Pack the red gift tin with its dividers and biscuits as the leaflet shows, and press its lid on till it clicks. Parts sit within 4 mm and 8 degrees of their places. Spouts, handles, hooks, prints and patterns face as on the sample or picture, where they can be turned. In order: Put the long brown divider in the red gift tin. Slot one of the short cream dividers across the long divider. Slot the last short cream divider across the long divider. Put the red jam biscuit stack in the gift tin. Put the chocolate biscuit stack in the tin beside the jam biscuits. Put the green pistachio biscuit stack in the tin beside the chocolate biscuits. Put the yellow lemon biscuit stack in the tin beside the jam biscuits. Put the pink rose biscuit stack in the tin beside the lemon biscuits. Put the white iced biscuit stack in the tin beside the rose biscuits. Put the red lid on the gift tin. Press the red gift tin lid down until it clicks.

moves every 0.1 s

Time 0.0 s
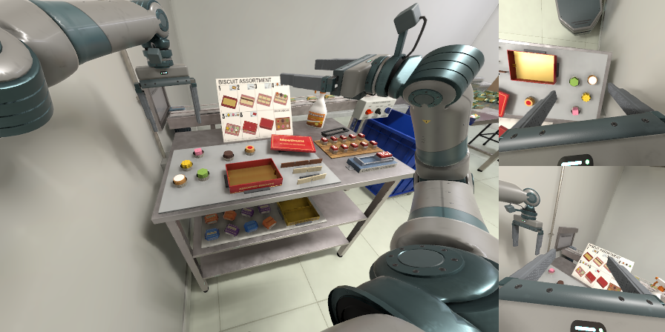C537 R535517377439507579578485561128e630576330 L442559382500600500411500454128e427507299 E473538

R499499498 L500499497
B500498500
B500492499
B501484498
B501475496
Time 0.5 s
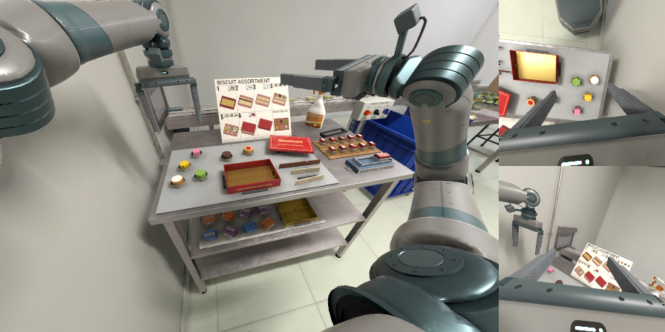C537 R536517377439507579578485561128e631577331 L442559382500600500411500454128e429508300 E473538

L503500500 B501467495
B501460495
B502454494
B502449493
B501444492
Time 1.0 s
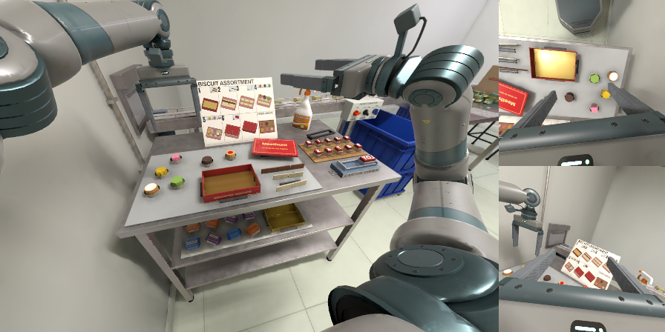C537 R536517378439507579578485561128e628577329 L442559383500600500411500454128e425508298 E473538

B501440492
B502437491
B502436491
B502435491
B502435491
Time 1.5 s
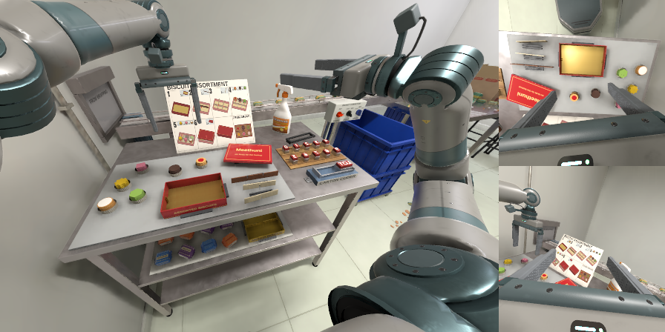C537 R535517377439507579578485561128e627576329 L442559382500600500411500454128e424508297 E473538

B502437491
B502440492
R499498497 B502444493
B502449493
B501454493
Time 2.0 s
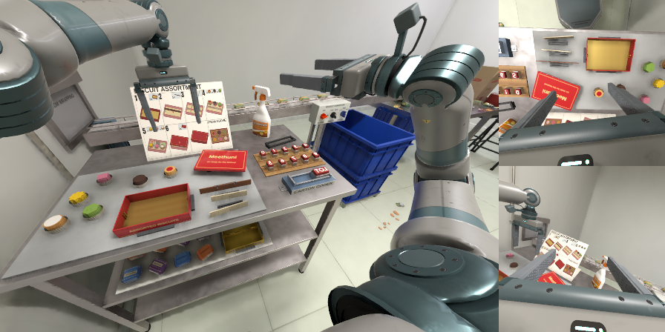C537 R535517377439507579578485561128e627576329 L441559382500600500411500454128e424507297 E473538

B501461494
B501468496
B501476497
B500483498
B500491499
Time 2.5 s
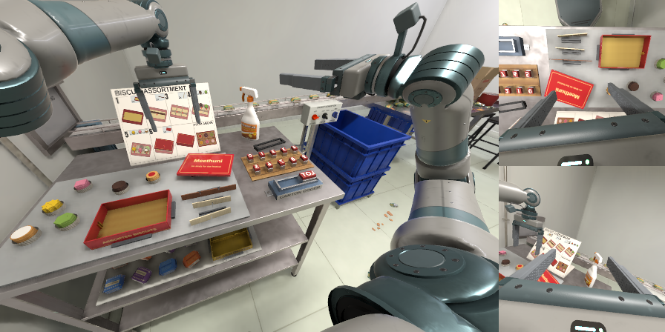C537 R535517377439507579578485561128e629576330 L441559382500600500411500454128e425507298 E473538

hold
hold
hold
hold
hold
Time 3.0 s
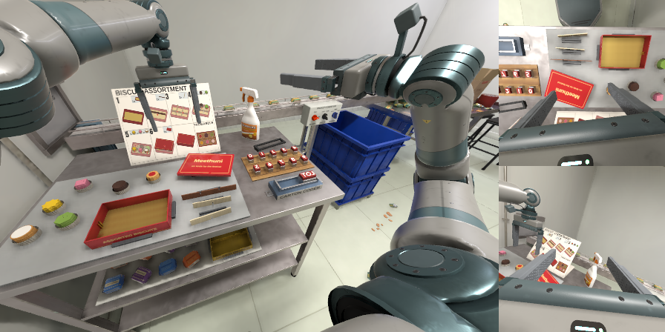C537 R535517377439507579578485561128e630576330 L442559382500600500411500454128e427508300 E473538

hold
hold
hold
L499499497
E512500
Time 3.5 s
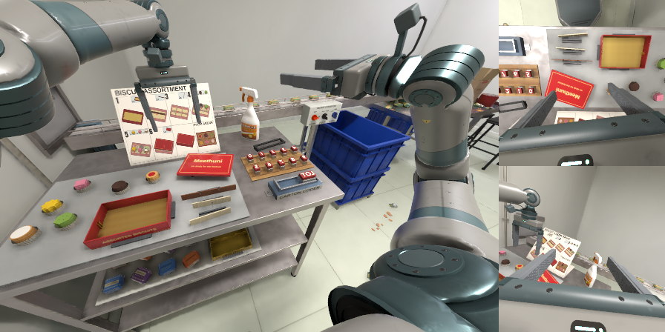C537 R535517377439507579578485561128e630576330 L442559382500600500411500454128e427508299 E473538

E537501
E572502
E604502
E625502
E628502
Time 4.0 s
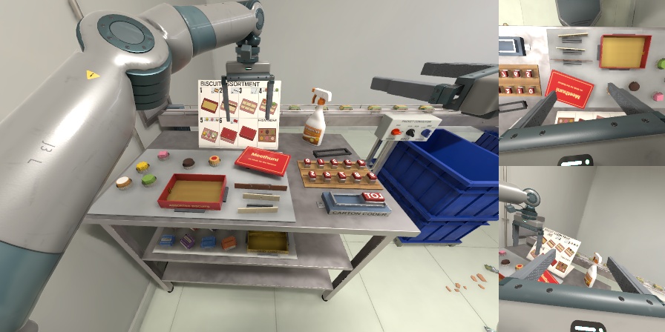C538 R595517349478507597596485523128e661576267 L512559393500600500400500496128e464508324 E498538

E614502
E584502
hold
hold
hold
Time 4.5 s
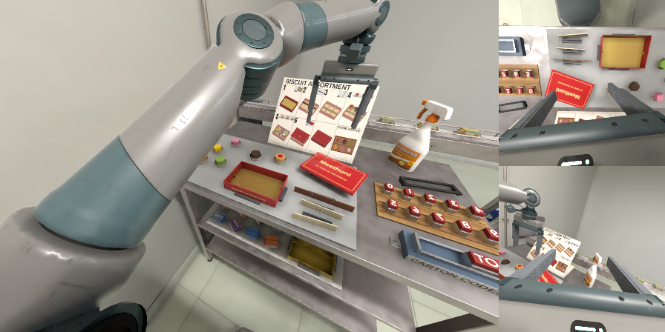C538 R631517309514507599598485488128e664576209 L569559380500600500405500531128e500507332 E518539

hold
hold
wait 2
R495504502498498499500 L494501500500503501500
R490512506496496499460 L490502502501506501460
R482525514493492498460 L483506506501512503460
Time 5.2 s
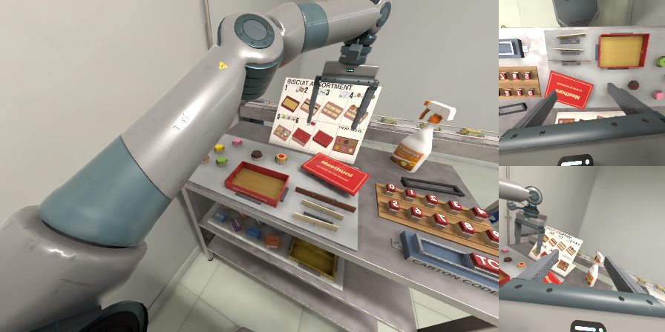C538 R630518310512509599598484489113e664576208 L568559380499600500406499534126e499507332 E518539

R474537521490488496460 L477508510501517504460
R467546526487485495460 L473510513501520505465
R465551528485484495460 L471511514502522506500
R464552528485484495473 L470511514502523506500
R464553527485483495500 L470511513502524506500e483499509
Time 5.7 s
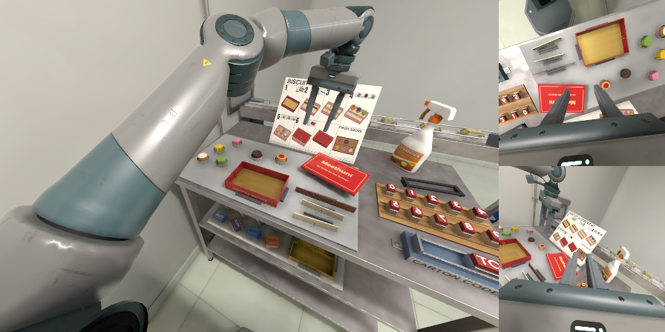C538 R617539321492529595596478515020e663578212 L557564386491600504422491562060e492507336 E518539

R464553526485483495500 L470510514502524506500e483499508
R464553526484483495500 L470510514502524506500e482499508
R465553526484483495500 L470510514502523506500e481501509
R464553526484483495500 L470511515502523506500e480501509
R465553526485483494500 L471511515502523506500
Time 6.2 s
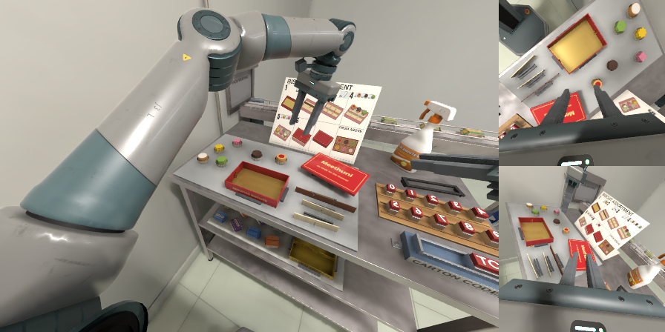C538 R602563333472551582587478543020e661584227 L545569392485598511449483584060e483506340 E518539

R465552525485483494500 L471511515502524506500
R466552525485483494500 L471510514502524506500
R466552525484483495500 L471510514502524506500
R466552525484483495500 L471510515502523506500
R466552524484484495500 L472511515502523506500e478502507
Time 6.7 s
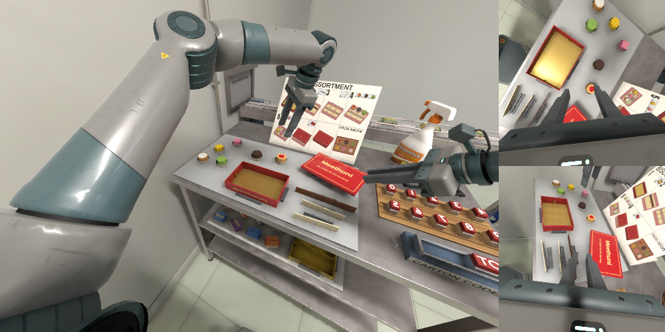C538 R590584343460568561573484566020e654590247 L535573398482597519480478595060e472506344 E518539

R467551524485484494500 L472511515502523506500e477502506
R468551523485484494500 L472510515502524505500e476502507
R469549522486484495500 L472510515502524506500e475504507
R472546520487485495500 L472510514502524506500e475505507
R478538516490489496500 L472511514502523506500e475506507
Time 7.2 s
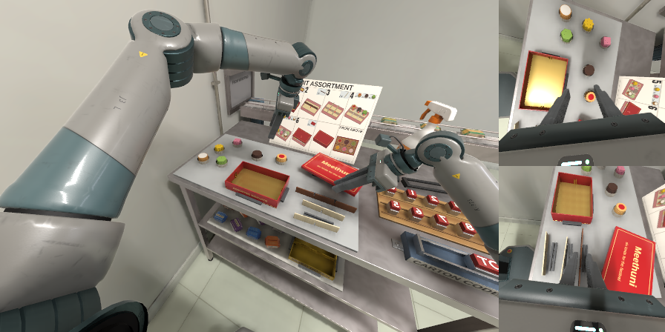C538 R577605353453582534554496584020e643594267 L524578405482594528516475595060e460506346 E518539

R485530510493493497500 L472511514502523506500e473507506
R492518505 L473510515502523506500e473507506
R496510501 L473510514502524506500e473508506
R499504499 L473510514502523506500e473508505
L473511514501523506500e472509504
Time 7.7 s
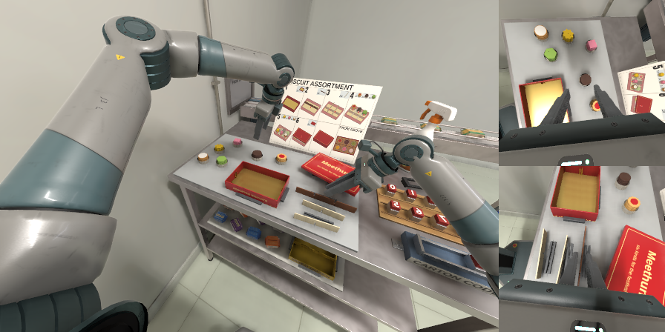C538 R573614356454585526549500587020e639596272 L512583412485592537553475581060e447507348 E518539

L474511515501523506500
L474511515502524506500
R499499500500499500500 L474511515502524506500
L474510514502524505500
L474510514502523505500
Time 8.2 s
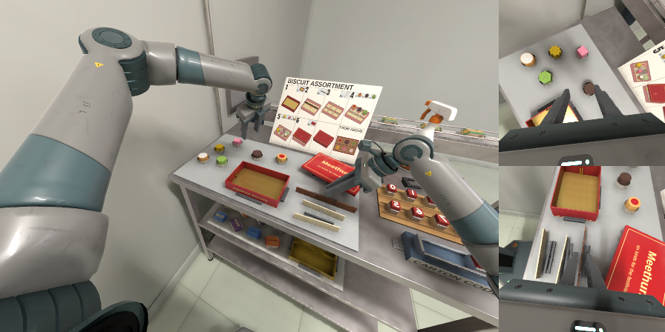C538 R573614356453585526548500588020e639596272 L502588418491590543577479560060e434511349 E518539

L474510514502523505500e471510500
L474510514502523506500
L475510514502524506500
L475511513502524506500
L475511513502524506500
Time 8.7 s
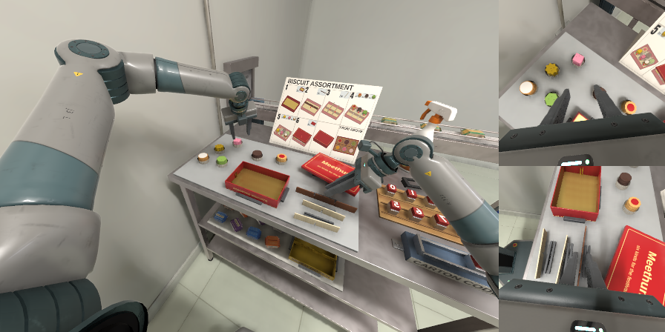C538 R573614356453585525548500588020e639596272 L492593425499588547595485529060e421515348 E518539

L474511513502523506500
L475510514502523506500
L475510514503523506500e477514497
L475511513503524506500e478514497
L476511512502523506500
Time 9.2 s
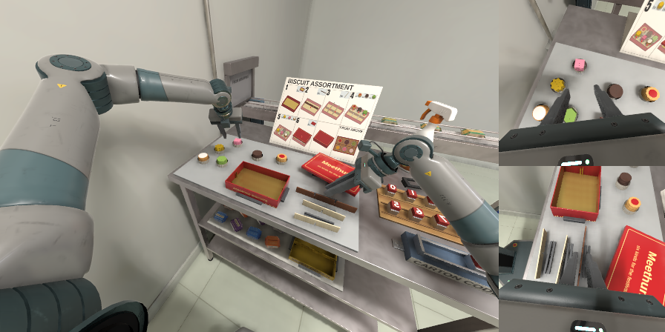C538 R573614356453585525548500588020e639597272 L480599431509587549599495491060e409521347 E518539

L477511511502522505500
L482511509501517504500
L487511506501512503500
L493510502
L498507500
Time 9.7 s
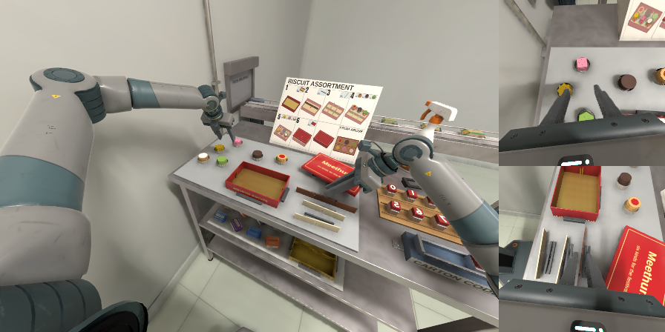C538 R574615356453585525548500588020e639597272 L474604435514587547596500471060e403527346 E518539

L500503499501501500500
hold
hold
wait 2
R500499498
R500498497 L501498497
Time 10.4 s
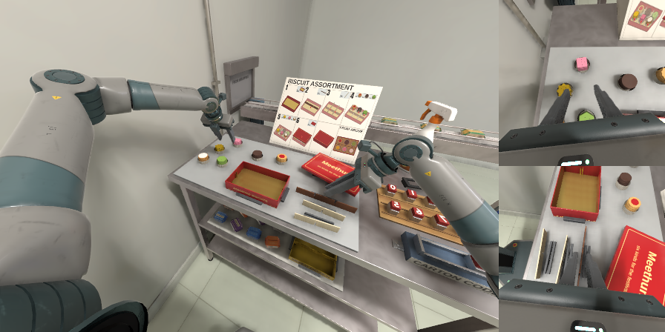C538 R573614356453585525548500588020e639597272 L474605435515587548595500470060e402527346 E518539

hold
hold
hold
hold
Re502496501
Re509484499
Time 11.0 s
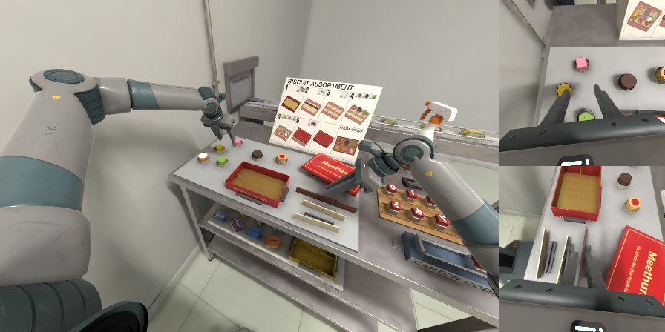C538 R573614356453585525548500588020e640596271 L474604435515587548595500470060e402527346 E518539

Re515474497
Re517468496
Re516466496
Re515467495
Re513465497
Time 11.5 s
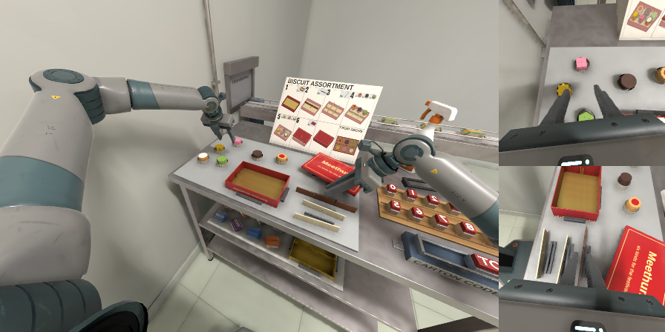C538 R573614356454585525548500588020e646583269 L474604435515587548595500470060e402527346 E518539

Re511466498
Re509466499
Re508468498
hold
hold
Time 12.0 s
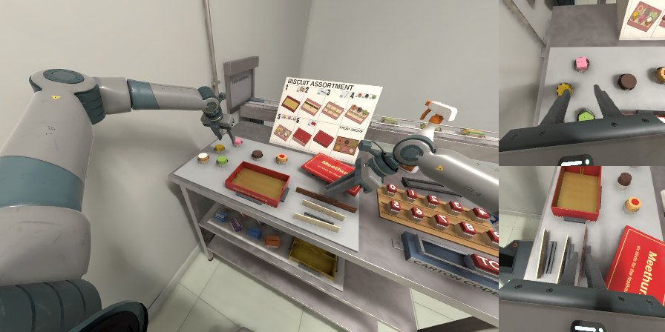C538 R573614356454585526548500588020e651570268 L474604435515587548595500470060e402527346 E518539

hold
hold
R500502499
R500505499500501500494
R501511499
R501516499
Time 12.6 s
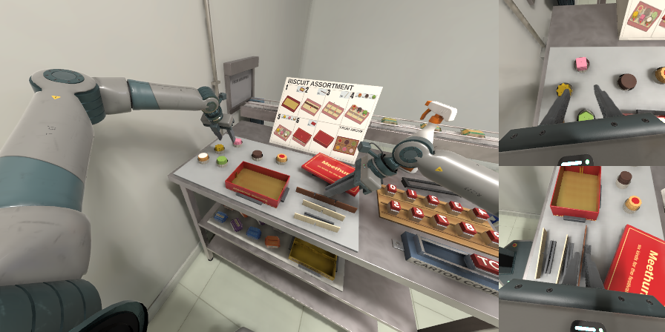C538 R574616356454585526549500587014e651570268 L474604435515587548595500470060e402527346 E518539

R502520500
R502520500
R501516500
R501511499
hold
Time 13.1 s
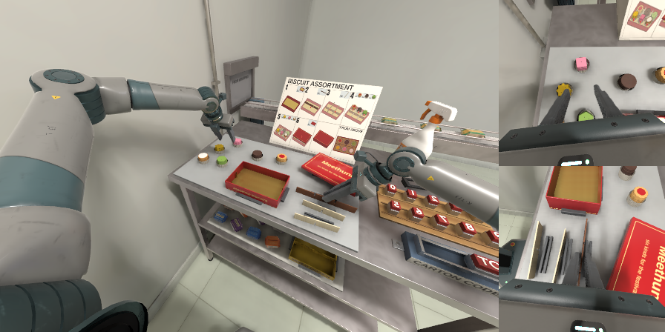C538 R574623356454585526549500587014e651574267 L474604435515587548595500470060e402527346 E518539

R500502499
hold
hold
hold
R500499499500500500486
hold
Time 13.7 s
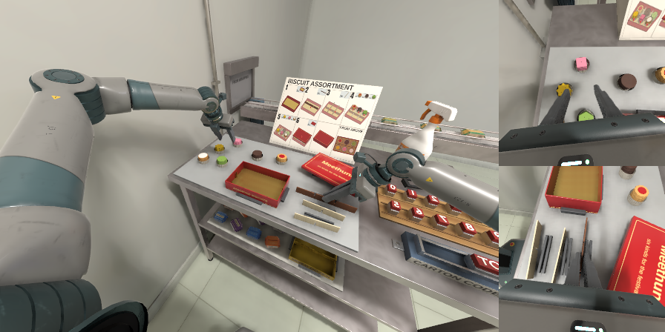C538 R574624356454585526549500587002e651574267 L474604435515587548595500470060e402527346 E518539

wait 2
R500498499
R500493499
R500485499
R500471499
R498460499499500499500e499477509
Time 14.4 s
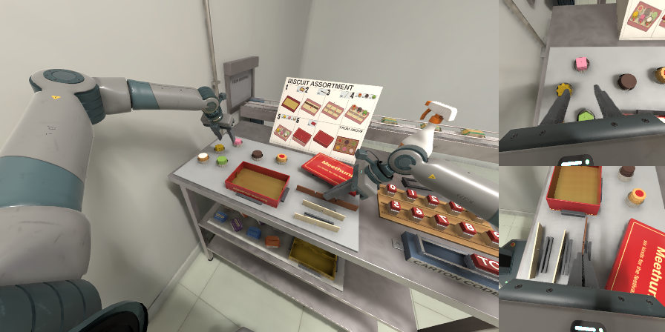C538 R574620356454585526549500587002e651573267 L474604435515587548595500470060e402527346 E518539

R490457502
R478462506
R461475512
R448486517500499499500
R439495520
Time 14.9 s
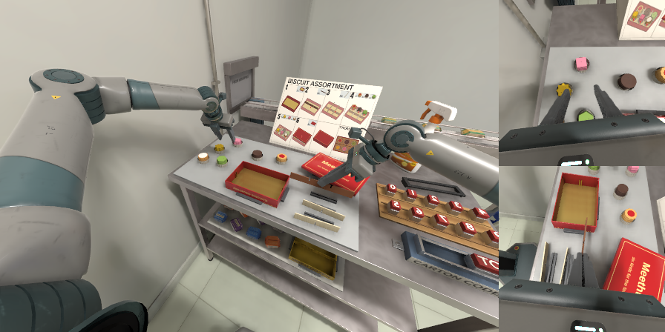C538 R564606360454586525549501587002e645564277 L474604435515587548595500470060e402527346 E518539

R435498521500499499500
R434498521
R433498521500499500500
R434499521
R434499521500499499500e449494540
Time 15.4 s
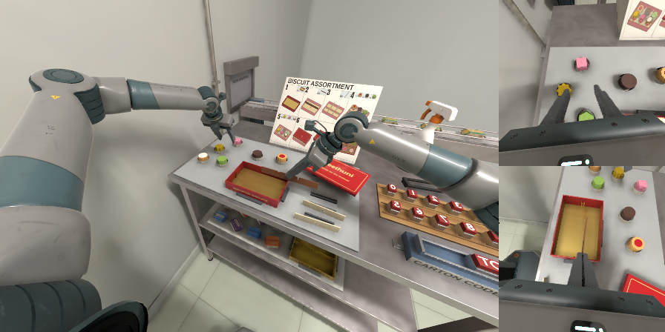C538 R536606370455586523547501588002e627563296 L474604434515587548595500470060e402527345 E518539

R437500520
R441500519
R453505514
R468508510501500500500
R484509504
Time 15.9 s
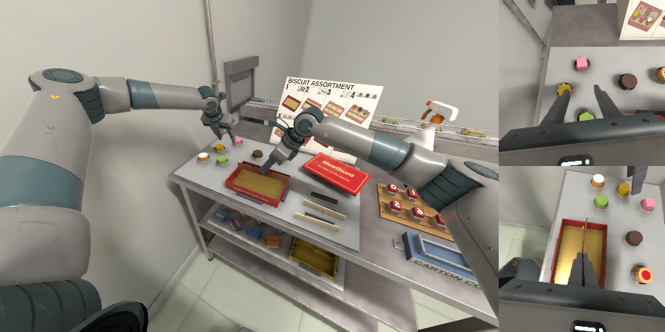C538 R513608377456587523547501588002e609561309 L474604434515587548595500470060e403527345 E518539

R494508501
R500505499
R501503498
hold
R500500498
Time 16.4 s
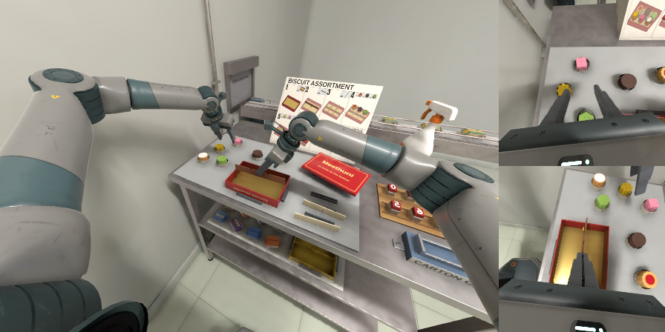C538 R511610378456587523547500589002e607563309 L474604434515587548595500470060e402527345 E518539

hold
hold
R501499499
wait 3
R501500499
R501502499
R500504499
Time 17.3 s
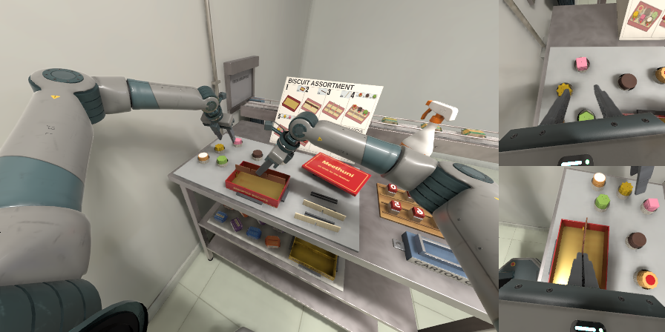C538 R511611378456587523547500589002e607563309 L474604434515587548595500470060e402527345 E518539

R500506499
R499505499500499501500
R499505499
R500504499
R500505498501500501500
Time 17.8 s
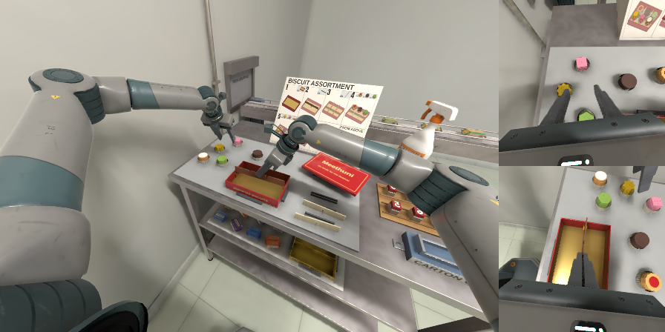C538 R511613378455586522546501589002e606565309 L474604434515587548595500470060e402527345 E518539

R501509498
R501513498501500502500
R502518498501500502500
R502520498501500502500
R501517498
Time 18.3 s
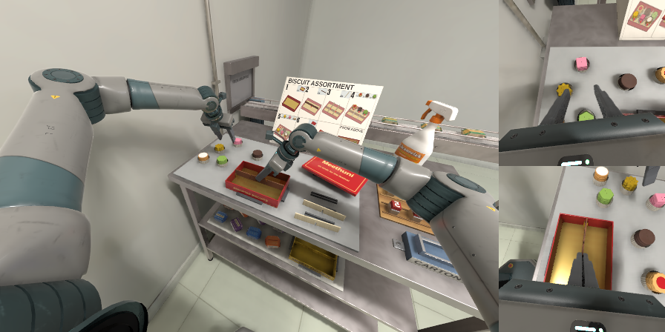C538 R511620378453585524546501589002e608570308 L474604434515587548595500470060e402527345 E518539

R500510499
R500504499
hold
hold
hold
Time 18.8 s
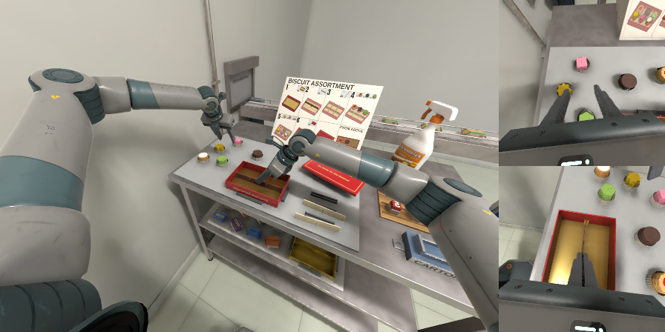C538 R511623378453585524546500589002e608572308 L474604434515587548595500470060e402527345 E518539

hold
hold
R502499498
hold
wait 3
R501499499500500500512
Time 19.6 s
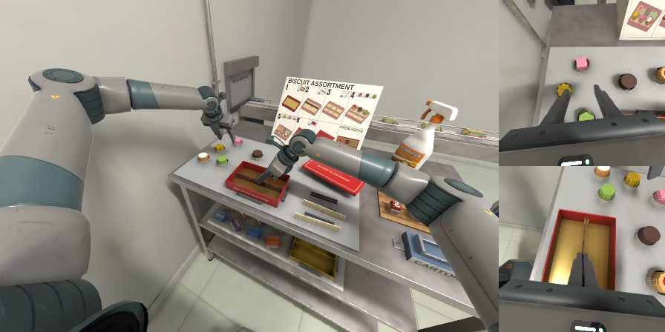C538 R511623378453585524546500589002e608572307 L474604434515587548595500470060e402527345 E518539

hold
hold
hold
R500496498
R500492498
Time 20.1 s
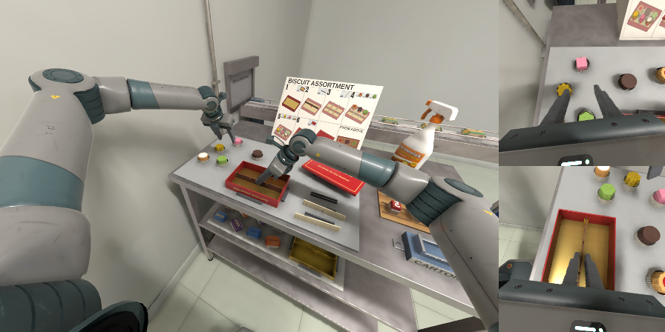C538 R511622378453585524546501589014e608572307 L474604434515587548595500470060e402527345 E518539

R500483498
R500474499
R504467497
R510467493
R522475485500501500506
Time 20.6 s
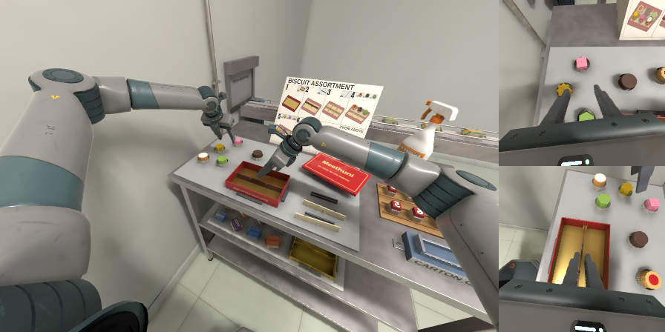C538 R513612377453585524546500589015e610567308 L474604434515587548595500470060e403527345 E518539

R535485477
R546495470500502500500
R553501466
R556504464
R556505463499501500500
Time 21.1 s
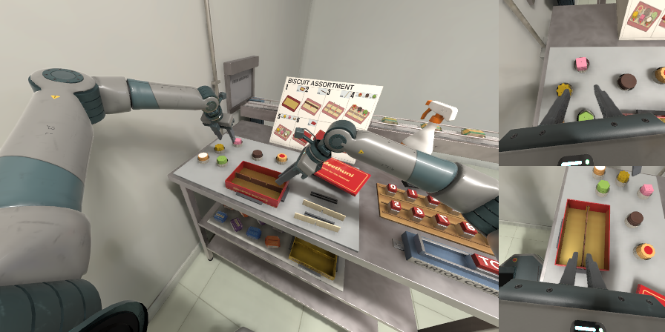C538 R530610366454585525548500588020e627566296 L474604434515587548595500470060e402527345 E518539

R556505463499502500500e546503456
R556505463e544502453
R556505464e541500452
R554505465500501499500e537502452
R545504471
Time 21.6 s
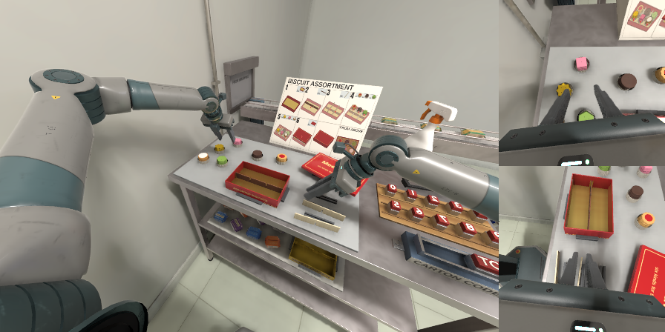C538 R554613352454585526550500587020e646567276 L474604435515587548595500470060e402527346 E518539

R533502478
R519501486499501500500
R510501493
hold
hold
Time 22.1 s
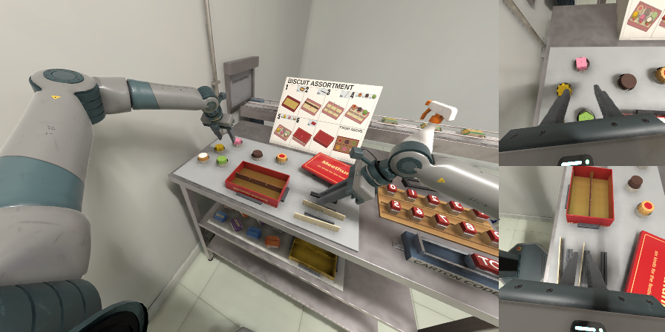C538 R563614346455585526551500586020e652568267 L474604435515587548595500470060e402527346 E518539

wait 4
R499499499
hold
hold
hold
R500501499
R500504499500500500494
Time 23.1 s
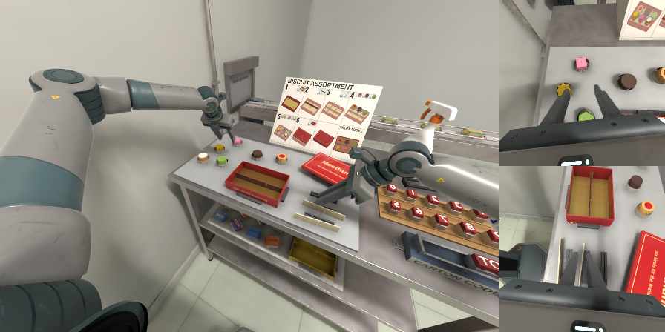C538 R563614346455585526551500586020e652568267 L474604435515587548595500470060e402527346 E518539

R500511500
R500516500
R500519501
R500519500
R500516500
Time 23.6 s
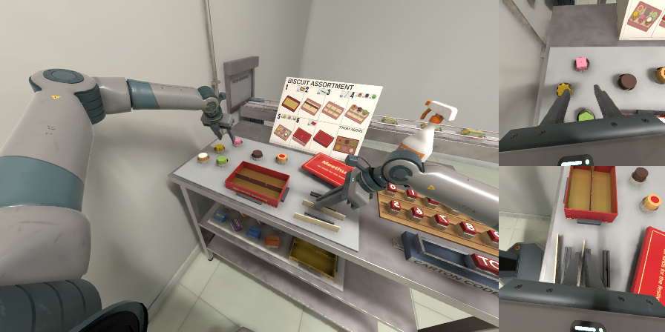C538 R563621347455585526551501586014e651571267 L474604435515587548595500470060e402527346 E518539

R500511500
hold
R500502499
hold
hold
hold
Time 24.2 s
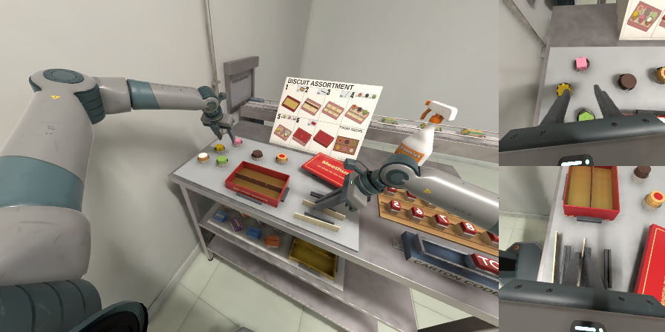C538 R563623347455585526551500586014e651573267 L474604435515587548595500470060e402527346 E518539

R500499499500500500486
hold
hold
hold
R500498499
R500493499501501500500
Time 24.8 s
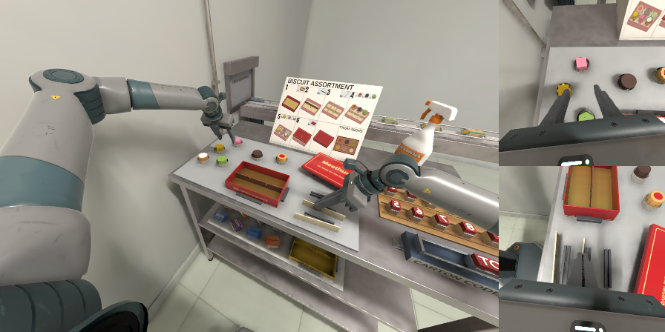C538 R563623347455585526551501586002e651573267 L474604435515587548595500470060e402527346 E518539

R500485499500504500500
R500472500500508500500
R500462501500512500500
R496458504500515499500e498475510
R490463508499517499500
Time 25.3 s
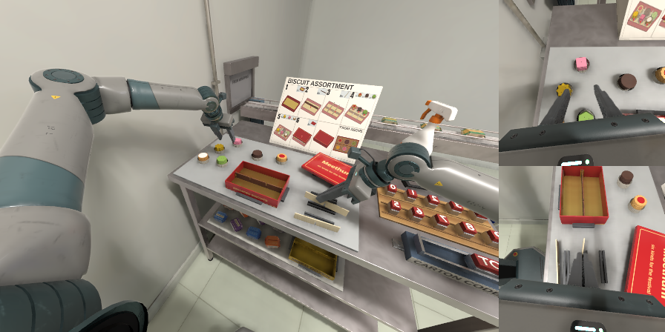C538 R563612348459585532561500579002e651567268 L474604435515587548595500470060e402527346 E518539

R480474514499520500500
R472486520499522500500
R466494523500523500500
R464498525500523500500
R464499525500524500500
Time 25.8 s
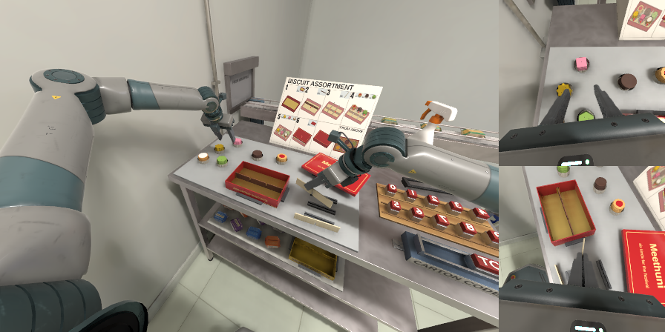C538 R553606355469586540581501559002e642562282 L474604435515587548595500470060e402527346 E518539

R464499524500524500500
R464498524500524500500
R464498524499524500500e450492543
R464499524499524500500e447491541
R464499523499524499500e443493539
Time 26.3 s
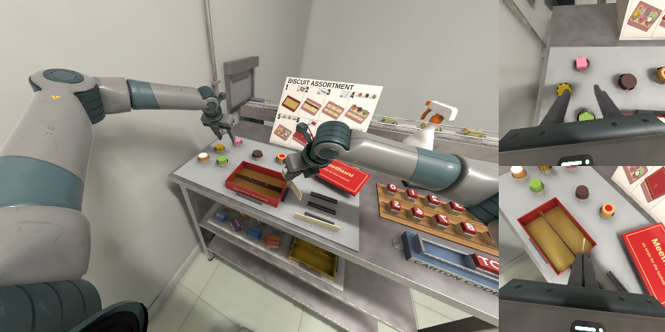C538 R537606367487587547597502524002e622559301 L474604435515587548595500470060e402527345 E518539

R464498523500523499500e442497535
R465498522500523499500e440497532
R465499522500523500500e440498528
R465499522500524500500e438497525
R465498522500524500500e436495522
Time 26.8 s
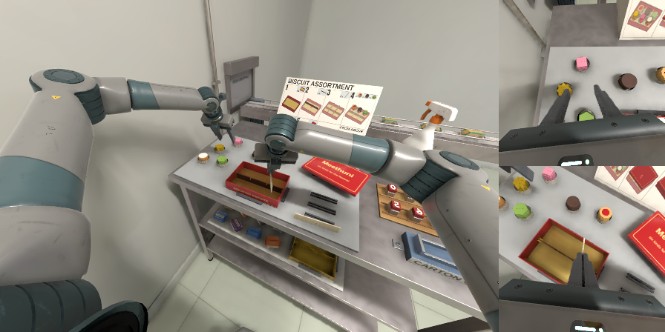C538 R521606377504588548599501490002e597558314 L474604434515587548595500470060e403527345 E518539

R465499522500523500500 Le504500502
R466499521500522500500
R469500519500521500500
R476505514500516500500
R484509509501511500500
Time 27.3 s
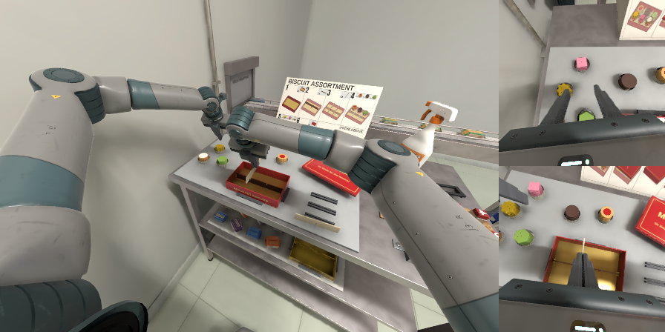C538 R508607386518588543592500461002e571556320 L474604434515587548595500470060e403527345 E518539

R492510504501506500500
R497508501
R500505499
hold
hold
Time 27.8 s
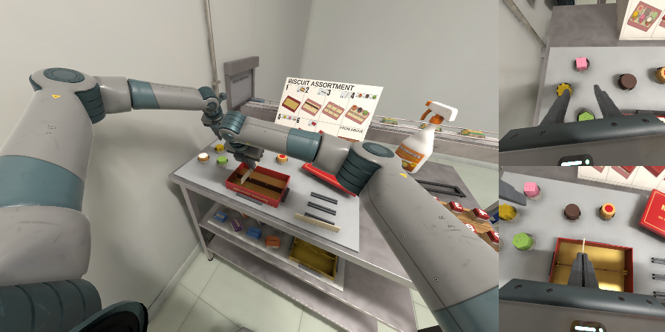C538 R505611388522588542589500454002e566558320 L474604434515587548595500470060e403527345 E518539

hold
hold
R501499498
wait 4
R501499498
hold
hold
R502500499
R503502499
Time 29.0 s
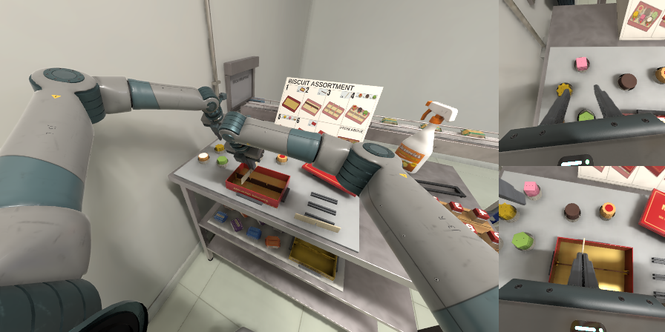C538 R505611387522588542589500454002e567558320 L474604434515587548595500470060e403527345 E518539

R503505499499500500500
R502506499
R501506499500500500500
R501505499
R501504499502500499500
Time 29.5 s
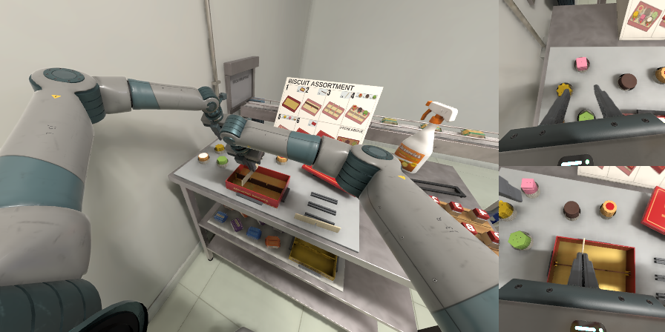C538 R506614388522588542589500454002e567559320 L474605434515587548595500470060e403527345 E518539

R501503498502500499500
R500503498503500498500
R500503497504500498500
R500504498
R501504498
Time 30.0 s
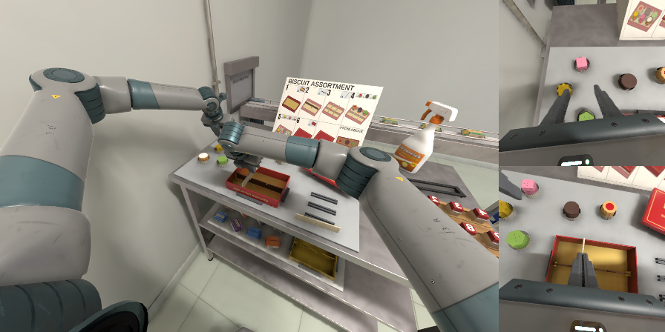C538 R506616388524586546589500454002e567560320 L474604434515587548595500470060e403527345 E518539

R501506498
R501508498
R501514498
R501517499
R501519499
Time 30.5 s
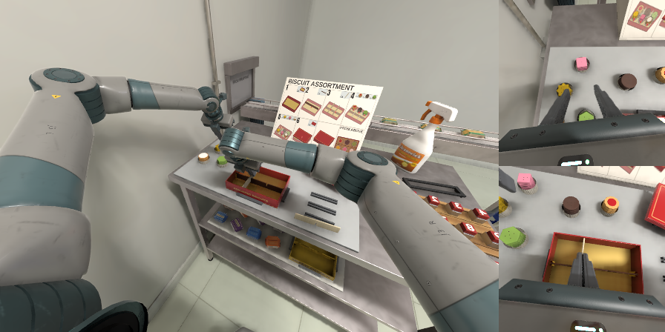C538 R506621388524586546589500454002e567563320 L474604434515587548595500470060e403527345 E518539

R500517499
R501513498
R501510498
hold
hold
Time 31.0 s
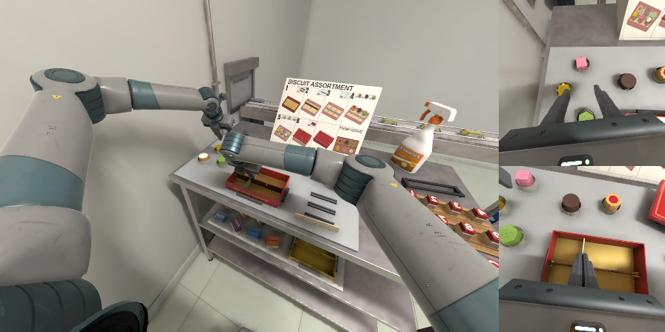C538 R506623388524585546589500454002e567565321 L474604435515587548595500470060e403527346 E518539

R501505498
R501501498
R501500498
R501499498500500500512
hold
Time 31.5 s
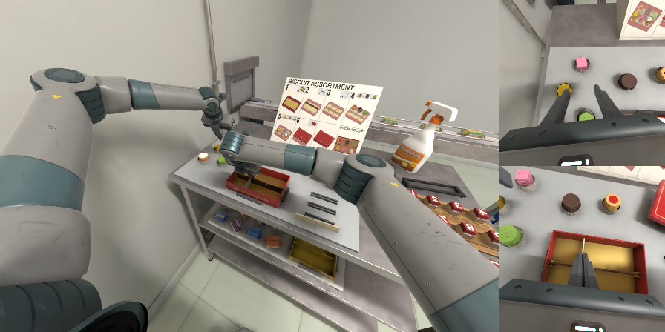C538 R506623388524585546589500454002e567565320 L474604434515587548595500470060e403527345 E518539

hold
hold
hold
hold
hold
R500494499
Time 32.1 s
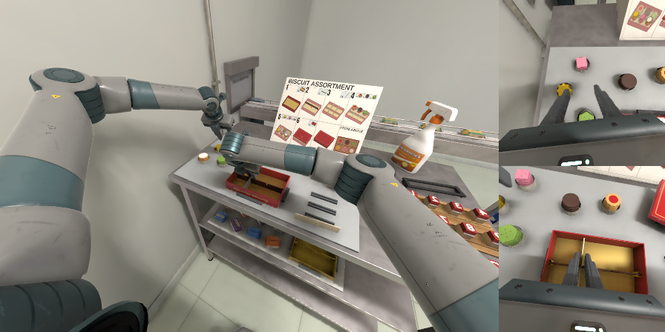C538 R506623387524585546589500454014e567565320 L474604434515587548595500470060e403527345 E518539

R500488499
R500476499
R501468498500499500500
R504466494500496500500
R508470490500492500506
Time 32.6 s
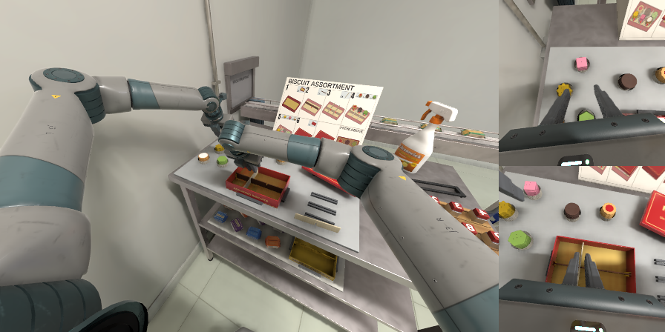C538 R506613387523585547590500456014e568560320 L474604434515587548595500470060e403527345 E518539

R515481484500487500500
R520490480500482500500
R523497475500479500500
R524500473499477500500
R524502472499476500500
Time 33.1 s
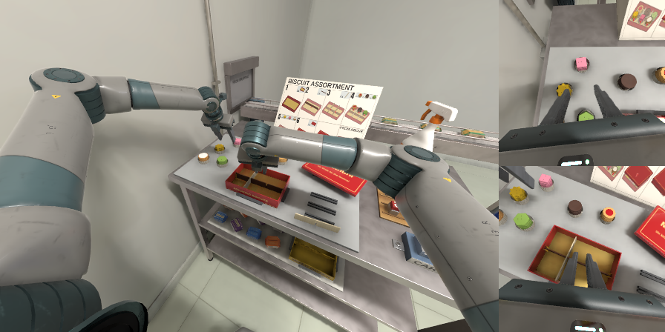C538 R514609378509585551598500483020e586558317 L474604434515587548595500470060e403527345 E518539

R524502472499476500500
R524502472500476500500
R524502472500476500500
R524502471499476500500
R524503471499476500500
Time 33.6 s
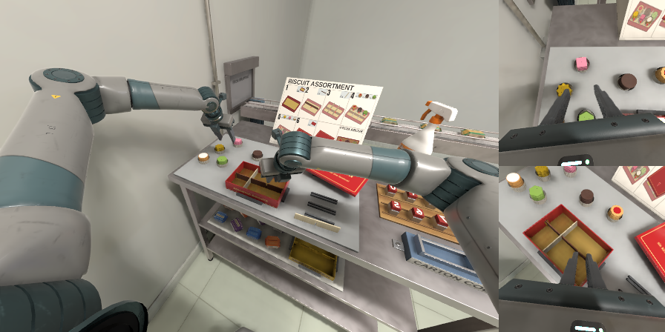C538 R524610367491585551598500518020e609560309 L474604434515587548595500470060e403527345 E518539

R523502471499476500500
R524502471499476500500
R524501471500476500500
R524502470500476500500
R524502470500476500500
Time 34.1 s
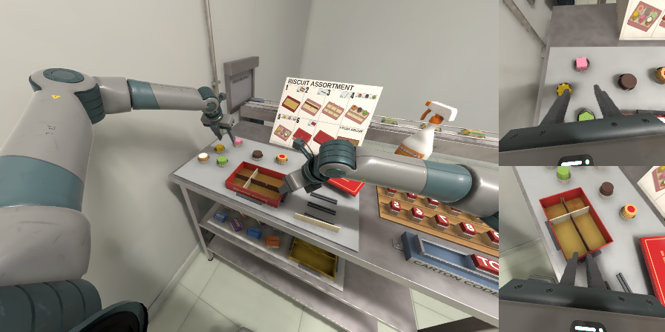C538 R534612355474586545586499552020e629561295 L474604435515587548595500470060e402527345 E518539

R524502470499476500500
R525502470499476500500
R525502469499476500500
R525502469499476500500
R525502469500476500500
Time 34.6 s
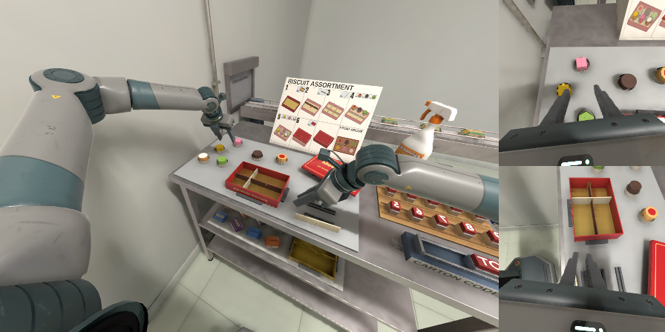C538 R544613343460586532563500578020e643562280 L474604435515587548595500470060e402527346 E518539

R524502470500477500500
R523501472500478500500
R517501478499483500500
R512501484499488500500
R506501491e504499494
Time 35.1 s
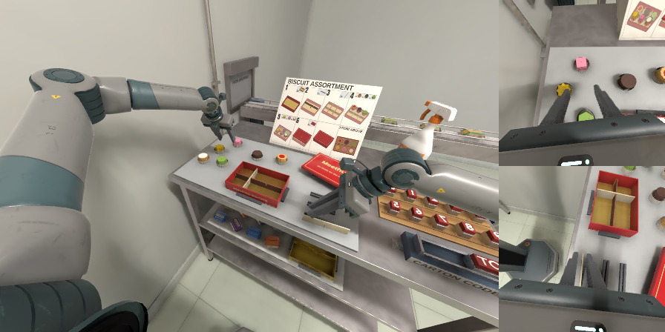C538 R552614333453586521540500592020e651563269 L474604435515587548595500470060e402527346 E518539

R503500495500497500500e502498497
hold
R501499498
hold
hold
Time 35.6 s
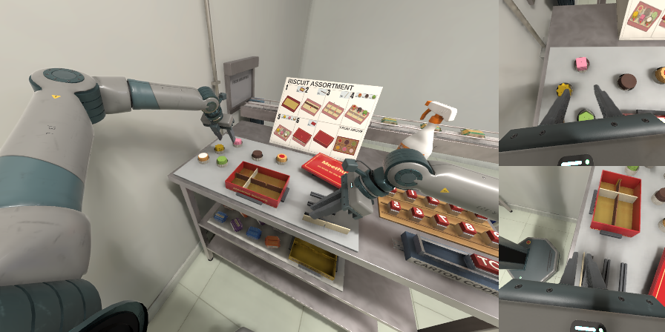C538 R553614333453586520539500592020e652562268 L474604435515587548595500470060e402527346 E518539

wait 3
R499500499
hold
hold
R499499499
hold
hold
R500499499
hold
R500497499
R500495499
R500491499
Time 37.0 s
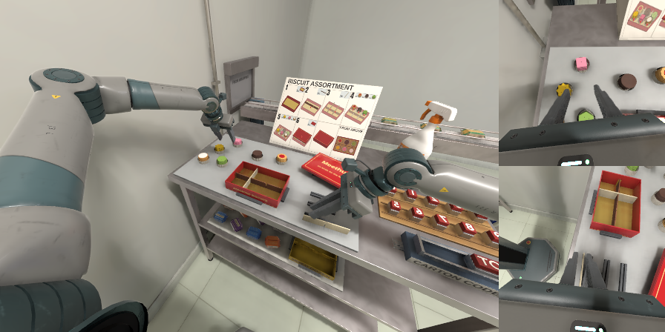C538 R553613333453586520539500592020e652562268 L474604435515587548595500470060e402527346 E518539

R501489498
R505490498
R509495497500501500500
R515503496
R518509496500502500500
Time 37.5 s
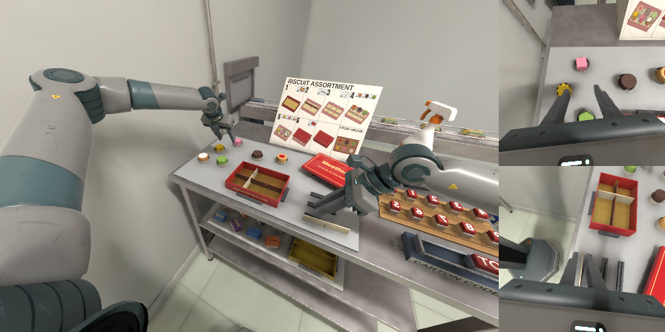C538 R555610332453586520539500592020e653561266 L474604435515587548595500470060e402527346 E518539

R516510496
R512507497500501500500
hold
R503501498
R500500499
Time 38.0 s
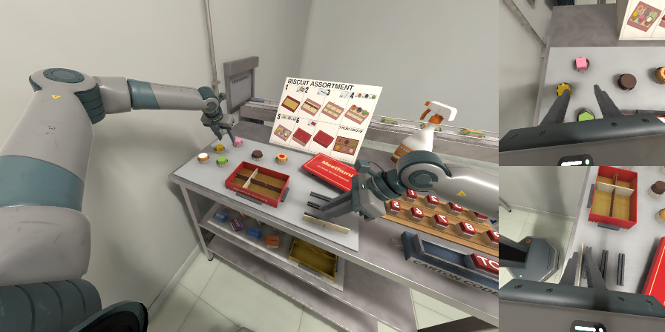C538 R560614332453586521541500591020e655563262 L474604435515587548595500470060e402527346 E518539

R500500499
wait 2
R500501499
R500505499500500500494
R500511499
R500516499
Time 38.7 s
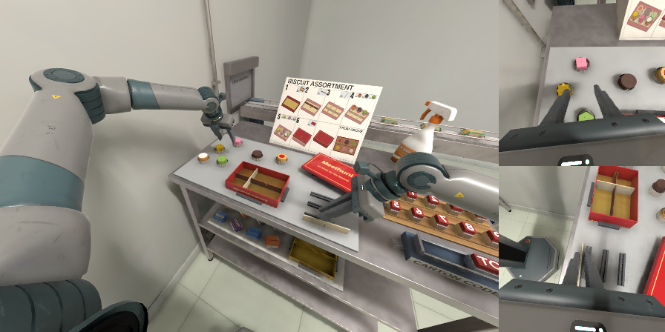C538 R560616332453586521541500591014e655564262 L474604435515587548595500470060e402527346 E518539

R500519499500499500500
R500519499
R500515499500499501500
R500511499
hold
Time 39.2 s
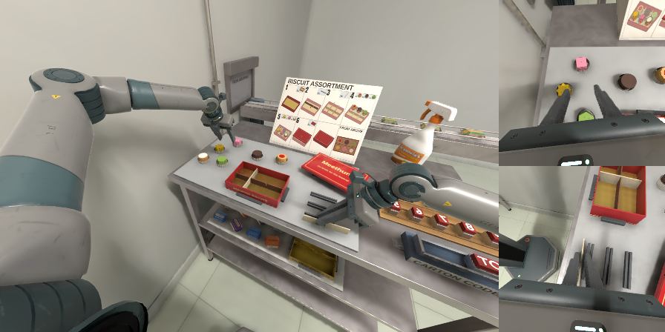C538 R560623332452586520539501592014e655568261 L474604435515587548595500470060e402527346 E518539

hold
hold
hold
R500499499500500500486
hold
hold
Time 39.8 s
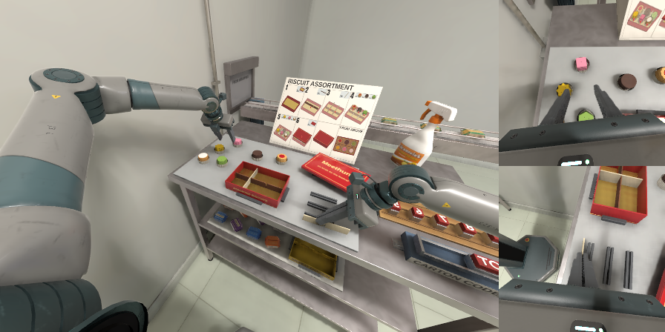C538 R560624332452586520539501592002e655569261 L474604435515587548595500470060e402527346 E518539

hold
R500496499
R500491499500502500500
R500480499500506499500e501486502
R501467500500511499500
R499459502500515499500
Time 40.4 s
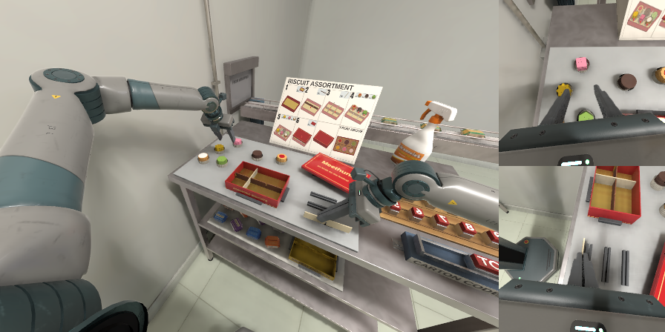C538 R560619332454586522545501589002e655565261 L474604435515587548595500470060e402527346 E518539

R496459506499517500500
R491468512499519500500
R486480518499521500500
R481490523500522500500
R478496525500523500500
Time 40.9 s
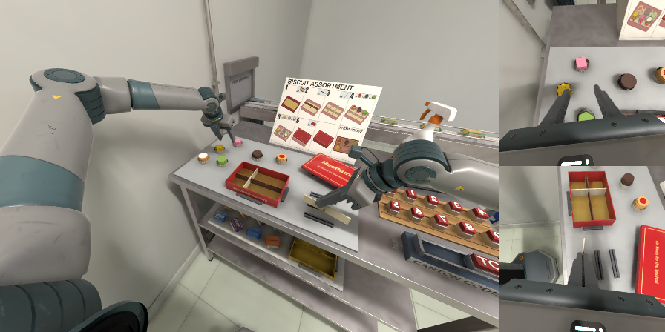C538 R556606338462586533568501573002e652558268 L474605435515587548595500470060e402527346 E518539

R477498526500524500500e474493539
R478499526500524500500
R478499526500524500500
R478499526500523500500
R479499525499523499500
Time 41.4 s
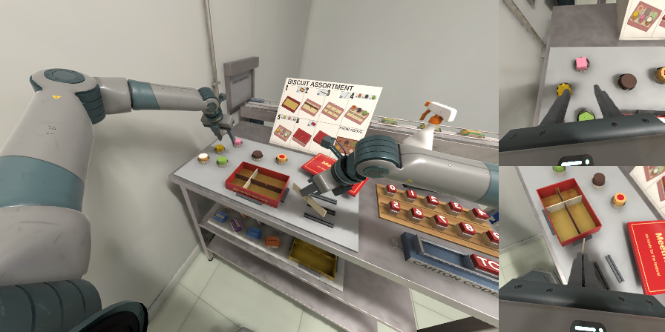C538 R548607348474587543587502549002e640556285 L474605435515587548595500470060e402527346 E518539

R479499525499523499500
R479499525499524499500
R478499524500524500500
R479498524500524500500
R479498524500523500500e455494531 Le503502501
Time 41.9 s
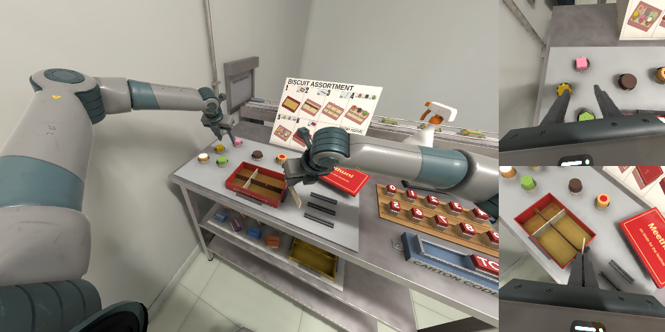C538 R538607360492588547599502513002e623555300 L474605435515587548595500470060e403527346 E518539

R480498524500523499500
R480499524500523499500
R479499523500523500500
R479499523500523500500
R479499522500523500500
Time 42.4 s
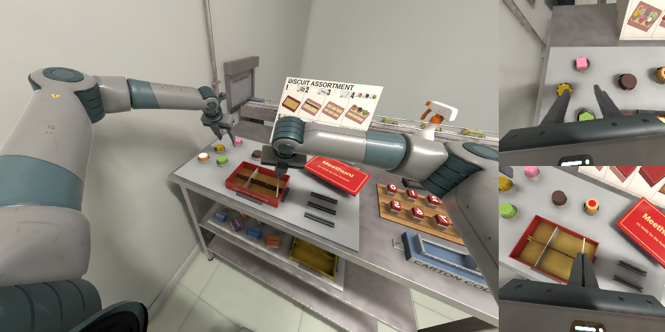C538 R529606371509588546598501478002e603552312 L474604434515587548595500470060e403526345 E518539

R481500521500522499500
R484502517500518499500
R488507512500513500500
R493509507501508500500
R498510502
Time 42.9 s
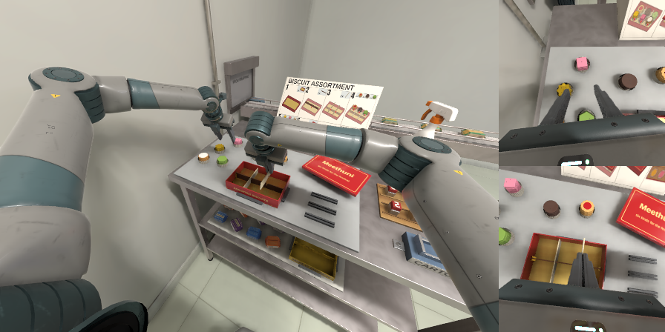C538 R522608378521589541589500455002e587552317 L474604434515587548595500470060e403526345 E518539

R500507500
hold
R500501498
hold
hold
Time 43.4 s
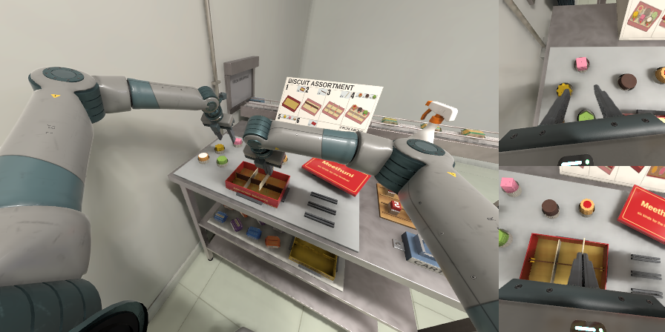C538 R522610379521588542589500454002e586554318 L474604434515587548595500470060e403526345 E518539

R501499499
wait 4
R501499498
hold
hold
R502500498499500500500
R502502498
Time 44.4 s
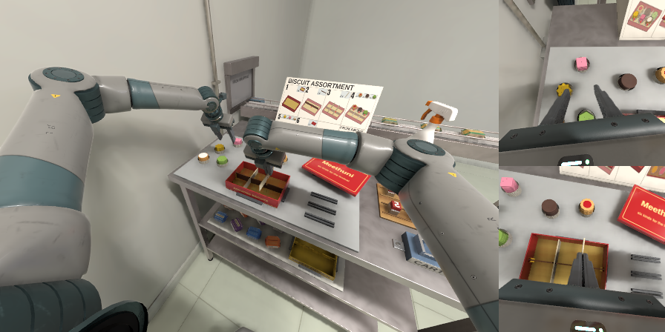C538 R522611379521588542589500454002e586554317 L474604434515587548595500470060e403526345 E518539

R502504499
R501506499
R501506500
R501505499501500500500
R501503499
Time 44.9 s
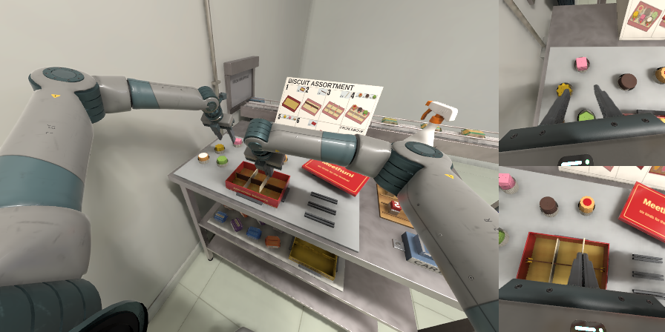C538 R523613379522589541589500454002e586555317 L474604434515587548595500470060e403526345 E518539

R501503498502500499500
R500503498503500499500
R500504497504500498500
R500504498
R500504498
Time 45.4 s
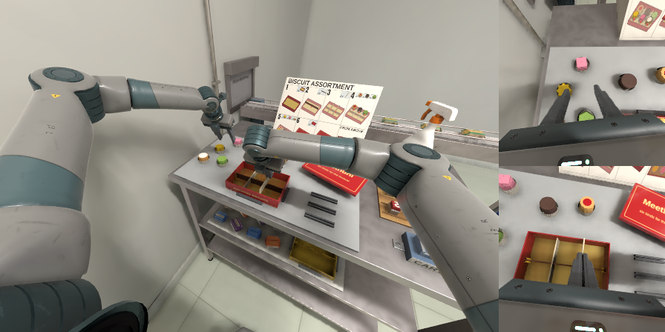C538 R523615379523587544589500454002e586557317 L474604434515587548595500470060e403526345 E518539

R500506498
R501509498
R501514498
R501518498
R501519498
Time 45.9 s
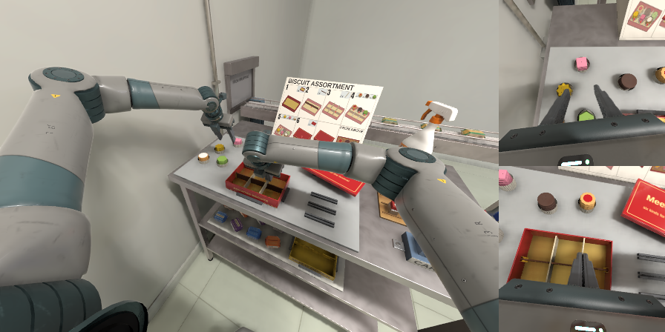C538 R522620379523586545589500454002e586559317 L474604434515587548595500470060e403526345 E518539

R501518499
R501514499
R500510498
hold
hold
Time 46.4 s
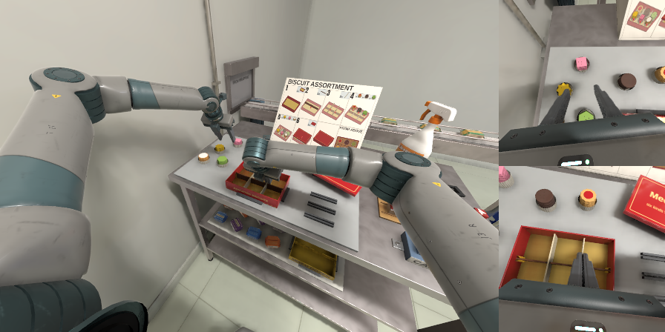C538 R523623380524586546589500454002e586562318 L474604435515587548595500470060e403527346 E518539

R501505498
R501501498
R501499498
R501499498499500501512 L502498499
L507498497500501500500
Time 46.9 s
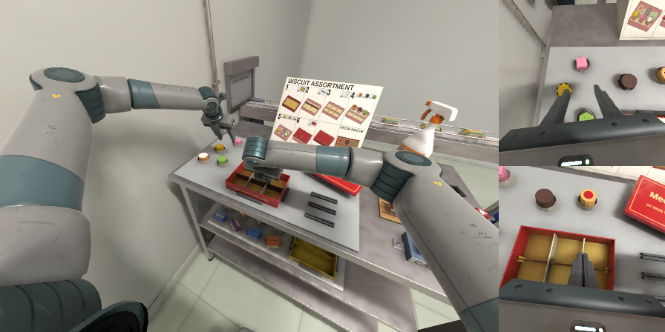C538 R523622379524586546589500454004e586561317 L474604435515587548595500470060e403526345 E518539

L515499495500503500503
R500493498 L530501492500505500500
R500486498 L544503490501508500500
R501475499 L556504488501510499500e531503513
R504467499 L562505486502512499500e534503513
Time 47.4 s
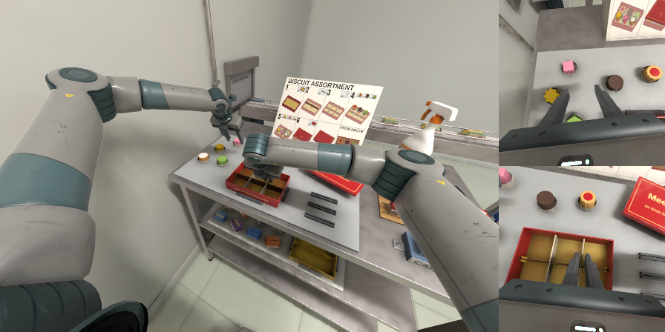C538 R522619379523586545589500454014e586559317 L487605432519586547593500463063e410527348 E518539

R513465498501501501500 L564505486502512499500e537503513
R526470496501502503540 L564505485502512499500e539506513
R544480495501504505500 L565505486501512499500e541507512
R558490494501506508500 L565506485501512499500e543509512
R567495494501507509500 L566505486501512499500e543509510
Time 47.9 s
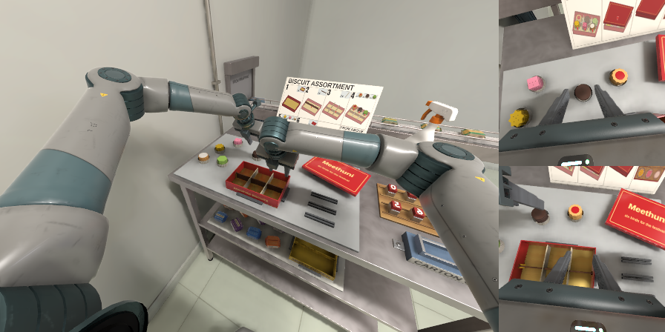C538 R535608378520587545587505451054e599554313 L514608427528585544585500447063e426528353 E518539

R571498494502507509500 L564505486501512499500e543511509
R571498494502507509500 L561505486501512499500e543512508
R571499493502507509500 L556504487502511499500
R570499493502507509500e557508458 L543503489502508499500
R570499493502507509500e552506457 L529502492501506499500
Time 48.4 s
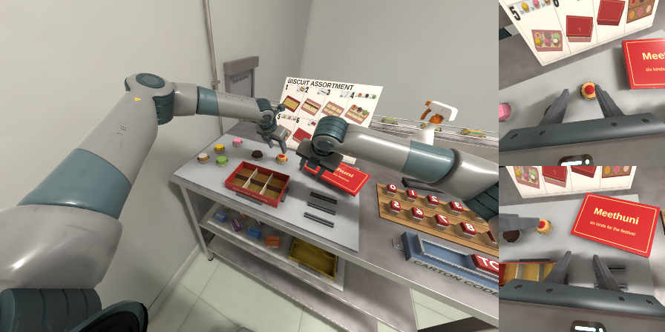C538 R564608376513588546580519442054e626558298 L539611422535584540575500434063e441531356 E518539

R570498494502507509500 L515500496
R570498494502507509500 L507500497
R570498494502507509500
R570498494502507509500
R568498494502506508500
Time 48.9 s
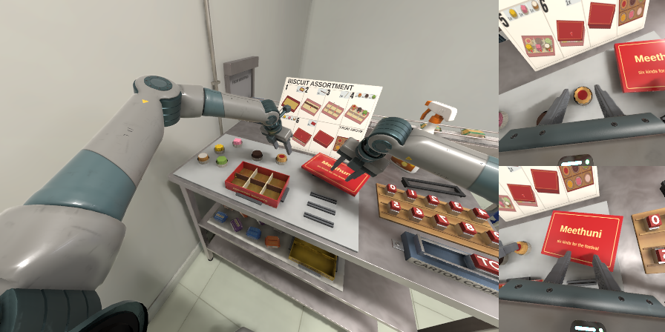C538 R594608374506588548570531435054e645561278 L543611421537584539573500432063e444532356 E518539

R564498494501506508500
R551498496501505506500e518501471
R536498497501504504500
R518498498501502502500
R507498499
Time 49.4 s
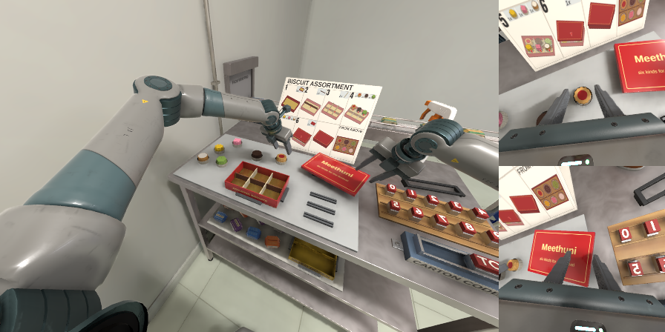C538 R615607372501587549562537431054e653562265 L543611421537584539573500432063e444532357 E518539

hold
R499499499
hold
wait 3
R497499500 L498499499
hold
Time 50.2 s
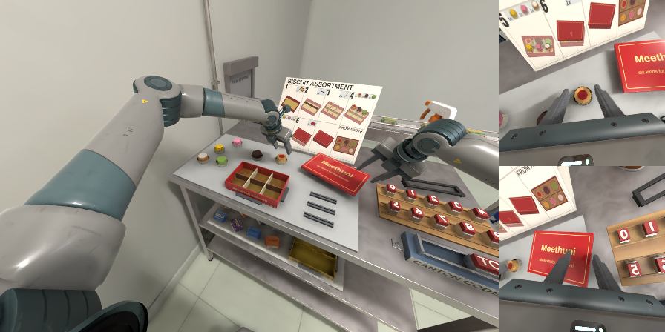C538 R615607372501587549562538431054e653562265 L543611421537584539573500432063e444532357 E518539

hold
L498499499
hold
hold
L499501499
L500503500
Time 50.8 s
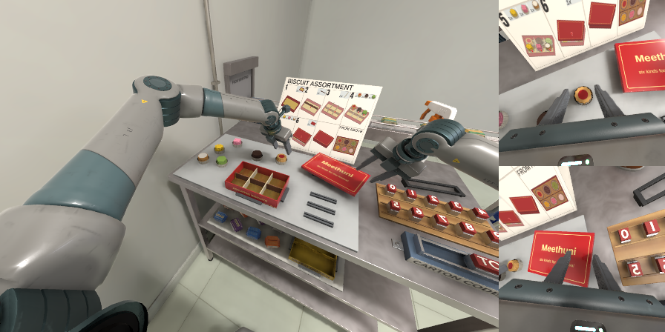C538 R615608372501587549562538431054e653562265 L542611421537584539573500432063e443533357 E518539

L501509501501500500500
R499499499 L501513502501499500497
L501517501
L500517500500499500497
L499514499500500500500
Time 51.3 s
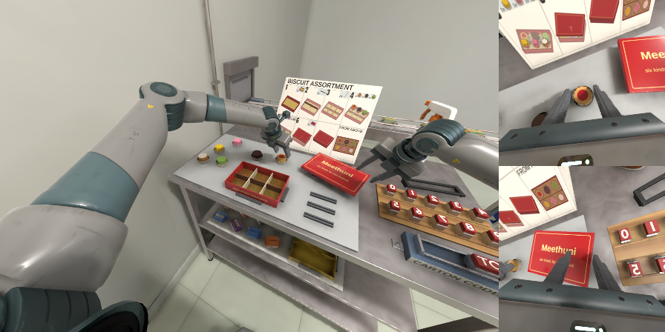C538 R615608372501587549562538431054e653562265 L543617422537584540574500432057e445536357 E518539

L499509499500500500497
L499504499
L499502499500500500497
hold
L499499499500500500497
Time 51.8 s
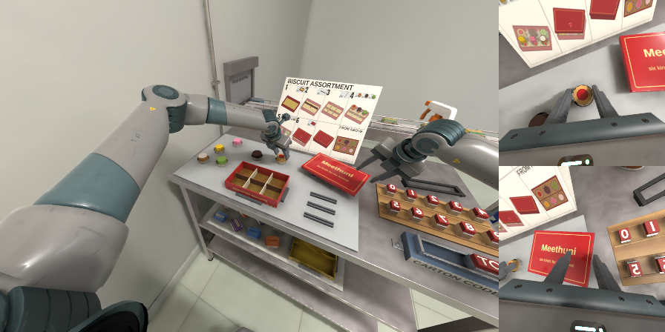C538 R615608372501587549562538431054e653562265 L543620422536584540573500432050e446538357 E518539

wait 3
L499498498
L499493498
L499486498e502495499
L499473499e502488498
L497463498e497482496
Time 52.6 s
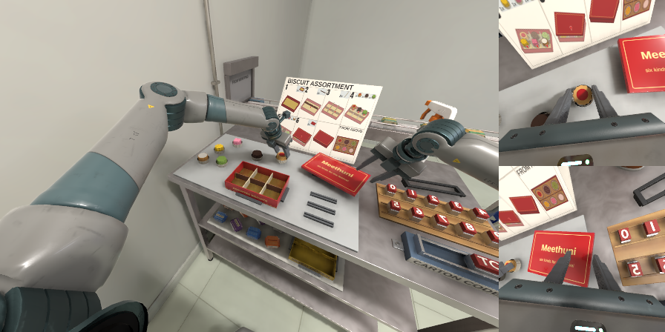C538 R615607372501587549562538431054e653562265 L543616422536584540574500432050e445535357 E518539

L491459495501502500500e490480496
L482463489500503500500e479481495
L468474481500505500500e462486494
L456485474500507500500e449492493
L446495469500509500500e438497490
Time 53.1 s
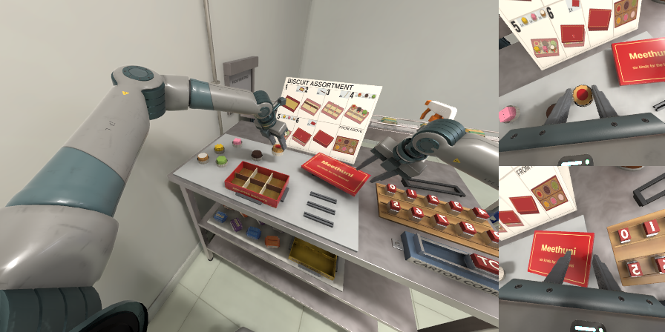C538 R615607372501587549562538431054e653562265 L535603417538584539570501429050e433527354 E518539

L442498467500510500500e435500487
L441500466499510500500e435503484
L442500466499510500500e437505481
L445502466499509500500
L450503469499508500500
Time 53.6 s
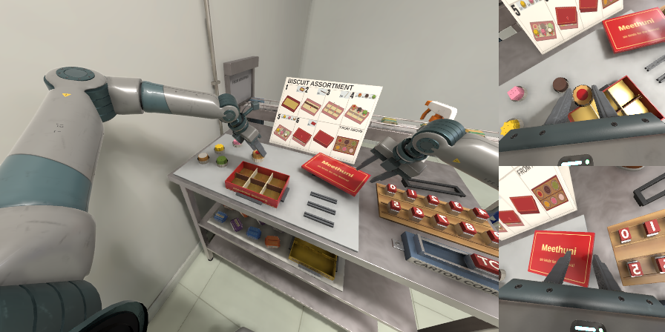C538 R615607372501587549562538431054e654562265 L513603405543584534560501420050e405527347 E518539

L461508476499507500500
L473511483
L486513490
L494510496
L499507498
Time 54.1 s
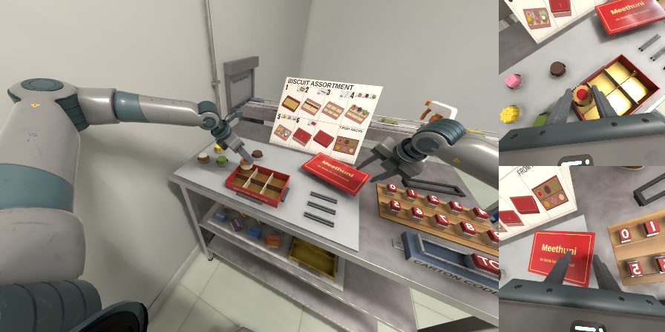C538 R615607373501587549562537431054e654562265 L500607397546584530554500416050e393531342 E518539

hold
hold
hold
hold
L500502498
L500505498
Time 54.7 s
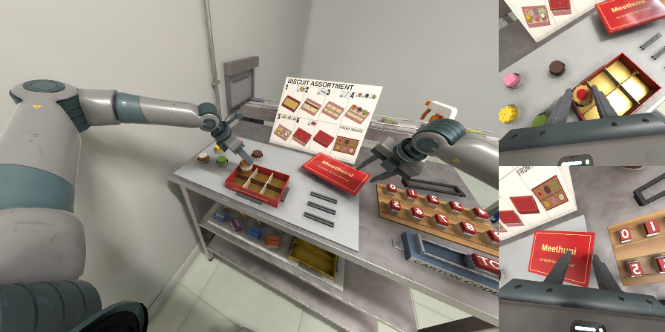C538 R615607373501587549562538431054e654562265 L500608397546584530554500416050e393532342 E518539

L500511497
L499515498
L499520498e504507504
L499521499
L500518499
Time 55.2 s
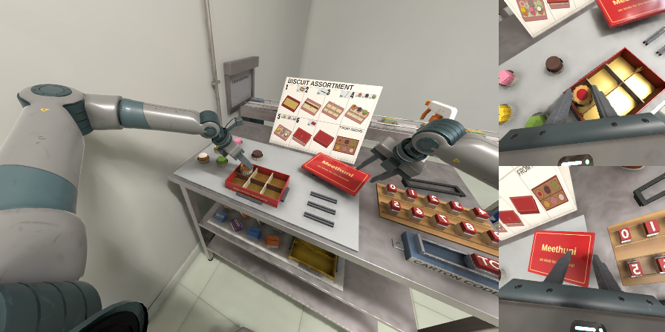C538 R615607373501587549562537431054e654562265 L500615396546584529554500416050e394534343 E518539

L500514498
L500508498
hold
hold
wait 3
L501499499
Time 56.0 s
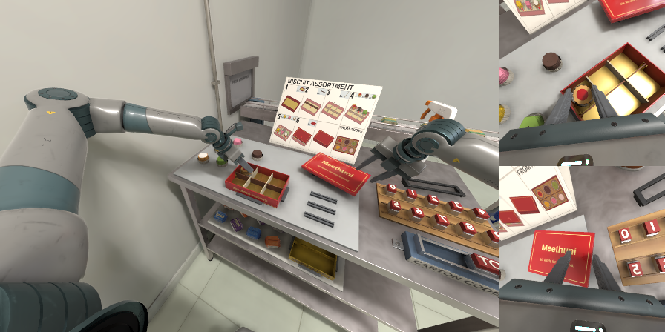C538 R615607373501587549562538431054e654562265 L500619396546584530554500416050e394536344 E518539

hold
hold
L500499499
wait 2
L500499499501501500504
hold
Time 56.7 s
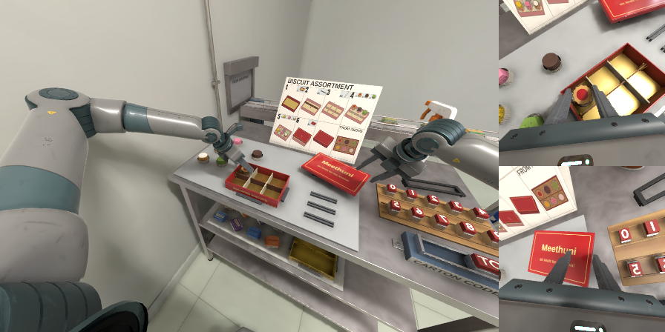C538 R615607373501587549562538431054e654562265 L500619396546584530554500416054e394536344 E518539

L499497499
L499493499500500500500
L500485499
L501477500500499500500
L502474505500496500500
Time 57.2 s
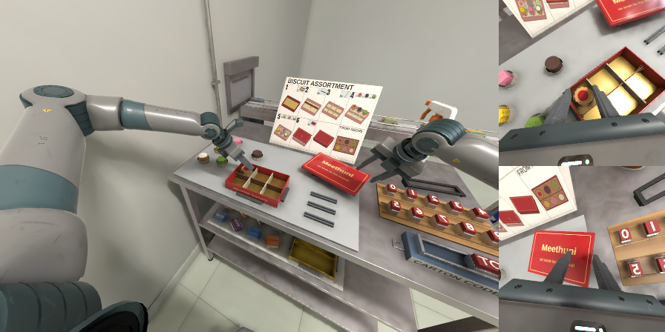C538 R615607373501587549562537431054e654562265 L500614397546584530554501416054e394534343 E518539

L505477513500492500500
L509484523500486500509e522488509
L513493532500481500500e532490514
L514499538500478500500e540493517
L515502540500476500500
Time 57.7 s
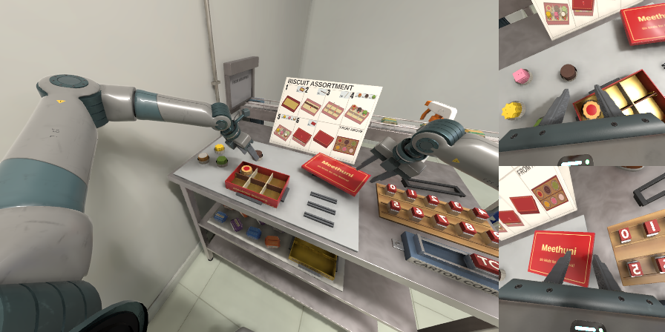C538 R615607373501587549562537431054e654562265 L504609407539584538570500428063e403530347 E518539

L515502540500476500500
L515502540501476500500
L514502539501476500500
L514502538501477500500
L511502532501480501500e546503511
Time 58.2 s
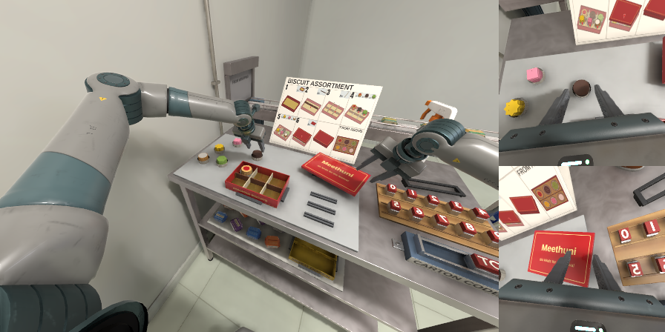C538 R615607372501587549562537431054e653562265 L511611426522584549591500460063e421530353 E518539

L509500523501486500500e536502508
L504500513501491500500
L501499506
L499499502500498500500
hold
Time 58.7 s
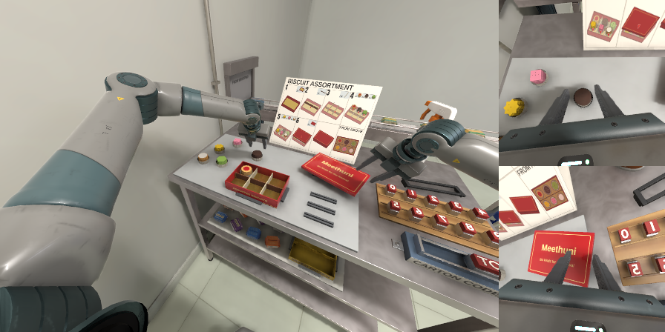C538 R615608372501587549562538431054e653562265 L512611431516584552595500470063e430530355 E518539

hold
hold
L499503499
L499507499501500500497
L498515499
L498520499501500500497
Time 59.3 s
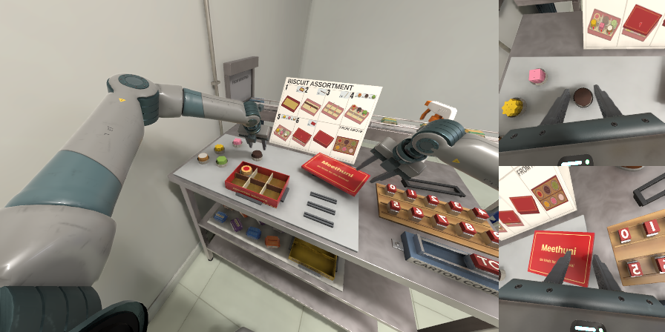C538 R615608372501587549562538431054e653562265 L512614431516584552595501470060e430532355 E518539

L498520499
L499515499500500500497
L499508499
L499502499500500500497
hold
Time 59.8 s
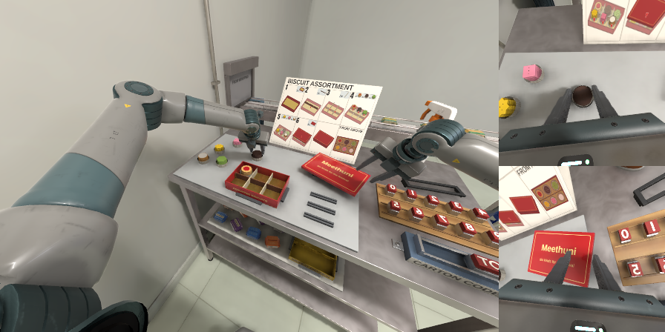C538 R615608372501587549562538431054e653562265 L512620431516584552595501470050e431535356 E518539

L499499498500500500497
hold
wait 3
L499498499
L499493499
L499485499
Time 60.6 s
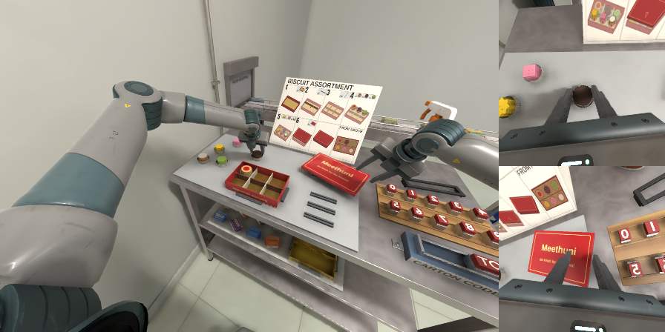C538 R615608372501587549562538431054e653562265 L512620431516584552595501470049e431535356 E518539

L499472499
L500461497e498481495
L500458488500501500500e496477494
L502463476500503500500e492477493
L503476459500505500500e486481492
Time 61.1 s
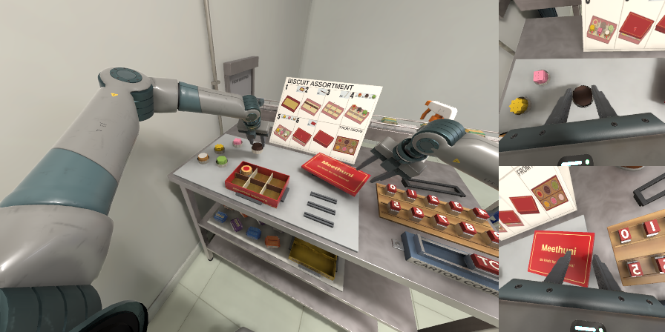C538 R615607372501587549562538431054e653562265 L512606428516584552595501469049e428527354 E518539

L504487445500506500500e483485492
L504496436500507500500e482489493
L505499432500507500500e484491494
L504501432499507500500e488493495
L505503436499507500500e491495496
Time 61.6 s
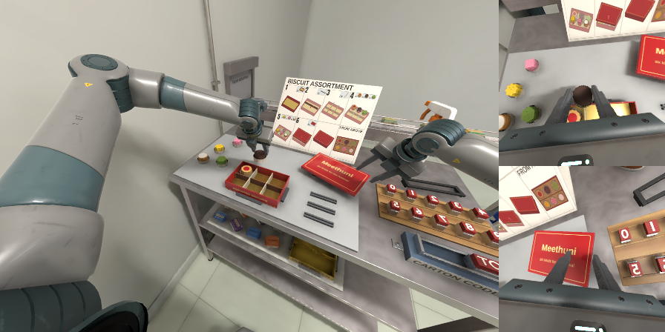C538 R615607372501587549562538431054e653562265 L514603406521583551592501461049e420521350 E518539

L504507450499506500500e496500499
L502512465499504500500e499504501
L501513481
L500512491
L500507497
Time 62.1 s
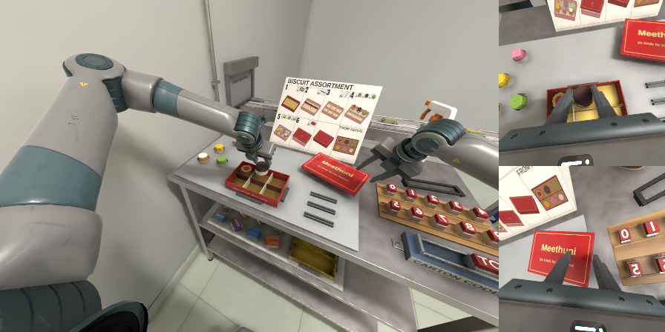C538 R615607373501587549562538431054e653562265 L516607389524584549589501455049e419521350 E518539

L499503499
hold
hold
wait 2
L499502499
L499505499
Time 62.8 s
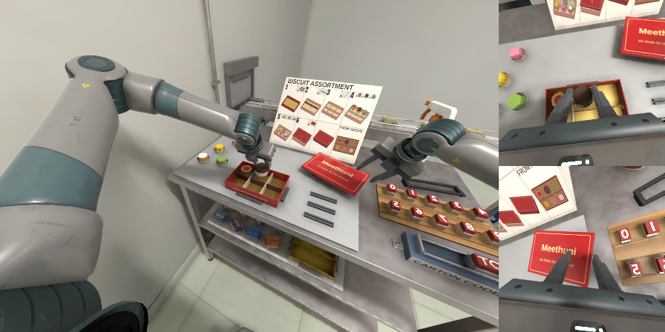C538 R615607373501587549562538431054e653562265 L516608389524584549589500455049e419522350 E518539

L499511499
L500515500
L500519500
L500521500
L499518499
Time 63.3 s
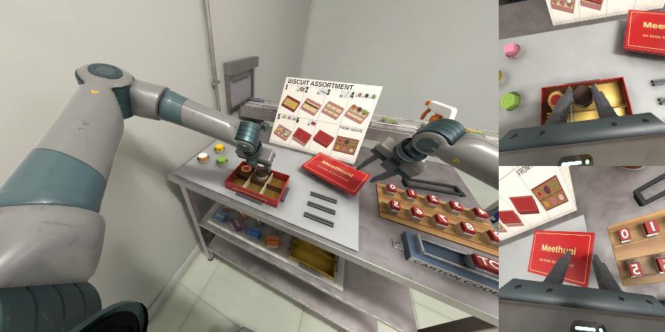C538 R615607373501587549562538431054e653562265 L516614389524584548589500455049e420526352 E518539

L499514498
L499508498
hold
hold
hold
hold
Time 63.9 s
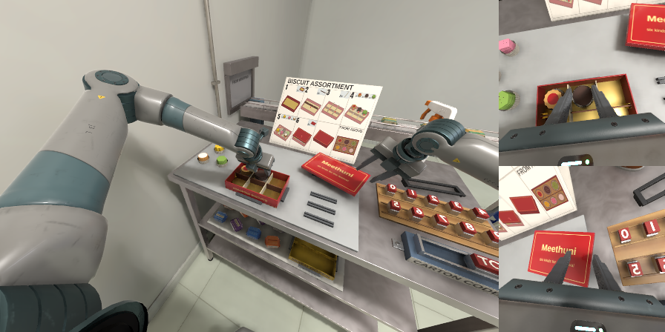C538 R615607373501587549562538431054e653562265 L516619389524584549589501455049e421529353 E518539

hold
L499500499
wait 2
L498500499500500500504
hold
L499498500
L499493500
L499485500
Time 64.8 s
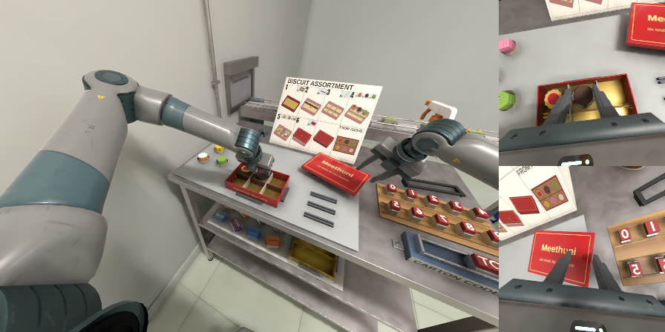C538 R615607372501587549562538431054e653562265 L515618389524584549589501455053e421529353 E518539

L498477499
L492473503
L482476509
L468484518500501500505e470493489
L455493525
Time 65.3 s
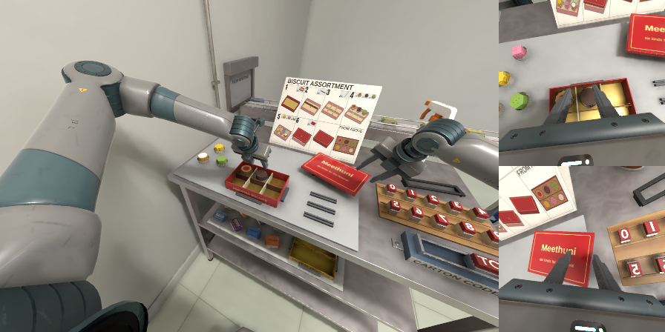C538 R615607373501587549562538431054e653562265 L511610392524584549589501455057e414524350 E518539

L445499530499500500500
L441502532499500500500
L440503533
L441503533e462510483
L443503533
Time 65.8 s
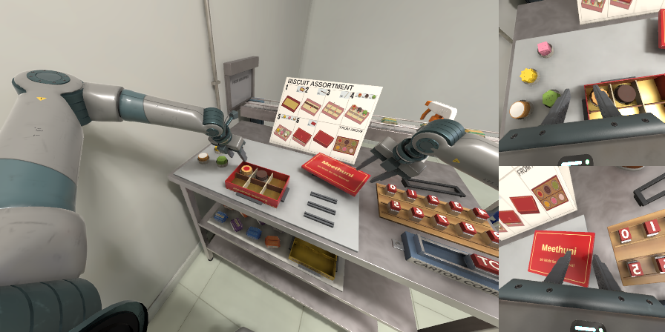C538 R615607373501587549562538431054e654562265 L487610406525585547589500454058e395528342 E518539

L445502531499500501500
L453501526
L465501519
L479501511
L489500505
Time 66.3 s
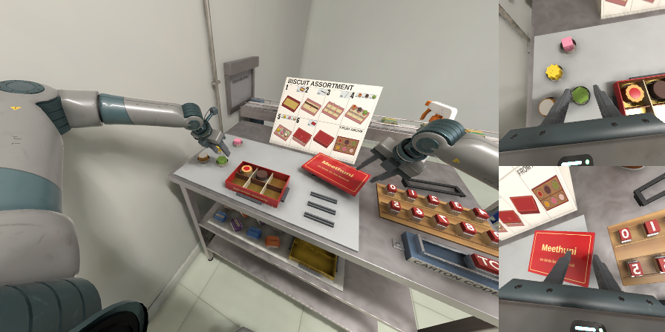C538 R615607373501587549562537431054e654562265 L469612416524585546589500454058e386531337 E518539

hold
L499498500
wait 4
L500499498
hold
L501499497
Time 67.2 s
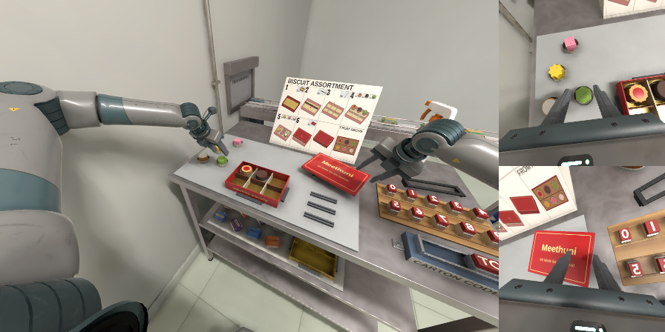C538 R615607373501587549562537431054e654562265 L468612417524585547589500454058e385531337 E518539

hold
hold
L500498499
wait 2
L500503499
L500507499500501500497
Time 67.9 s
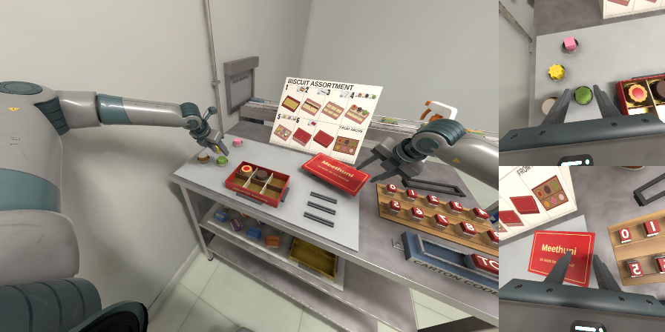C538 R615607373501587549562537431054e654562265 L468612417524585547589500454058e385531337 E518539

L501515500
L501520501500500499497
L501520501
L500514501501500500497
L500507499
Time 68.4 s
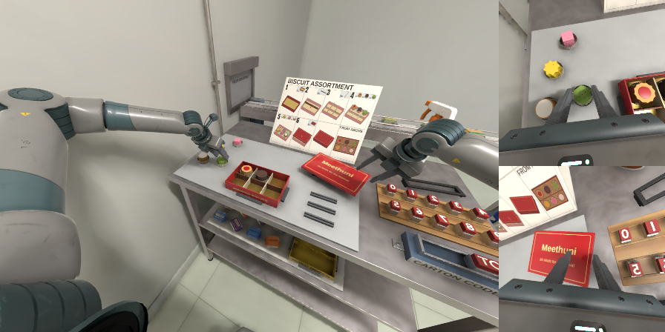C538 R615607373501587549562537431054e654562265 L468619417525585546589500454049e386535338 E518539

L500502499500500500497
L500500498500500500500
L500499499500500500497
hold
hold
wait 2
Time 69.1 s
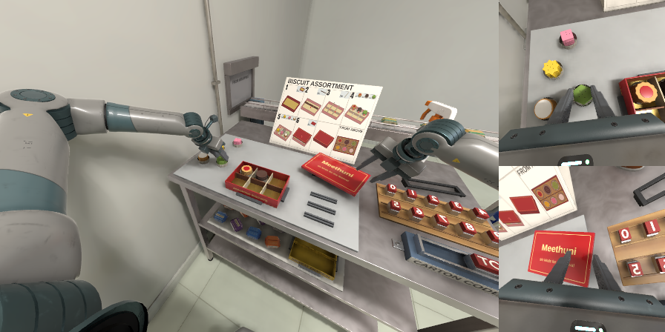C538 R615607373501587549562537431054e654562265 L468620418524585546588500453044e386535338 E518539

L500499500
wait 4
L499498499
L499494499
L500486499
L500473499
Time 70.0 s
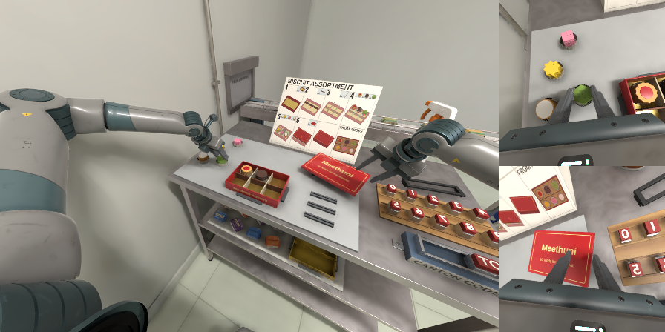C538 R615607373501587549562537431054e654562265 L468618418524585547588500453044e386535338 E518539

L502462498
L508458494500502500500
L518463488500504500500
L532474480500507500500
L545485473500510500500e520488510
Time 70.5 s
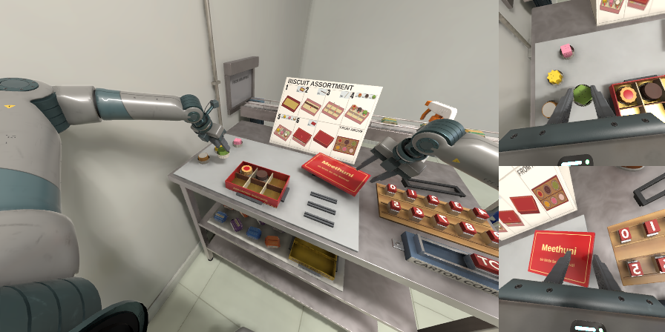C538 R615607373501587549562537431054e654562265 L473604415526585546587500450044e386529337 E518539

L553494468500512500500e525490513
L557498465500514500500e528492515
L559499464500514500500e531493516
L559499463500514500500e533493516
L559500463500514499500e537495517
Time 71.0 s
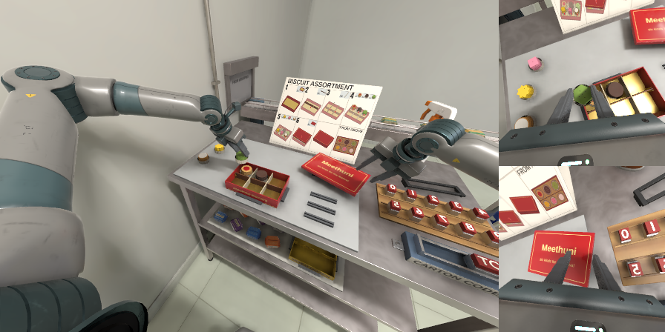C538 R615607373501587549562537431054e654562265 L497603401534585540576501435044e397525342 E518539

L559500463500514499500e537495516
L559500463500514499500e540495516
L558499463500513500500
L556500465500513500500
L551502467499512500500
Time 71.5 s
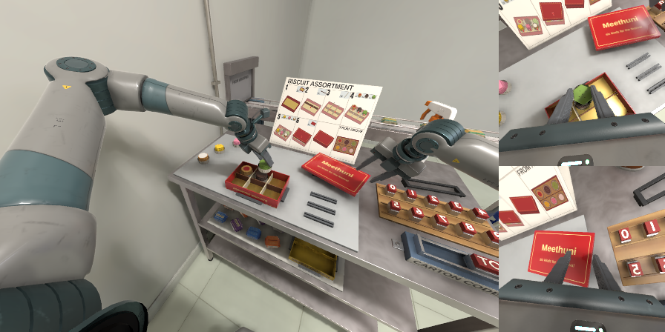C538 R615608373501587549562537431054e653562265 L522603386541585533561501421044e413522349 E518539

L539507475499509500500
L526510483500506499500
L512511491
L503510495500502499500
L500506498
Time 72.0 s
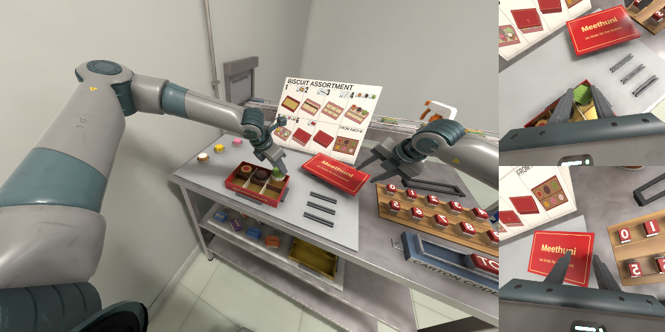C538 R615608372501587549562538431054e653562265 L533607379544585529554500416044e422524352 E518539

hold
hold
L499500499
hold
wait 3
L498499498
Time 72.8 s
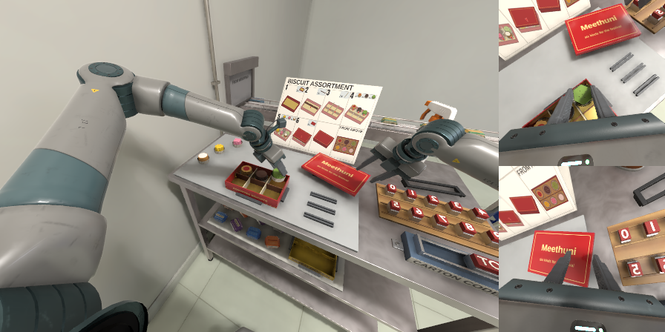C538 R615608372501587549562538431054e653562265 L533608379545585528554500416044e422525352 E518539

hold
hold
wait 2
L500502499
L500505499
L500510498e504504502
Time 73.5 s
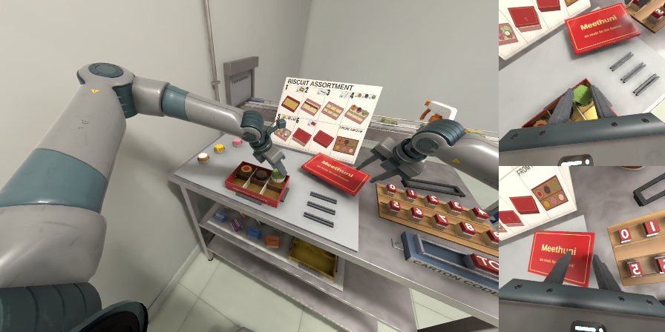C538 R615608372501587549562538431054e653562265 L533609379545585528554500416044e422525352 E518539

L499514498
L499519498
L499521499
L499519499
L499514499
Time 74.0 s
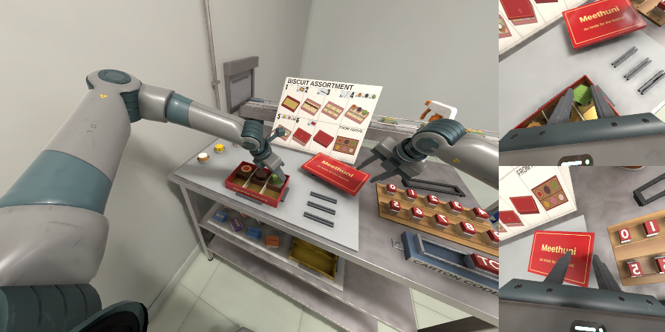C538 R615607372501587549562538431054e653562265 L533616379545585528554500416044e423529353 E518539

L499508499
hold
hold
hold
L499499499500500500504
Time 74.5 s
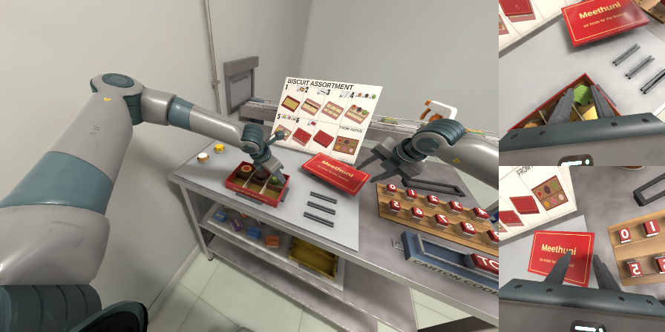C538 R615607372501587549562538431054e653562265 L533619379545585528554500416044e423531354 E518539

hold
L499497499
L499492499
L499485500
L498476501
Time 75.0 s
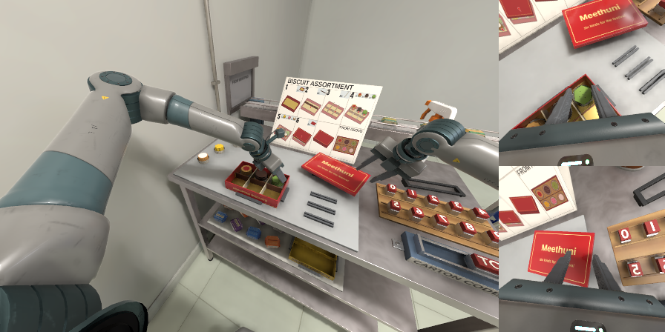C538 R615607372501587549562538431054e653562265 L533616379545585528554500416048e423530353 E518539

L491473507500498500500
L481476516500495500500
L468484528500491500516
L457493539500488500500e472499492
L449499546501487500500e471504492
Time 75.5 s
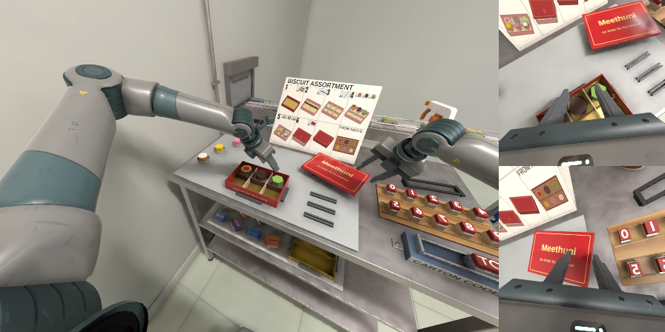C538 R615607373501587549562538431054e653562265 L522609390541585532562500422064e415526351 E518539

L446501549501486500500e471506492
L445501549501486500500e473508492
L446501548501486500500e477508493
L446501548501486500500e480509494
L446501549501486500500e483509495
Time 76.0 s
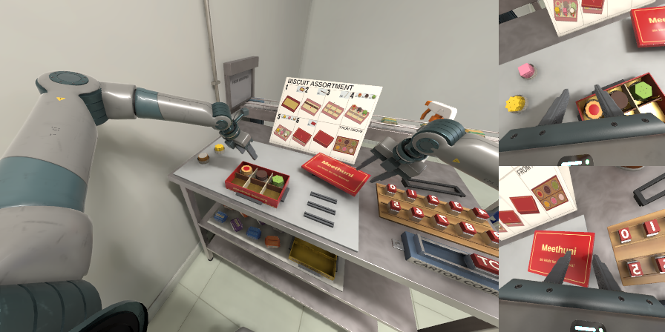C538 R615607372501587549562538431054e654562265 L501610408535585540575500434064e403528347 E518539

L446501549501485500500e486509496
L446501549501485500500e490508497
L446501548500485500500
L446501548500486500500
L446501547501486500500
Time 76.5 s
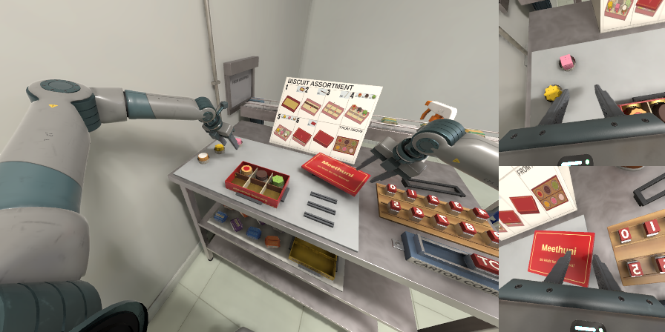C538 R615607372501587549562538431054e654562265 L476611432525585547588500453064e397532345 E518539

L448501546501487500500e502509503
L456500539501488500500
L468500529501491501500
L481500517501494501500
L490499508
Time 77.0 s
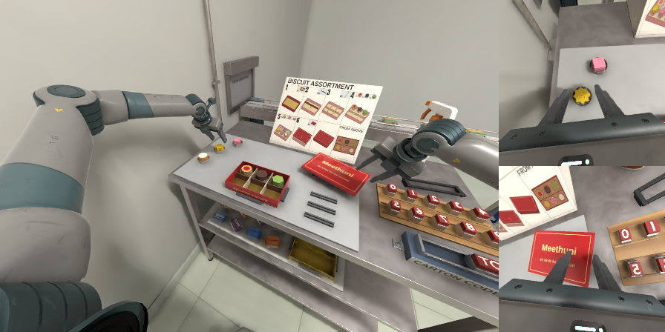C538 R615607372501587549562537431054e654562265 L461611445518585550594500465064e398535345 E518539

hold
hold
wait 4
L501498499
L502498498
hold
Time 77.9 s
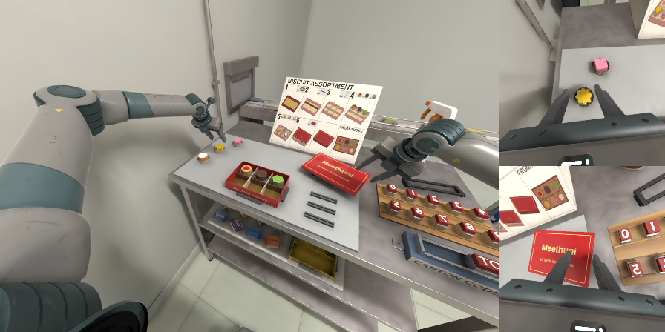C538 R615607372501587549562537431054e654562265 L461611446518584551594500467064e398535345 E518539

hold
L500499499
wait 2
L500502499
L500507499500500500497
L500515499500500500496
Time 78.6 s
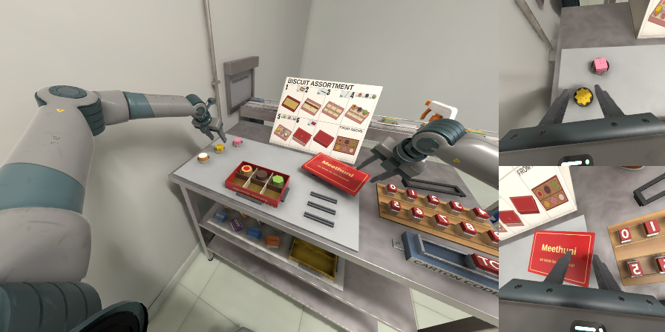C538 R615607372501587549562537431054e654562265 L461612446518584551594500467064e398535346 E518539

L500520499
L500520499500500500497
L500515499
L500508499501500499497
hold
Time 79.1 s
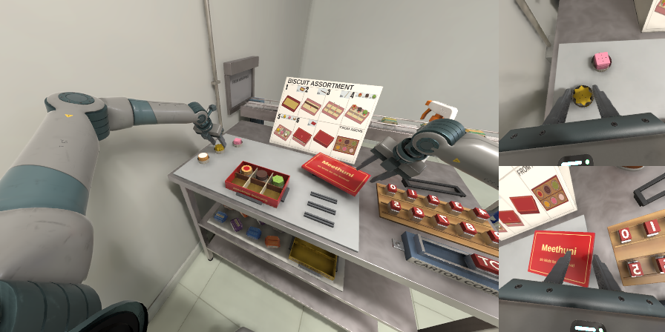C538 R615607372501587549562537431054e654562265 L461619447518584551594500466054e399539346 E518539

L500499499500500500497
L500498499500500500500
L500498499500500500497
hold
hold
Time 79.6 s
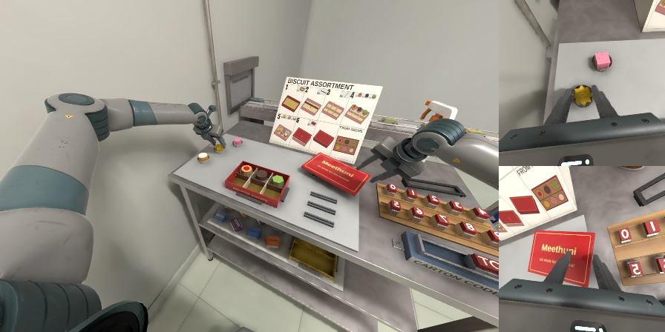C538 R615607372501587549562537431054e654562265 L461620447518584551594500467050e398539346 E518539

hold
L500495498
L501490498
L501480498e504491501
L501467498e503485499
L502460494500499500500e502479497
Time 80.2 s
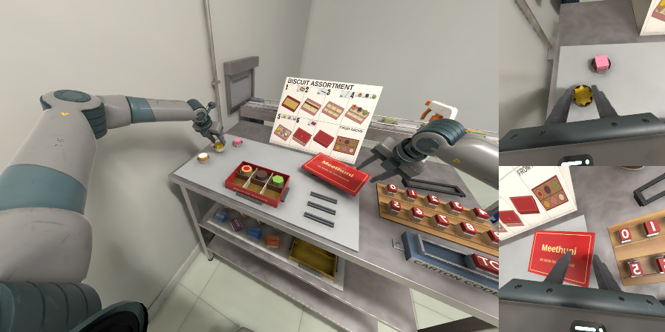C538 R615607372501587549562537431054e654562265 L461615447518584551594500467050e398537346 E518539

L505459487500496500500e501478496
L510468474500493500500
L516480460500489500500
L521490449500486500500
L524496442500484501500
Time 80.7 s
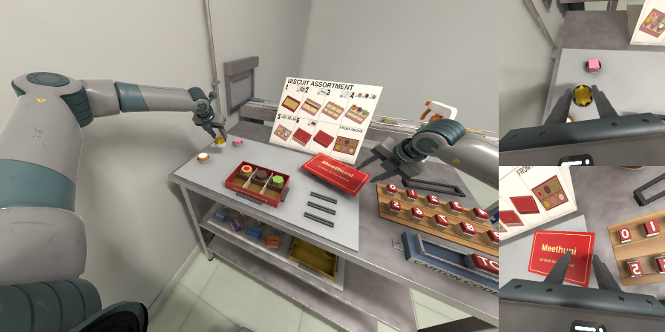C538 R615607372501587549562537431054e654562265 L466603435513584553597500477050e396527342 E518539

L525499440500483500500
L526499439499483500500e516484503
L525500438499483500500e522484506
L525499438499483500500e527482507
L525501438499483500500
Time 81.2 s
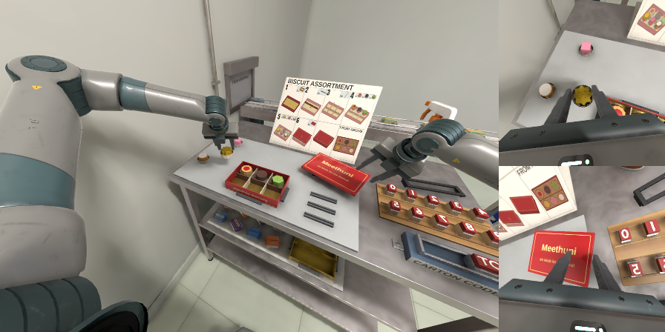C538 R615607373501587549562537431054e654562265 L475602413500584555600500500050e401520343 E518539

L525501438499483500500
L525501439499483500500
L524502442499484500500
L520505451499487501500
L514510463499490501500
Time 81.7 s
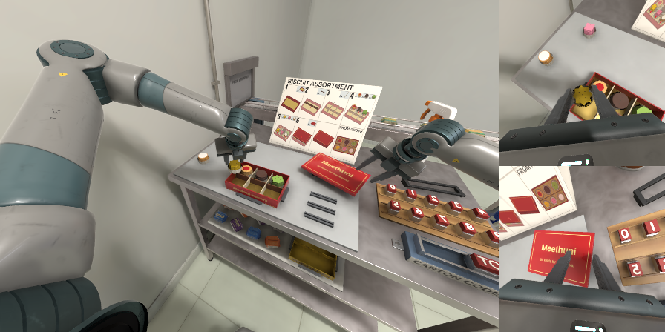C538 R615607373501587549562538431054e653562265 L486603386487584553597500525050e416515347 E518539

L508511478
L503511489500497500500
L500509495
hold
L499502499
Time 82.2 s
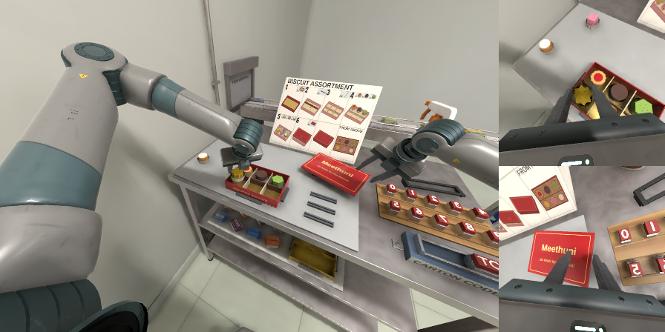C538 R615607373501587549562538431054e653562265 L489608380483584552595500530050e422517349 E518539

hold
hold
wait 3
L498499500
hold
hold
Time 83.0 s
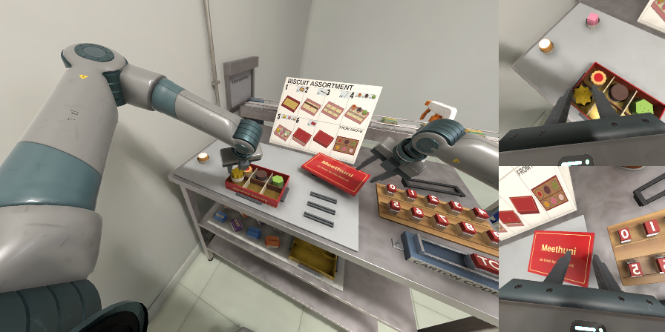C538 R615607373501587549562538431054e653562265 L488608381483584552595500530050e422517349 E518539

hold
L499499499
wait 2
L499502499
L499505499
L499511499
L499515499e505508504
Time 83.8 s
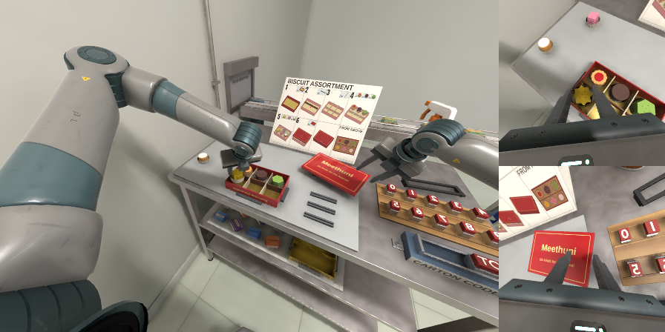C538 R615607373501587549562538431054e653562265 L488610381483584552595500530050e422518350 E518539

L499520499
L499521499
L499519499
L499514499
L500508499
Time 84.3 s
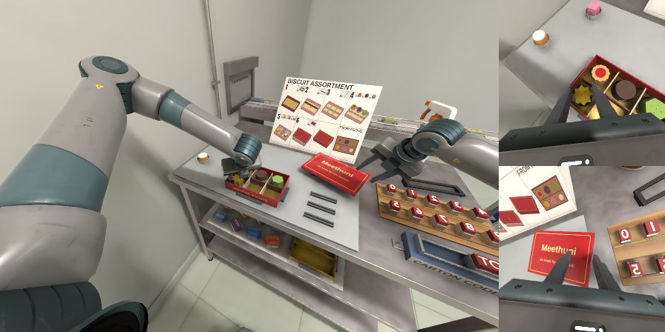C538 R615607373501587549562538431054e653562265 L488618381483584552595500530050e424522352 E518539

hold
hold
L499499499
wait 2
L499499499500500500504
hold
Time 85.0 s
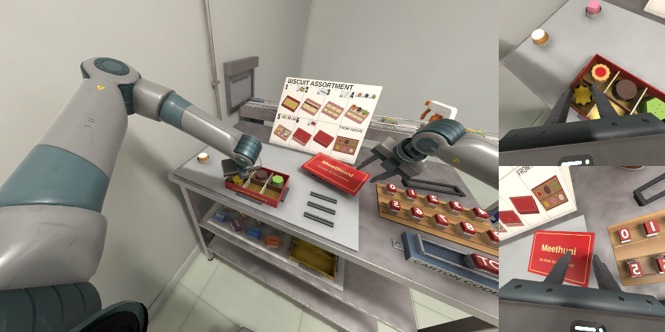C538 R615607373501587549562538431054e653562265 L488619381483584552595500530051e424523352 E518539

L499497499
L499493499
L499485500
L499477501
L499473510500502500500
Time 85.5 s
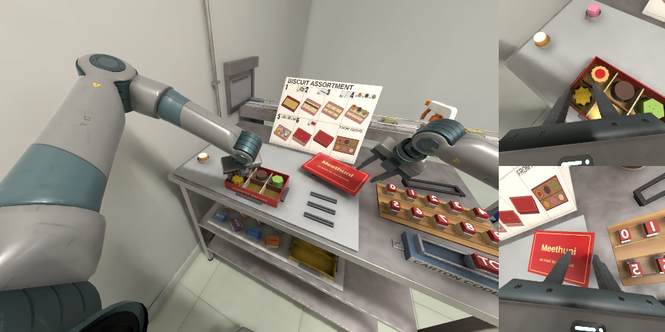C538 R615607372501587549562538431054e653562265 L488615381483584552595500530054e423521351 E518539

L498476523500505500500
L497485539500509500497e484497495
L496493554500512499500e483505497
L496499564500514499500e484510499
L495501569501515499500
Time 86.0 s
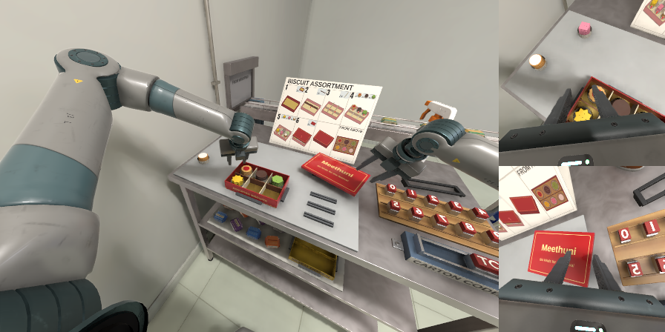C538 R615607373501587549562538431054e653562265 L487609398490584553598500518051e416519349 E518539

L496501569501516500500
L495501569501516500500
L496501569501516500500
L496501569501516499500e506518507
L497501569501516499500
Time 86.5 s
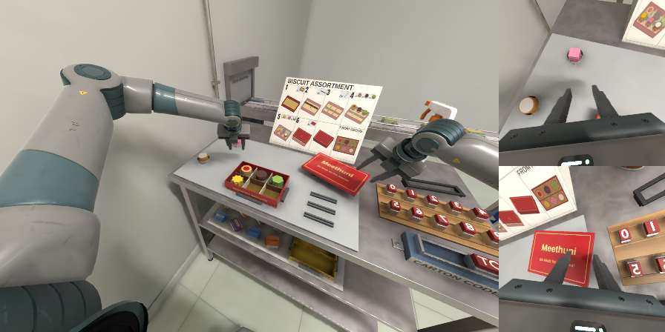C538 R615607372501587549562538431054e653562265 L486610427502585553600501495051e414526350 E518539

L497501569501515499500
L497501567501515500500
L497501565502515500500
L497501555502513499500
L498501540502510499500
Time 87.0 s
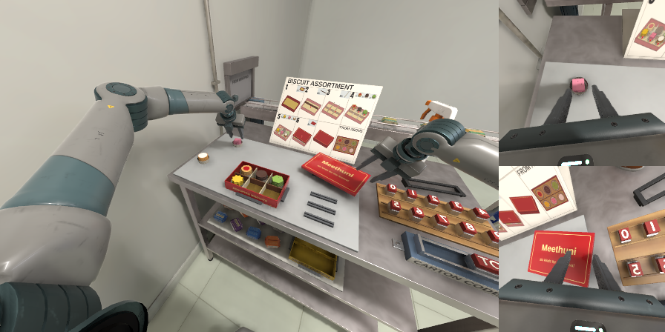C538 R615607372501587549562537431054e653562265 L485611456514585551596500474051e423537355 E518539

L498500524
L500499512501503500500
L500499504
hold
hold
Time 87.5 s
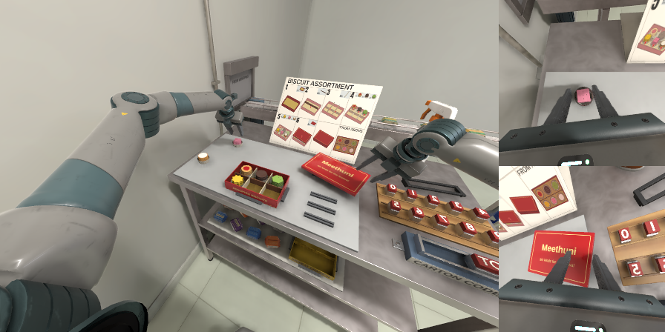C538 R615607372501587549562538431054e653562265 L484611462517584551595500469051e427541356 E518539

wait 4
L500499498
hold
hold
L500502498e506502501
L500506499500500500497e508505502
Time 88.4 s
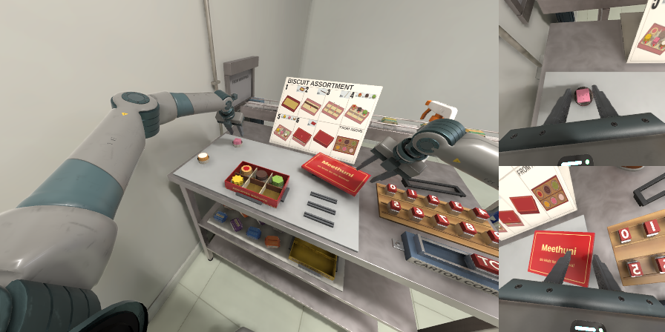C538 R615607372501587549562538431054e653562265 L484612462517584551595500469051e427541356 E518539

L500514499e509509503
L501519500500500500497
L501520500
L500515500500500500497
hold
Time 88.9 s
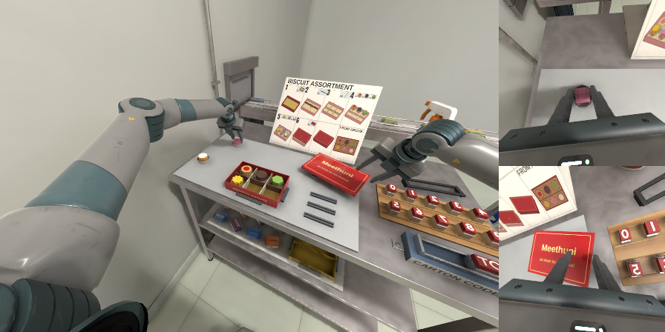C538 R615608372501587549562538431054e653562265 L485620463517584551595500469042e429545357 E518539

L499502498501501500497
hold
L499499498501500500497
hold
L500499499500500500497
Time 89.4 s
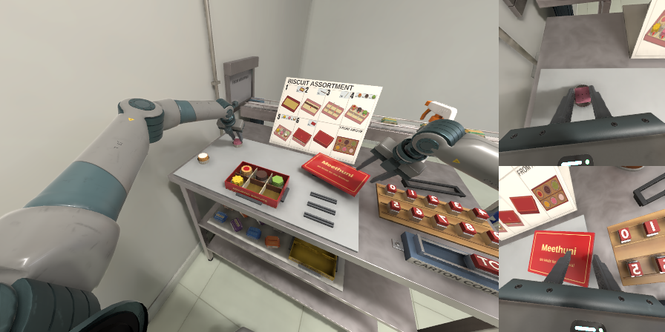C538 R615608372501587549562538431054e653562265 L485620463517584552595501468036e428546357 E518539

hold
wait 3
L500498498
L500493498
L499484498
L499470498
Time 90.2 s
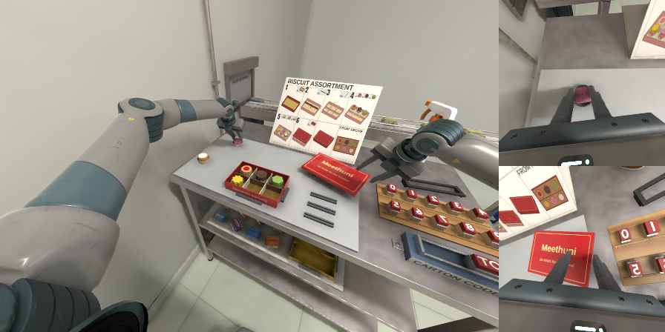C538 R615608372501587549562537431054e653562265 L485618463517584552595501468036e428545357 E518539

L500459496e502481498
L503457486
L506463474500501500500
L510477456499502500500
L512488443500503500500e471478489
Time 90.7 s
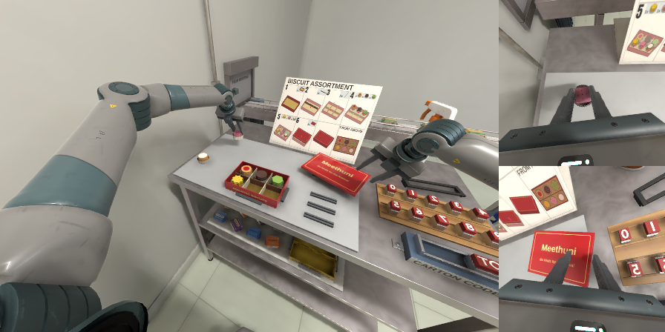C538 R615608372501587549562538431054e653562265 L486604458517584552595501467036e422534354 E518539

L514496433500503500500e470478487
L516498430500503500500e474480487
L517500428499504499500e478485489
L517500429499504500500e482487490
L517501428499504500500e487489492
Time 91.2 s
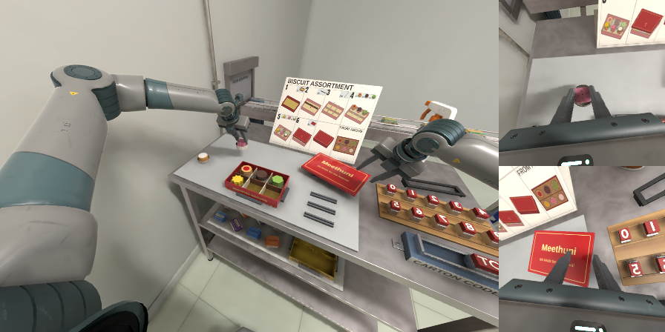C538 R615607372501587549562538431054e654562265 L493602431520583551593500463036e410525348 E518539

L516501429499503500500e490490493
L517501429499503500500e494492495
L516500429499504500500e497492496
L517500429499504500500e501492498
L516500429499504500500e505492499
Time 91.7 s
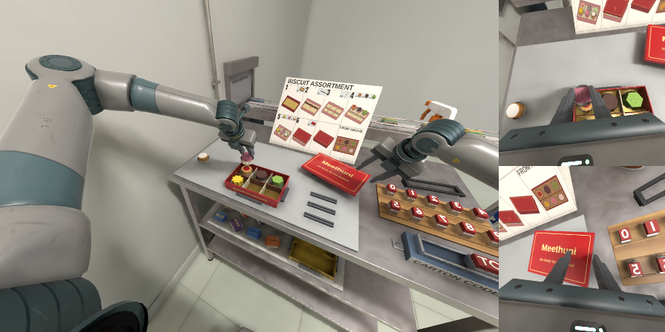C538 R615607373501587549562538431054e653562265 L500603398523583550591501458036e406521345 E518539

L516501431499503500500e510492501
L515502435499503500500
L512507448
L509511463499502500500
L504513480
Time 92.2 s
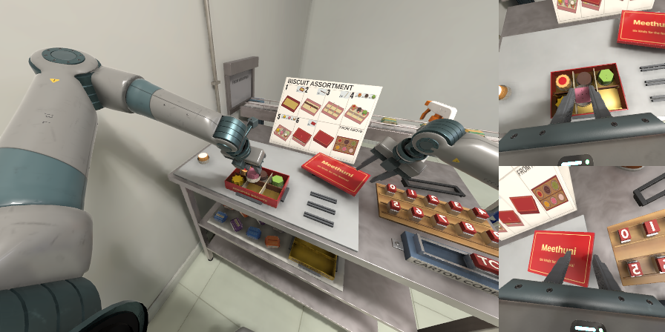C538 R615607373501587549562538431054e653562265 L506604375524584549589500455036e410519347 E518539

L501511491
L500507496
L500504498
hold
hold
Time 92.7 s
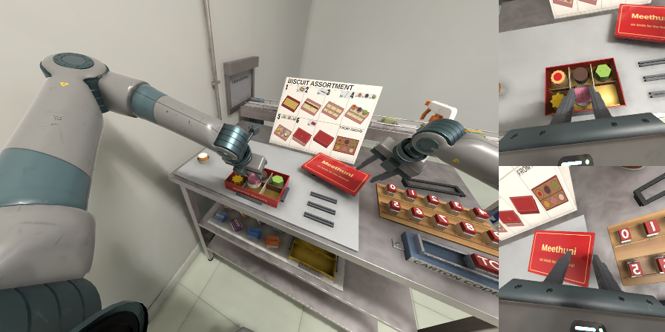C538 R615607373501587549562538431054e653562265 L507608372525584548589500454036e411521348 E518539

hold
L499499499
hold
hold
L498499500
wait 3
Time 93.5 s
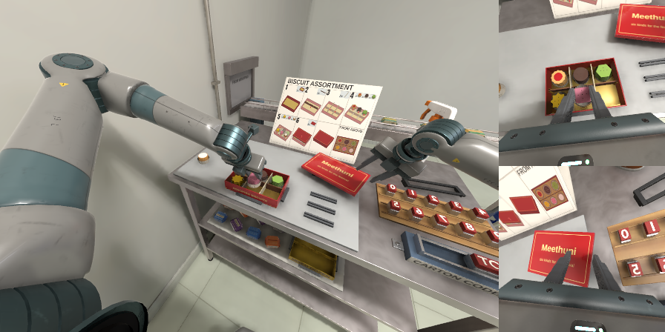C538 R615607373501587549562538431054e653562265 L507608372525584548589500454036e411521347 E518539

hold
L499501498
L499505498
L499510498
L499515499
L499519499
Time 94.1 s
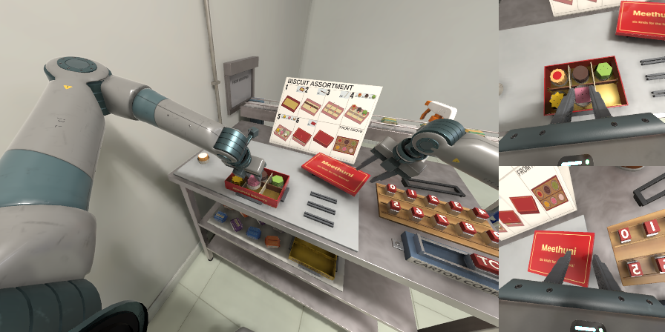C538 R615607373501587549562538431054e653562265 L507611372525584548589500454036e411523348 E518539

L499521499
L499519499
L499514499
L499508498
hold
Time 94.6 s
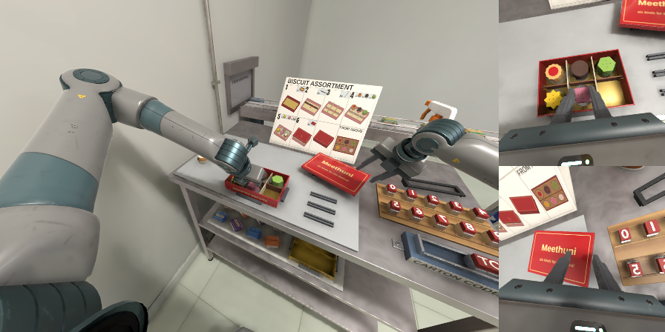C538 R615607373501587549562538431054e653562265 L506618372525584548589500454036e412528350 E518539

hold
hold
hold
L499499499500500500504
hold
L499497499
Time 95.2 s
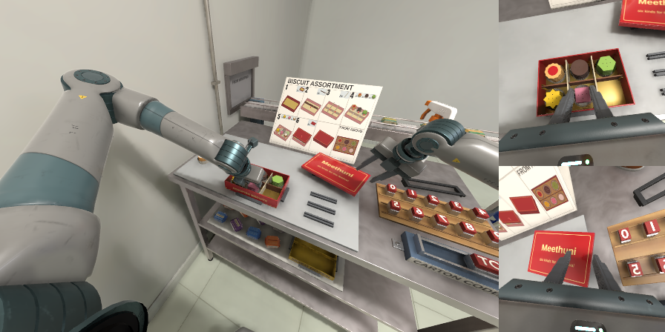C538 R615607373501587549562538431054e653562265 L506619372525584548589500454040e412528350 E518539

L500493499
L499486500
L498477501
L491474506500498500500
L482476514500496500500
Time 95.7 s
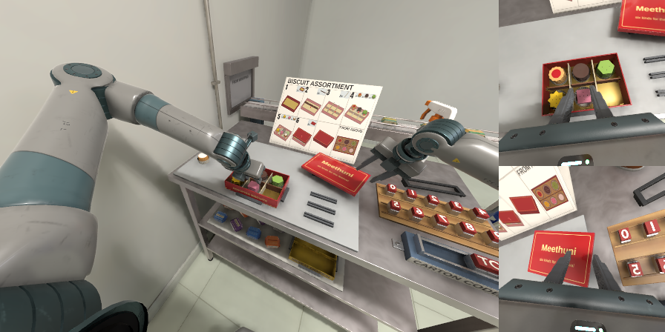C538 R615607373501587549562538431054e653562265 L506613372525584548589500455040e410524348 E518539

L469484524500493500523e475492487
L457492534500490500500
L449498541500488500500
L445501543499487500500
L444502544499487500500
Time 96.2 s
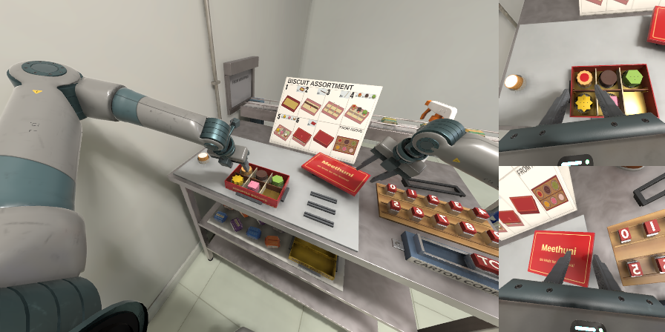C538 R615607373501587549562538431054e653562265 L491609385519584551594500466063e397524342 E518539

L444502544500487501500e472509487
L445502544500487501500e474515489
L445501544500487501500e477519491
L445502543500487500500e480519492
L444502543500487500500
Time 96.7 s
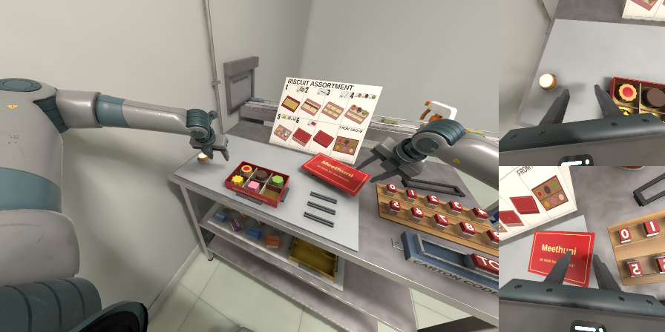C538 R615607373501587549562538431054e654562265 L465611406508585552599500486063e385531337 E518539

L446501542500487500500
L447501541500488501500
L456500534500490501500
L467500525501492501500
L480499515
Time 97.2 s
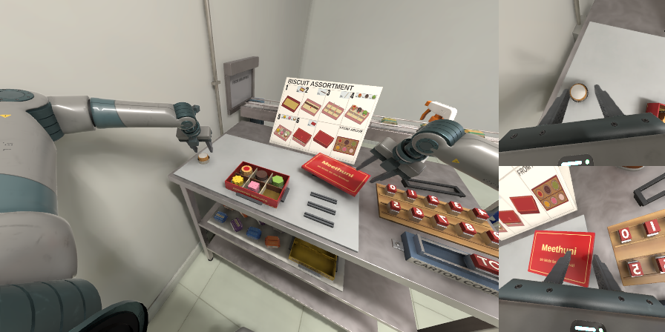C538 R615608373501587549562537431054e654562265 L445612422499586552600500502063e381534334 E518539

L490499507501497500500
L496498502
hold
hold
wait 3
L502499499
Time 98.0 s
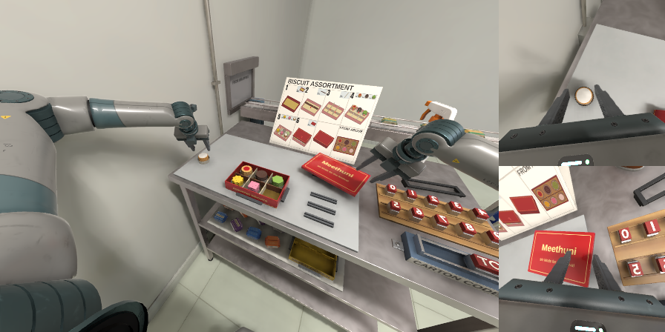C538 R615608373501587549562537431054e654562265 L442612424498585552600500505063e381535334 E518539

hold
hold
hold
hold
L500502498
L500507499500500500497
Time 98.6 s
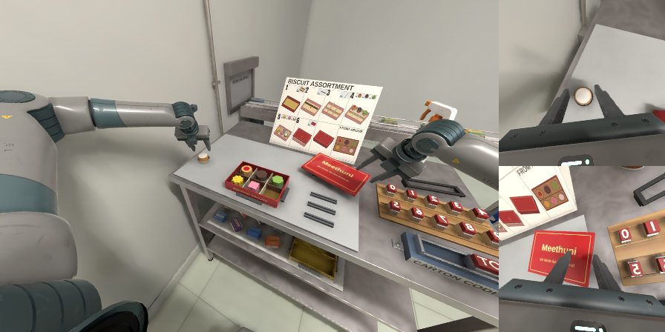C538 R615608373501587549562537431054e654562265 L443612424498585552600500504061e381535335 E518539

L501514499e507503506
L501520500500500500497
L501519500
L501515500500500500497
L501507500500500500500
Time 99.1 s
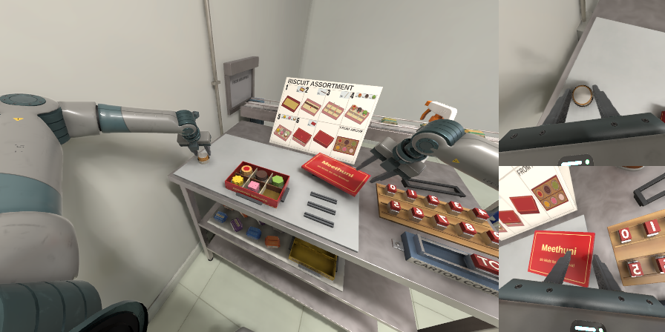C538 R615608373501587549562537431054e654562265 L443620425498585552600500505054e382537336 E518539

L501502499500500500497
hold
L500499498500500500497
hold
L500499499500500500497
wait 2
L500496499
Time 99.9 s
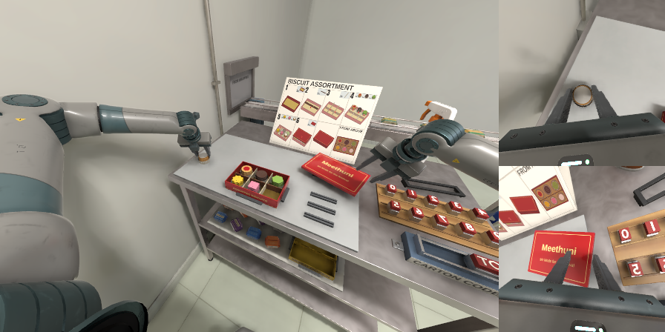C538 R615608373501587549562537431054e654562265 L443620425498585552600500505048e382537336 E518539

L500490499
L500479499
L501465498
L505459494
L512459489e505481499
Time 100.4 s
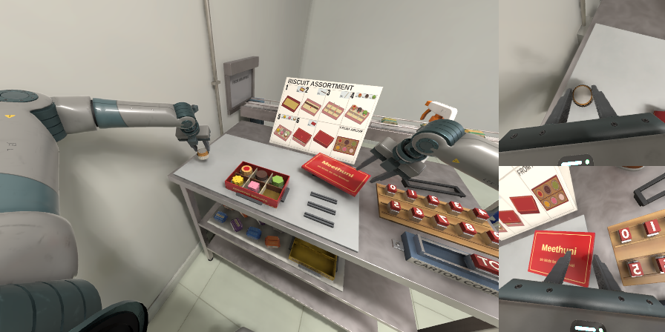C538 R615608372501587549562537431054e654562265 L443611424498585552600500505048e382534335 E518539

L524469480e511481503
L537481471
L547491463
L552496459
L554498457
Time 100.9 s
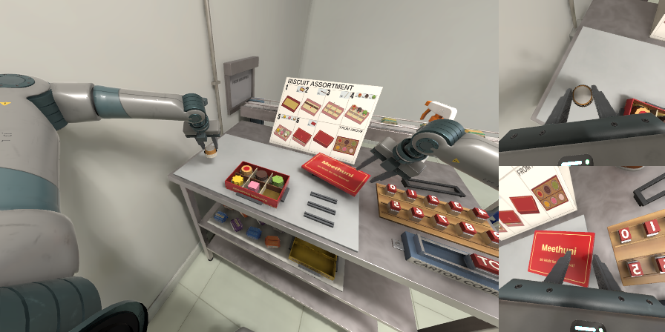C538 R615607373501587549562537431054e654562265 L456603415498585552600500505048e387527337 E518539

L554499457e536487518
L554500456e542486519
L554500457
L554500456
L554499457
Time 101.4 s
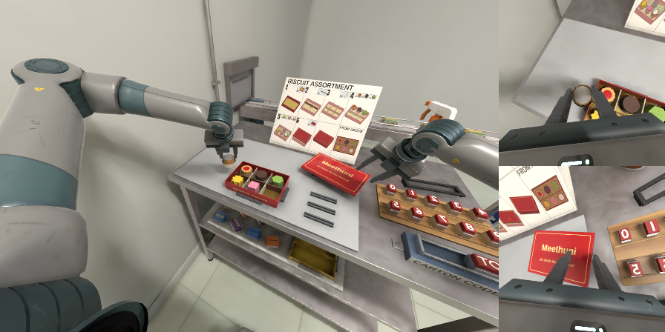C538 R615607373501587549562537431054e653562265 L481603395497585553600500505048e403522344 E518539

L554500457
L554500457e559488515
L554500457
L554499457
L553499457
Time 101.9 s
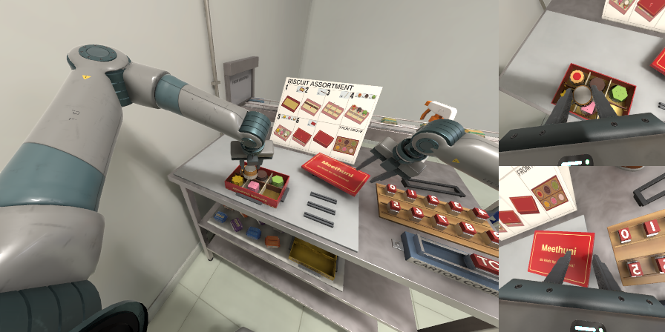C538 R615608373501587549562537431054e653562265 L505603377497585552600500505048e427517350 E518539

L550501459
L542504465
L531509474
L518512484
L507511492
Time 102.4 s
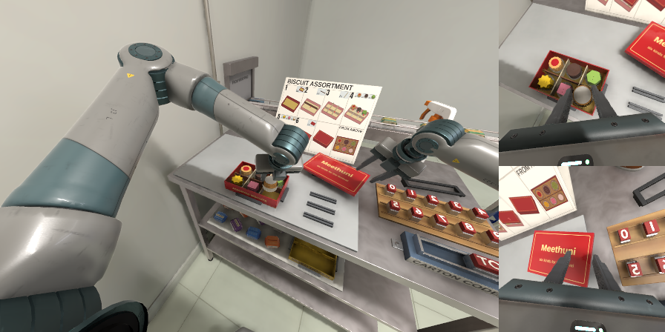C538 R615608373501587549562538431054e653562265 L521605364497585552600501505048e448517352 E518539

L501508497
L499505499
hold
hold
hold
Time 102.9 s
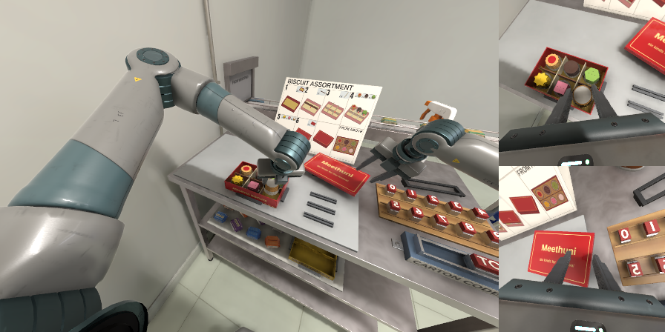C538 R615608373501587549562538431054e653562265 L522608363497585552600500505048e449519353 E518539

hold
hold
hold
hold
L497499500
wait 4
L498502499
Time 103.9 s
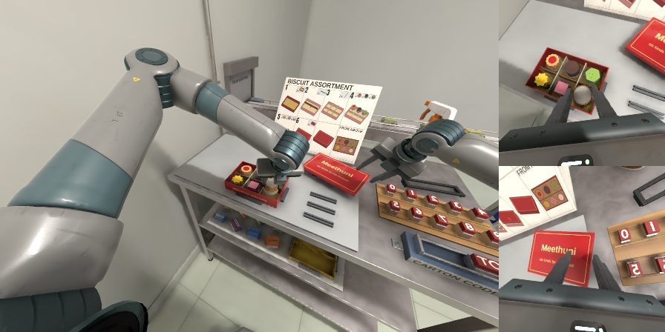C538 R615608373501587549562538431054e653562265 L522608364497585552600500505048e449519353 E518539

L498506499
L498511499e503507502
L499515499e506509502
L499519499
L499521499
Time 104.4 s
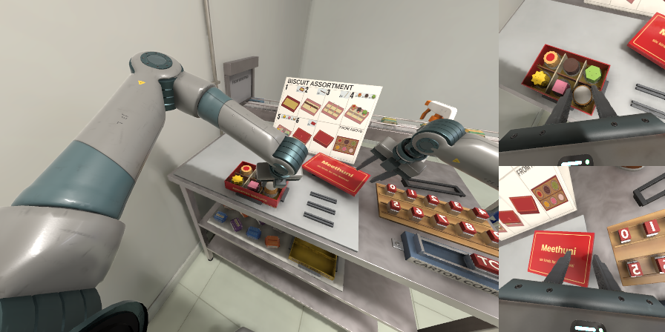C538 R615607373501587549562538431054e653562265 L522613364497585552600500505048e450521354 E518539

L498519499
L499515499
hold
hold
L499500499
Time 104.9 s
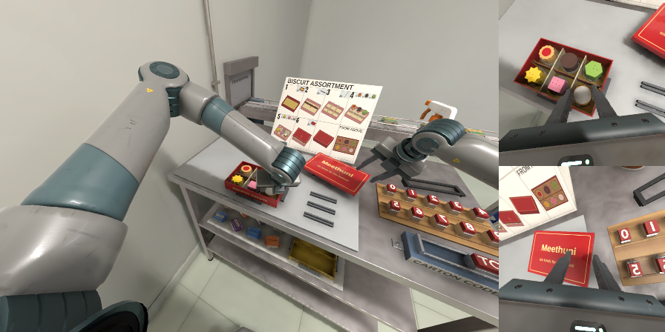C538 R615607373501587549562538431054e653562265 L522619364497585552600500505048e451525355 E518539

hold
hold
L498500499500500500504
R499500499 L498499499
R499501499 L499496499
R498502499 L499490500
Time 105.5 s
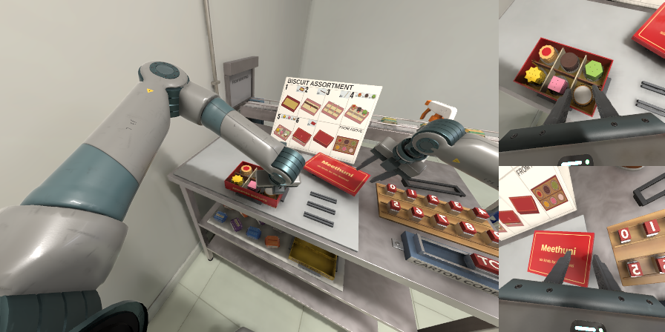C538 R615608372501587549562538431054e653562265 L522619363497585552600500505052e451525355 E518539

R498502499 L500481500
L502474502500501500500
R499500499 L510474509499505498500
L520478518499509496503
L531487528498514494500
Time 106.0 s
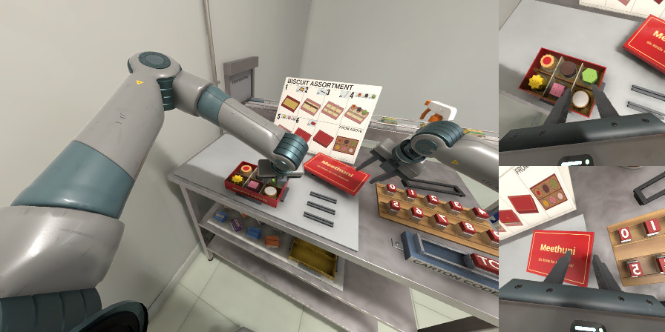C538 R615609373501587549562538431054e653562265 L525610366501586551600499500052e448520354 E518539

L541494536497518492500
L546498540497520491500e493516505
L548499542497521490500
L549498542497522490500
L549499541497522490500
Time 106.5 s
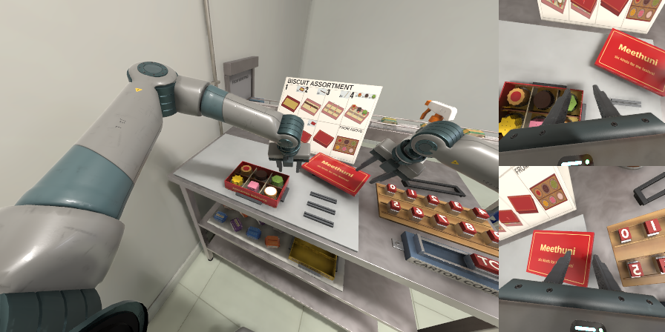C538 R615609372501587549562538431054e653562265 L544609383524587543595487473055e446526355 E518539

L549499541497522490500
L549499541497522489500
L549498541497522489500
L548498541497521489500
L546498539497520490500
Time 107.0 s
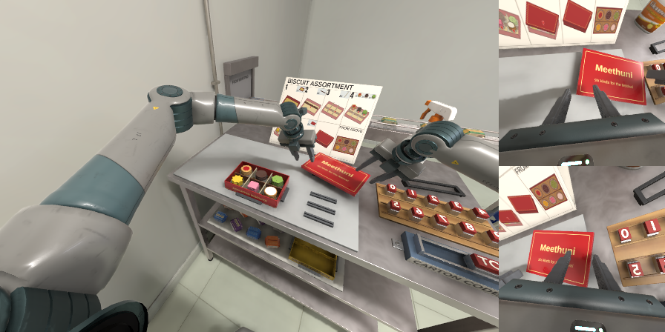C538 R615609372501587549562538431054e653562265 L565608400547584527579472446055e452539358 E518539

L543498536498519490500
L534499527499515492500
L523500517499511494500
L512499508
L504499503
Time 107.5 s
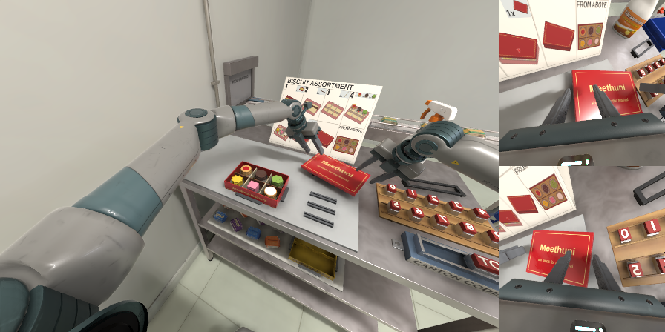C538 R615609372501587549562538431054e653562264 L578608411559580513564464432055e466552357 E518539

hold
hold
hold
R498502500 L500503498e505501498
R498507500 L500507498
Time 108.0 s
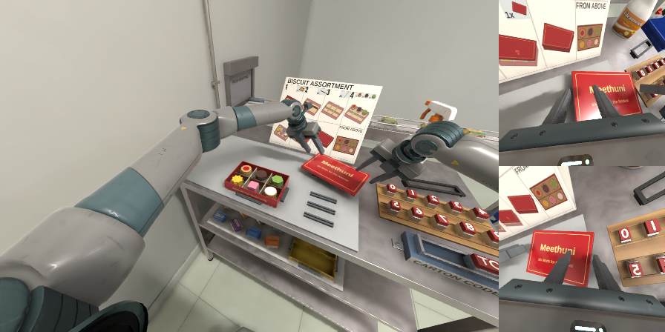C538 R615609372501587549562538431054e653562265 L579609412560579513563463432055e467553357 E518539

R497515501 L501515497500501499500
R497522502 L501521496
R495523504 L502523495
R495521505 L503520495
R494512505 L504512494
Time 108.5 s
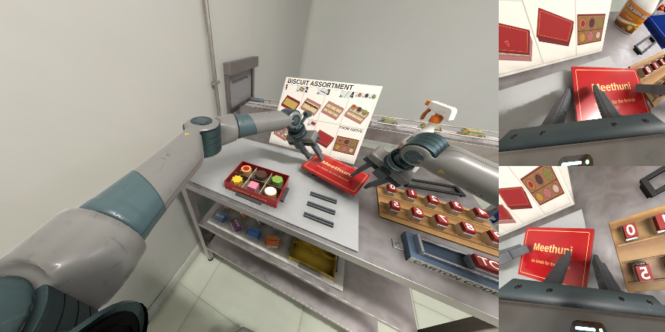C538 R614618374501587549562537431054e652567265 L581617411561579512562462431055e467557356 E518539

R494505504 L504506493
R494500504 L503500494
R495498503 L502498495
hold
hold
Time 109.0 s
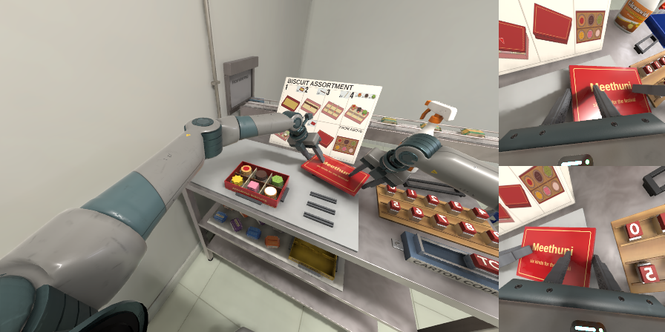C538 R613619375502588548562537431055e651568267 L582618410560579513563463432056e468558356 E518539

hold
R496494501 L502495495
R496490501 L501490495
R495482501 L500482495
R492476501 L497476494e500488501
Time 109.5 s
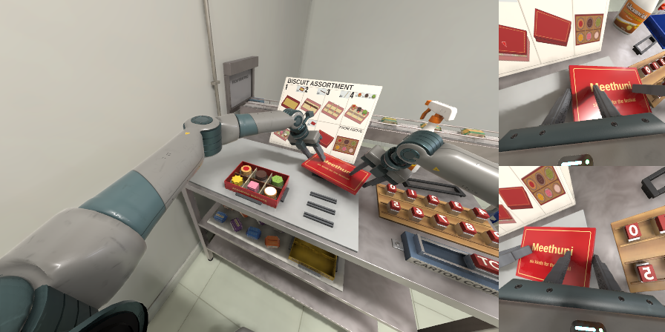C538 R613616375502588548562536431055e651566267 L581615410560579513563464431056e468557356 E518539

R485475500501498500500 L489477492499499499500e489485502
R476480498501497500500 L479481490499498499500
R465488496501495501500 L466489486499496499500
R457494495501494501500 L457494484499496499500
R453497494501494501500e491501514 L452498482499495499500
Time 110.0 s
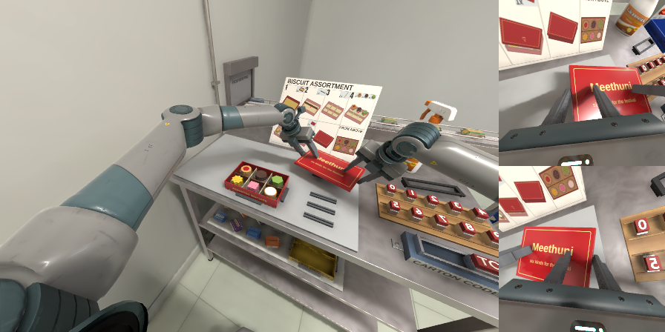C538 R602611373500588548566536434055e650564270 L569610407559579517566464435056e455550358 E518539

R451499494501494501500e490501516 L450500481499495499500e446490501
R451500494501493501500 L450500481499495499500
R451499494501493501500 L450500481498495499500
R451499494501493501500 L451500481498495500500
R451500494501493501500 L451501481498494500500
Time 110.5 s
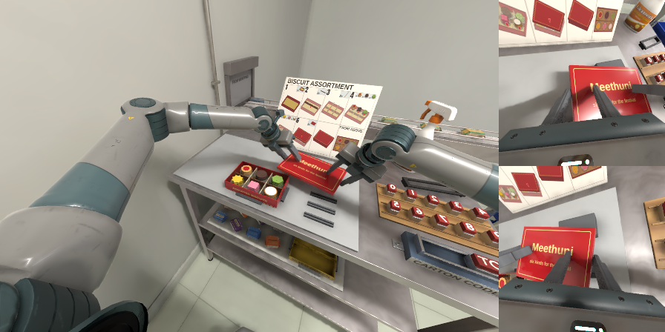C538 R584611371496588548571536440055e645564277 L548610401558579522572464441056e431545357 E518539

R451500494501493501500 L451501481499494500500
R451500494501493501500 L451500481499495499500e454496489
R451500493501493501500 L451501481499495499500
R451500493501493501500 L452501481498495499500
R451500493501494502500e480502521 L452501481498494499500
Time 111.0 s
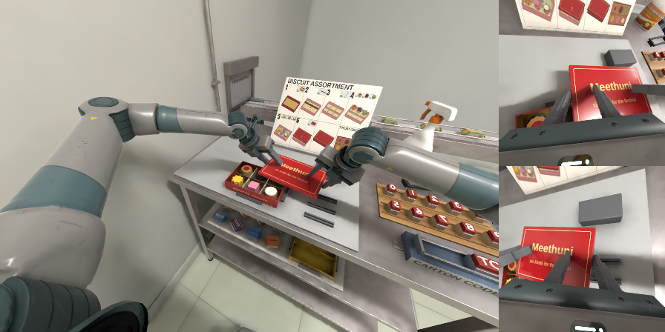C538 R565612368491588547577536447055e639565285 L527611394555579527577464448056e411543352 E518539

R451500494501493502500 L452500481499495499500
R451500494501493502500 L452500481499495499500
R452500494501493501500 L453500481499495499500
R455500494501494501500 L457501482499495499500
R460499494501495501500 L463501484499496499500
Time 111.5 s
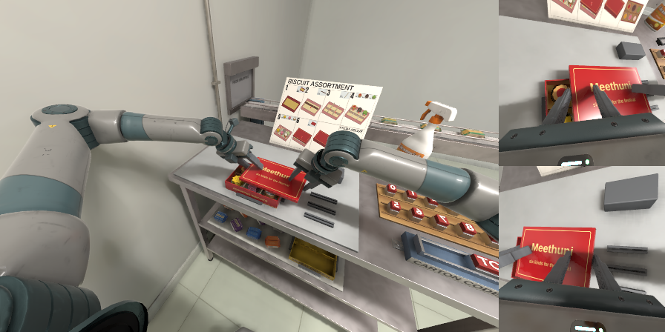C538 R547613365488588546581536454055e630566294 L506612388553578532581464455056e392545343 E518539

R470499496501496502500 L474500487499497499500
R480499497501497502500 L485500491
R489499499 L495499493
R493498499 L500499495499500499500
hold
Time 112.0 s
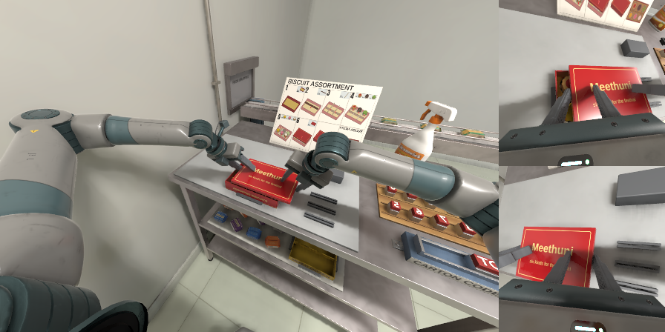C538 R541613364486588545582536456055e626567297 L500613386552579533583464457056e384546339 E518539

hold
L503498496
hold
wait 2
R494499502 L501499498499501500500
R490499505501499503500 L497499501
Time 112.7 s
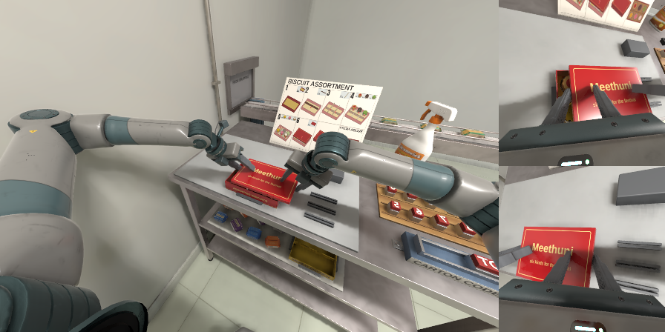C538 R540613364486588545582536456055e625567298 L499613386552579533583464457056e384546338 E518539

R484500508500499503500 L491499505498501501500
R481501511500500504500e486502510 L488499508498501501500
R480502511499500504500 L487499508498500501500
R482502510 L489500506498500501500e497498498
R487502506 L493501503e499497499
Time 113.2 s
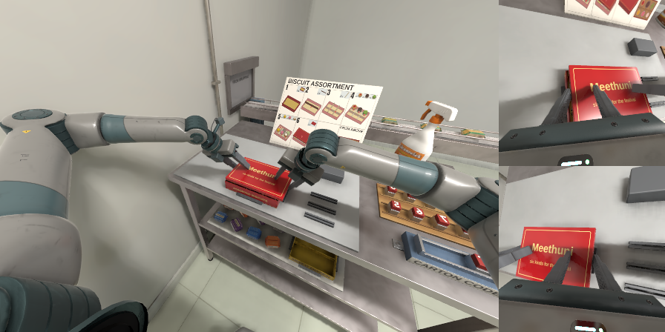C538 R535614368484588544581537456055e621567301 L494613390550581532584465458056e382545337 E518539

R491502502 L498502499
R494503500 L501503497
R494502499501500502500 L501502496
R494501499 L501501496
R494500499 L500501495
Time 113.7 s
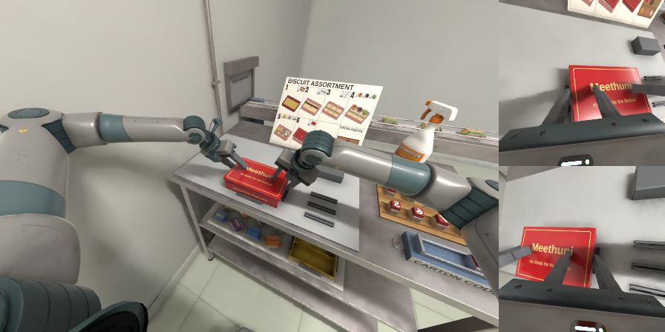C538 R532616369483588544581538455055e619568302 L491614391549582531584466458056e381544336 E518539

R495499499 L501502496500501498500
R496500499502499500500 L502503496500501497500
R496501499502499499500 L503505496500501497500
R496502500502499499500 L503505496501500497500
R497502500502500500500 L503504496501500497500
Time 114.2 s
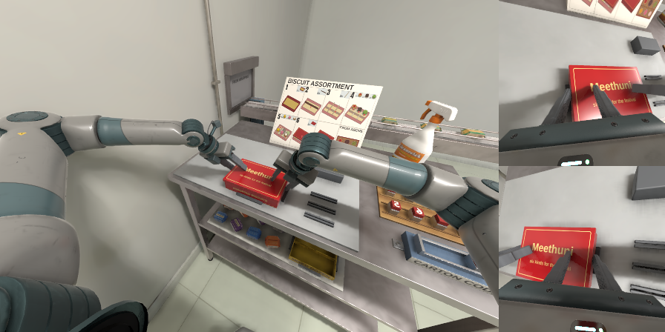C538 R532617369485588545582537456055e618568303 L491616391551580532583464457056e380546335 E518539

L503502496
R499500499 L502501497
R500500498 L501501498
R502500497 L499501498
R503500497 L498500499
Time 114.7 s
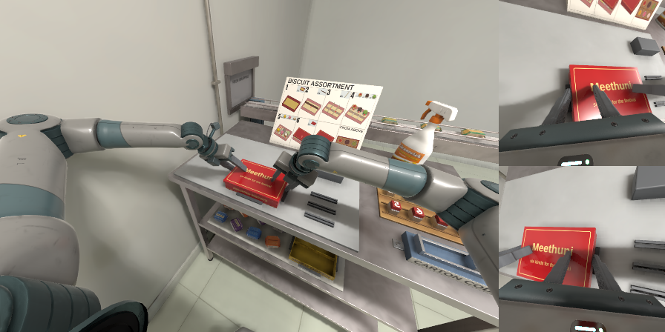C538 R532617369485588546582537456054e619569302 L491617391552579533583463457055e379547335 E518539

hold
hold
hold
hold
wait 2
R502499498 L502499498
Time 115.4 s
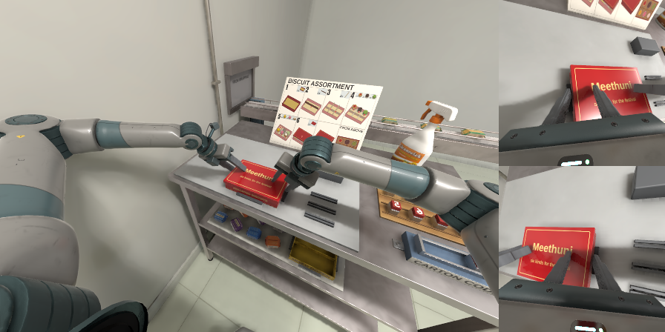C538 R533617368484587546582538456054e620569301 L490617391552579532582463457055e379547334 E518539

R503499498 L503499498
hold
hold
hold
R500502499 L501501498
R500505499 L501503498
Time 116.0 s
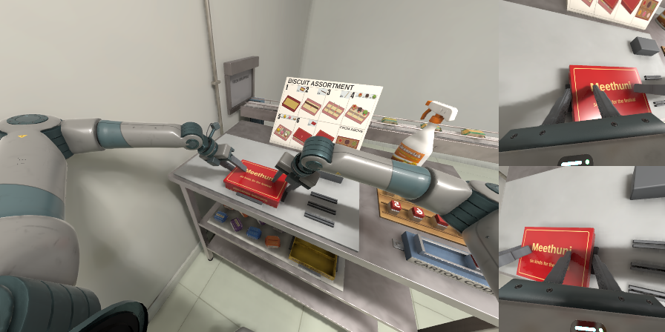C538 R533617368484587546582538457054e620569301 L491617391552579532582463457055e379547335 E518539

R501508498 L501505498
R501508499 L500505499
R501510498 L500506499
R501512498 L500508499
hold
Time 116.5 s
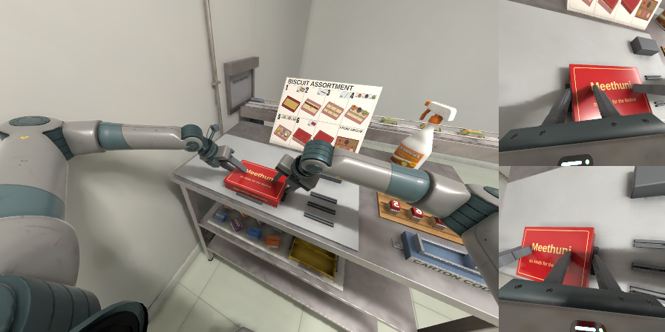C538 R533619369483587547581539457054e621571301 L491618391553578532582462457055e379549336 E518539

hold
hold
R501507498 L500504499
R501503498 L500501499
R501498498 L499498499
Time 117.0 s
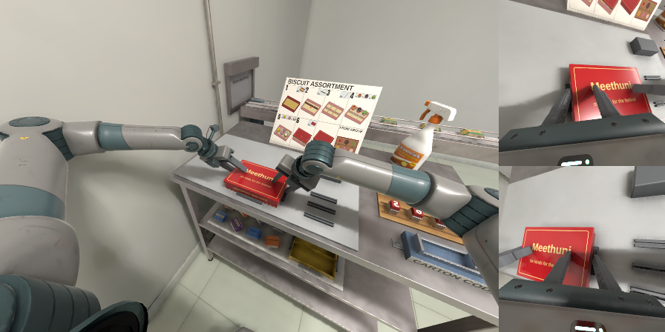C538 R533619369482586548581540457054e621572301 L491618392554578532582462457056e379549336 E518539

R502495497 L499495499
R502492497 L499492499
R502488497 L499489499
R501482497 L501484498
R501476497 L502479499
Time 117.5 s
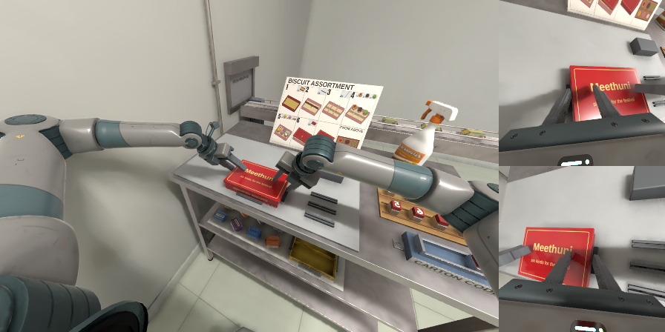C538 R533616368484587546582538457054e621569301 L490616391552579532582463457055e379547334 E518539

R502466493e501477502 L503471501
R504457488500500499526e505472500 L504464504500500500525
R506449482e508466498 L505459507
R508448479 L506458509e508483504
R507455482 L506464508e510484505
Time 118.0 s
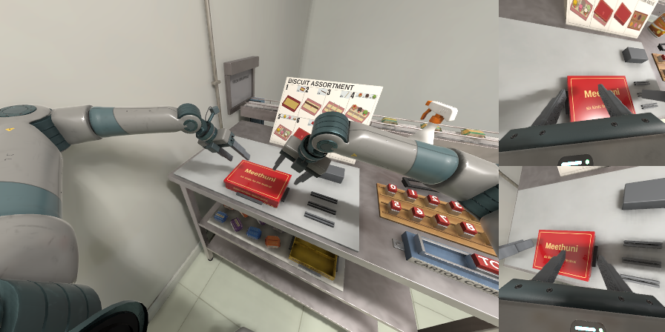C538 R535601364484587546582538457080e623557301 L492603393552579532582463457080e380542335 E518539

R505467486 L505473506
R503483491 L503486502
hold
hold
hold
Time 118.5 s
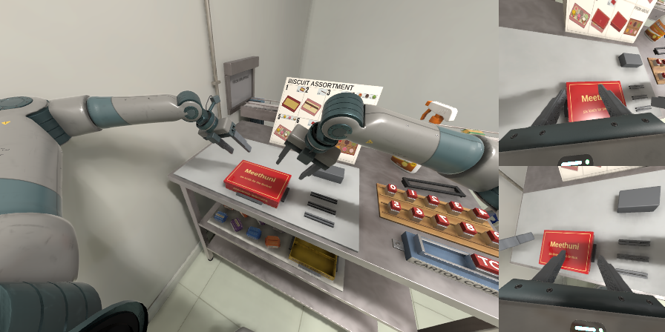C538 R536590360485588546582537456080e624551300 L493595395552579532582463457080e381538335 E518539

hold
hold
hold
L500499499
hold
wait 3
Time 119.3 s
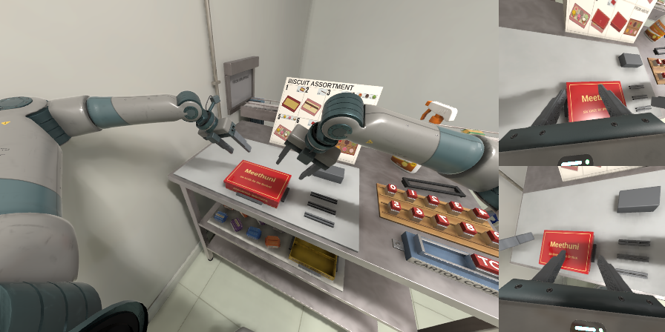C538 R536590360485588546582537456080e624551300 L493595395552579532582463457080e381538335 E518539

hold
hold
hold
hold
hold
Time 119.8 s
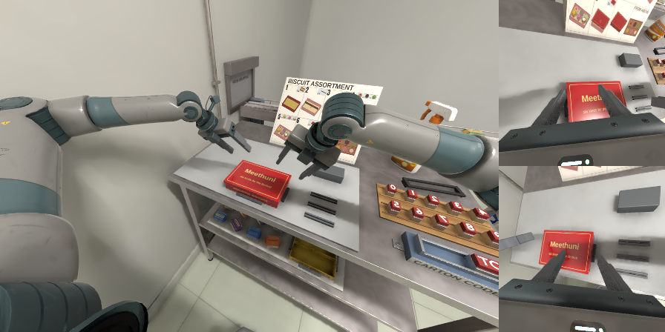C538 R536590360485588546582537456080e624551300 L493595395552579532582463457080e381538335 E518539

done
